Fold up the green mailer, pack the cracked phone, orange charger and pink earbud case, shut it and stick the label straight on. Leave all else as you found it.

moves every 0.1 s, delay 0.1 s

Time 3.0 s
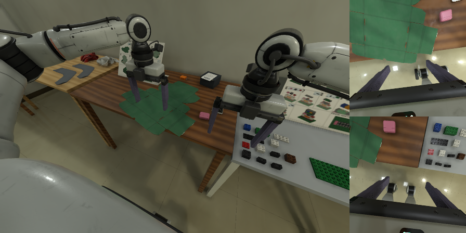C544 R550582308500600500591500459128e605524258 L477579350500600500591500459128e410522316 E524544

hold
B501500502
B503500507
B506500514
B509500522
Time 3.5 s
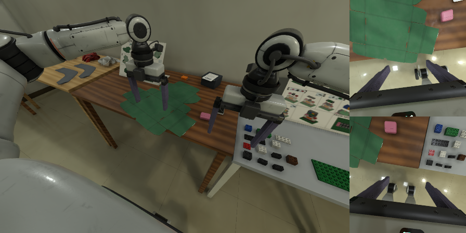C544 R550582308500600500591500459128e605524258 L477579350500600500591500459128e410522316 E524544

B511500529
L499500500 B514501536
R499500500 B517501542
R499500501 B520501548
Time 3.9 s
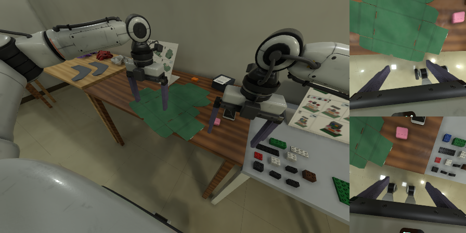C544 R550582308500600500591500459128e605524258 L476579350500600500591500459128e410522316 E524544

B522501554
B523501559
L499500500 B525501564
R499500500 L499500500 B527502568
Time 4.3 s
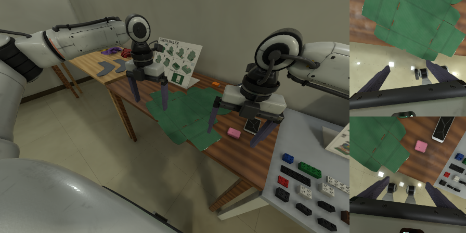C544 R549582308500600500591500459128e605524254 L476579350500600500591500459128e412522317 E524544

B529502572
B530502575
B531502577
B531502579
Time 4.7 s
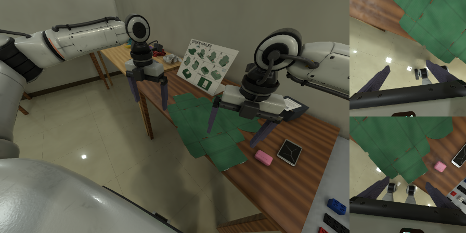C544 R549582308500600500591500459128e605524253 L476579350500600500591500459128e412522317 E524544

B532503581
B532503581
B532502581
R500500500 B532502581
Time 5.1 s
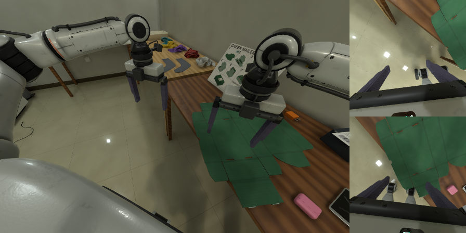C544 R549582308500600500591500459128e605524253 L476579350500600500591500459128e412522317 E524544

B532502580
B531503577
B530502575
B529502572
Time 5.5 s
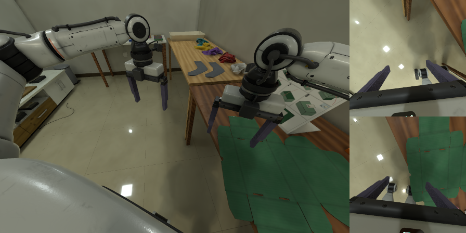C544 R549582308500600500591500459128e604524258 L476579350500600500591500459128e410522316 E524544

B527502568
B525502564
B523501559
B522501554
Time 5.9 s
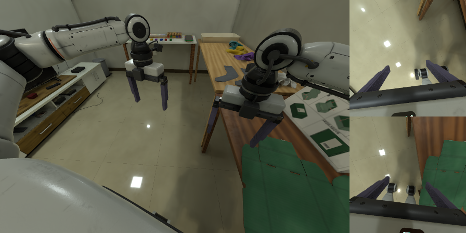C544 R549582308500600500591500459128e604524258 L476579350500600500591500459128e410522316 E524544

B519501548
R501500500 B517500542
B514500535
L501500500 B511500529
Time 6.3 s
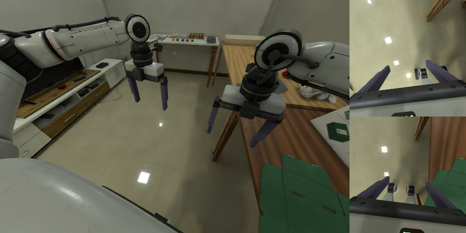C544 R549582308500600500591500459128e605524258 L476579350500600500591500459128e410522316 E524544

L501500500 B509500522
B506500515
R501500499 L501500500 B503500508
hold
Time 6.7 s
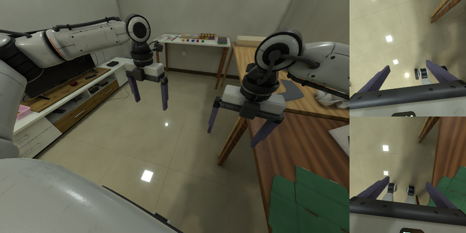C544 R550582308500600500591500459128e605524257 L476579350500600500591500459128e410522316 E524544

hold
hold
hold
R507500493500505500460
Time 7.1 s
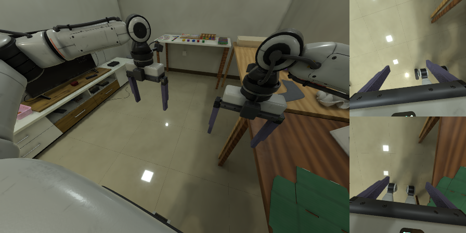C544 R550582308500600500591500459128e605524258 L477579350500600500591500459128e410522316 E524544

R516501484500510500460
R528501474500517500460
R537501465500524500500
R542501458499528500460
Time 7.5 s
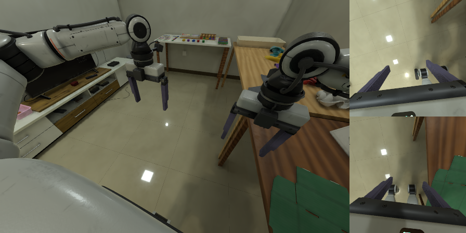C544 R559582299500600501581500441095e612525251 L477579350500600500591500459128e410522316 E524544

R545502456499529500500
R546502455499530500500
R546502455499530500500e524502438
R546502455499530500500
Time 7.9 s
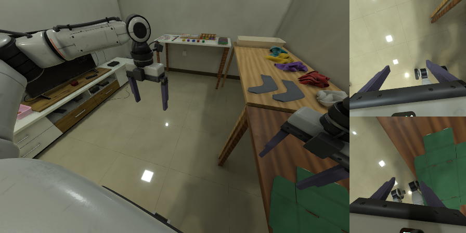C544 R579583279500600501547501412084e627527227 L476579350500600500591500459128e410522316 E524544

R546502455499530500500
R547502456499530500500
R547502456499530500500
R547503457500529500500
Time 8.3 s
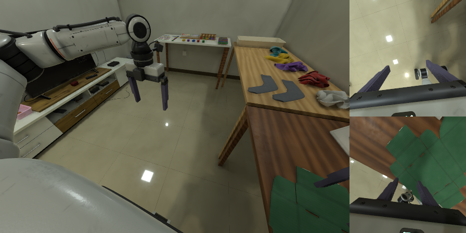C544 R599584260499600501502501400066e633530197 L476579350500600500591500459128e410522316 E524544

R548504458500529500500
R550504460500530500500
R551505462501531500500
R551506463502530501500
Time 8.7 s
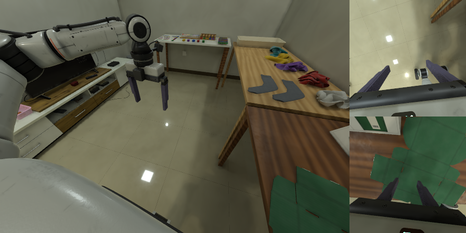C544 R621586241499600502457502410066e627535169 L476579350500600500591500459128e410522316 E524544

R552506464502530501500e481509468 Le500500500
R553507465502530501500e484509476
R554508467503530500500e487504482
R554509469503530500500e490502487
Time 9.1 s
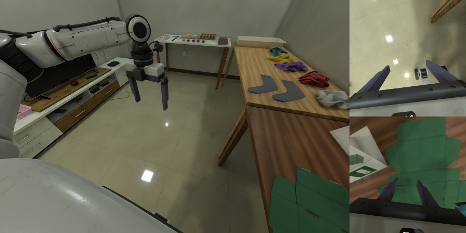C544 R644589225498600507421503439066e619539154 L476579350500600500591500459128e410522316 E524544

R555508470504530500500e495503494
R556509471504530501500
R557509471504530501500
R557509471504530500500
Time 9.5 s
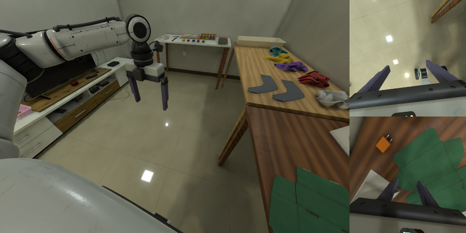C544 R669593211500599513402503482066e616539150 L477579350500600500591500459128e410522316 E524544

R556509471504530500500
R554509473503528500500e512500518
R550508476503526500500
R539505482502520499500
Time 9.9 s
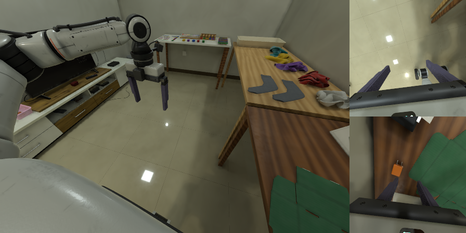C544 R690596199504598518402500522066e620538155 L477579350500600500591500459128e410522316 E524544

R526503489501513499500
R513501496501506499500
hold
R501500501
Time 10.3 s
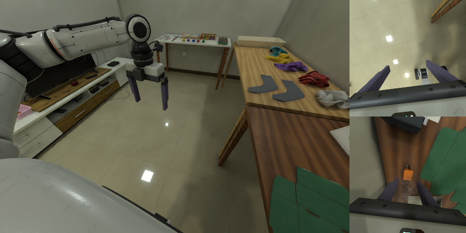C544 R702598193508598520410499543066e624537162 L476579350500600500591500459128e410522316 E524544

R501500501499500499500
hold
R500500501
hold
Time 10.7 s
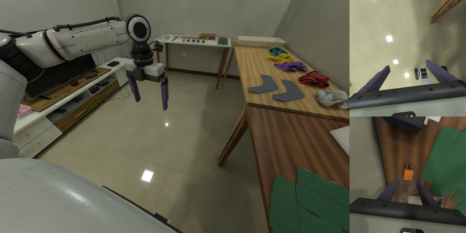C544 R702598193509598519410500543066e624537162 L476579350500600500591500459128e410522316 E524544

R500504500
R500510500
R501517500
R501524500
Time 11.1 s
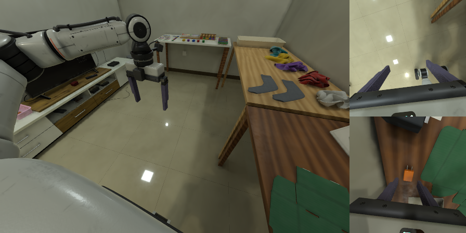C544 R702601193509598519410500543066e624537162 L477579350500600500591500459128e410522316 E524544

R501527500
R501525501
R500519500
R500512500
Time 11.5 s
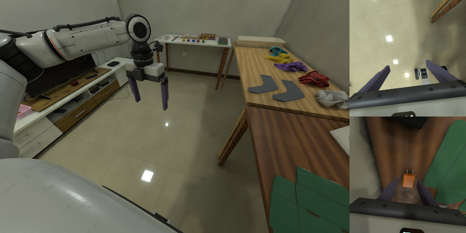C544 R703612193509598518410500543066e624537163 L477579350500600500591500459128e410522316 E524544

R500505500500501500500
hold
R500500500
R500500500500500500464
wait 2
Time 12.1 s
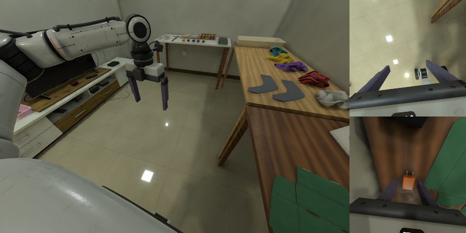C544 R703615193509598518410500543066e624537163 L476579350500600500591500459128e410522316 E524544

hold
hold
hold
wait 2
R497491501
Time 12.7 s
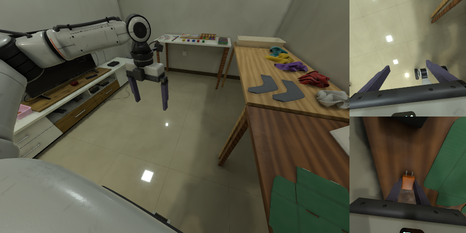C544 R703615193509598518410500543039e624537163 L476579350500600500591500459128e410522316 E524544

R493481503501499500500
R481471509501495500500
R468467516500491500500e485505477
R456475522499487500500
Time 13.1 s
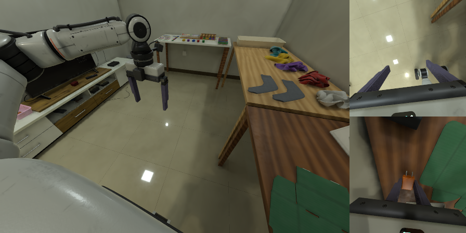C544 R698607195509598520408500540039e621537158 L476579350500600500591500459128e410522316 E524544

R447486528500483501500
R443493530500481502500
R442495531500480502500e488505487
R442497531500480502500e491505490
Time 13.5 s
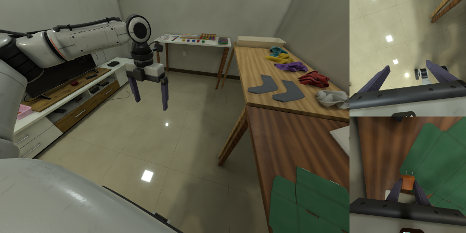C544 R680599205506598520402502521039e614539148 L477579350500600500591500459128e410522316 E524544

R442497531501481502500e494503494
R441497530500481502500e497502497
R442496532500480501500e502499502
R445499536500479501500e509497509
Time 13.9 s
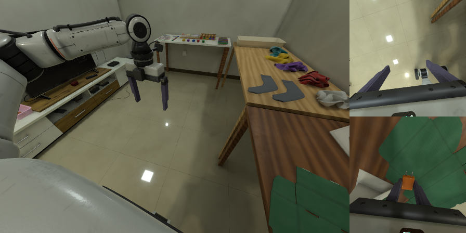C544 R655597219499598521400501492039e611541145 L477579350500600500591500459128e410522316 E524544

R450500541501478502500e517495519
R461502549500478502500e527495533
R472503556500479501500
R483505560500480501500
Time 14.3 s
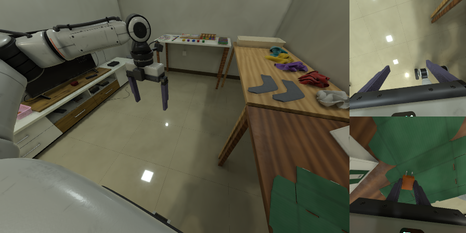C544 R630597238492598518410500457039e618539154 L477579350500600500591500459128e410522316 E524544

R491507561501480500500
R494507562501481500500
R495507563501481500500e515494567
R496507563501481500500e508492567
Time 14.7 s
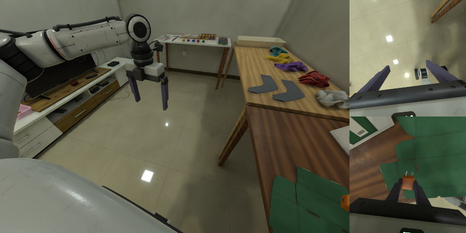C544 R625599265485598514427499431039e631535181 L476579350500600500591500459128e410522316 E524544

R496507562501481499500
R496507562501481499500
R496507562501482500500
R497506560502483500500
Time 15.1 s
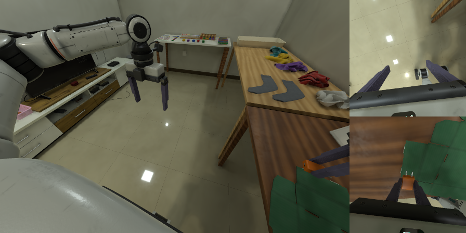C544 R622603293482598509451499413039e632533212 L476579350500600500591500459128e410522316 E524544

R498507554501484499500
R499505540501487499500
R500503526501492499500
R501501513
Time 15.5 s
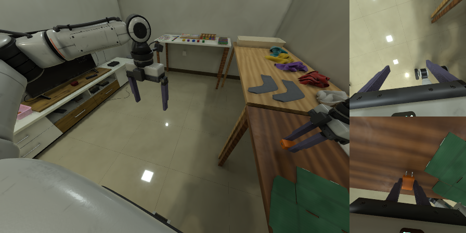C544 R620605316479598504473499404039e622536239 L477579350500600500591500459128e410522316 E524544

R501500504501499500500
hold
R501500499
R500501499
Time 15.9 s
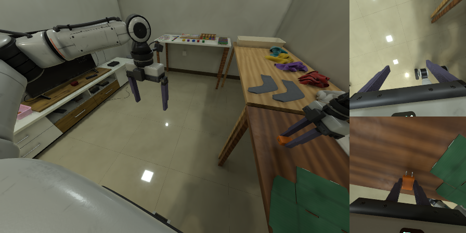C544 R621606320479598505477500403039e619536243 L477579350500600500591500459128e410522316 E524544

R500504499
R500509500
R500515500
R500518500
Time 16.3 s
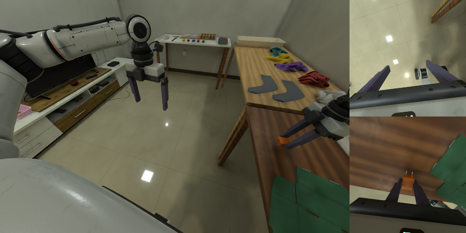C544 R621607319479598505476500403039e620537242 L477579350500600500591500459128e410522316 E524544

R501516500
R501511500500500500515
R500505500
hold
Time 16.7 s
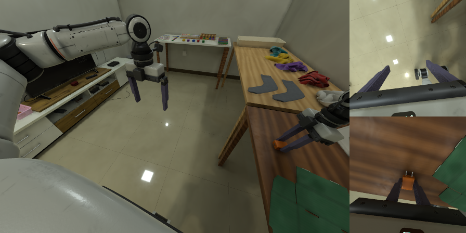C544 R621614319479598505476500403039e619540243 L476579350500600500591500459128e410522316 E524544

hold
hold
hold
hold
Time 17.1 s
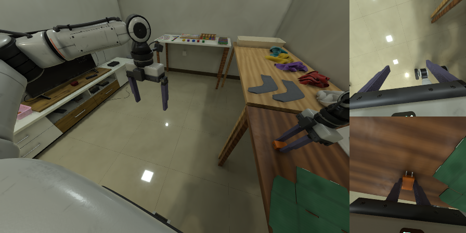C544 R621615319479598505476500403039e619540243 L476579350500600500591500459128e410522316 E524544

hold
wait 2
R500491500
R499481500500498499500
R494470497501490498500
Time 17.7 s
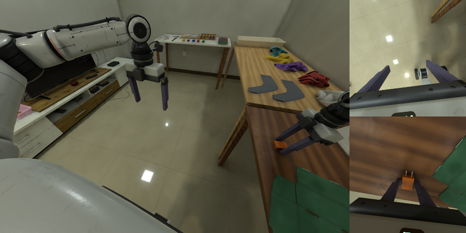C544 R621614319479598505476500403054e619540243 L476579350500600500591500459128e410522316 E524544

R488464494501480497500
R483468492502471496500
R479477491502465495500
R478481490502464495500e501487497
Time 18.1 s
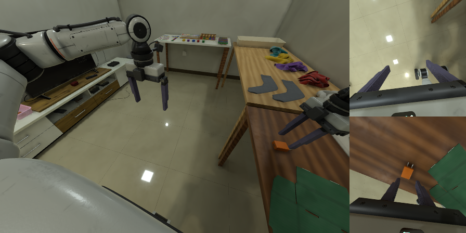C544 R616600317483599502505503400054e621533241 L477579350500600500591500459128e410522316 E524544

R479482490502463495500e501486495
R479482490503463495500
R479482490502464495500
R480483491502466495500
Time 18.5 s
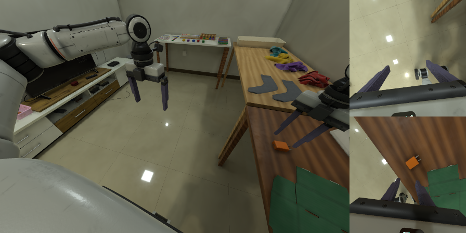C544 R608592313491600499553504415054e621527239 L477579350500600500591500459128e410522316 E524544

R482485493502469495500
R486489495501477497500
R491493497500486499500
R496497498500493499500
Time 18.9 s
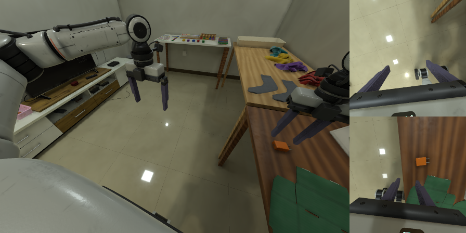C544 R599585309499600500587501451054e621524238 L477579350500600500591500459128e410522316 E524544

hold
hold
hold
R500498500 L500498500
R500492500e500490500 L500492500e500492500
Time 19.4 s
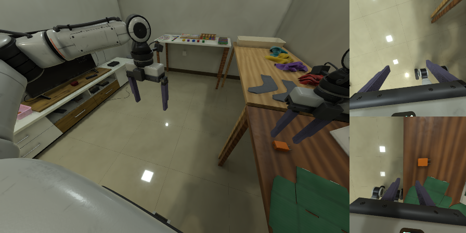C544 R598584309501600500591499459054e621524238 L477579350500600500591500459128e410522316 E524544

R500485500e500483500 L500485500e500484500
R500484500e500482500 L500483500e500482500
R500489500e500488500 L500489500e500488500
L500496500
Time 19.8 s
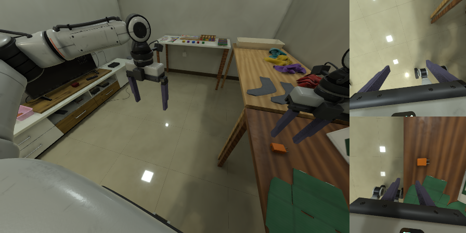C544 R598584309500600500591500459054e621523238 L476579350500600500591500459128e410522316 E524544

hold
hold
hold
B501500501
B506500503
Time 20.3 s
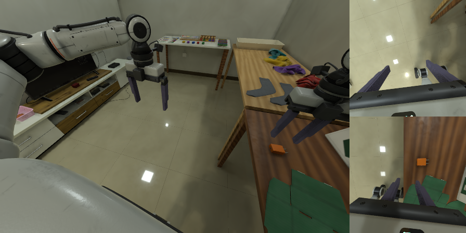C544 R598584309500600500591500459054e621523238 L476579350500600500591500459128e410522316 E524544

B516500508
B526500514
B535501519
B543501523
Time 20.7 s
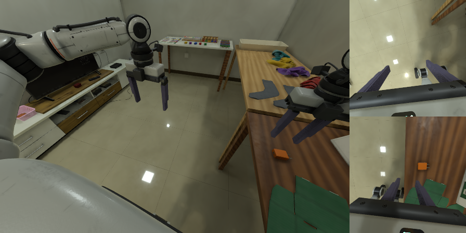C544 R598584309500600500591500459054e621523238 L476579350500600500591500459128e410522316 E524544

R499500501 B551501527
B556501530
B561502532
L499500500 B564502534
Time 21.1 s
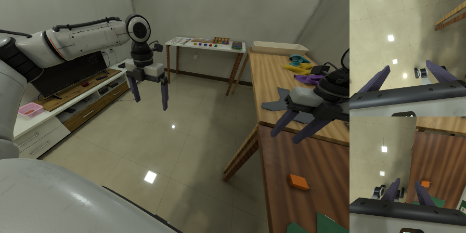C544 R597584309500600500591500459054e622523243 L476579350500600500591500459128e410522318 E524544

B566502535
B566502536
B564503535
B561502533
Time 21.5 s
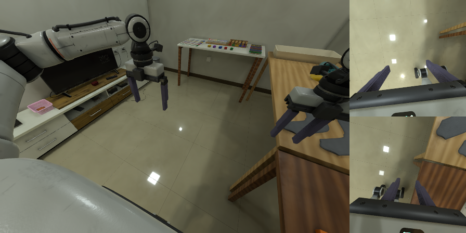C544 R597584309500600500591500459054e622523243 L476579350500600500591500459128e410522318 E524544

B558502531
B553501528
R500500500 L500500500 B546501525
B538501521
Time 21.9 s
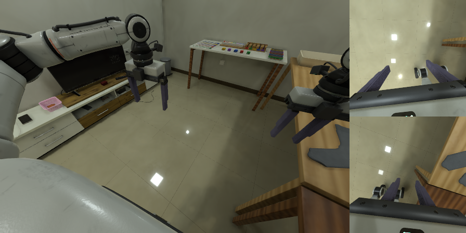C544 R597584309500600500591499459054e621523238 L476579350500600500591500459128e410522316 E524544

B529501516
R500499499 B520500510
L501499499 B510500505
L501499499 B502500500
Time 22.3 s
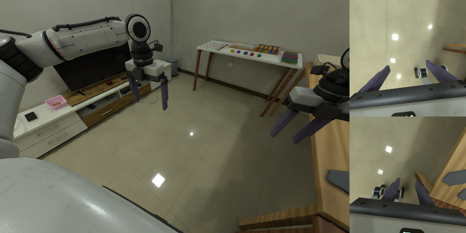C544 R597584309500600499591499459054e621523238 L476579350500600500591500459128e410522315 E524544

B499500495
R500500499 B498500490
B498500485
B498500479
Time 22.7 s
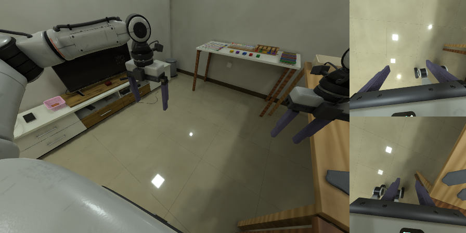C544 R598584309501600500591499459054e621523238 L477579350500600500591500459128e410522316 E524544

B498500474
L501500500 B497500469
B497500464
R501500499 B496500459
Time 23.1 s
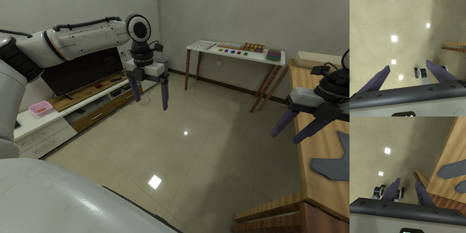C544 R598584309500600500591500459054e621523236 L477579350500600500591500459128e412522317 E524544

B495500455
B494500451
B494501446
B494501442
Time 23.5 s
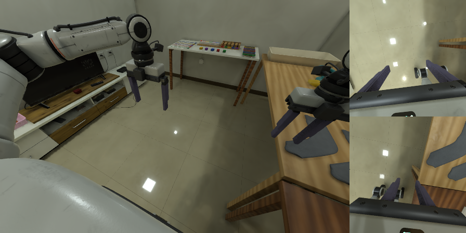C544 R598584309500600500591500459054e622523235 L477579350500600500591500459128e412522317 E524544

L501500500 B494500439
B493500435
B492500431
R500499499 B492501429
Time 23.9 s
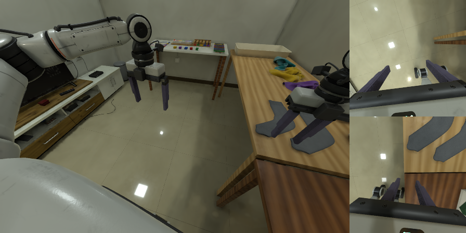C544 R598584309500600500591500459054e621523238 L477579350500600500591500459128e410522316 E524544

B492501427
B492501424
B492500421
B491500420
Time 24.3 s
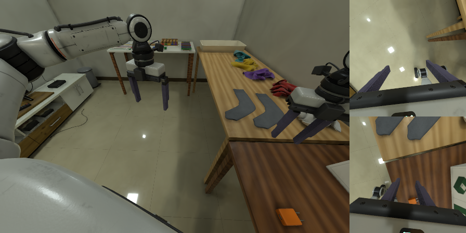C544 R598584308500600500591500459054e622523237 L477579350500600500591500459128e411522316 E524544

B491501419
L500500500 B491501418
R500500500 B491501417
B491501416
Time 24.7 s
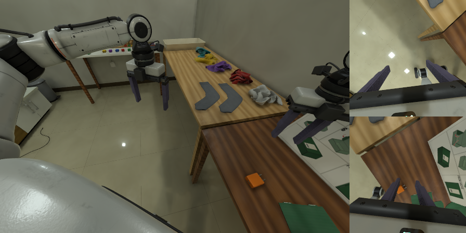C544 R598584308500600500591500459054e622523237 L477579350500600500591500459128e411522316 E524544

R500500499500501500500 B491500416
B491500417
R500500500 B491501417
B491501418
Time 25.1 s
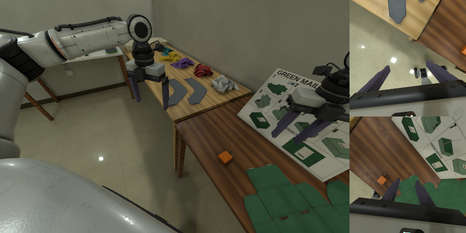C544 R598584308500600500591500458054e622523233 L477579350500600500591500459128e414522318 E524544

B491501420
B491501421
B492500423
B492500425
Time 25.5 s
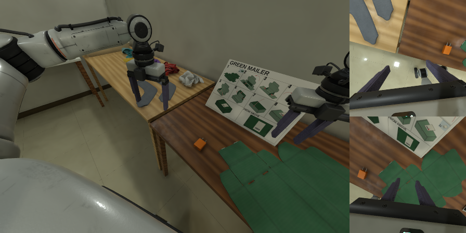C544 R598584308500600500591500458054e622523233 L477579350500600500591500459128e414522318 E524544

B492501428
B492501431
B493500434
R500500501 B494500437
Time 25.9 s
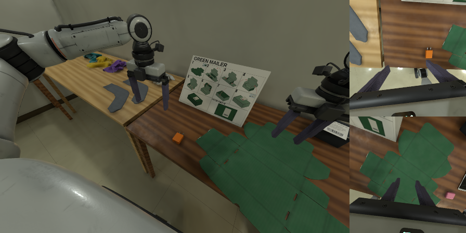C544 R598584308500600500591500458054e622523237 L477579350500600500591500459128e411522316 E524544

L500500500 B494500441
B494500445
B494501449
B495501453
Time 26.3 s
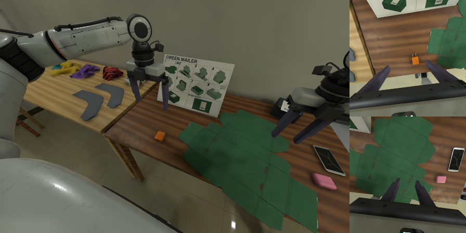C544 R598584309500600500591500458054e621523237 L477579350500600500591500459128e411522316 E524544

R499500500 L499500500 B495500458
B496500463
B496500468
B497500472
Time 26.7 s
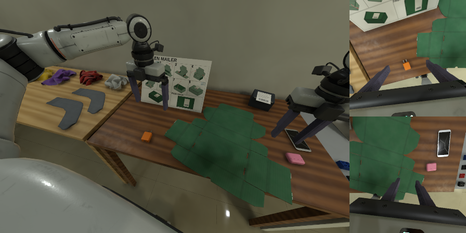C544 R598584309500600500591500458054e621523238 L477579350500600500591500459128e410522316 E524544

R500500501500499500500 B498500477
R500500501 B498500483
R499500501 L499500500 B499500488
L498500500 B499500493
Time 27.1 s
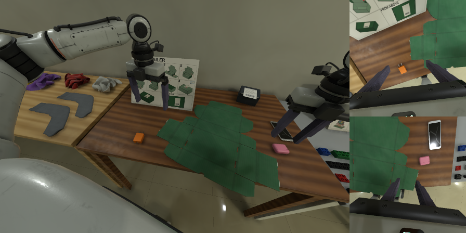C544 R598584309500600500591500459054e621523238 L477579350500600500591500459128e410522316 E524544

hold
hold
hold
hold
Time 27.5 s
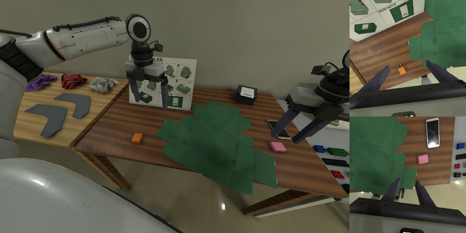C544 R598584309500600500591500459054e621523238 L476579350500600500591500459128e410522316 E524544

E499500
E486501
E459503
E430505
E415506
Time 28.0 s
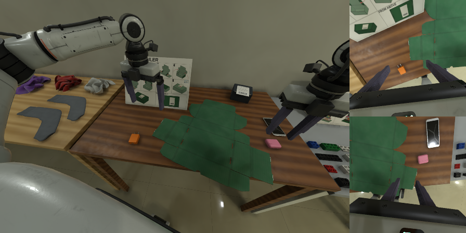C544 R592584314500600500594500465054e621523245 L469579348500600500594500465128e405522310 E521544

E422505
E449503
hold
hold
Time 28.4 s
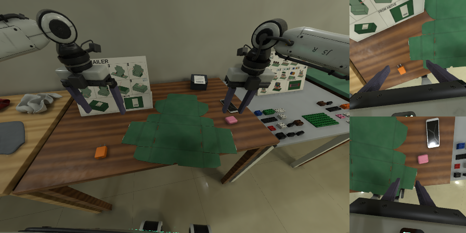C546 R560583339500600500600500497054e609523283 L432578331500600500600500497128e384521275 E502546

hold
hold
hold
hold
R499502506500500500460 L500499515506504501460
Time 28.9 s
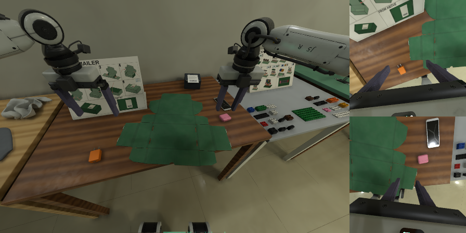C546 R556583341500600500600500500054e607523286 L429578329500600500600500500128e382521271 E500546

R498505514500500500460 L500498534513509502460
R497511524500500500460 L499494556521516504460
R497519531 L499487573529523507500e504500505
R496531531500501500460 L500476581533527511460e504498504
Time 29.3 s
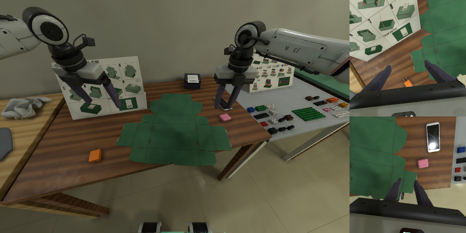C546 R555586347500600500600500500045e603524289 L429577343498598519599504487119e384522273 E500546

R497541526500502500477 L502466581535530516460e504499504
R499544518501503500500 L505458574535530520460e504501505
R499541509 L509452565533530523460e503499503
R499530503501502500500 L514448555532529526460
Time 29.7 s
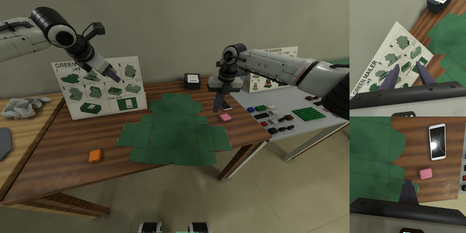C546 R554604358500600499600500497000e593532295 L430561381497572569576546455049e386521275 E500546

R500518500 L518446546531528528460
R500508500 L524447536529527530500
L528449527529526532500
L533453519528524533500e504496503
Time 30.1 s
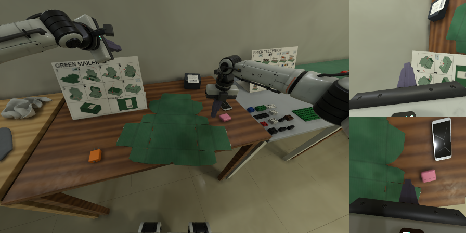C546 R554611359500600500600500496000e593536295 L439538400509536593526589463000e388521277 E500546

L537457511527523534500
L540463503527523534500
L541470497527522535500
L543478492526521535500
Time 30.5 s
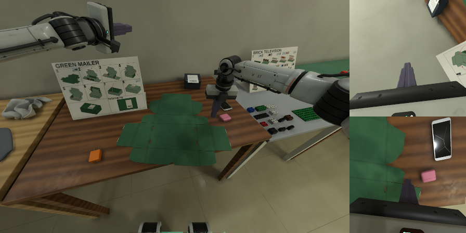C546 R554611359500600500600500496000e593536295 L454522404529510595474597498000e390519279 E500546

L545485487526520535500
L544493481526520536500
L541501478526520536500
L540510476526520536500
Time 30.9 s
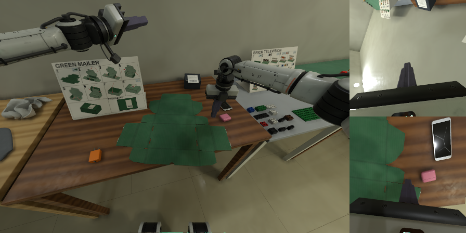C546 R554611359500600500600500496000e593536295 L475515397559497580433554551000e392520281 E500546

L537519474525520536500
L531527472525521536500
L526533471525522535500
L519540471524523535500
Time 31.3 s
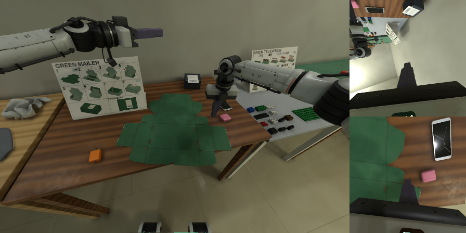C546 R554611359500600500600500496000e593536295 L491525385580510559442489581000e394522283 E500546

L513546471523524536500e507496504
L504550472522524536500
L496553472520526536500
L485556475519527536500
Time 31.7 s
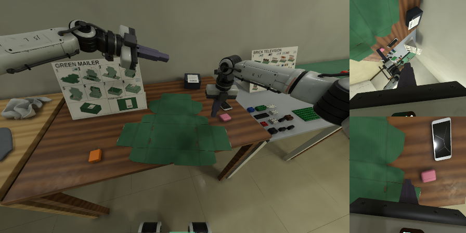C546 R554611359500600500600500496000e593536295 L495546372584540536494441580000e397521285 E500546

L475557477517528536500
L465555478514529536500e509489503
L456552480512530536500e510487503
L446546483509531536500e511489504
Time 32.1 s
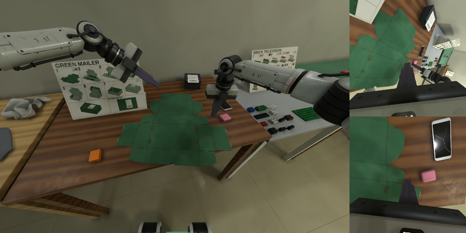C546 R554611359500600500600500496000e593536295 L482571362563575517559438552000e400519286 E500546

L437540484506531537500e511490504
L429532486502531538500e514489505
L430529491499529536500e517492507
L461543506498519525500
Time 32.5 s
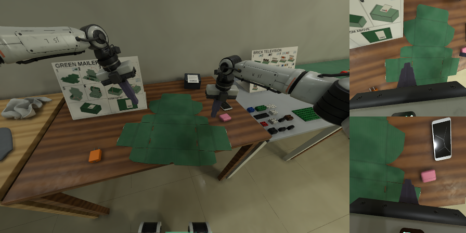C546 R554611359500600500600500496000e593536295 L453587356518598503598482509000e404514288 E500546

L495559519498509513500
L510553520
L511535515
L508517508
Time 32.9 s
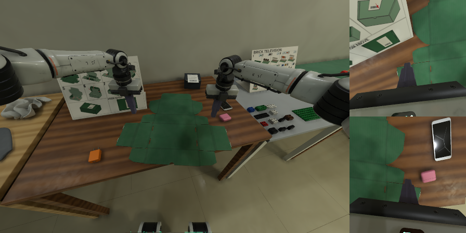C546 R554611359500600500600500496000e593536295 L449608362500600499600500495000e417523296 E500546

L504506502501500500500
hold
hold
R500507500 L501507501
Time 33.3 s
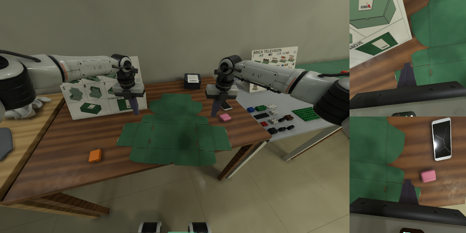C546 R554611359500600500600500496000e593536295 L450611363500600500600500495000e420526297 E500546

R500515500 L501514501
R499520501 L502520500
R499521501 L502522500
R499519500 L501519500
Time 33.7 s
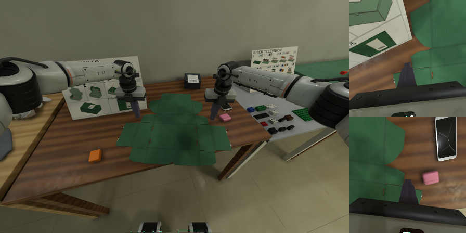C546 R554618359500600500600500496000e592539295 L451618363500600500600500495000e421529298 E500546

R498514500 L501514500
R494507500 L504507500
R491502500 L506502500
hold
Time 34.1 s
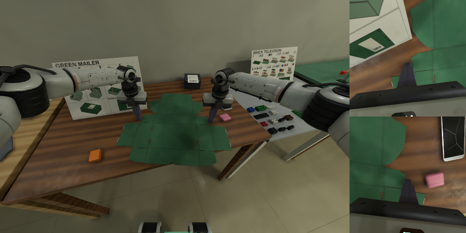C546 R552623359500600500600500496000e590542296 L451622364500600500600500496000e422533299 E500546

R497501501 L505502499
R497499501
R497497500
R497493500500500503500
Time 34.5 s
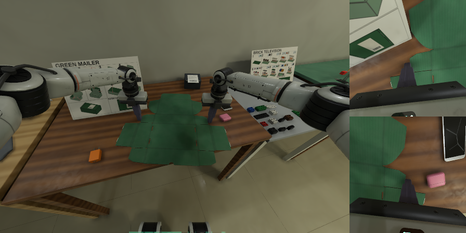C546 R552622359501600500600499495000e589542296 L452622364499600500600501496000e422533299 E500546

R496489501500500505500
R495487501501500510500
R493486500501500515500
R489485500501499518500
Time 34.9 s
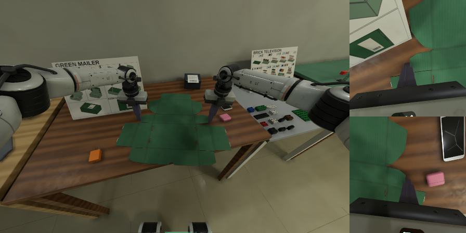C546 R551618359490600500599510495000e593541295 L452622364499600500600501496000e423533299 E500546

R485484501501499518500
R479485501501500516500
R474488501500500514500
R470493502500500510500
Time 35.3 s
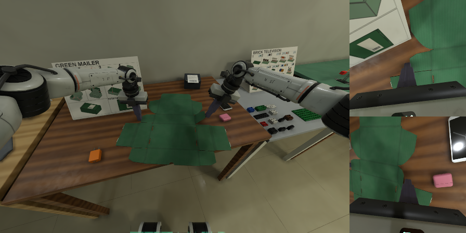C546 R544611359467594502594533496000e600543291 L452622364499600500600501496000e423533299 E500546

R468496502500500506500
R467502501
R468509502
R472515502500500498500
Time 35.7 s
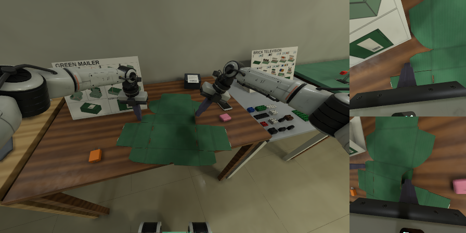C546 R530611360460592501591540496000e595544293 L452622364499600500600501496000e423533299 E500546

R478519501500500494500
R484520501500500492500
R490519501500500492500
R495513501
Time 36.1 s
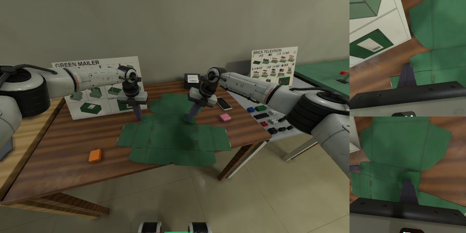C546 R521619360468595501595532496000e585546297 L452622364499600500600501496000e423533299 E500546

R499506500500500499500
L506503499
L508503499
hold
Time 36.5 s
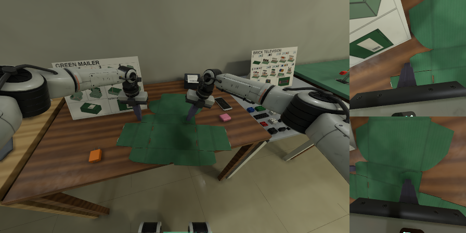C546 R521620361471596501596529496000e582547298 L452622364499600500600501496000e423533299 E500546

L508502499
L508500499
L508498499
L508494500500501496500
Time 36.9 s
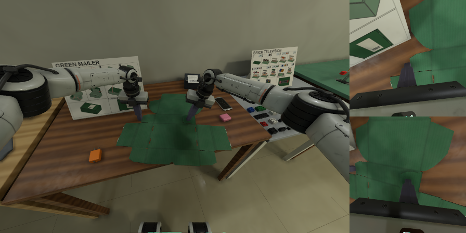C546 R521620361471596501596529496000e582546298 L452622364498600500600502496000e423533299 E500546

L508490500500500493500
L509488499499500489500
L511486499499501484500
L514485499499501481500
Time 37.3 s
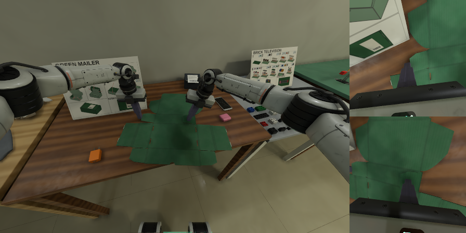C546 R521620361471596501596529496000e582546298 L453618364509600500600491496000e419532298 E500546

L518484499499500481500e485501495
L524486499499500483500
L530489499499501486500
L531494498499500491500
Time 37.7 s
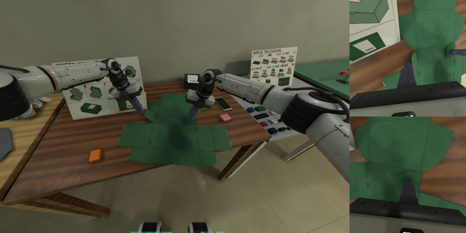C546 R521620361471596501596529496000e582546298 L459612364531595499595469496000e413532296 E500546

L532496499499500494500
L533502499
L532509499
L528515499500500502500
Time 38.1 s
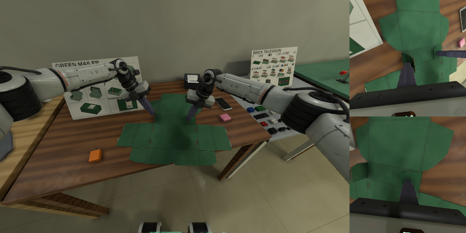C546 R521620361471596501596529496000e582546298 L475611363540592498591460496000e416534297 E500546

L523519499501500505500
L516518500501500508500
L510516500500500508500
L505511500500500505500
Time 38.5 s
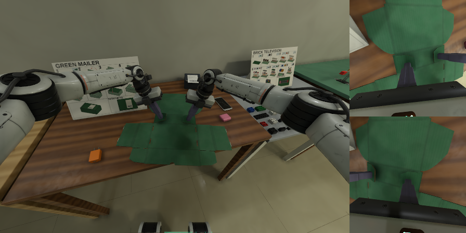C546 R521620361471596501596529496000e582546298 L484618362532595498595468495000e425536300 E500546

L501506500
hold
hold
hold
R497496500 L501494500
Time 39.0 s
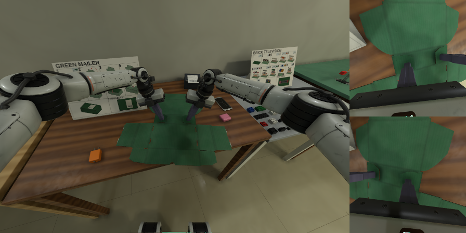C546 R521620361471596501596529496000e582547298 L484620362529596499596471495000e429537300 E500546

R495485500500500501500 L502484500500500499500
R493467500500500502500 L504467500500500498500
R495455497500500502500 L504455498500500498500e495474498
R503458486500500500500e517476497 L495460486500500500500
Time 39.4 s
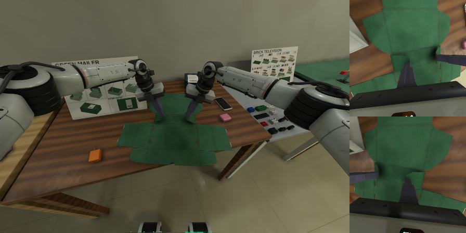C546 R519610360470595501595530496000e582543298 L486609362531595499595469496000e427533300 E500546

R514468473500500497500 L483471473500500503500
R523482460499500494500 L471484461500500506500
R530495451499500492500 L465496453500500508500
R534505448499500492500 L462505451499500509500
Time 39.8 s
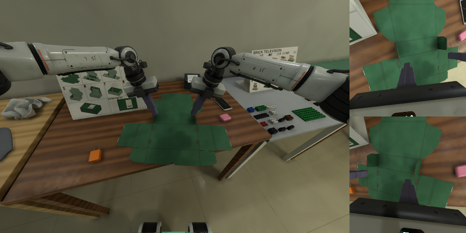C546 R526599347476597502597524495000e594534294 L477599348525597500597475496000e415519294 E500546

R534511448499500491500 L463510452499500509500
R533517449498500491500 L463516453499500509500e473489479
R532520450498500491500 L463520454499500509500
R530520453498499491500e521500482 L466520457500500509500
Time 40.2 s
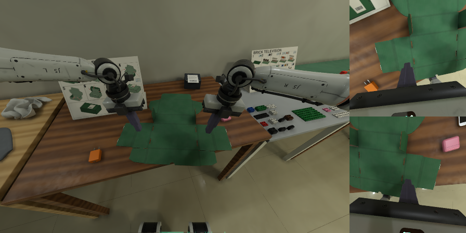C546 R539603327487599502599513495000e611533285 L463603330513599500599487496000e399513284 E500546

R526518458499499492500 L470518461500500508500e478508484
R520514469499500494500 L478513472499501506500e482513488
R513509480499500496500 L486509482499500504500
R506504491499500498500 L494504492
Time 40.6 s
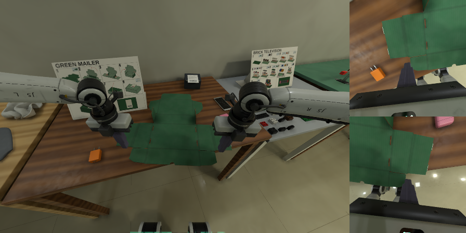C546 R551610308499600501600501495000e619534277 L449610312501600500600499496000e389515276 E500546

hold
hold
L500500500
R500501500 L500501500
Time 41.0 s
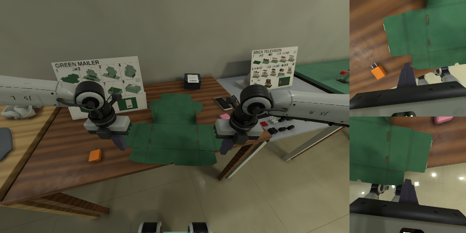C546 R552611306500600500600500495000e620534276 L448611311500600500600500496000e388515275 E500546

R500508500 L500507500
R500515500 L501514499e502510505
R499520500 L502519499e501517506
R499522500 L502521499e500516505
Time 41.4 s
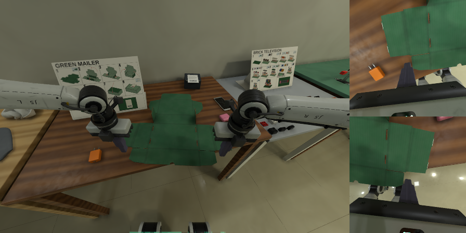C546 R552615306500600500600500496000e620535276 L448614311500600500600500496000e388517276 E500546

R499520499 L501519499
R498514500 L502514500
R495508501 L504507500
R492503501 L505502500
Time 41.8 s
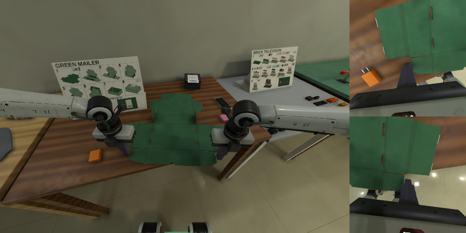C546 R551623306500600500600500496000e618539277 L449622311500600500600500496000e389523279 E500546

R494500500
L505502499
R498498500
R498495501
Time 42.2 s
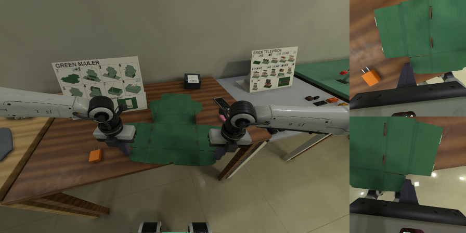C546 R549624306501600500600499495000e617540279 L450622311499600500600501496000e390523280 E500546

R497491501500500503500
R497489500500500506500
R495487500500499510500
R494485500501499514500
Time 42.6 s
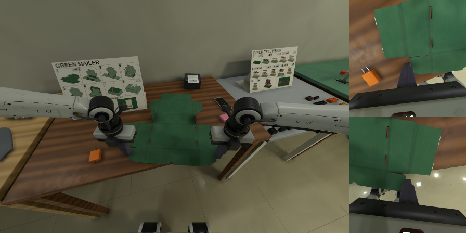C546 R549620306495600500600505495000e619539277 L450622311499600500600501496000e390523280 E500546

R491484501501500517500
R488483501501500518500
R482484501501500516500
R477487501500500513500e504498495
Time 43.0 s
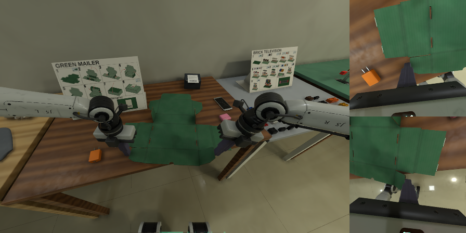C546 R545613307471596502596529496000e627539267 L450622311499600500600501496000e390523280 E500546

R472492501500500509500
R469496502500500506500
R467503502
R468509502
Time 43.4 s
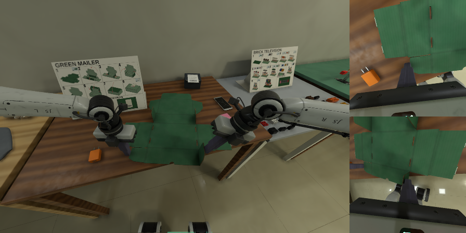C546 R532609307460592501591540496000e626539269 L450622311499600500600501496000e390522280 E500546

R472515501500500497500
R478518501500500494500
R484520501500500493500
R489519501500500493500
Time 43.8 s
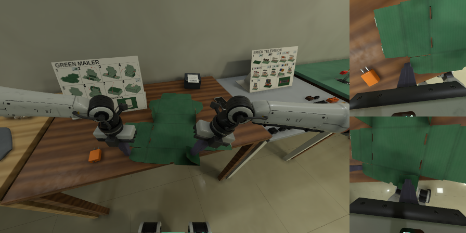C546 R520616308466594501594534496000e615541281 L450622311499600500600501496000e390522280 E500546

R495513500
R499505500500500499500
R499505500 L505503500
L507503500
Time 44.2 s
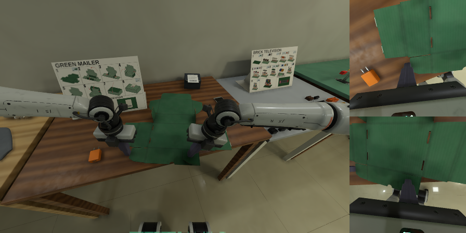C546 R519620308471596502596529496000e609542286 L450622311499600500600501496000e390522280 E500546

L508503499
L508502499
L507500499
L507498499
L508494500500501496500
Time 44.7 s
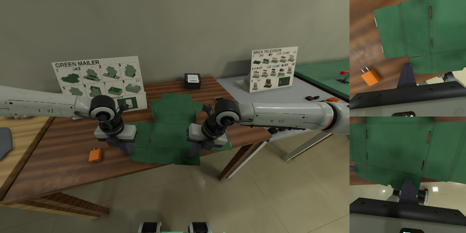C546 R519620308471596501596529496000e609542286 L450622311498600500600502496000e391522280 E500546

L509489500499501493500
L510487500499500488500
L511486500499500484500
L515485499499500481500
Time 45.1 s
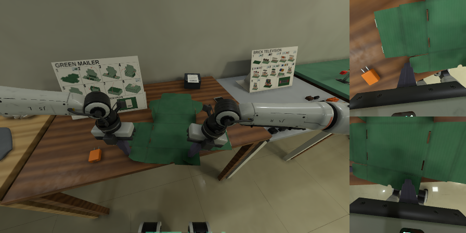C546 R519620308472596501596528496000e609542286 L451619311503600499600497496000e387522277 E500546

L519484499500500480500
L524485499500501482500e489504486
L529489499500501485500
L531494500500500490500
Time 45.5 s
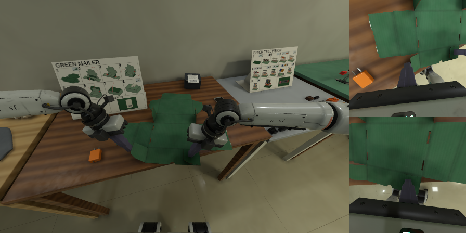C546 R519620308472596502596529496000e609542286 L457611310531595499595469496000e379525268 E500546

L532497499499500494500
L533502499499500497500
L532509499
L527514499501500502500
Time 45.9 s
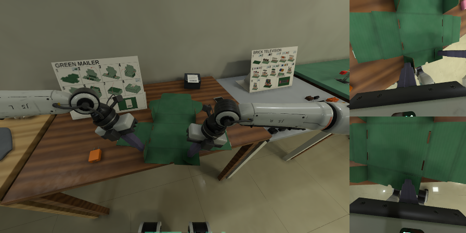C546 R518620308471596501596529496000e609542286 L471610310540592498592460496000e383526273 E500546

L523517499501500505500
L517518500500500507500e528495524
L510516500500500508500
L504510501
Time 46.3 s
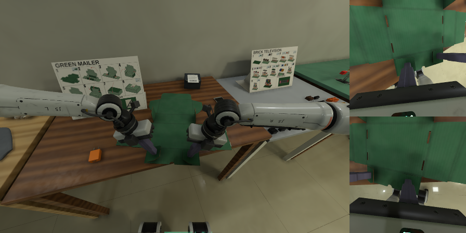C546 R519620308471596501596529496000e609542286 L481617309533594498594467496000e394525284 E500546

L501505500500500501500
hold
hold
hold
R498495500 L501493500
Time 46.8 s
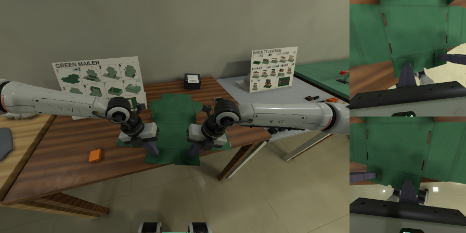C546 R519620308471596502596529496000e609542286 L482620309529596499595471496000e398525287 E500546

R496483500 L502481500500500499500
R494463500500500502500 L505463501500500498500
R493450500500502503500 L507453502499498497500
R499459501498514500500e501477500 L507464508494486497500e496491495
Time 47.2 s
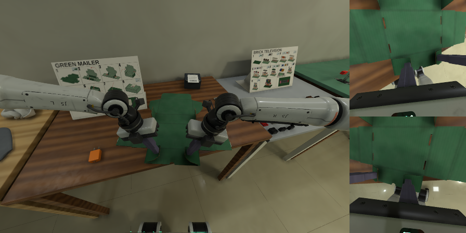C546 R517612308470595501595530496000e609539286 L484611309531595499595469496000e397521285 E500546

R505477501495528497500e498480501 L508484516488473497500e507493503
R509491501493536495500 L508499522485467497500e511496507
R511498501493539494540 L507506524485465498540
R512501501493539494540 L506510524484464498540
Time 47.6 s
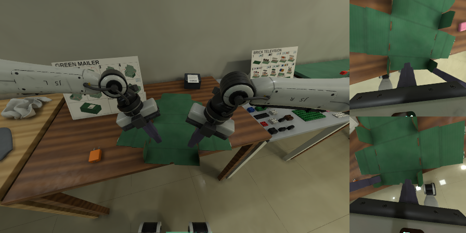C546 R518599308473596505590527467000e608531286 L487601314535594496591467526000e399518285 E500546

R512502501493539494540 L506510524484463497540
R512502500493540494540 L507509524485463497540
R511501499493539494540 L506509524485464498540
R511501499493537494540e490492505 L506509524485466498540e511503507
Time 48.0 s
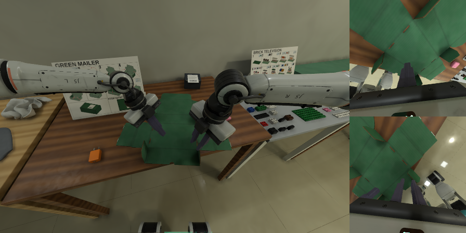C546 R524600308488599507550512414036e605528288 L490605326542591495554480582000e403521289 E500546

R510502499494534494540 L505508522487469498540
R508501499496526495526 L504506516491476498540
R505501499497517497500 L503504510494485499540
R502500500499508499500 L502501505497493500540
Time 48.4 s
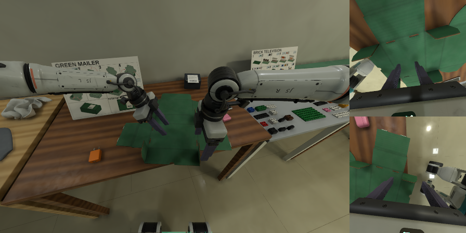C546 R528601308499600501503501400100e601526290 L492609335547588497511497599059e407523292 E500546

L500500501499498500534
R500500500500500500500
L500500500
R500501500
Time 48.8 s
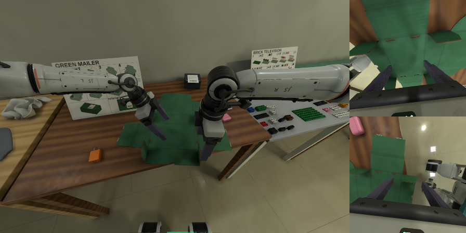C546 R528601308500600500496500400100e601526290 L492609337547588498504501600112e408523292 E500546

R500505500 L502504500
R499510500 L504509500
R499517500 L506515500
R499523501 L508519500
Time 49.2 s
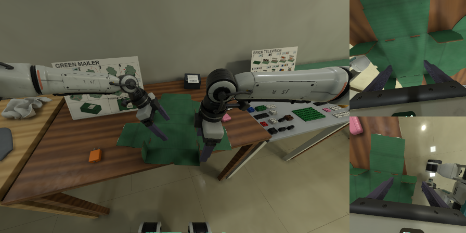C546 R528603308500600500496500400100e601527290 L493611337547588498504500600112e409524293 E500546

R500522501 L508519501
R500518501 L506517501
R500513504 L505519500
R500508508 L503521500
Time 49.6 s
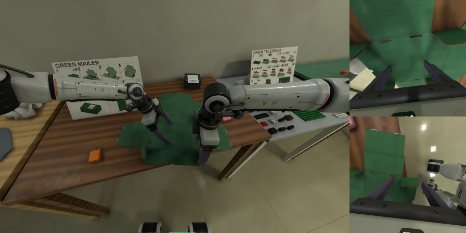C546 R528612308500600500496500400100e600532291 L497619337547588497504501600112e412529295 E500546

R500500510 L501517499
R500494510 L500518498
R501488514
R501484519
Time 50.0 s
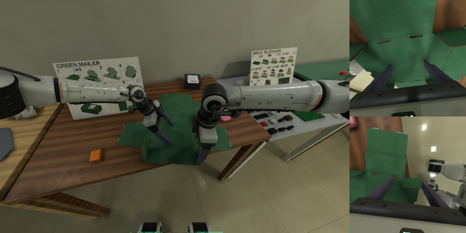C546 R528613311500600500496500400101e600532293 L498621338548588498504500600112e413531296 E500546

R502484525
R502486530
R502490533 L500518496
R502496533e493496503
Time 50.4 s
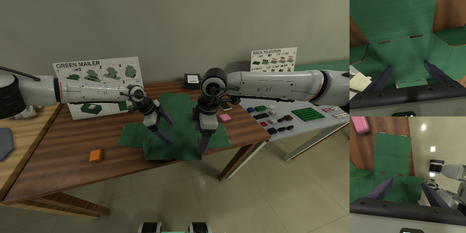C546 R529605320500600498496498400103e598530293 L497620339548588499503500600112e413531296 E500546

R503502532e493498503
R503507531e491500504
R503512526e492504504
R503514520
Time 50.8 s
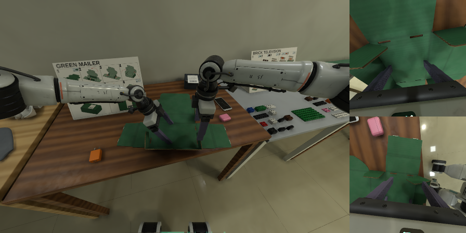C546 R529602332500600497496497400101e593528295 L498620339548588499503500600112e413531296 E500546

R503515514
R503515509
R502514504
hold
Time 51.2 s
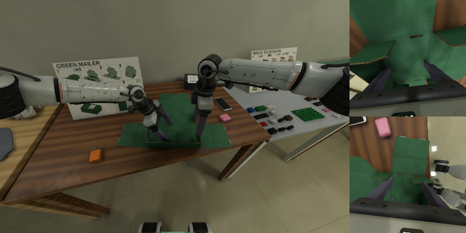C546 R529604338499600498496498400099e591530297 L498621339548588499503500600112e413531296 E500546

hold
hold
L500509498
L499500500500502501460
L494487500500501501460e496487497
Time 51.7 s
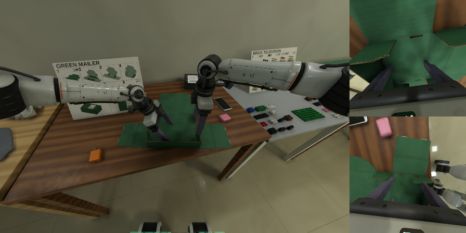C546 R529604338499600499496499400099e591530297 L498620339548588499503500600112e413531296 E500546

L488472501500500501460
L483458501500499500500
L480453498500498500500
L481460485499499500460
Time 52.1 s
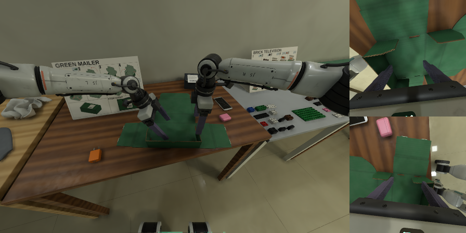C546 R529604338499600499496499400099e590529296 L494612338547588499503500600108e408523292 E500546

L486471469499499500460
L492485455e476480477
L497498450500500500460
L507518463499501500460
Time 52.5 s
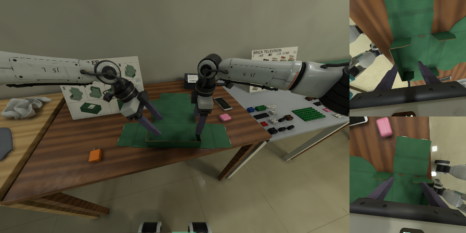C546 R529604338499600499496499400099e591529296 L486595325547588500501499600072e397513283 E500546

L515536482499501500464
L520546498
L520545505e526518523
L516536507
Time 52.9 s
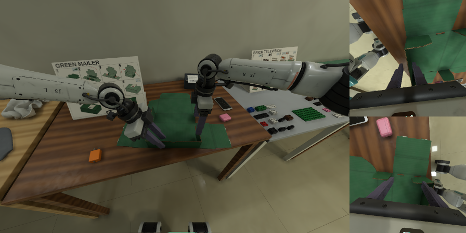C546 R529604338499600499496499400099e591529296 L491608315547588500502500600032e399516285 E500546

L511524506500500500478
L506512504
hold
hold
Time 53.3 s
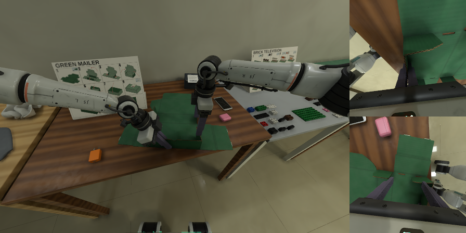C546 R529605338500600498496498400100e591530296 L497619318547588499502500600004e406521291 E500546

hold
hold
R501499500501500500489 L500510500
R501492503 L500515500
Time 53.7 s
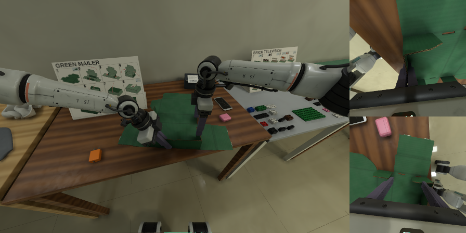C546 R529605338500600499496499400100e591530296 L497619318547588499503499600003e406522291 E500546

R501487519 L500516500
R500486536501499500500
R500492546
R502497549500499500500
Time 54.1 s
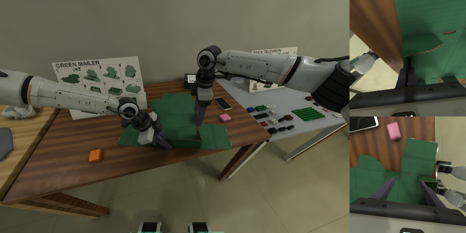C546 R529599348500600500497500400089e587528297 L497620318547588500503498600003e406522292 E500546

R502508542501498500500
R501522529
R501527516
R500524506
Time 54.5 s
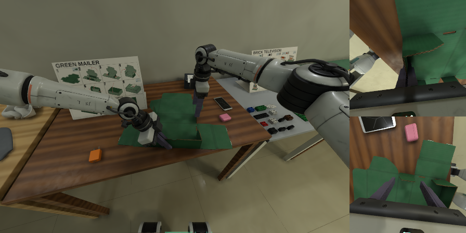C546 R530603363500600499498499400089e572532301 L497620318547588500503499600003e407522292 E500546

R500515501
R500507500
hold
R500501501
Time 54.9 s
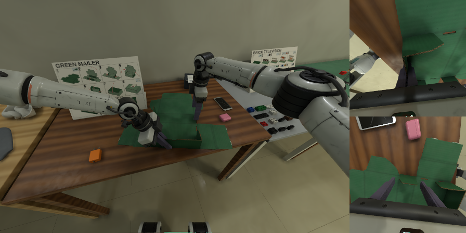C546 R530610364500600500498500400089e571536301 L497620318547588500503499600003e406522292 E500546

hold
R502506497499501500500
R505514491499502500500
R505511489500502500500
R502500491
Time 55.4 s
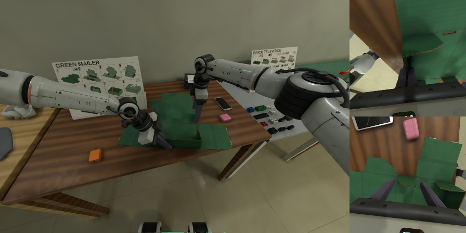C546 R531611362500600500497500400089e574537301 L497620318547588500503499600003e407522292 E500546

R500491489
R499487485
R499486479
R498487474 L499511500
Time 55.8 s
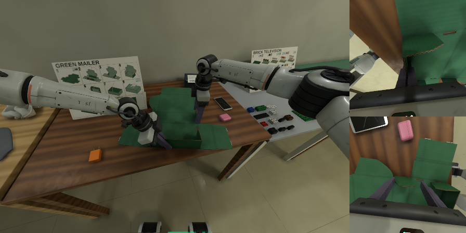C546 R532609357500600502496502400091e580534299 L497620318547588499503499600003e406522291 E500546

R498490470496500500500
R498494469494500500500
R499500469493500500500
R499505471493500500500e508498497
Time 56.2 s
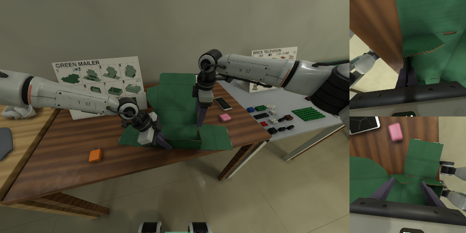C546 R531603347500600501496501400090e588530297 L497620318548588499504499600003e406523292 E500546

R499509476
R500512482497499500500
R500512488
hold
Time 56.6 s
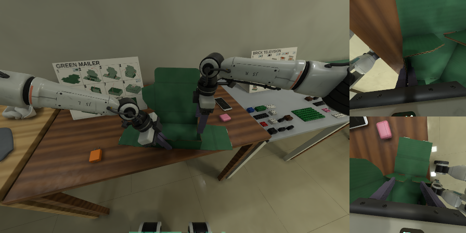C546 R531603338500600498496498400089e592529296 L497621318548588499504499600003e406523292 E500546

hold
R502508499
R502508496497501500500
R502508494497502500500
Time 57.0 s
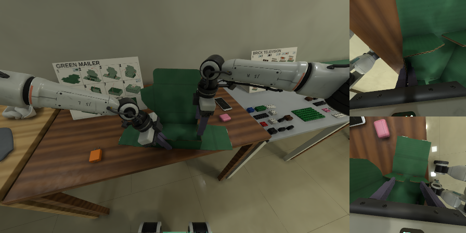C546 R530604336499600499496499400088e593529295 L497620318548588500503499600003e406523292 E500546

R502509493
R501510493498501499500
R501512495501501499500
R501512498503500499500 L499511501499498501519
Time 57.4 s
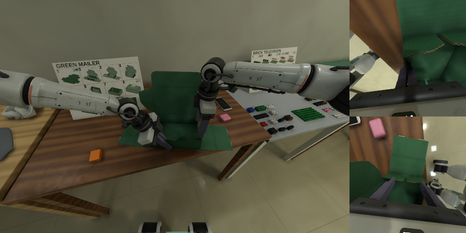C546 R530605333499600499494499400089e594530295 L497620318548588500503499600003e406523292 E500546

R501513499
hold
R502513499500500500500
L499511501
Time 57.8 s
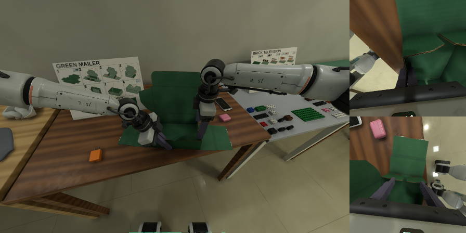C546 R530605333500600502494502400088e595529295 L497621318548588499503499600004e406523292 E500546

hold
L498509505
L494502505
L489491506
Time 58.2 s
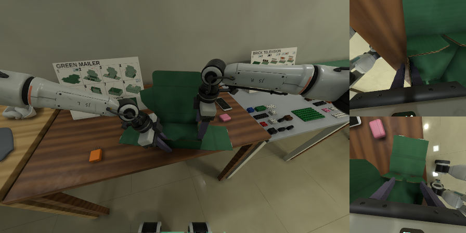C546 R530605332499600502494501400088e595529295 L497621317548588499502500600020e406522292 E500546

L482472504
L475455502500500500478
L469449503500502501500
L465452505501508502500e475486475
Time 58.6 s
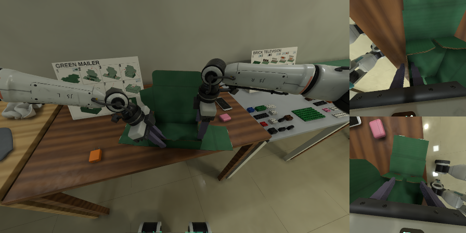C546 R530605332499600502494502400088e596529294 L489609318547588500501499600022e398518285 E500546

L460471512504521505500e485495485
L456492520507532508500e496505498
L455503524508537509500e503509506
L455506525509538509500e506504507
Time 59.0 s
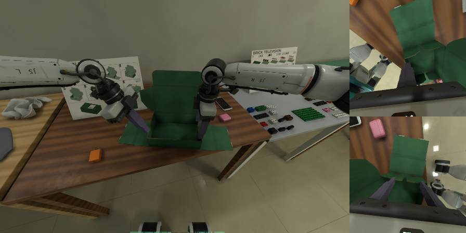C546 R530605332499600502494502400088e596529294 L474595322542591495523494597000e391515279 E500546

L454507525509539509500
L455507525510539510500
L457511523510538510500
L458516520510537510500
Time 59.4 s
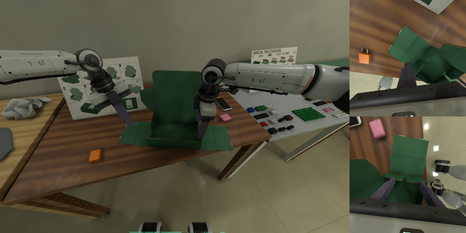C546 R530605332499600502494502400088e596529294 L451598333522597489579489560000e393518282 E500546

L462524514509536509500
L468528508508533508500e494506496
L477524504506525506500
L486515503504516504500
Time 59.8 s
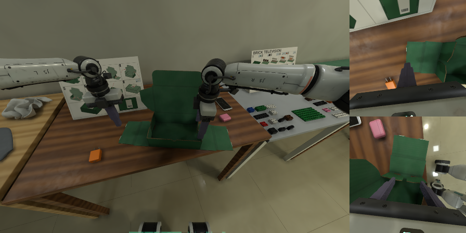C546 R530605332499600502494502400088e596529294 L434607339504600496599496509000e392521281 E500546

L493509502502507502500
L498503501501502501500
hold
hold
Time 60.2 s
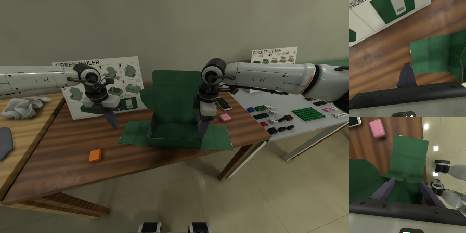C546 R530604332499600502494502400088e596529294 L430611340500600500600500494000e390522280 E500546

hold
hold
L501502502
hold
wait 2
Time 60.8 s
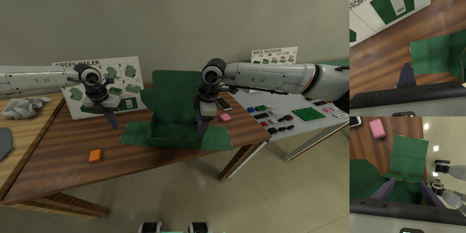C546 R530604332499600502494502400088e596529294 L430611340500600500600500494000e391522281 E500546

L501508503
L502515504
L502521504500501500500
L502522505
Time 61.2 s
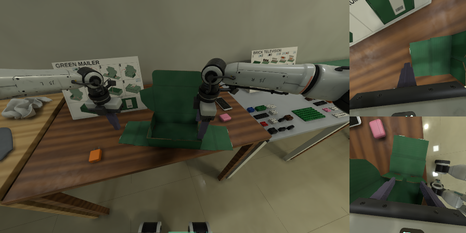C546 R530604332499600502494501400088e596529294 L431615341500600500600500494000e392524282 E500546

L502519503
L503514502
L506509501
L509503500
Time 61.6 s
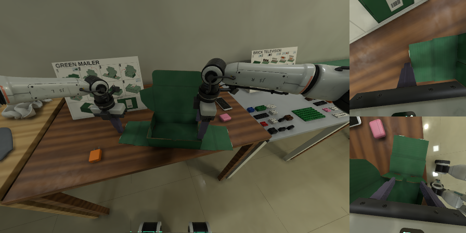C546 R530604332499600502494502400088e596529294 L432622342500600500600500493000e393527284 E500546

L509503500
hold
L506500500
L506498500
L507493500
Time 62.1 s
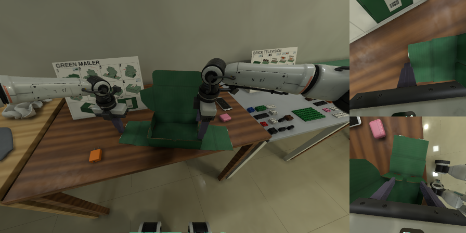C546 R531604332500600501494501400088e596529294 L433622342499600500600501494000e394527284 E500546

L508489500
L510486500499501496500
L512486500499501494500
L513486500499500490500e493495493
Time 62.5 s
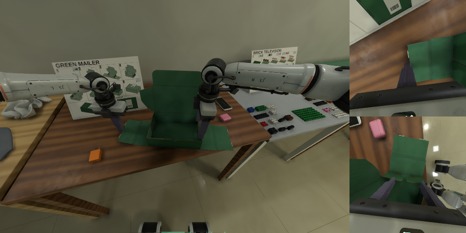C546 R531604332500600501494501400088e596529294 L434618342500600500600500493000e394526284 E500546

R501514500 L514487499499500486500e489501491
L517489499498501483500e487507489
L520492499498501481500e488510490
L524493498498500480500
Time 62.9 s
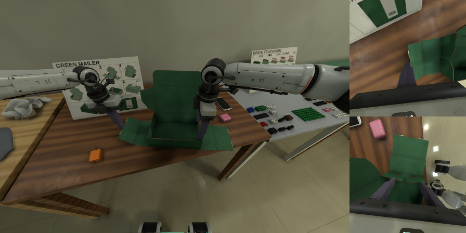C546 R531605332500600501494501400088e596529294 L436613342514599499599486494000e389526280 E500546

L526496498498500480530
L519496499498500481500
L514495500499500481540
L514496500499500482540
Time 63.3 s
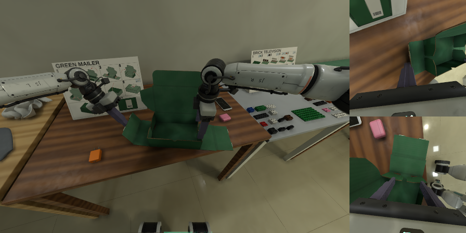C546 R530605332500600502495502400088e595529294 L445609341541591497591459494000e385532277 E500546

L518499500499500483540e497522496
L523502500499500485540e499534496
L526504499499500487536e502538497
L530504499499500492500e505525501
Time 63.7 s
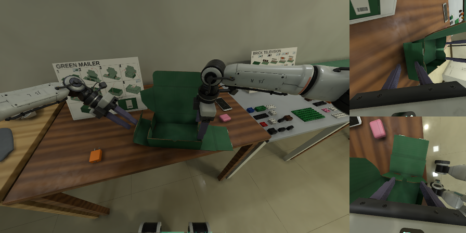C546 R530605332500600502495502400088e595529294 L453608340565575496575434495059e384543275 E500546

L534503499499500498488
L535496499500500505500
L532490499501500510485
L528490499501500514500
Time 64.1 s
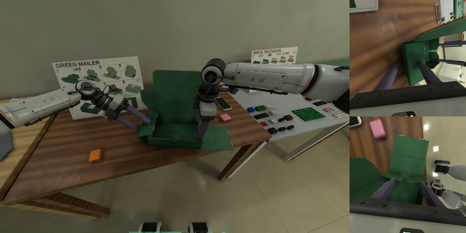C546 R530604332500600501495501400088e595529294 L467607339569573495572431495076e387548277 E500546

L525493499501500516484
L520497499500500517500
L515501500500500518500
L509508500501500522500
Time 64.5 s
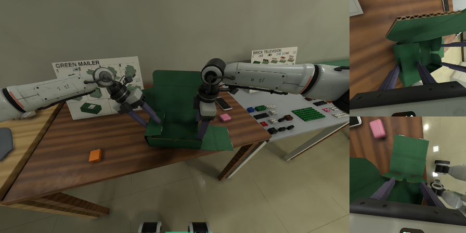C546 R530604332500600502495501400088e595529294 L478604338550587496586450494061e395539285 E500546

L503514501502500526491
L500519501502500525500e538483519
L501524501501500520489e537490516
L499527501500500513500e525503510
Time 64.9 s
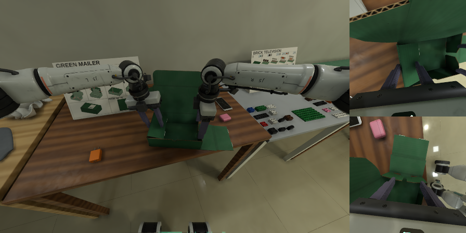C546 R531605332500600502495501400088e595529294 L480608339515599499599485494052e411531295 E500546

L501528500500501506493e515509506
L499527499500500502500e504511502
L500521500499500499489
L499513500499500498500
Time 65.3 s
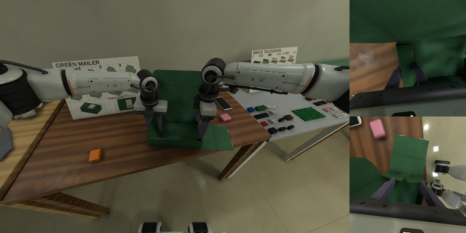C546 R531604332500600501495501400088e595529294 L478616339499600501600501493039e419531298 E500546

L499508500499500499490
L497506500499500500490
L497504500499500499490
L496503500499500499490
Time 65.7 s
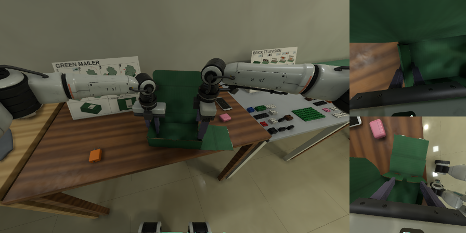C546 R530604332500600501495501400088e595529294 L476619339499600500600501493025e417533297 E500546

L496503500499500500490
L496503500499500500490
L496503500500500500492
L497503500500500500493
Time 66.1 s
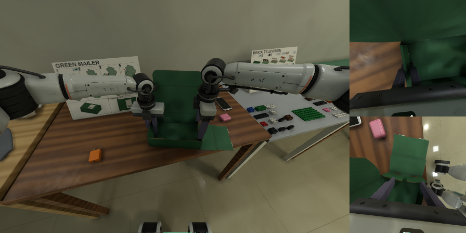C546 R530604332500600501495501400088e595529294 L475619339500600500600500493015e416533297 E500546

L498503500499500500494
L499502500499500500494
L499502500499500500495
L500502500499500500495
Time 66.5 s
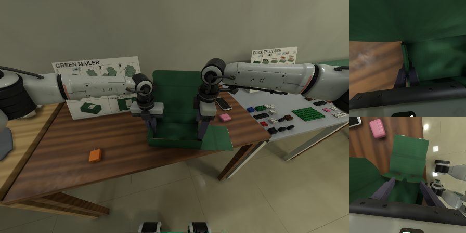C546 R530604332500600501495501400088e595529294 L474619339500600501600500493009e415533297 E500546

hold
R502513501
R502506500
R503497500500499500460
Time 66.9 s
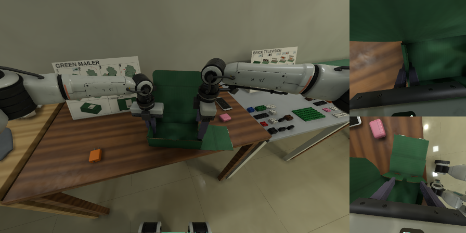C546 R530604332500600501495501400088e595529294 L474619339500600501600500493009e415533297 E500546

R514488500500488499460
R528482502501475500460
R538487501501467500460 L501502500
R542496501500462500460 L502502499
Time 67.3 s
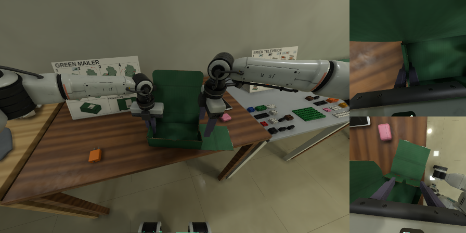C546 R537600332500600501514501401077e601527291 L474619339500600501600500493009e415533296 E500546

R544500501499460499460 L503506499
R545501501499460499460e524499481 L502511500
R542507501499460499460 L502517500
R538514501500460499460 L502522499
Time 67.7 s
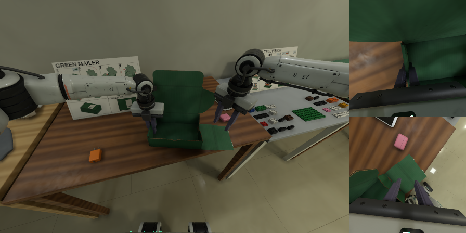C546 R556598332499600501567501426048e613528282 L474619339500600501600500493009e415533297 E500546

R534522501500462499500 L502521499
R529526500499464499473
R521523500499472499500
R514517501500481499500
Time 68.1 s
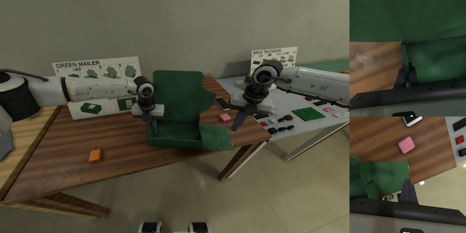C546 R571607332500600500597500475000e621532276 L475622340500600501600500493009e416534297 E500546

R506509501500490500500
R502503501
hold
hold
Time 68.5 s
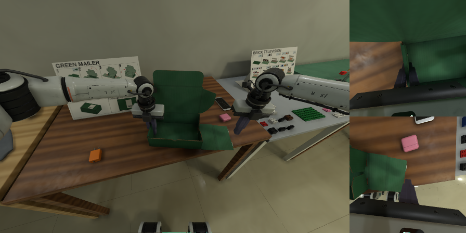C546 R575611332500600500600500493000e622534274 L475622339500600501600500493009e416534297 E500546

hold
hold
R500502502
R500502503
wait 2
R500508501
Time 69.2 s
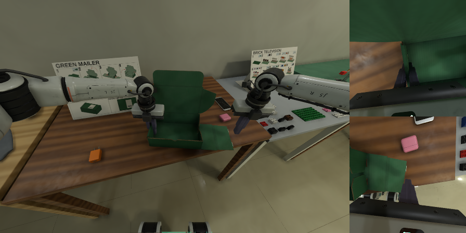C546 R575611332500600500600500493000e622534274 L475622339500600501600500493009e416534297 E500546

R500516502
R501521502
R501522502
R500519502
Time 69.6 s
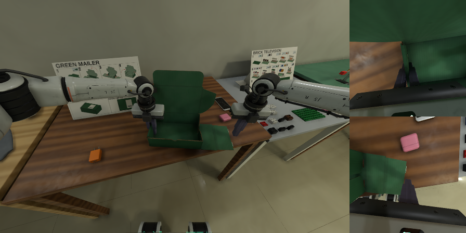C546 R575617332500600500600500493000e621536275 L475622339500600501600500493009e416534297 E500546

R499515502
R494509502
R490503502
R491503502
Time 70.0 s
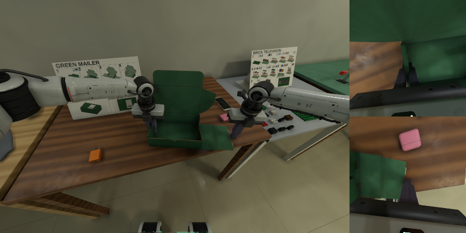C546 R575623333500600500600500493000e620539276 L475622340500600501600500493009e416534297 E500546

R493502501
R493500501
R493497501
R493493501
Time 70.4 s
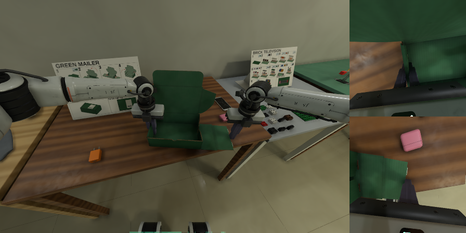C546 R574622333502600500600498493000e619539277 L474622339500600501600500493009e415534297 E500546

R492489502500499502500e500493501 Le502506500
R490487502500499504500e501492499
R488486502500499506500
R487486502501500511500
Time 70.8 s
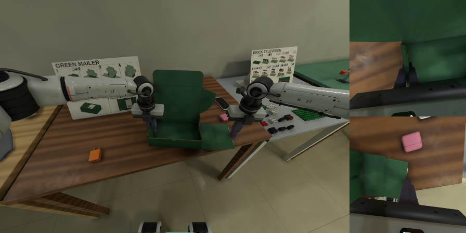C546 R573618333501600500600499493000e620536277 L474621339500600501600500493009e416534297 E500546

R485488502501500515500
R482490502501499518500
R479491502501499519500
R475493502501499520500
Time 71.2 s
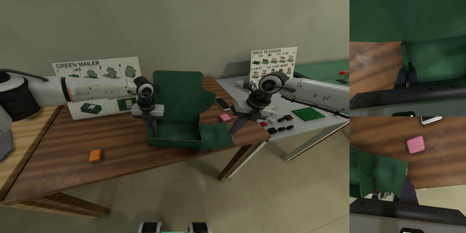C546 R571613333487599501599513493000e624536272 L474622340500600501600500493009e416534297 E500546

R475496502501500520530
R482495502501500519500
R488495502501500518540
R486497502501500518540
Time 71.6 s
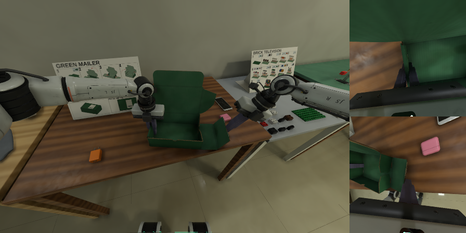C546 R561609333456590503589544494000e627540267 L475622339500600501600500493009e416534297 E500546

R483500503501500517540
R479502503501500515540
R475503503501500513539
R469504503500500508500
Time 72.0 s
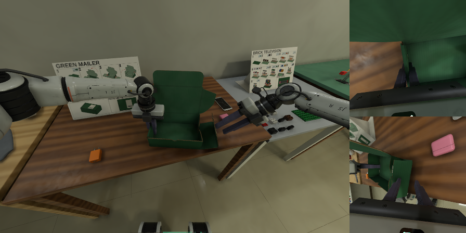C546 R554608334435576505575565495056e629545264 L475622339500600501600500493009e416534297 E500546

R466503503499500502489e490502515
R466497504499500495500e489492518
R468491503499500490485e486487522
R472490503499500486500e483483524
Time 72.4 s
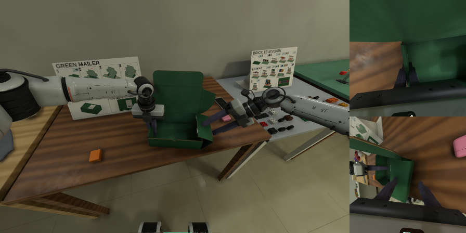C546 R540608335431573505572569495065e625546269 L475622339500600501600500493009e416534297 E500546

R475493503499499485500e478481527
R480498503498499483500
R485503502498500481500
R491508502498500477500
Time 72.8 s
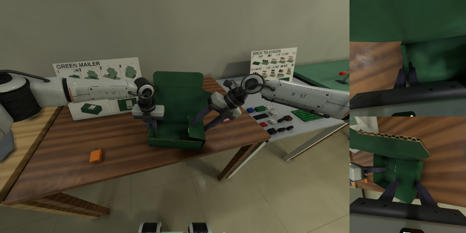C546 R529605335450586503586550495062e615539281 L475623339500600501600500493009e416535297 E500546

R497513502498500474491
R499519502499500476500
R502523501499500480483
R504526501499500487500
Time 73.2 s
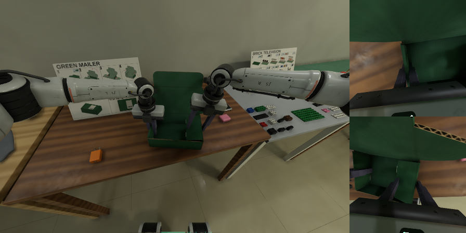C546 R527609336485599501599515493061e598531293 L475623340500600501600500493009e416535297 E500546

R499528500499499494492e483505507
R500526500499500498500e493508503
R499519500499500501490e501510500
R501513499e504507499
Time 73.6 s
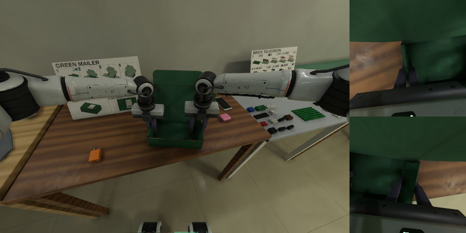C546 R529616336502600501600498493042e589531297 L474621340500600501600500493009e416534297 E500546

R500508499499500501490e503504499
R503505499499500501490e503501499
R503504499499500501490
R504502499499500500490
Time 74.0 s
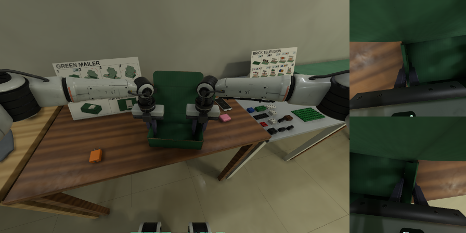C546 R531619336500600500600500493029e591532296 L475622339500600501600500493009e416534297 E500546

R504501500499500500490
R504501500500500500490
R503502500500500500490
R502501501499500500491
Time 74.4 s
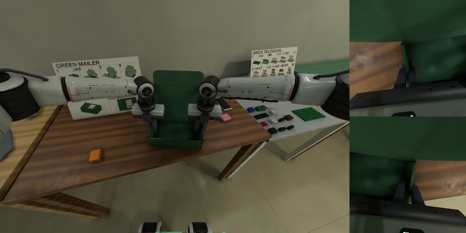C546 R532619335500600501600500493018e593532296 L475622339500600501600500493009e416534297 E500546

R501501501499500500492
R500501501499500500493
R500501501500499500494
R499501501500499500495
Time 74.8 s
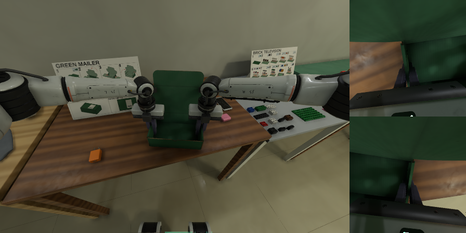C546 R533620335500600500600500493011e593532295 L475622339500600501600500493009e416534297 E500546

R499501501499500500495
R498501501499500500495
hold
R498501501
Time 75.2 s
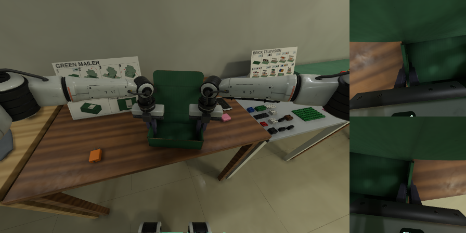C546 R533620335500600500600500493009e593532295 L475622339500600501600500493009e416534297 E500546

hold
R498505501 L501514499
R498510501
R499516501
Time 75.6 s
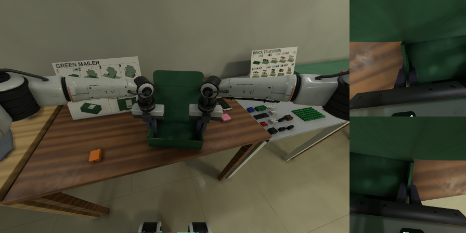C546 R533620336500600500600500493009e593532296 L475622340500600501600500493009e416534297 E500546

R499521501
R499521500
R499517500
R498510500 L501510499
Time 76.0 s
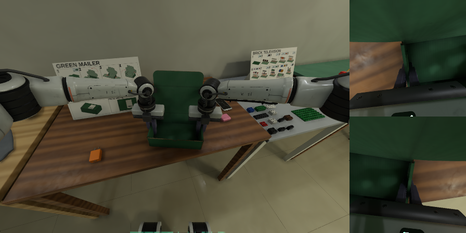C546 R533622336500600501600500493009e593533296 L475622340500600501600500493009e416534298 E500546

R498503500499499500525 L501503499499500500525
R499501500 L501501499
R499500500 L501500499
R499500499499500500500
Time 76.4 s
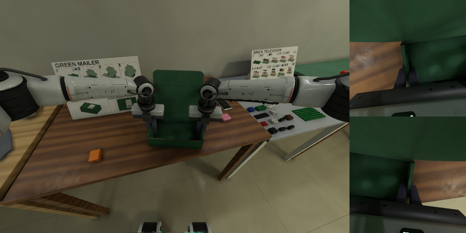C546 R533622335500600501600500493009e593533295 L475621339500600501600500493009e416534297 E500546

hold
hold
hold
hold
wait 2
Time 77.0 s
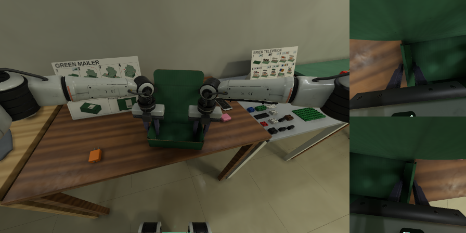C546 R533622335500600500600500493034e593533295 L475621339500600500600500493034e416534297 E500546

R501500499
L499500500
hold
hold
R501501500500500500486 L499501500500499500466
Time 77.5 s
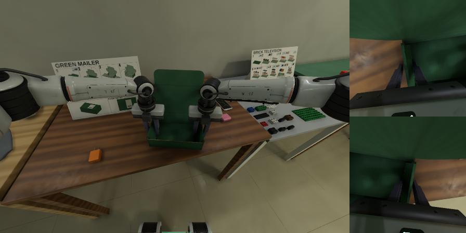C546 R533621335500600500600500493034e593533295 L475621338500600500600500493034e416534297 E500546

hold
hold
hold
R501500499 L499500500
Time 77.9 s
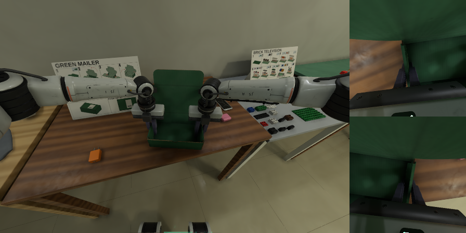C546 R533622335500600500600500493021e593533295 L475621338501600500600499494009e416534296 E500546

R501498504507500499500
R501494512519500498500
R501491517527500497500
R502490520532500497500 L499501499500501501500
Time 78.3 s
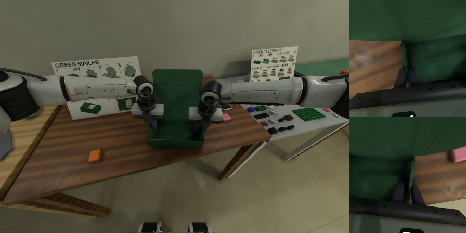C546 R533620338502598519600500493021e595531294 L475621339501600500600499494009e416534296 E500546

R502492520534500498500
R502493519534500498500
R501495516532500498500
R500497513529500498479
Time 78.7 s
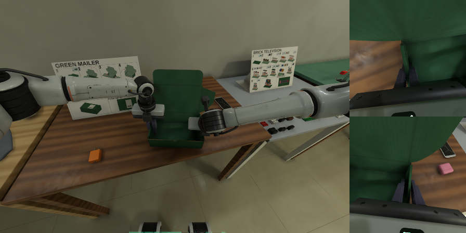C546 R534617346505577563600500493021e597530293 L475621339500600500600500495009e416534297 E500546

R501499508519500499500
R502501504508500500500
R502503501
R501503501
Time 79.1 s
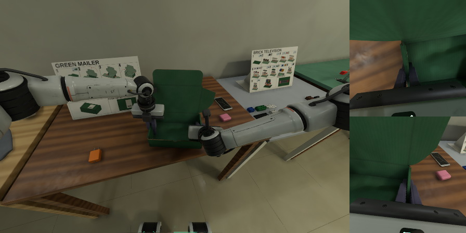C546 R534616349504561579600501494009e596537294 L475621339500600500600500494009e416534297 E500546

R501507501
R501513501
R500517500501501499500e488506505
R500521501503502499500e480500509
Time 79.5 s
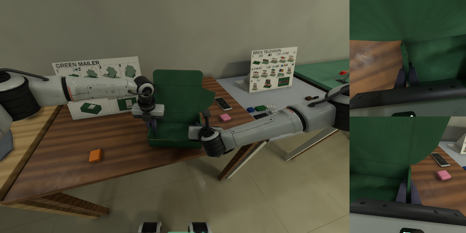C546 R534617349504560580600501495009e596538294 L475622339500600500600500494009e416534297 E500546

R500521500502502500500e473492511
R500522500503502499500e466491512 Le499499499
R501521501504502499500e469499510
hold
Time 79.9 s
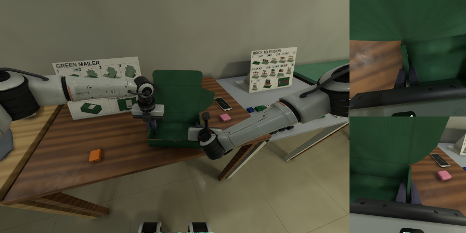C546 R534617350504558582600500495009e588529298 L474621339500600500600500495009e416533298 E500546

R501520501504502499500
hold
hold
R501515502501501499500
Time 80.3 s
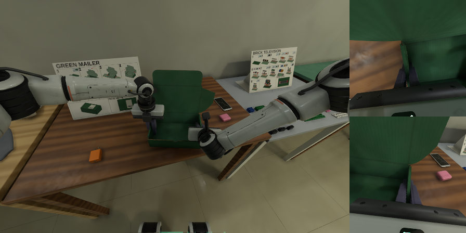C546 R534618350504558582600501495009e586527298 L474622339500600500600500495009e416533298 E500546

R500510502499500499500
R499506502498499500500
R499502503498499500500
R498501504498498500500 L500500498500499500500
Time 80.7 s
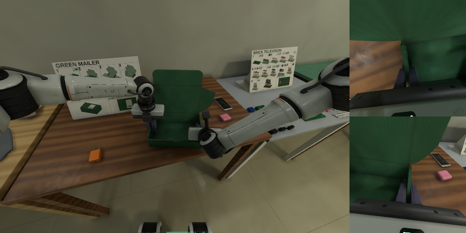C546 R534618349504559580600500495009e586526297 L475621339500600500600500495009e416533297 E500546

R498501505499497500500e507503498 L500500495500496500511
R499502503
R500503502 L500500500502500500500
L501497507512501500500
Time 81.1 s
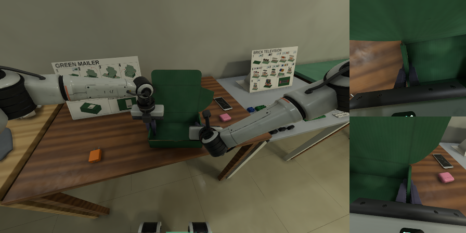C546 R533618350500560580600500499009e588527296 L474621337500600500600500499009e415533296 E500546

R500503501 L501493515523500500500e484491493
L500491519530500499500e482494492
L500492520533500499500
L500493519533501500500
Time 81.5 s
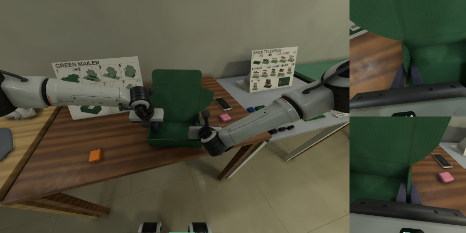C546 R533618351502560580600500498009e588527297 L475619344500593536600500499020e410530294 E500546

L500494519533500500500
L500496516531500499500
L501497513526500499480
L500499508515500499500
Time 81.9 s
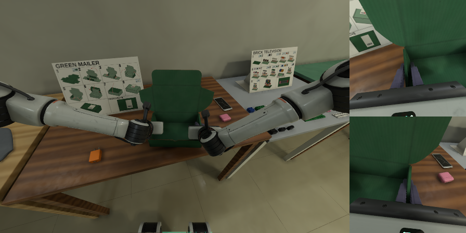C546 R533618351502560580600500498009e587527297 L475617350501567574600500498020e408536293 E500546

L499502503
L498503501
L499504501
L500509500
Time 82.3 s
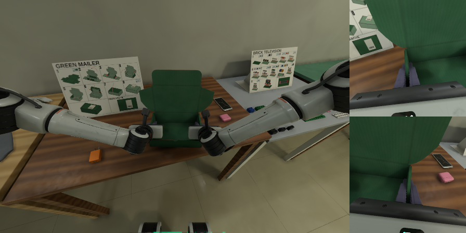C546 R533618351502560580600500498009e588527297 L475617351502560580600500498009e408540293 E500546

L502515500500500500500e511501505
L504520498501500500500e527484513
L502522499502500500500e543472516
L502522499503500500500e551471515
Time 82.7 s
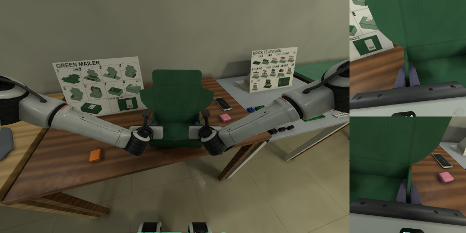C546 R534618351502560580600500497009e588527297 L475617352502558581600500498009e412535296 E500546

L500521500504499500500e550484511
L500520501505499500500e535502508
hold
hold
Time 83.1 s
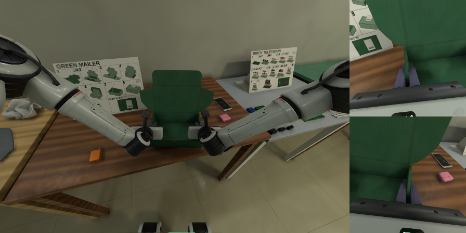C546 R533619351502560580600500497009e587528298 L475618352502558581600500497009e427520299 E500546

hold
L500514500502499500500e500519503
L500509499499499500500e490515500
R499502501 L500505499498499500500e488510499
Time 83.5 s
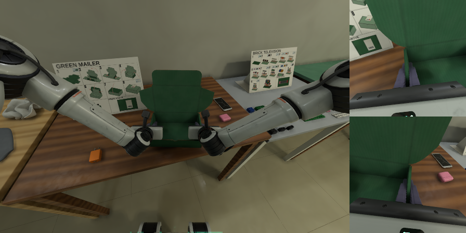C546 R533618351502560580600500497009e587527297 L475618352502558581600500497009e427520299 E500546

R499500501500499500525 L500501500498499500525e494505500
L500500500e497502500
hold
hold
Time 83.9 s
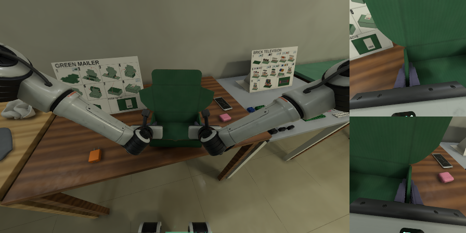C546 R533618351502560580600500498014e588527296 L475618351502560580600500498009e423521297 E500546

hold
hold
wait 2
R501499502500501500466 L500499503500500500466e498502500
R501497503 L500497506e494503499
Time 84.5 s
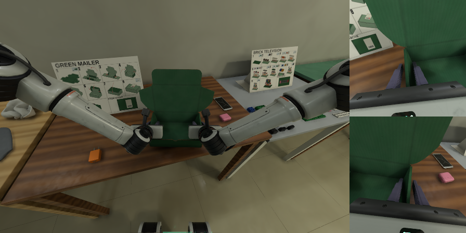C546 R533617351501560580600500498034e588526296 L475617351502560580600499498034e423521297 E500546

R500497503 Le495503499
hold
hold
hold
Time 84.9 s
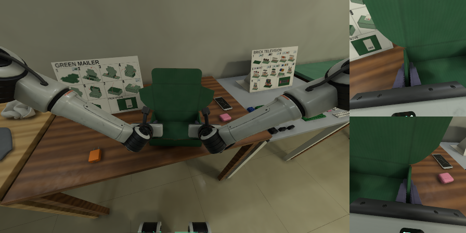C546 R533617351502561580600500498009e588526296 L475616353502561579600499498009e421522297 E500546

R500501500 L501501500
R500503500 L501503500e494508500
R499508500 L501507500500500500500e494514501
R499512500 L500511500501500500500e495517501
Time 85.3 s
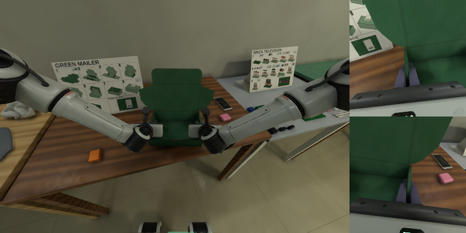C546 R533617351502561580600500498009e588526296 L475617353502561579600500498009e420523297 E500546

R499514500503500500500 L500514500503500500500e499518502
R499517500504500500500 L501517500504500500500e508515504
R499519500505500500500e481509506 L502519499505500500500e526504508
R499519500506500500510e471501508 L501519500506500500510e540495509
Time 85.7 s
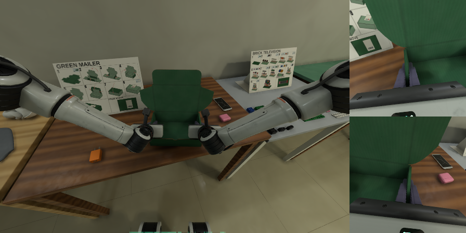C546 R534618353502559581600500497009e588528298 L475618354502560580600500498009e419526298 E500546

R499519500506500500507e476508507 L500518500506500500507e532503507
Re488517505 Le516515505
hold
hold
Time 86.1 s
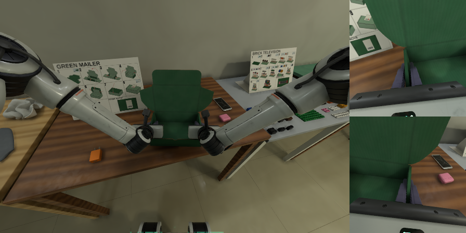C546 R533618353502558581600500497009e581523299 L475619354503559580600499497019e428519299 E500546

L498515501
hold
hold
hold
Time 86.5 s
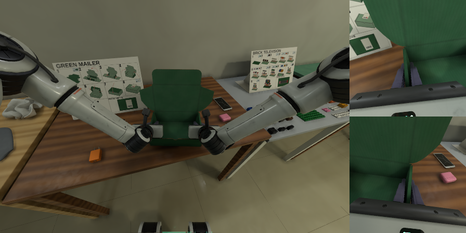C546 R533619353500560580600502499017e582522298 L475619354504560580600498497016e428518299 E500546

hold
hold
hold
hold
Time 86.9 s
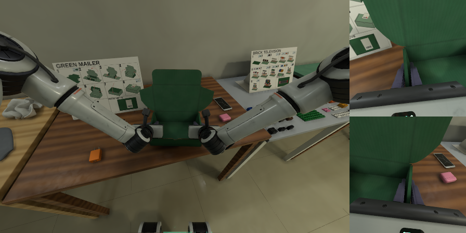C546 R533619353500560580600502499017e582522298 L475619354504560580600498497016e428518299 E500546

hold
hold
hold
R503509502504502498500e499518503 L498509502505499502500e500517504
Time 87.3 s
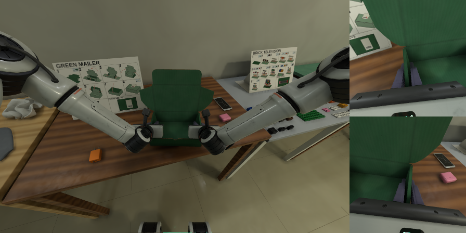C546 R533619352500560580600502499017e582522298 L475619354504560580600498497016e428518299 E500546

R503503504502501497500e506514500 L498503503502499502500e494513502
R503496505503500495500e506508500 L497496505503500504500e493508500
R503492504503498494493e504503499 L498492505504502505493e496503500
R501493502503497494500e502502500 L499493502504503506500e499502501
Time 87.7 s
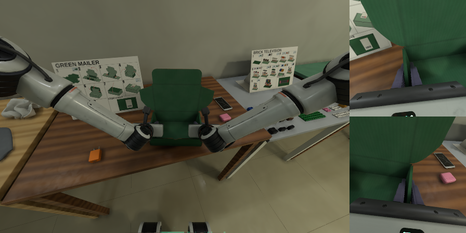C546 R533618352501562578600499499017e586523297 L475618353503563578600501496016e425518297 E500546

R501497501502497495500e502503501 L499496500503503505500e498503500
R501501501501498497500 L499500500501502503500e498503500
L501502500
R500501501501500499497 L501502500
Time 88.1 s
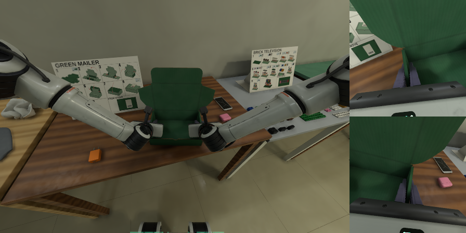C546 R533616352502561579600492504012e587523296 L475616354502560580599508492012e424519297 E500546

R500504500e503509501 L501505500500501500497e496509501
R500509500502499500500 L501510500501501500500e495516502
R499513501503499500500 L500514500502501500500e496520502
R499513501504500499500e491512504 L500514500504501501500e501518503
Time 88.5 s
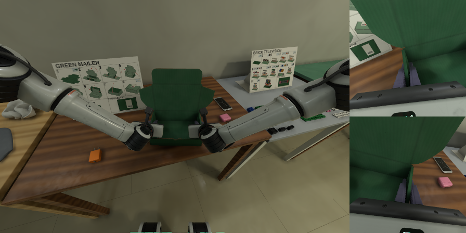C546 R534618353502560580600492504012e588527296 L475618354502560580599508492012e422522298 E500546

R499515500506499499500e485511506 L500515499506501501500e512515505
R499517500507499499500e475506508 L501518499507501501500e524510507
R499518500507499499500e469505508 L500519499508501501500e528508507
R499518500507499499500e476511507 Le524513506
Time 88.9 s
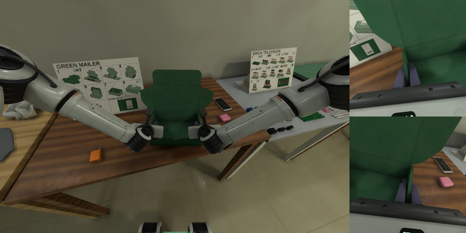C546 R534619354502559581600493503012e584525299 L475619356502559581599507492012e425522299 E500546

hold
R500518500507499498500
hold
L500518499
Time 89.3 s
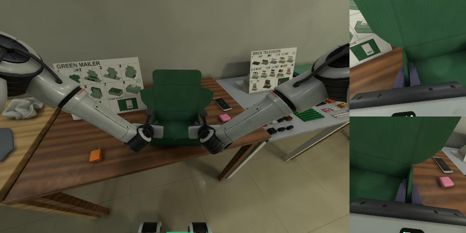C546 R534619354502559581600493503011e580521299 L475619356502559581599507492011e429519300 E500546

hold
hold
hold
hold
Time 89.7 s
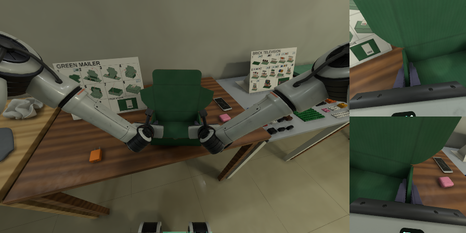C546 R534619354502559581600493503011e580521299 L475619356502559581599507492011e429519299 E500546

hold
hold
hold
hold
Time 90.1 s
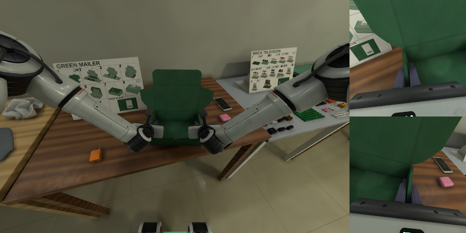C546 R534619354502559581600493503011e580521299 L475619356502559581599507493011e429519299 E500546

hold
hold
hold
hold
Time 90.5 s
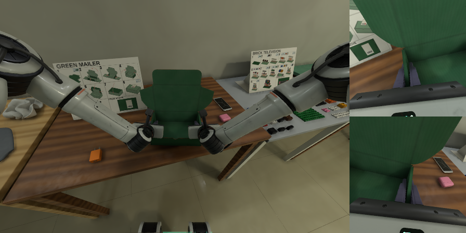C546 R534619354502559581600493503011e580521299 L475619356502559581599507493012e429519299 E500546

hold
hold
hold
hold
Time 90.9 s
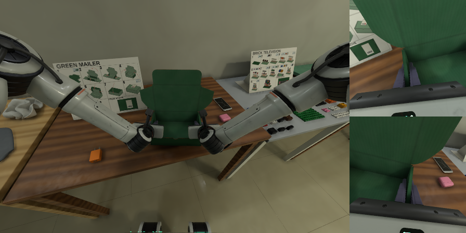C546 R534619354502559581600493503012e580521299 L475619356502559581599507493012e429519299 E500546

R499517500507499498513 L500517499507501501513
R499513499 L500513499e501523504
R499509499e500520503 L500509499e499522504
R499506500e502521503 L500506499e499520504
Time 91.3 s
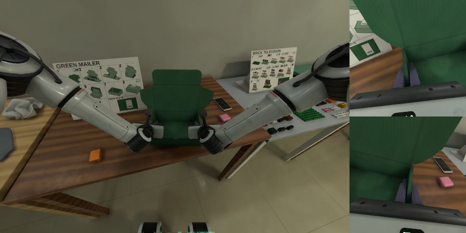C546 R534618354502559581600492503012e580521299 L475618355502559581599507493012e428519299 E500546

R500504500e500519504 L499504499e497519503
R501505500506500499500e497515503
Re495513503
hold
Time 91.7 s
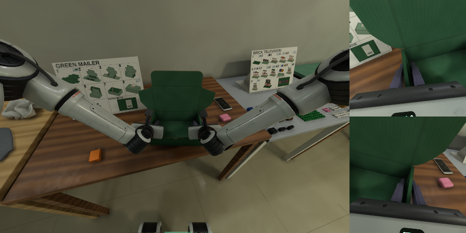C546 R533618353501557582600492504024e583523298 L475617354503557582599508492025e426521298 E500546

hold
hold
hold
R502503501500504504510e509511499 L499503501499497496510e491509499
R502497501495507508500e520509495 L499498501495494492500e481506496
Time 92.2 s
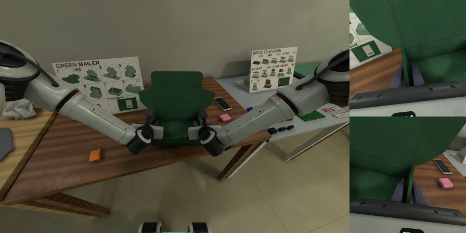C546 R533618353501557582600492504024e583524298 L475617355502557582599508492025e426521299 E500546

R501492500493506506500e519503494 L499492501494495495500e481502495
R501491496490502502500e518497493 L499491496490498499500e481496493
R500490492482500500500e520492490 L498489492482499500500e481488491
R500486488474500500500e520490489 L499486488475500501500e482485490
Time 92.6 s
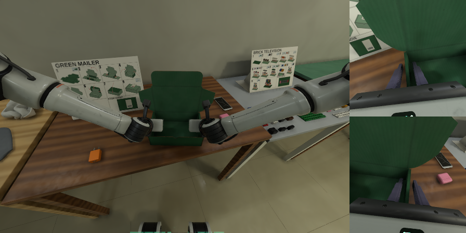C546 R534614351503570571600499497034e591523295 L474614353501570571600501498035e417520295 E500546

R499483485471500501500e516495492 L500482485471500501500e485493492
R499482484470500502500e509505496 L501482484469500500500e489505497
R500482482468500501500e500506501 L499482482468500500500e499508502
R503481480466500501500e490501505 L495480480467500501500
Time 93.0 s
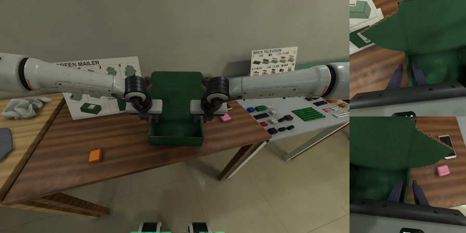C546 R534607346502592540600500497034e598522291 L474607348500592540600500498035e410518292 E500546

R506483481470499501500 L493482482470501500500
R509497488483499501500 L492498489482501500500
R510511495 L491512496
R507514499 L494514499
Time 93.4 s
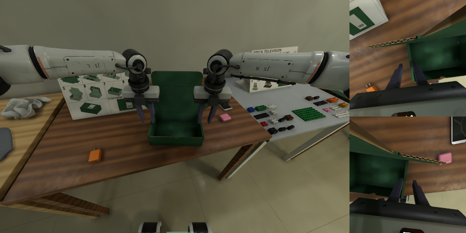C546 R537602339500600500600500498034e595523293 L471602340500600499600500497035e414520294 E500546

R502512500 L497512500
R500515500 L498516500500500500500
R501519500 L498520500
R502519500
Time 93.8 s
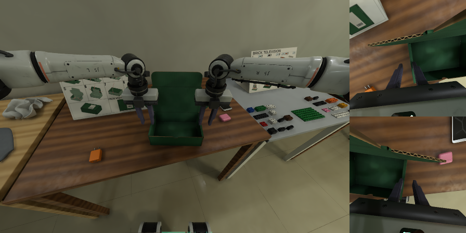C546 R538604340499600501600501497034e596525294 L470604342502600501600498497034e412522295 E500546

R502519500 L497519500
hold
hold
hold
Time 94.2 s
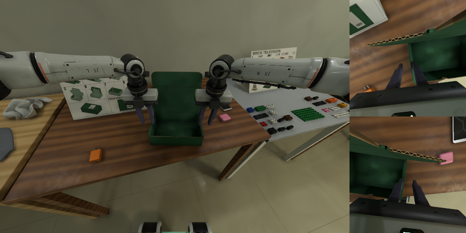C546 R538604340498600501600502498034e597525294 L470604342503600501600497497034e412523295 E500546

hold
R502509500 L497511500
R504499501 L496501499
R514483502502500498500 L490485494499499503500
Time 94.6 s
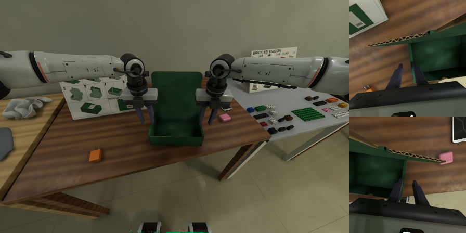C546 R538604339499600500600501498035e597525293 L470603341502600500600498497035e412522294 E500546

R529469504505499498540 L482471488500497502531
R544475506508497499540 L471475478501495501500
R555491513511497500540 L458490469500492501500e457490471
R552499529512497500540 L452499466499491500500e455495466
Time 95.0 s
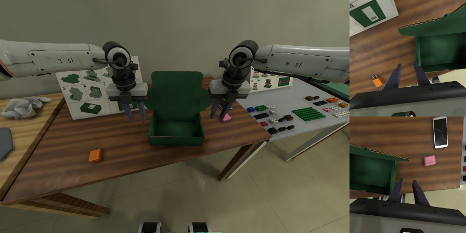C546 R550594341500600507600500500034e606521286 L462595335500600500600500502042e404517289 E500546

R543499544512496500538 L452500465500492500500
R534500555512496500500e501506501 L451502465500492501500
R528500560512497500500e493504507 L452502465499491501500
R525500562512497500500 L452501465499491500500
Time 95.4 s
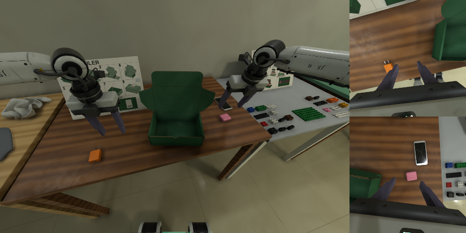C546 R571594362498596527600501506093e614524280 L438594317500600501599500516066e384517271 E500546

R524501561512497500500 L453503465499492500500
R521510554511497500500 L461513471499493501500
R517520544509498500500 L471523478499495501500
R510524526506499500500 L483525488499497500500
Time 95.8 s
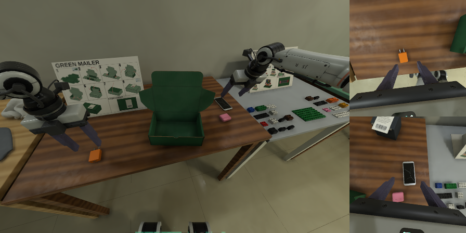C546 R582596386496591541599500511093e608528286 L420598304500600501596499528066e370525250 E500546

R502521510 L494520496
R499513503 L499511499
hold
hold
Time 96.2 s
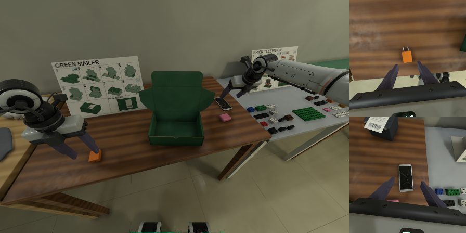C546 R584604391495589545599500512093e605534288 L417605302501600500596499529066e368529245 E500546

hold
B501500500
B507500503
B515500506
B518500506
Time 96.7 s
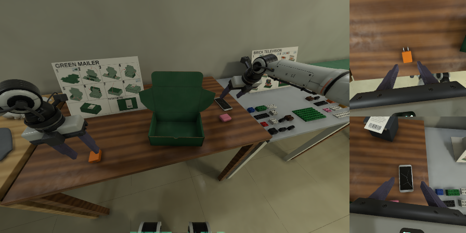C546 R583603391495589545599499511093e605534289 L417605302501600500596499529066e368529246 E500546

B511500503
hold
hold
L500500500
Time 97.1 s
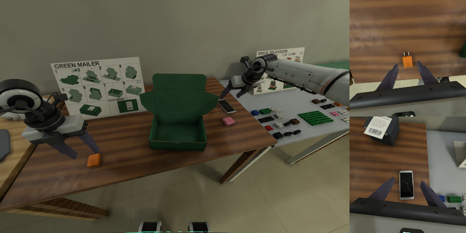C546 R583604391495589545599499511093e605534288 L417605302501600500596499529066e368529245 E500546

hold
hold
hold
R500504500 L500504500
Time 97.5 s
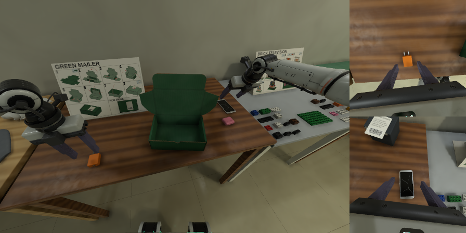C546 R583604391495589545599500511093e605534288 L417605302501600500596499529066e368529245 E500546

R500510500 L500510501
R500519499 L499518501
R500525499500499500500 L499524501500501501500
R500528500 L500527501
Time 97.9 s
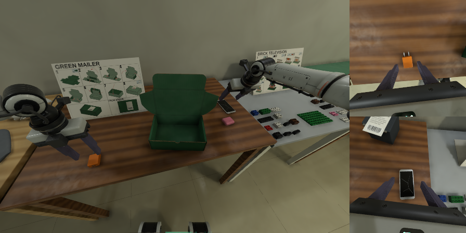C546 R583607391495589545599500511093e605536289 L417608302501600500596499529066e368530246 E500546

R500527500501500501500 L500526501
R499520500 L500519500
R500512500500500500500 L500512500
R500506500 L500506500
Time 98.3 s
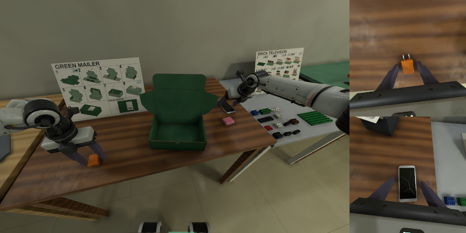C546 R583619390494589545599500512093e604541289 L417620302500600500596500529066e369531249 E500546

hold
hold
R500500500500500500462 L500499500500500500464
hold
L500500500
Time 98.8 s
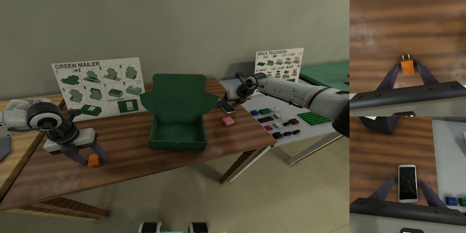C546 R583621390494589545599500512093e604542289 L417621302500600500596500529066e369532249 E500546

hold
hold
hold
hold
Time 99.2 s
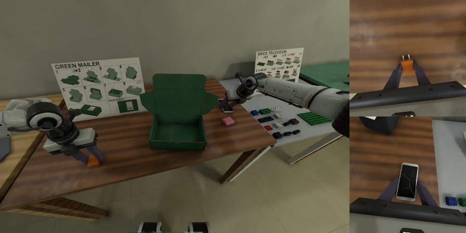C546 R583621390494589545599500512064e604542289 L417621302500600500596500529042e369532249 E500546

hold
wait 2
R500490500 L500491500
R500479500 L500480500
R500463500 L500464500
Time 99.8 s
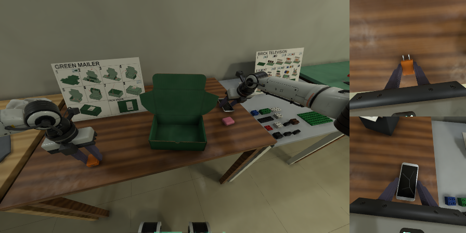C546 R583618390494589545599500512064e604542289 L417618302500600500596500529039e369532248 E500546

R499451498 L501452502
R498447488 L509450512500504500500e505483510
R497454475500501500500 L518457523500508500500e512478526
R496473459500502500500 L527474537499511500500e522477543
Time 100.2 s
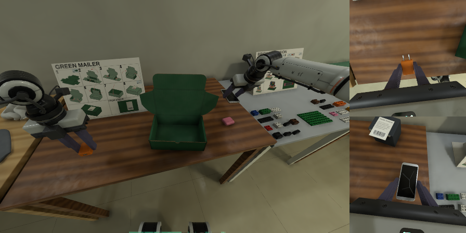C546 R583597387495589545599500512064e608532286 L420599306500600500597500525039e369527248 E500546

R493491445499502500500 L534492547499513500500e530482552
R491500439499502501500 L535500549501514500500e534489550
R491502437499502501500 L532501544502513500500e533493541
R491501437499502500500 L524501532501510499500
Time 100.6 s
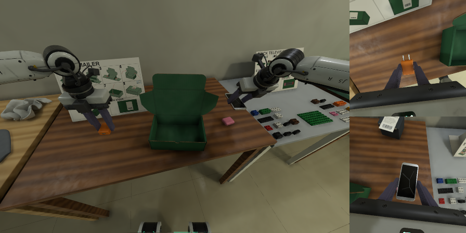C546 R579593363496589546600500508064e623527272 L434594325500600499600500505039e381519269 E500546

R491501438499502500500 L515501522501507499500
R489501438499502500500e517502469 L507501511
R484501443499503500500e511500478
R467501462499503500500e497495506
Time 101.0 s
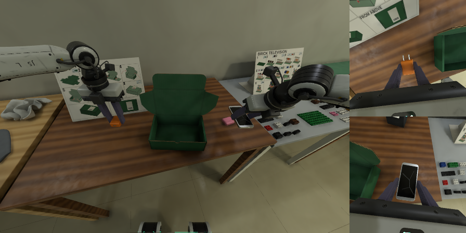C546 R575593336498589546600499505064e632528257 L440594334500600500600500496039e390519278 E500546

R449501483499502500500e480490536
R440502498499502500500e465486553
R439501505499502501500 L499500500
R439500508500502501500
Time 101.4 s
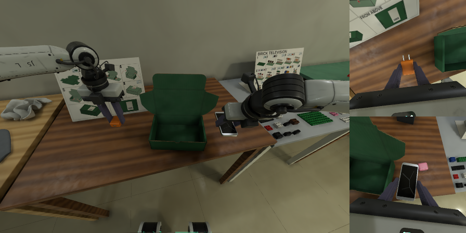C546 R553593329501589545600499500064e625524269 L440594334500600500600500497039e390518278 E500546

R439500508500502501500
R442502507500502501500
R449506506
R467511504501500500500
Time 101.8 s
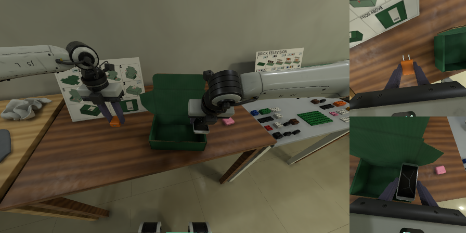C546 R530593332502589545600500497064e602521289 L440594334500600500600500497039e390518278 E500546

R485514502501500500500
R496509501
R500503500500500501500
hold
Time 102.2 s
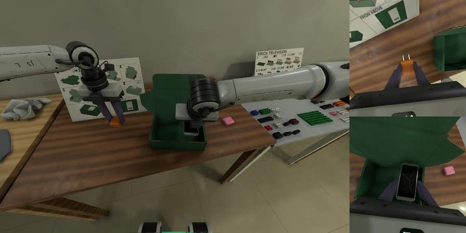C546 R520598333502589545600499496064e592524294 L440594334500600500600500497039e390518278 E500546

hold
R500505499
R500512497
R500522496
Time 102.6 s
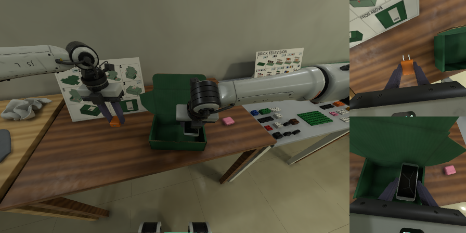C546 R520600333502589545600500496064e592524294 L440594334500600500600500497039e390518278 E500546

R499531496
R499535497
R500533499e494514503
R500525500e496510502
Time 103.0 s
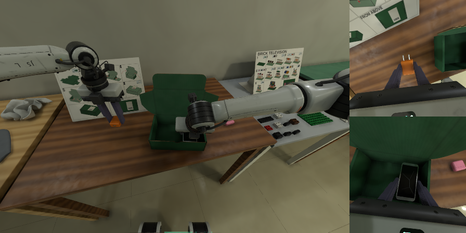C546 R520612332502589545600500496064e591531296 L440594334500600500600500497039e390518278 E500546

R500515500500499500510
R500507499500499500508
R500502499500500500500
hold
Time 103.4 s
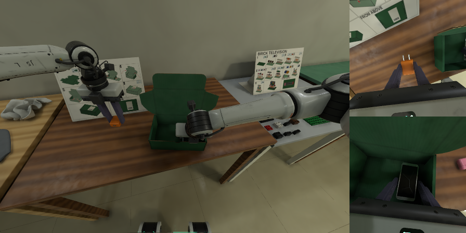C546 R520620332501589545600500497074e590534296 L440594334500600500600500497039e390518278 E500546

hold
hold
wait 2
R500490500 L510500499
R500477500 L522500498
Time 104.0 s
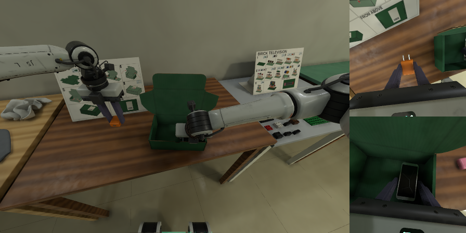C546 R520619332502589545600500497072e590535296 L440594334500600500600500497039e390518278 E500546

R501461501 L539500496
R504449501 L553500495
R518451505497497500500 L562500495e539492525
R534462510494494499511 L566500494e546492525
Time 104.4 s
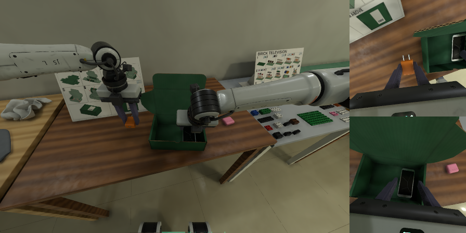C546 R522601332501589545600500498072e593526294 L460594332500600500600500497039e398517285 E500546

R549479514492492499500 L567499494
R559494516491490499500 L566500494
R562501518491489499500 L563502495
R562502519490489498500 L556506495
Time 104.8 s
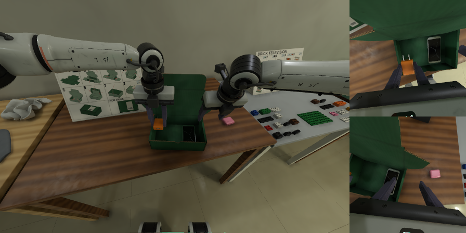C546 R541593338497594535600499509083e611522283 L485594329500600500600500497039e420516295 E500546

R559501524490489498500 L537511497
R554503529491489498500 L517515498
R544512532492490497500 L504511500
R533520532494492497500
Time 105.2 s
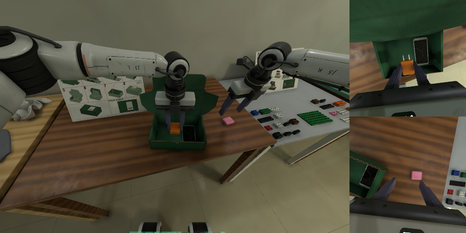C546 R567594348494598520597501526083e618525277 L503599328500600500600500497039e434519299 E500546

R518524520497495498500
R506522508
R500513502
R499504500
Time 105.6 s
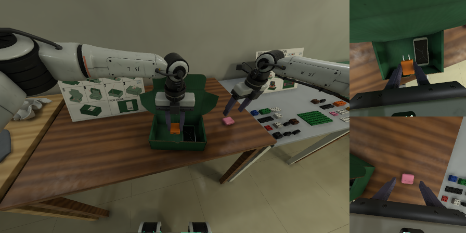C546 R577604357495599513594501533083e614530282 L503600328500600500600500497039e434519299 E500546

R499501500500500499500 L500500500
hold
R500500500
R500501500 L500501500
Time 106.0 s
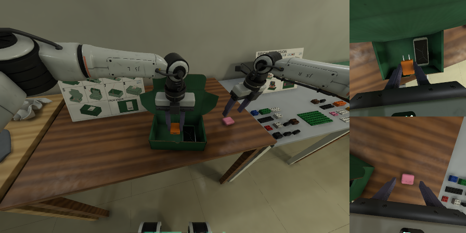C546 R576604357495599513594500533083e613530282 L503600328500600500600500497039e434519299 E500546

R500504500 L500505500e502498500
R500509500 L500511500e503502501
R501517500 L501521501
R501525500e499507501 L500530501
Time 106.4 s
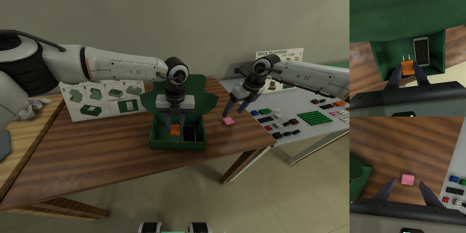C546 R576606357495599513594500533083e613531282 L503602328500600500600500497039e435520299 E500546

R500527501 L500533501
R500526500 L500533500
R500519500 L500525500
R500512500 L500515500
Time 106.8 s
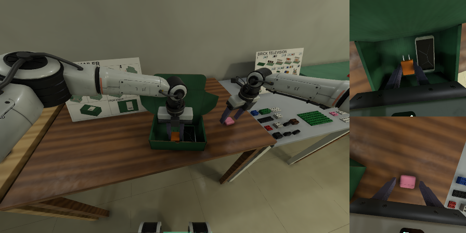C546 R577619357495599513594500533083e613535283 L503618328500600499600500497039e437527300 E500546

L500506500
R500501500
hold
R500500500500500500463 L500500499500500500510
L500500500500500500508
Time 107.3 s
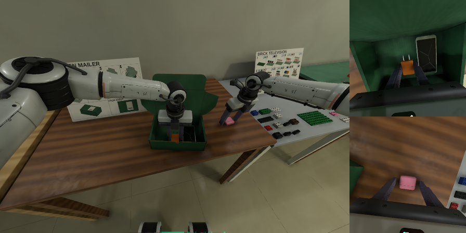C546 R577621357495599513594500533083e612537283 L503621328500600500600500497039e437530301 E500546

L500500500
hold
hold
hold
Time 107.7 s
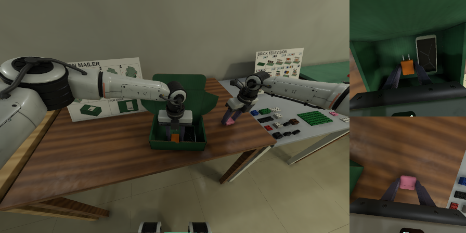C546 R577621357495599513594500533055e612537283 L503621328500600500600500497048e437529301 E500546

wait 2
R500491500 L500492500
R500479500 L500482500
R500462500 L500467500
R498450498 L498455501
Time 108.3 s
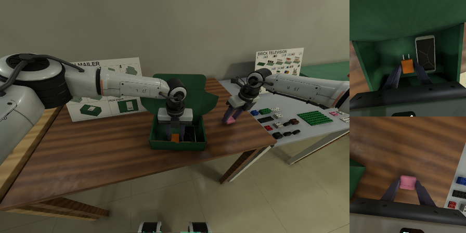C546 R577618357495599513594500533055e613535283 L503618328500600500600500497047e436527300 E500546

R488449489500502500500 L489451501
R476458478500504500500 L476455502e478473491
R465476467499505500500e503485495 L459472504
R457493461499507500500e500489498 L446489504
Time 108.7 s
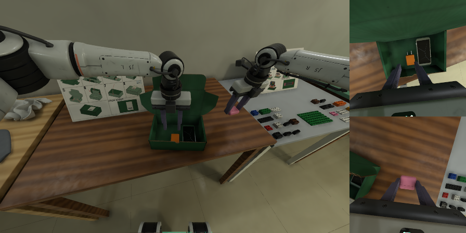C546 R571596353496599514595500530055e615526280 L498596329500600500600500497047e430516298 E500546

R449500466499507500500e490491507 L441497505
R443501475499507501500 L441498505
R439501489499507501500 L441498505
R437501500500507500500 L441498506
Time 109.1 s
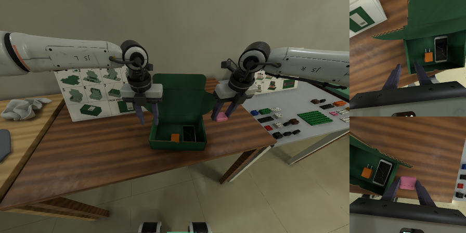C546 R553594339498599514598499521055e610522283 L476593331501600500600499496047e409515291 E500546

R436500506500507500500 L444498505
R437500507500507501500 L451499504
R437500507500507501500e442497519 L464499503
R437500508501507501500 L477499502
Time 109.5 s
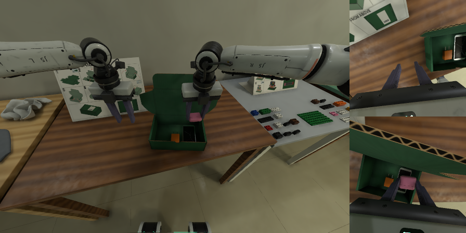C546 R525594339500599513599499510055e588521295 L451592333501600500600499496047e394517281 E500546

R440502508501507501500 L489499501
R447506506501506501500
R466511505501504501500
R485515503
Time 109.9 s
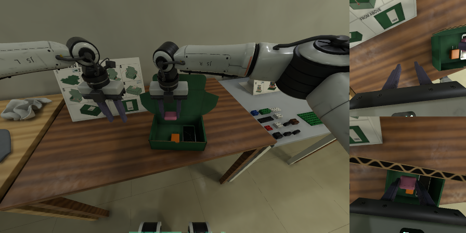C546 R498595342501599513600499499055e561522300 L442592333501600500600499496047e391518279 E500546

R496510502
R499504500
L500500500
hold
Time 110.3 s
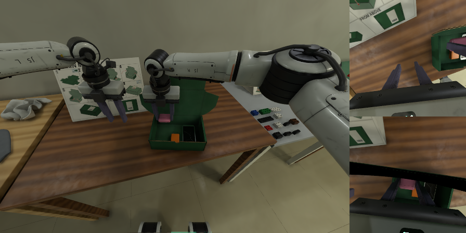C546 R491599343500599514600500497055e557525300 L442592333500600500600500497047e391518279 E500546

R501500501
R501505501
R500511501
R500521501
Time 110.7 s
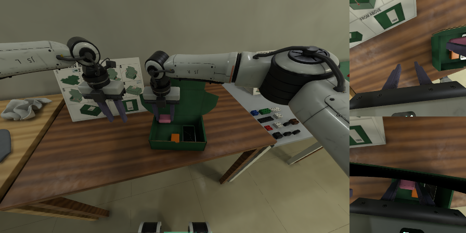C546 R491601343500599514600500497055e557525300 L442592333500600500600500497047e391518279 E500546

R500530500
R500534500
R500533501
R500524500
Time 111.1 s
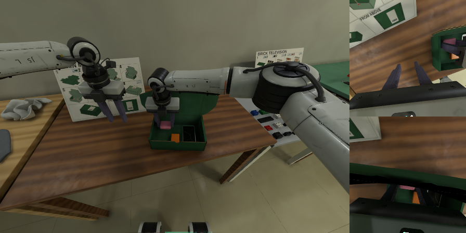C546 R491614343500599514600500497055e556532301 L442592333500600500600500497047e391518279 E500546

R500515500500500500510
R500507500500500500508
hold
hold
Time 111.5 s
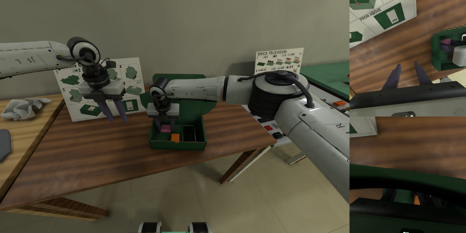C546 R491620343500599514600500497055e555536301 L442592333500600500600500497047e391518279 E500546

hold
hold
hold
hold
R500490499 L503495501498496498485
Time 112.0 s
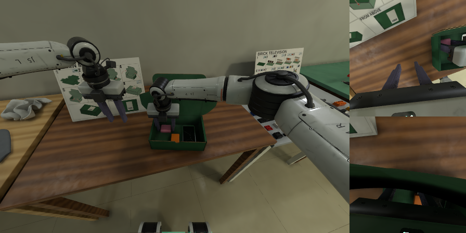C546 R491620343500599514600500497063e556536301 L442592333500600500600500497047e391518279 E500546

R500478498 L507489502495491496500e506495504
R500463497 L512482504491484493500e510494507
R502452496500501500473 L517474506488477489500e512496509
R513448493499505500500 L520469507485473487500
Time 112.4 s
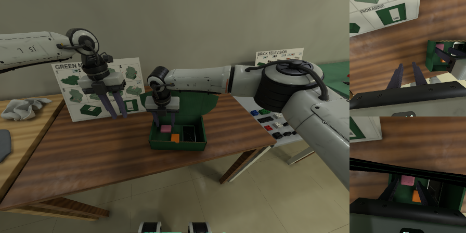C546 R491611343500599514600500497063e557531301 L445587334507599493599494511032e393517281 E500546

R526453488498510501500 L522465508484471486500
R543469484497517501500 L524464509484471486500
R555484480495522501500 L524464510484471486500
R560492479495524502500e556490487 L524464511484471486500
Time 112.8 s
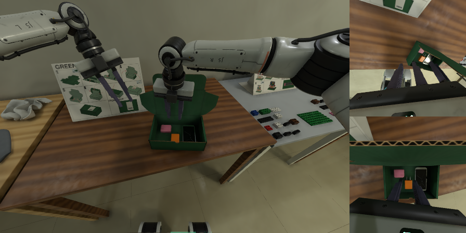C546 R505591337501599511597501477036e570519299 L456570339538590478578482560032e399516285 E500546

R561493479495525502500 L523465512484470486500
R562493479495525501500 L524469516484470486500
R561492481495525501500 L524476521484471486500
R559491491494529503500 L524484525485473486500e500505501
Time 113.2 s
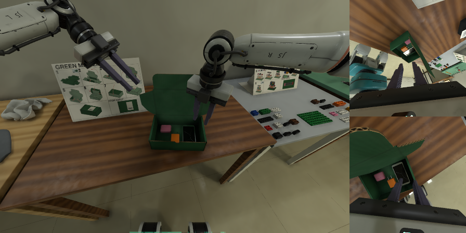C546 R532587328501600505582502443036e595516291 L467555345566573481539488591032e401517287 E500546

R557489504494533504500 L522490526487475488500
R549488523494535505500e521501484 L517494521490481491500
R537486538494537507500e505499496 L510497514494488494500
R520488545495536507500 L504500507498494497500
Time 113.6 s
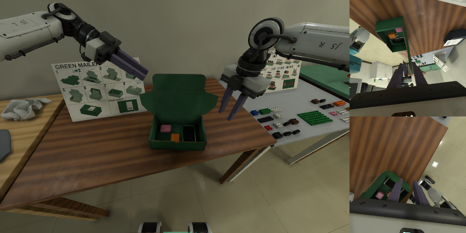C546 R555581333493600498543501410036e611517281 L475551355581559493506503600032e401519287 E500546

R505491545496533506500 L501500502
R495494535497525504500 L500500500500500500500
R492497524499516502500
R494499512500507501500
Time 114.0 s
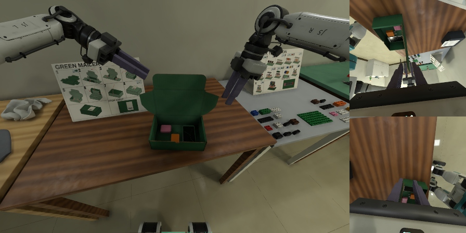C546 R557577350483598496500496400036e605517286 L476551356582557495503504600032e400520287 E500546

hold
R499501501
hold
hold
R496502500 L504503499
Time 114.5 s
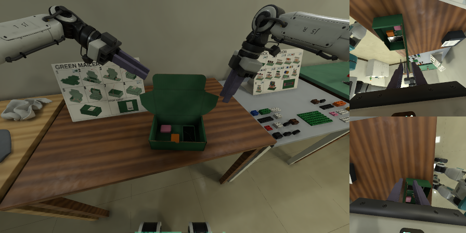C546 R556577352482598497497496400036e602518288 L476551356582557495503504600032e400520287 E500546

R491503500 L510507498
R484505500501500500500 L517513498501500500500
R480506499 L522516497
R483505499501500500500 L519513497501500500500
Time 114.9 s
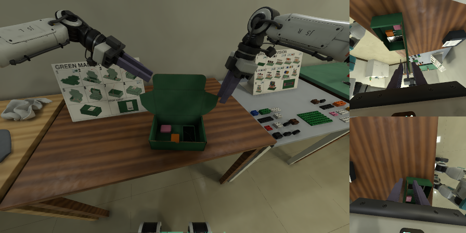C546 R553578352482598497497497400036e601518289 L479553355582557495503503600032e400521287 E500546

R488503500 L513509498
R494502500 L506504499
hold
hold
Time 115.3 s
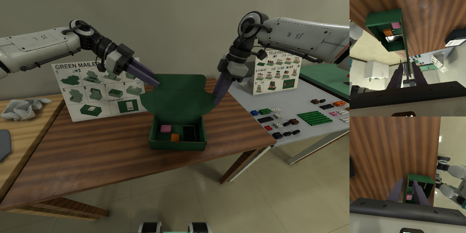C546 R546580352483598498497498400036e599518290 L486559354582558496504502600032e401523288 E500546

R500499500500500500464 L500500500500500500468
hold
R500500500
hold
hold
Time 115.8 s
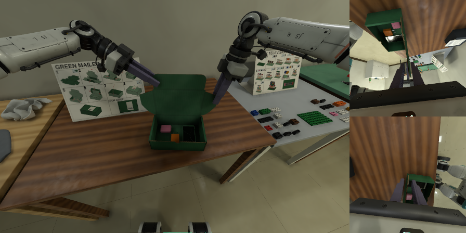C546 R546580352483598498497498400027e599518290 L487559354582558496503502600023e401523288 E500546

hold
hold
hold
L500500498508500499500
L500500496516500499500
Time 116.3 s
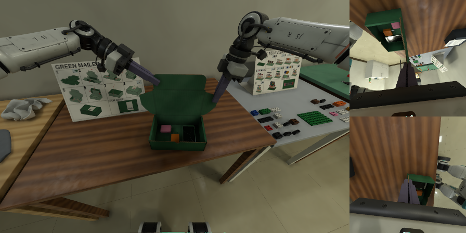C546 R546580352483598499497498400002e599518290 L487559354582558496503502600002e401523288 E500546

L499502493525500499500
L499503491534501499500
L499506490540501498500
L499508490543501498500e468520466
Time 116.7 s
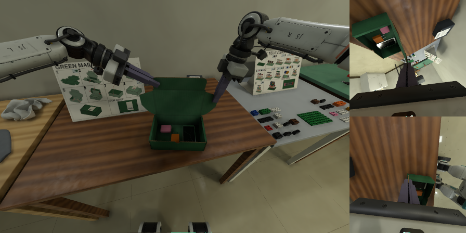C546 R546580352483598499497499400002e599518290 L486559352582554518503465594002e388525278 E500546

L499509491542501498500e475524470
L500510493540501499500
L500509495532501499500
L500507497523501500500
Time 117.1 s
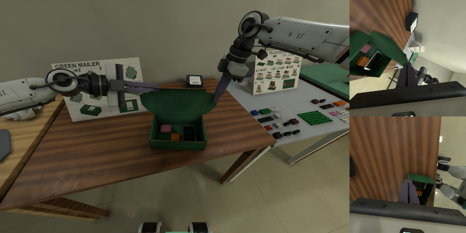C546 R547580352483598499497499400002e599518290 L486562348583530546501415553002e376535264 E500546

L500506498518501500500
L501506498518501500500
L501506498518500499500
L501506499518500499500
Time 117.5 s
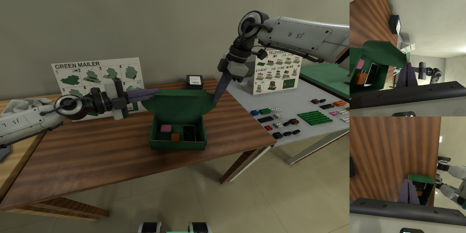C546 R547580352483599499497499400002e599518290 L486564346584513553501403522002e375552259 E500546

L501506500518501500500
L501506500519501500500
L502505500519500499500e531558482
L502503500515500499500e536554483
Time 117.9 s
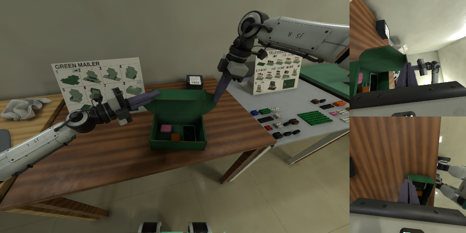C546 R547580352483599499497498400002e599518290 L486567346584497554500400494002e382575252 E500546

L501503500510500499500e536543486
L502501500508500499500e539538488
L502501501508500499500e547538489
L503497500509500499500e567542491
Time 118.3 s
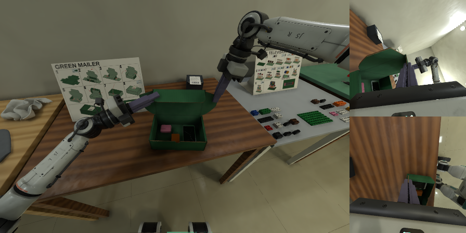C546 R547580352483599499497498400002e599518290 L486568346584487552499403476002e397594245 E500546

L502501501507500499526e582539492
L501504501e559522495
hold
L501501501501499499500
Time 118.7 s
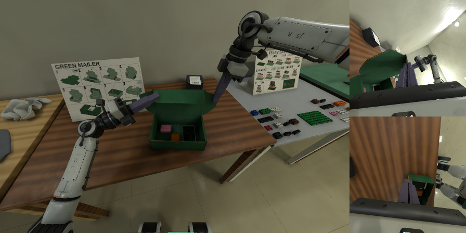C546 R546580352483599499497498400002e599518290 L486569346584482551499405468002e423608242 E500546

hold
hold
hold
hold
L498499497494500500500
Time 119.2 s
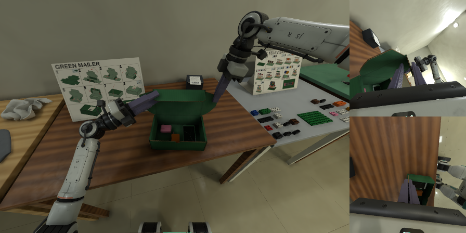C546 R547580352483599499497499400002e599518290 L486569347584481551499405467029e424609242 E500546

L494496495487500501500
L487493492478500501500
L481490488471500501508e458483505
L476489488467499503500e456476512
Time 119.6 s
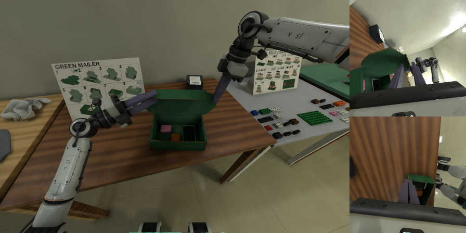C546 R546580352483599499497499400002e599518290 L484568345584489553499402481029e415606242 E500546

L472489492465497505500
R500500500500500500500 L471492500465493509500
L471499510466489514500
L471503517467487517500e483448552
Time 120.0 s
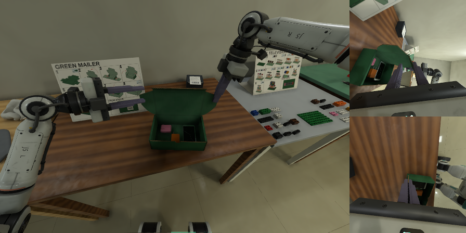C546 R547580352483598499497498400002e599518290 L471563341579528554507408538037e396591251 E500546

L470504519467486518500e497447555
L473506517467486519500e509447554
L477509514468486520500e516446548
L485514512468487520500e520442542
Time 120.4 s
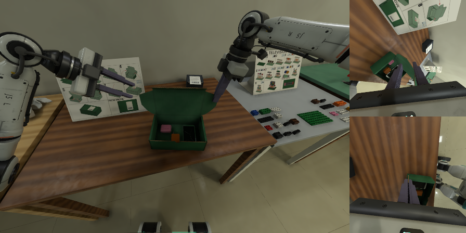C546 R546580352483598499497498400002e599518290 L460564348558568545516437576037e393568274 E500546

L493521512468487520500e527439538
L507524509473488517500e535449533
L523524506480491513500e541463527
L530520503488495508500e534478517
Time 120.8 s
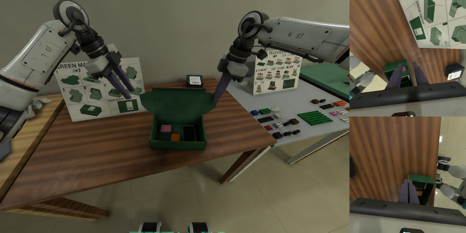C546 R546580352483598499497498400002e599518290 L456574354525597507508491599037e405543291 E500546

L526513501496497503464e521491510
L517507500
hold
hold
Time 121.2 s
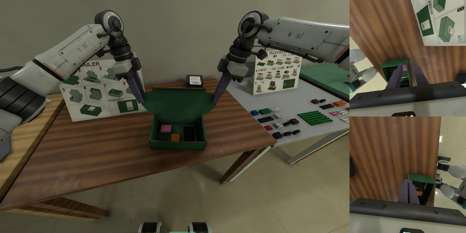C546 R546580352483598499497498400002e599518290 L466580354517598497503503600036e416537297 E500546

hold
hold
hold
hold
R500500496500508500500 L500500496500493500500
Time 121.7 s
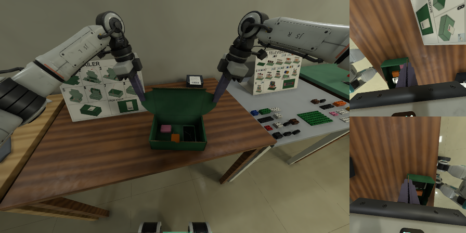C546 R546580352483598499497498400002e599518290 L467580355517598498503501600002e416538297 E500546

R499500492500517500500 L500500493500484500500
R496500490500527500500e511491491 L501500490500474500500
R493500489500535500500e510489490 L502500488500465501500
R489500488500540500500e506488492 L505500487500460501500
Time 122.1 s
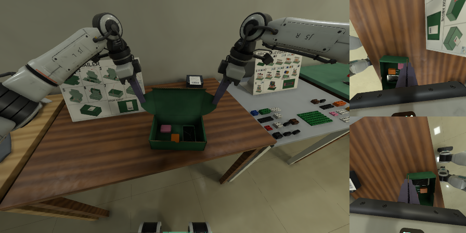C546 R546580349483599504472499404002e603516287 L467580352517598503479501598002e411540295 E500546

R487500488500542500500 L507500488500458500500
R485501489502540500500 L509500489502460500500
R484502490504537500500 L510501489504462499500
R484503490506534501500 L510503489506465498500
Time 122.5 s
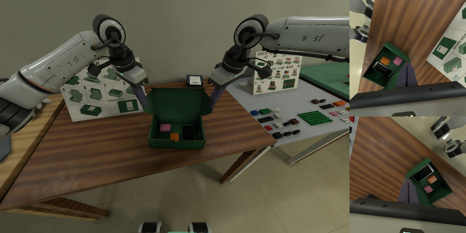C546 R540580343490598516417501444002e604511284 L470580346511598516422499563002e408542293 E500546

R484504491508532502500 L510504490508468497500e496500498
R484507491512530503500 L510506491511469496500e493497497
R485509491514528504500e488485500 L510508490514471494500
R487510491515524505500e486488502 L508510491515476494500
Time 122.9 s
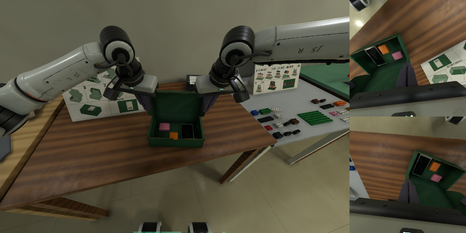C546 R534582340498595532401503484002e601505284 L474582342504595532403497523002e406542292 E500546

R489511493515519505500 L505510493515482494500
R493512493516511503500 L502512493516489495500
R496513493517505501500 L499513493517495497500
R499514493517501500500 L498514492517499499500
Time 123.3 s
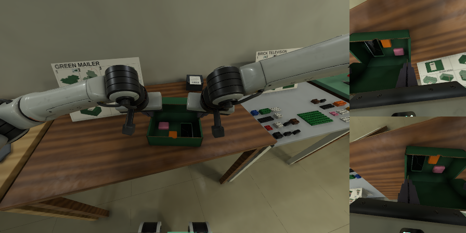C546 R529587336504582558401496512002e595501285 L476587338500582558400504495002e404547290 E500546

R500514493516499499500 L498514493517501500500
R501512494513499498500 L499511494513502500500
R500508496509499499500 L499508496509502500500
R500505498504500499500 L500504498504501500500
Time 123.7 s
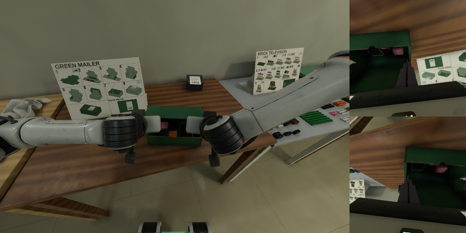C546 R529593333504566575400495509002e589506290 L476593335501566575400505498002e400554286 E500546

L500501499501500500500
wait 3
L501500500500500500518
hold
hold
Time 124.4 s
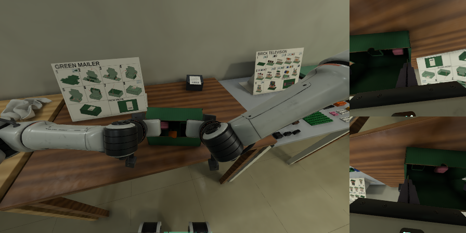C546 R529593332504564577400496509002e587508292 L476593334501564577400504498002e400556286 E500546

hold
L500500500
hold
L500499499
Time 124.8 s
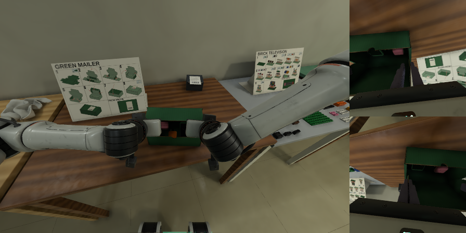C546 R529593332504564577400496509002e587508292 L476593334501564577400504498020e400556286 E500546

L500494493
L499489487e500489503
L499486484e500480506
L499486483e501478507
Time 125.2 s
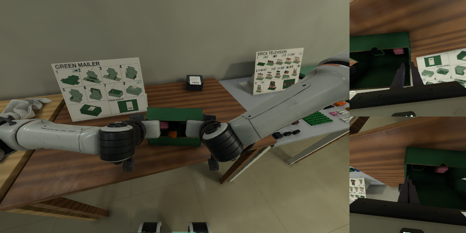C546 R529593332504564577400496509002e587508292 L476591331501564577400504498020e400554286 E500546

L497490488e498485503
L492495494499499500500e496486499
L479496500496492500500e493478498
L469493504492487501500e491471496
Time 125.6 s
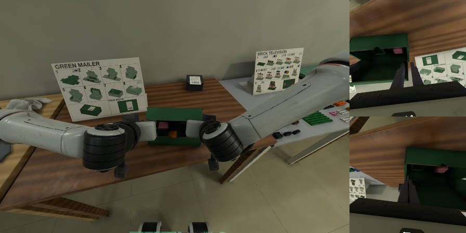C546 R529593332504564577400496509002e587508292 L473586326500565576400504496020e399546288 E500546

Re498498501 L472486508483491503500e488464493
L480480511475497504500e490465493
L490473511475508504500
L498470511479522506500
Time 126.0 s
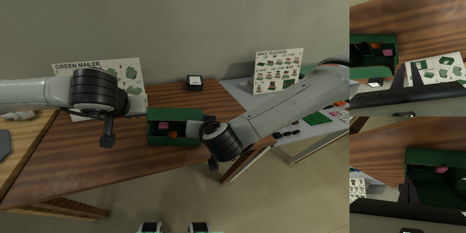C546 R529594332504564577400496509002e587508292 L462580329489580559401498484020e395532285 E500546

L502471511484531507500
L505473510488535507500
L511478508490536508500
L518486505491537508500
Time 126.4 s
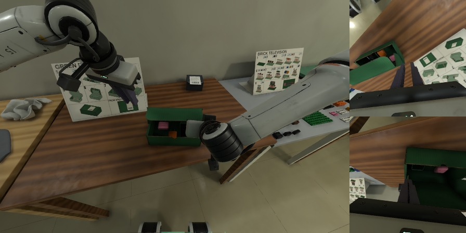C546 R529593332504564577400496509002e587508292 L463566334501593536407488534020e394524284 E500546

L525494501491537507540
L529499498491536507540
L531503496491536507540
L532505495491536507540
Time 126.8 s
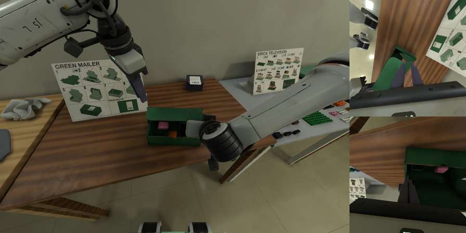C546 R529593332504564577400496509002e587508292 L473563335506598521436487576020e405522290 E500546

L530506495492535506540e534489512
L528505495492532506534e534486509
L522504496494526505500e529491507
L516503498496519503500e522492504
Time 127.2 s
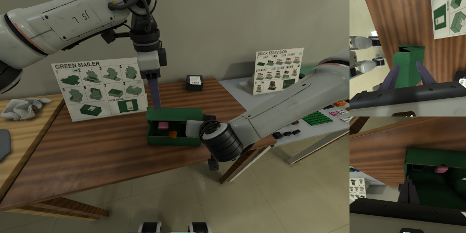C546 R529593332504564577400496509002e587508292 L488565332502600503489497599060e420518296 E500546

L508502499498511502500e512493501
Le504496500
hold
hold
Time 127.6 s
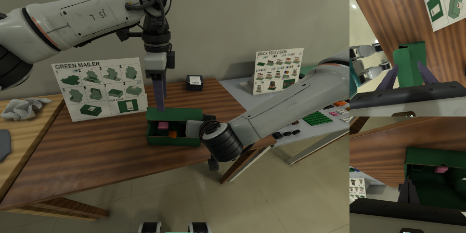C546 R529593332504564577400496509002e587508292 L491566332500600500503500600068e427515297 E500546

hold
hold
L500508501
L500517501
L499520501
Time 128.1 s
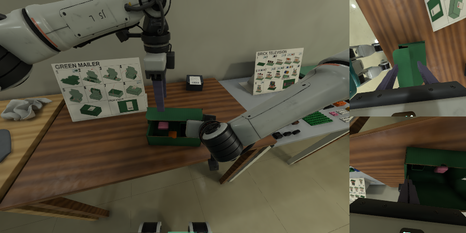C546 R529593332504564577400496509002e587508292 L491568332500600501503499600068e426516297 E500546

R500501501500500500518 L499517501
L500511501
hold
hold
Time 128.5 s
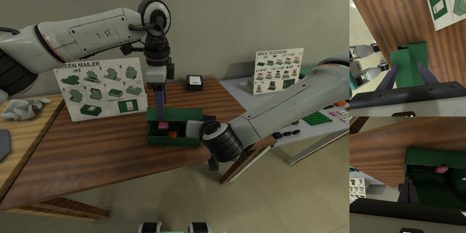C546 R529594332504564577400496509002e587508292 L491575332500600500503500600068e425520298 E500546

R500499501
R500499500
R500498499
R499494494
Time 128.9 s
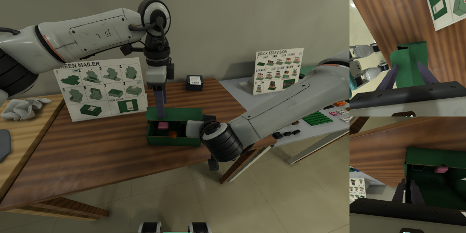C546 R529594332504564577400496509020e587508292 L491575332500600500503500600068e425520298 E500546

R499489489
R499485485e499488495
R499484483e499486494
R502489487e502491495
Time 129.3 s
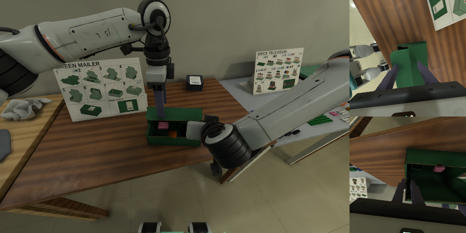C546 R529589327504564577400496509020e587505291 L491574332500600500503500600068e425519298 E500546

R507494494499501500500e508495495
R522494500495508500500e516493490 L500501500500500500500
R535491504490515499528e526490484
R534485511480510497500
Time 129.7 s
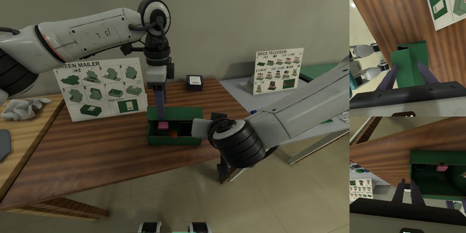C546 R535585325510568573402497517020e590501287 L491575332500600500503500600068e425520298 E500546

R526479519471501495500
R522481535478489489500 L500503500
R523492552491478481500 L500507501
R526501561498473476500e492505509 L500510502
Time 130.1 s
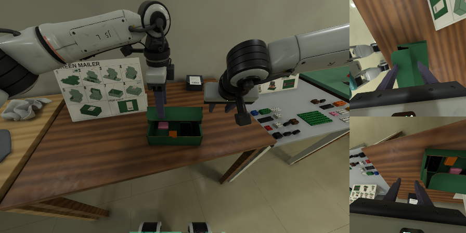C546 R546577334517585550402512515048e602498279 L491575332500600500503500600068e425520298 E500546

R526502564501471475500e489505510 L500511503
R525502564502471475500e490507510 L500512504
R525502564502471474500e495517512 L500512505500500500497
R525504564502470474500e500524513 L500514506497500500500
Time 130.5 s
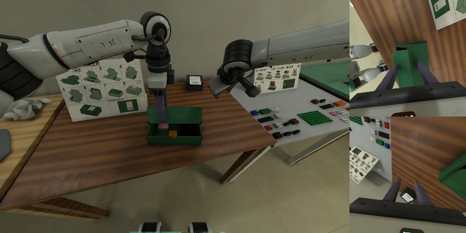C546 R559577366526577559418550471048e599500283 L491580333500600500503500600068e425522298 E500546

R526508562502470475500e503529512 L500516506494500500500
R527517555502471476500e507532509 L500515505501500500500
R528525546502473477500e508533507 L500512504512500500485
R523523533502479481500 L500510502517500499500
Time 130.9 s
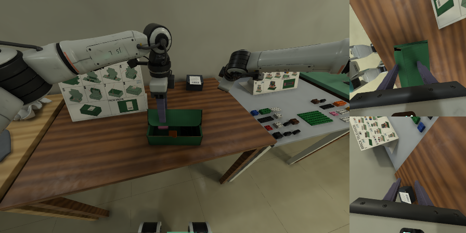C546 R571583391524567571461573444048e599512288 L491586335500600500503500600059e427525299 E500546

R515517521502485487500 L500511497516500499500
R506510511501491493500e504512501 L499513495514500500497
L499514494513501500500
L499510495509501500500
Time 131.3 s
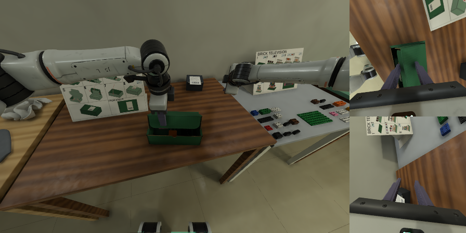C546 R577588400521562576484579440048e601520289 L491590335500598521502479598051e419525297 E500546

R499501500 L500505498
hold
L500502500499500500496
L500502500499500500509
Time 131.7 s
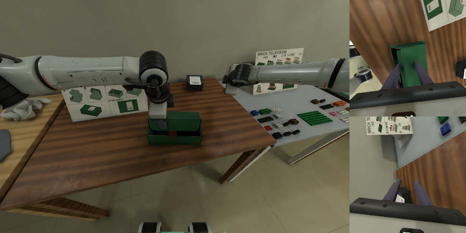C546 R577589400520562576484579441048e601521289 L491592333501596530503470595050e417526296 E500546

L499505498501500500500
L499506498
L499504498500500500500
hold
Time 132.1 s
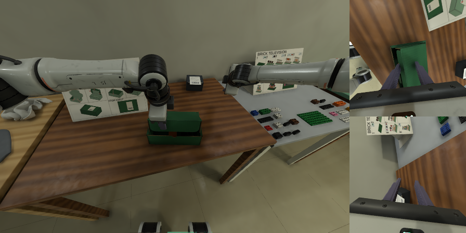C546 R577589400520562576484579441048e602521289 L491593333501595531503469595052e417526296 E500546

hold
L500500500500500500500
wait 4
L500503500501500500500
L500506499502500500496
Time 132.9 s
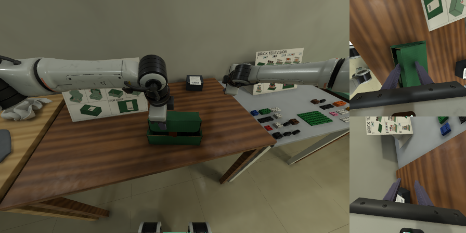C546 R577589399520562576484579440048e602521289 L491593333501595532503468595052e417526296 E500546

L499510497503500500509
L499512496503500500510
L499512496502500500500
L499511495499500500520
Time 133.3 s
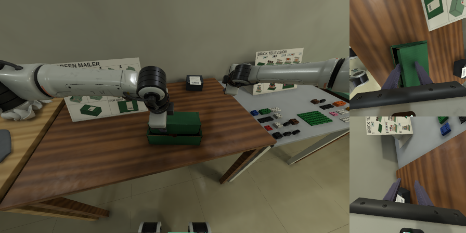C546 R577589400520562576484579441048e601521289 L491596331501593537503463593051e416528296 E500546

L500507493492500500500
L500503490485500501506
L500502490482500501500
L500501492481501501500
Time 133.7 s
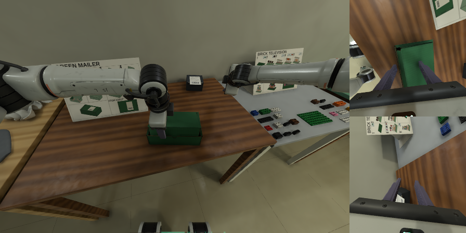C546 R577589399520562576484579440048e601521289 L490598328500597524503476597077e416529297 E500546

L500503494483501500500
L501506496486500500500
L501510497491500500500
L500512497
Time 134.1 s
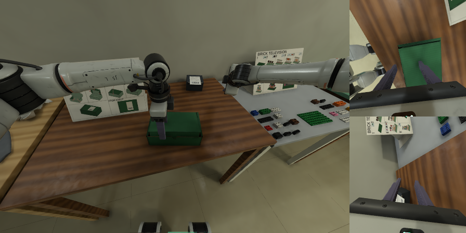C546 R577589399521562576484579440048e602521289 L490600327500600501503499600077e420531298 E500546

L500512498
L500511498
L500507499
L500502499
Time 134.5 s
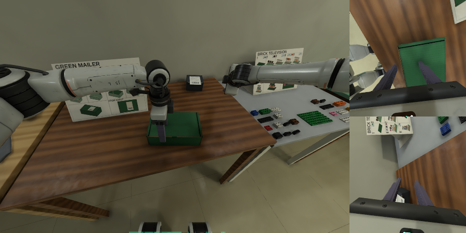C546 R577589399520562576484579440048e601521289 L490604326500600500503500600077e420534298 E500546

L500494499
L500485501499500499460
L499474512500500494460
L497469523499500488460
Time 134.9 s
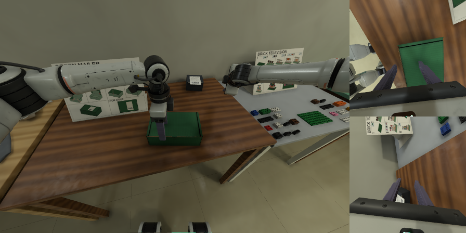C546 R577589399520562576484579440048e601521289 L490599327502600500503500600076e420532298 E500546

L496473535499500481500
L495480541499500477462
L495487533500500481500
L497493521500499488500
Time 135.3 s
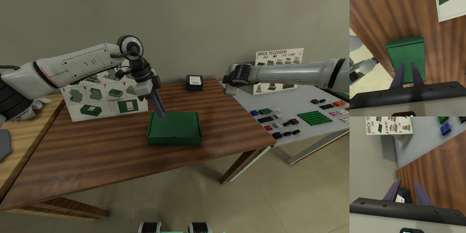C546 R577589399520562576484579440048e602521289 L488589342531595498503501600023e412534295 E500546

L499497510
L499499503501500499500
hold
hold
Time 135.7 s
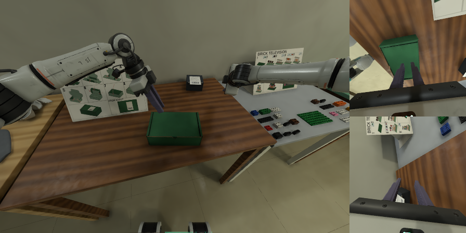C546 R577589399520562576484579440048e601521289 L488587346538593498503500600023e410536294 E500546

hold
hold
L501500500
hold
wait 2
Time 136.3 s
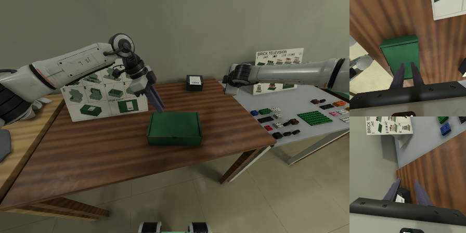C546 R577589399520562576484579440048e601521289 L488587346538593499503500600023e410536294 E500546

B501500505
B504500519
R499500501 L499500500 B508500537
B511501550
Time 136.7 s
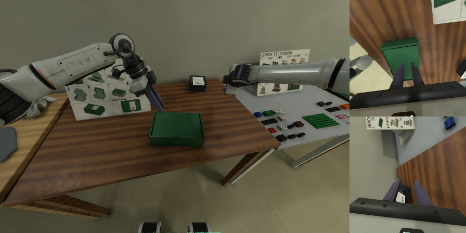C546 R577589400520562576484579441048e602521287 L488587346537593499503500600023e411536295 E500546

R498501501 L498501500 B512501552
R499500500 B510500545
B506500529
R502499499 L502499499 B502500511
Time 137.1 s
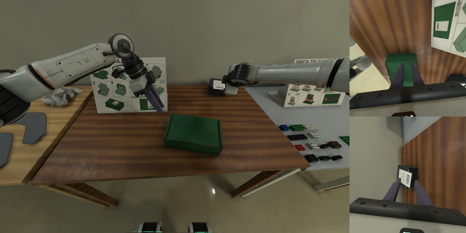C546 R577589400521562576484579440048e602521288 L488587346538593499503500600023e411536294 E500546

R502499499 L502499500
R502500499 L502500500
hold
hold
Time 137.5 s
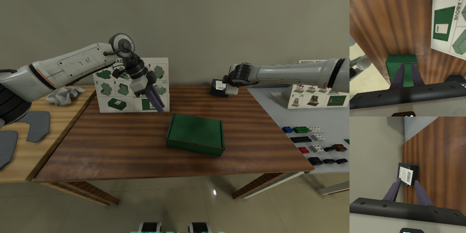C546 R577589399521562576484579440048e601521289 L488587346538593499503500600023e410536294 E500546

hold
hold
R500503504
R501507509
R501512517
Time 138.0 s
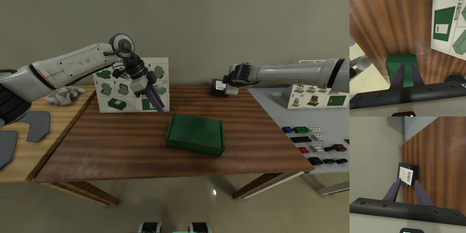C546 R577589400520562576484579440048e601522290 L488587346538593499503500600023e410536294 E500546

R502516523
R503519524
R505518523
R505514518
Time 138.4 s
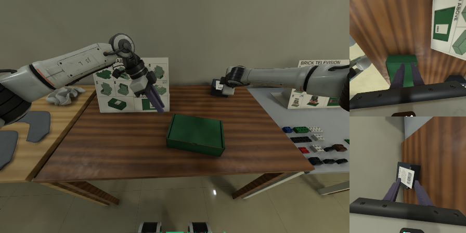C546 R578595408521562576484579440048e594528294 L488587346537593499503500600023e410536294 E500546

R503509511
R501504505
hold
hold
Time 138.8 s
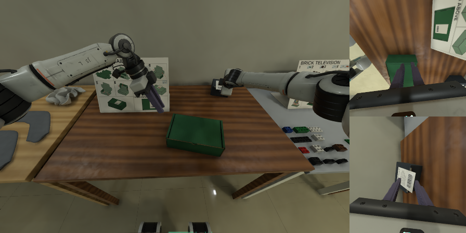C546 R579601415521562576484579440048e589534296 L488587346537593499503500600023e410536294 E500546

R500500500500499500460
R500499500500500500460
R500499500500500500460
hold
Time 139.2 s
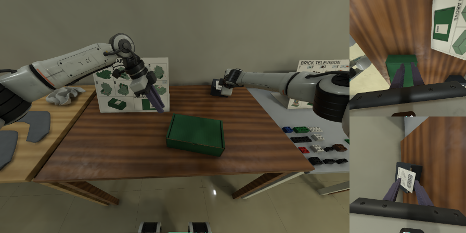C546 R579601415520562576484579440048e589534296 L488587346538593499503500600023e410536294 E500546

R501499501501500500460
hold
hold
hold
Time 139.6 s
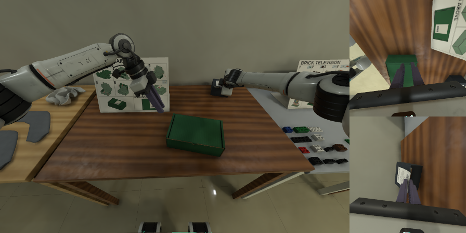C546 R579601415520562576484579440007e589534296 L488587346538593499503500600023e410536294 E500546

hold
hold
hold
hold
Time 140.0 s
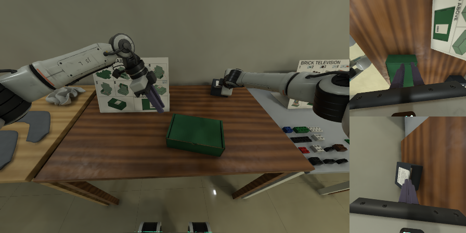C546 R580601415520561576485579441000e589534296 L488587346538593499503500600023e410536294 E500546

hold
hold
R500494499 L507500498500501500500
R500486501 L515500497500503500500
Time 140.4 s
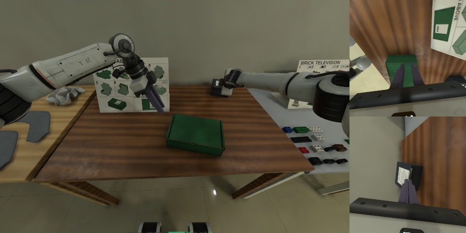C546 R580600415520561577485579441000e589534296 L488587346538593499503500600023e410536294 E500546

R501474505 L527500494500505500500
R502463509 L537500492500507500500
R501454505 L541500491500508500500
R498452496 L539499491500508500500
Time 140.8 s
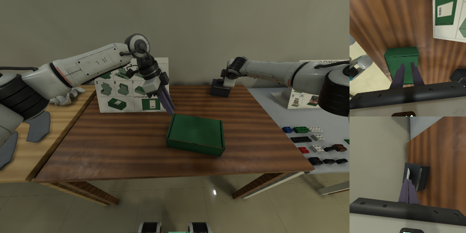C546 R580587417520561576484579441000e589529296 L502587343537593495512500599023e418536297 E500546

R492468478e518471488 L529499493501505500500
R486489462500499500500e527473482 L517500496501503500500
R483499451e529478480 L509500498
R480502444e527482479
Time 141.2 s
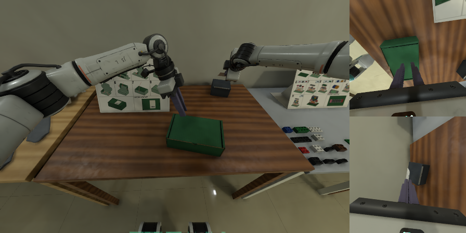C546 R576576406520561577485579441000e596518291 L513587340536593493520500598023e429535300 E500546

R478502440499499500500
R477502439
R477502440
R478502440e510491488
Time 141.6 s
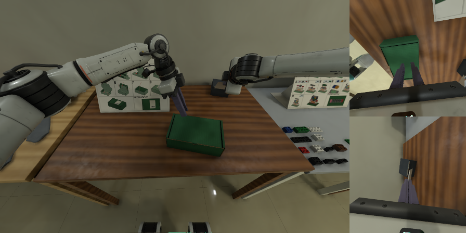C546 R566576379519561577486579440000e607511282 L513587340537593493520500598023e429535300 E500546

R478502439499499500500e507491490
R477503439e503492494
R477502439e497494500
R477502439500500500500e491491504
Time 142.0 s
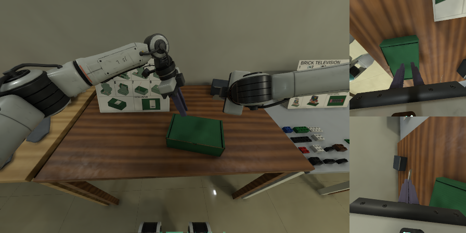C546 R557576355518561577487579440000e611508278 L513587340537593493520500598023e429535300 E500546

R475503446500499500500e482491510
R471505459e472494518
R467509471e462498525
R463512479499500500500e454501527
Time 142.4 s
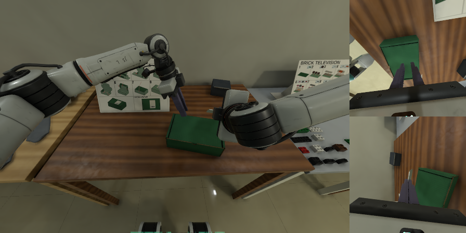C546 R544577331517561578487579440000e603504282 L513587340537593493520500598023e429535300 E500546

R466512487e458502522
R475509496
R485505501500499501500
hold
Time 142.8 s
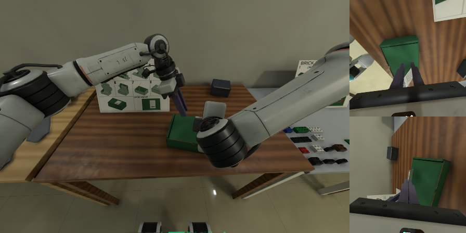C546 R531582326517561577488579440000e585506291 L513587340537593493520500598023e429535300 E500546

hold
hold
hold
hold
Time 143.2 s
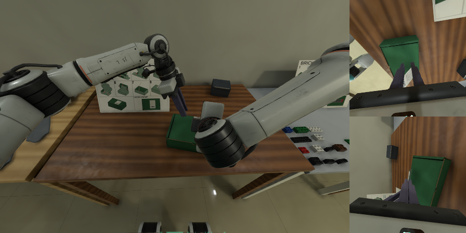C546 R531582327516561577488579440000e585506292 L513587340537593493520500598023e429535300 E500546

R501503502
R502507503500501500500
R502510502
R500511500
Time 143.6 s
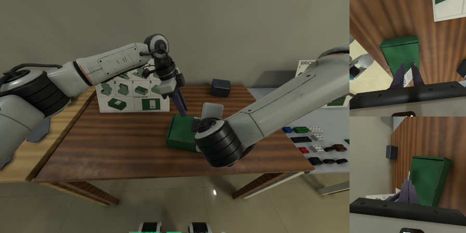C546 R531583327516561577487579440000e585507292 L513587340537593493520500598023e429535300 E500546

R499513495
R499515491 L502501500
R498517491 L507506499
R498518492 L514512498500501500500
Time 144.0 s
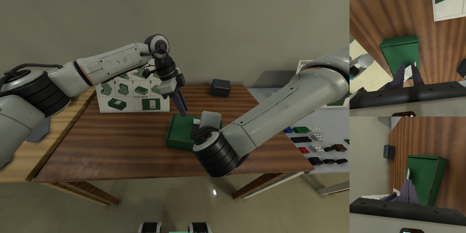C546 R531589325516561577487579440000e582511295 L514587340537593493520500598023e429535300 E500546

R499519492 L522518496
R499518493 L527522494
R499515495 L527523494
R499511497 L524520495
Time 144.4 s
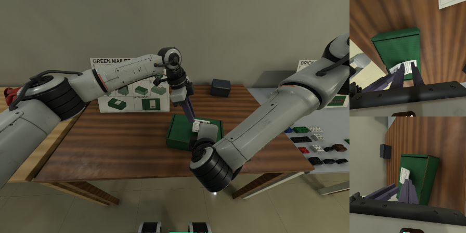C546 R530598322516561577487579440000e577517297 L524596338536593492521500598023e436539301 E500546

R499507498 L519516496
R499502499 L514513498
R500498500 L507509499
R500496500499500500514 L502506499
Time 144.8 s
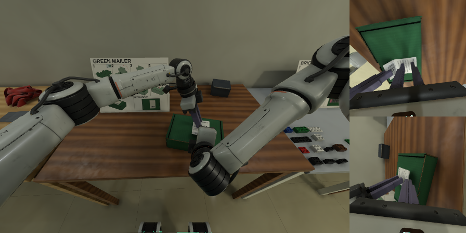C546 R530601321517561577487579440000e576520298 L531602337536593493520500598022e444542301 E500546

hold
hold
hold
hold
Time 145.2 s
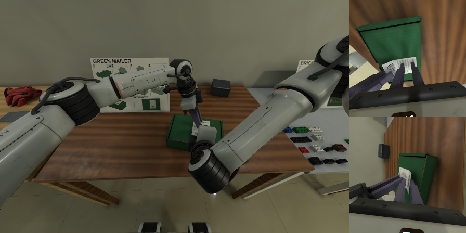C546 R530600321517562577487579440014e577519298 L532602337537593493520500598023e444542301 E500546

hold
R500499500
L501505499499500500500
hold
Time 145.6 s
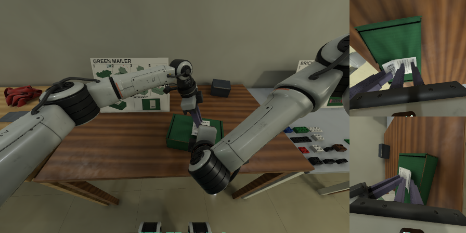C546 R530599321516562577487579440014e577519298 L532602337537593493520499598022e444542301 E500546

hold
R500500494
R499499487 L500504499
R504493480496500501500e504492498 L497500499
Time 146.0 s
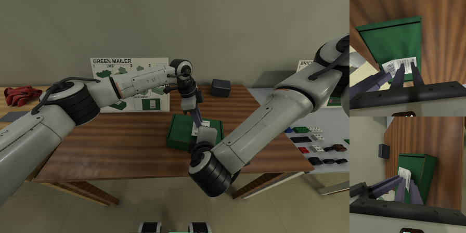C546 R530599319517562577487579439014e576519298 L532602337537593493520499598022e444542301 E500546

R512487479492500502526 L494496499
R522481496488500502500 L489492495
R529478514485500503500 L487490488
R533477514486500503500 L490494481
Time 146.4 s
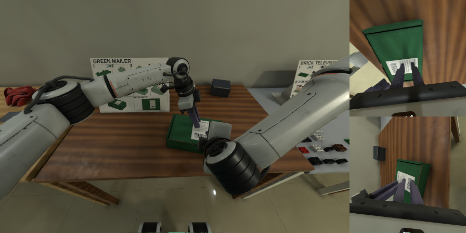C546 R537593315515573567485569429028e587513294 L528600335537593493520500598023e441542301 E500546

R535478506489500502500 L494499477
R537478499491500502500 L498503479
R538479495491500502500 L503506484
R536481489492500501500 L508508490
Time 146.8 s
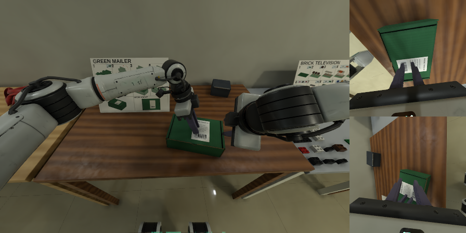C546 R553583317511584554483555418040e615508274 L526600326537593493520500598023e433541300 E500546

R533483486493500501500 L509509496
R524487487494500500500 L506508499
R515492490496500500500 L502505500
R507497495e504500491
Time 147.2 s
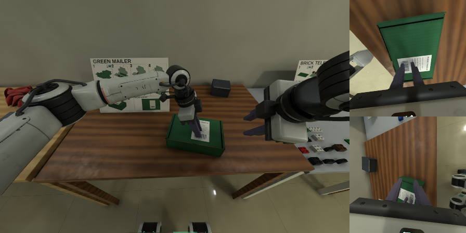C546 R565576311509589545482546413040e629513257 L529603325537593493520500598023e435543301 E500546

R503499499 L499504500
L494499501
L487492502500500500518
L476478505500500500500
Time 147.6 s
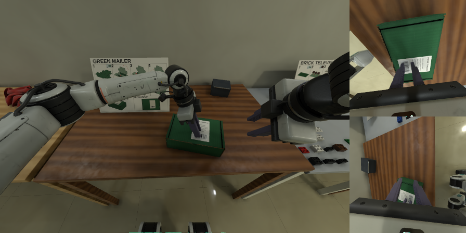C546 R566575310509589544482545413040e630513254 L528603324537593493520500598023e434543300 E500546

L466467507
L459463509
L456461510
L457463509
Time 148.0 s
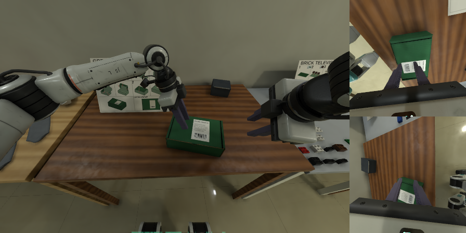C546 R566575310509589544482545413040e630513254 L512588328537593493520499598041e423537299 E500546

L461468507
L472476505
L483485504
L491494502
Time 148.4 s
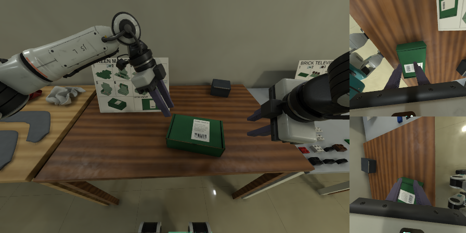C546 R566575310509589544482545413040e630513254 L497575331537593493520499598041e412531295 E500546

hold
hold
L501500500
hold
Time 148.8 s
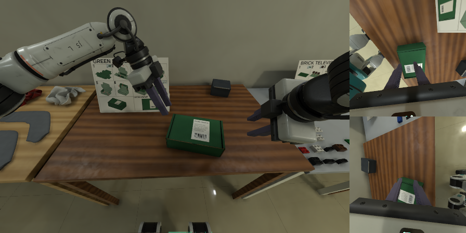C546 R566575310509589544482545413040e630513254 L495574331537593493520500598041e411531294 E500546

hold
hold
hold
hold
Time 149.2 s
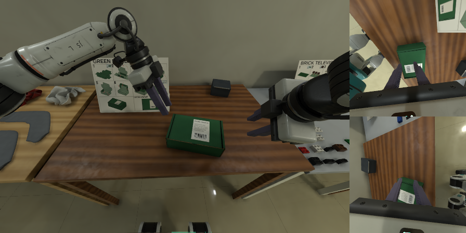C546 R566575310509589544482545413040e630513254 L495574331537593493520500598041e411530294 E500546

hold
hold
hold
hold
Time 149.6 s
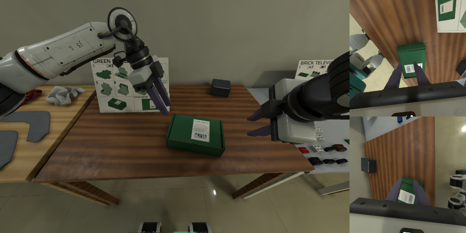C546 R566575310509589544482545413040e630513254 L495574331537593493520500598041e411530295 E500546

done
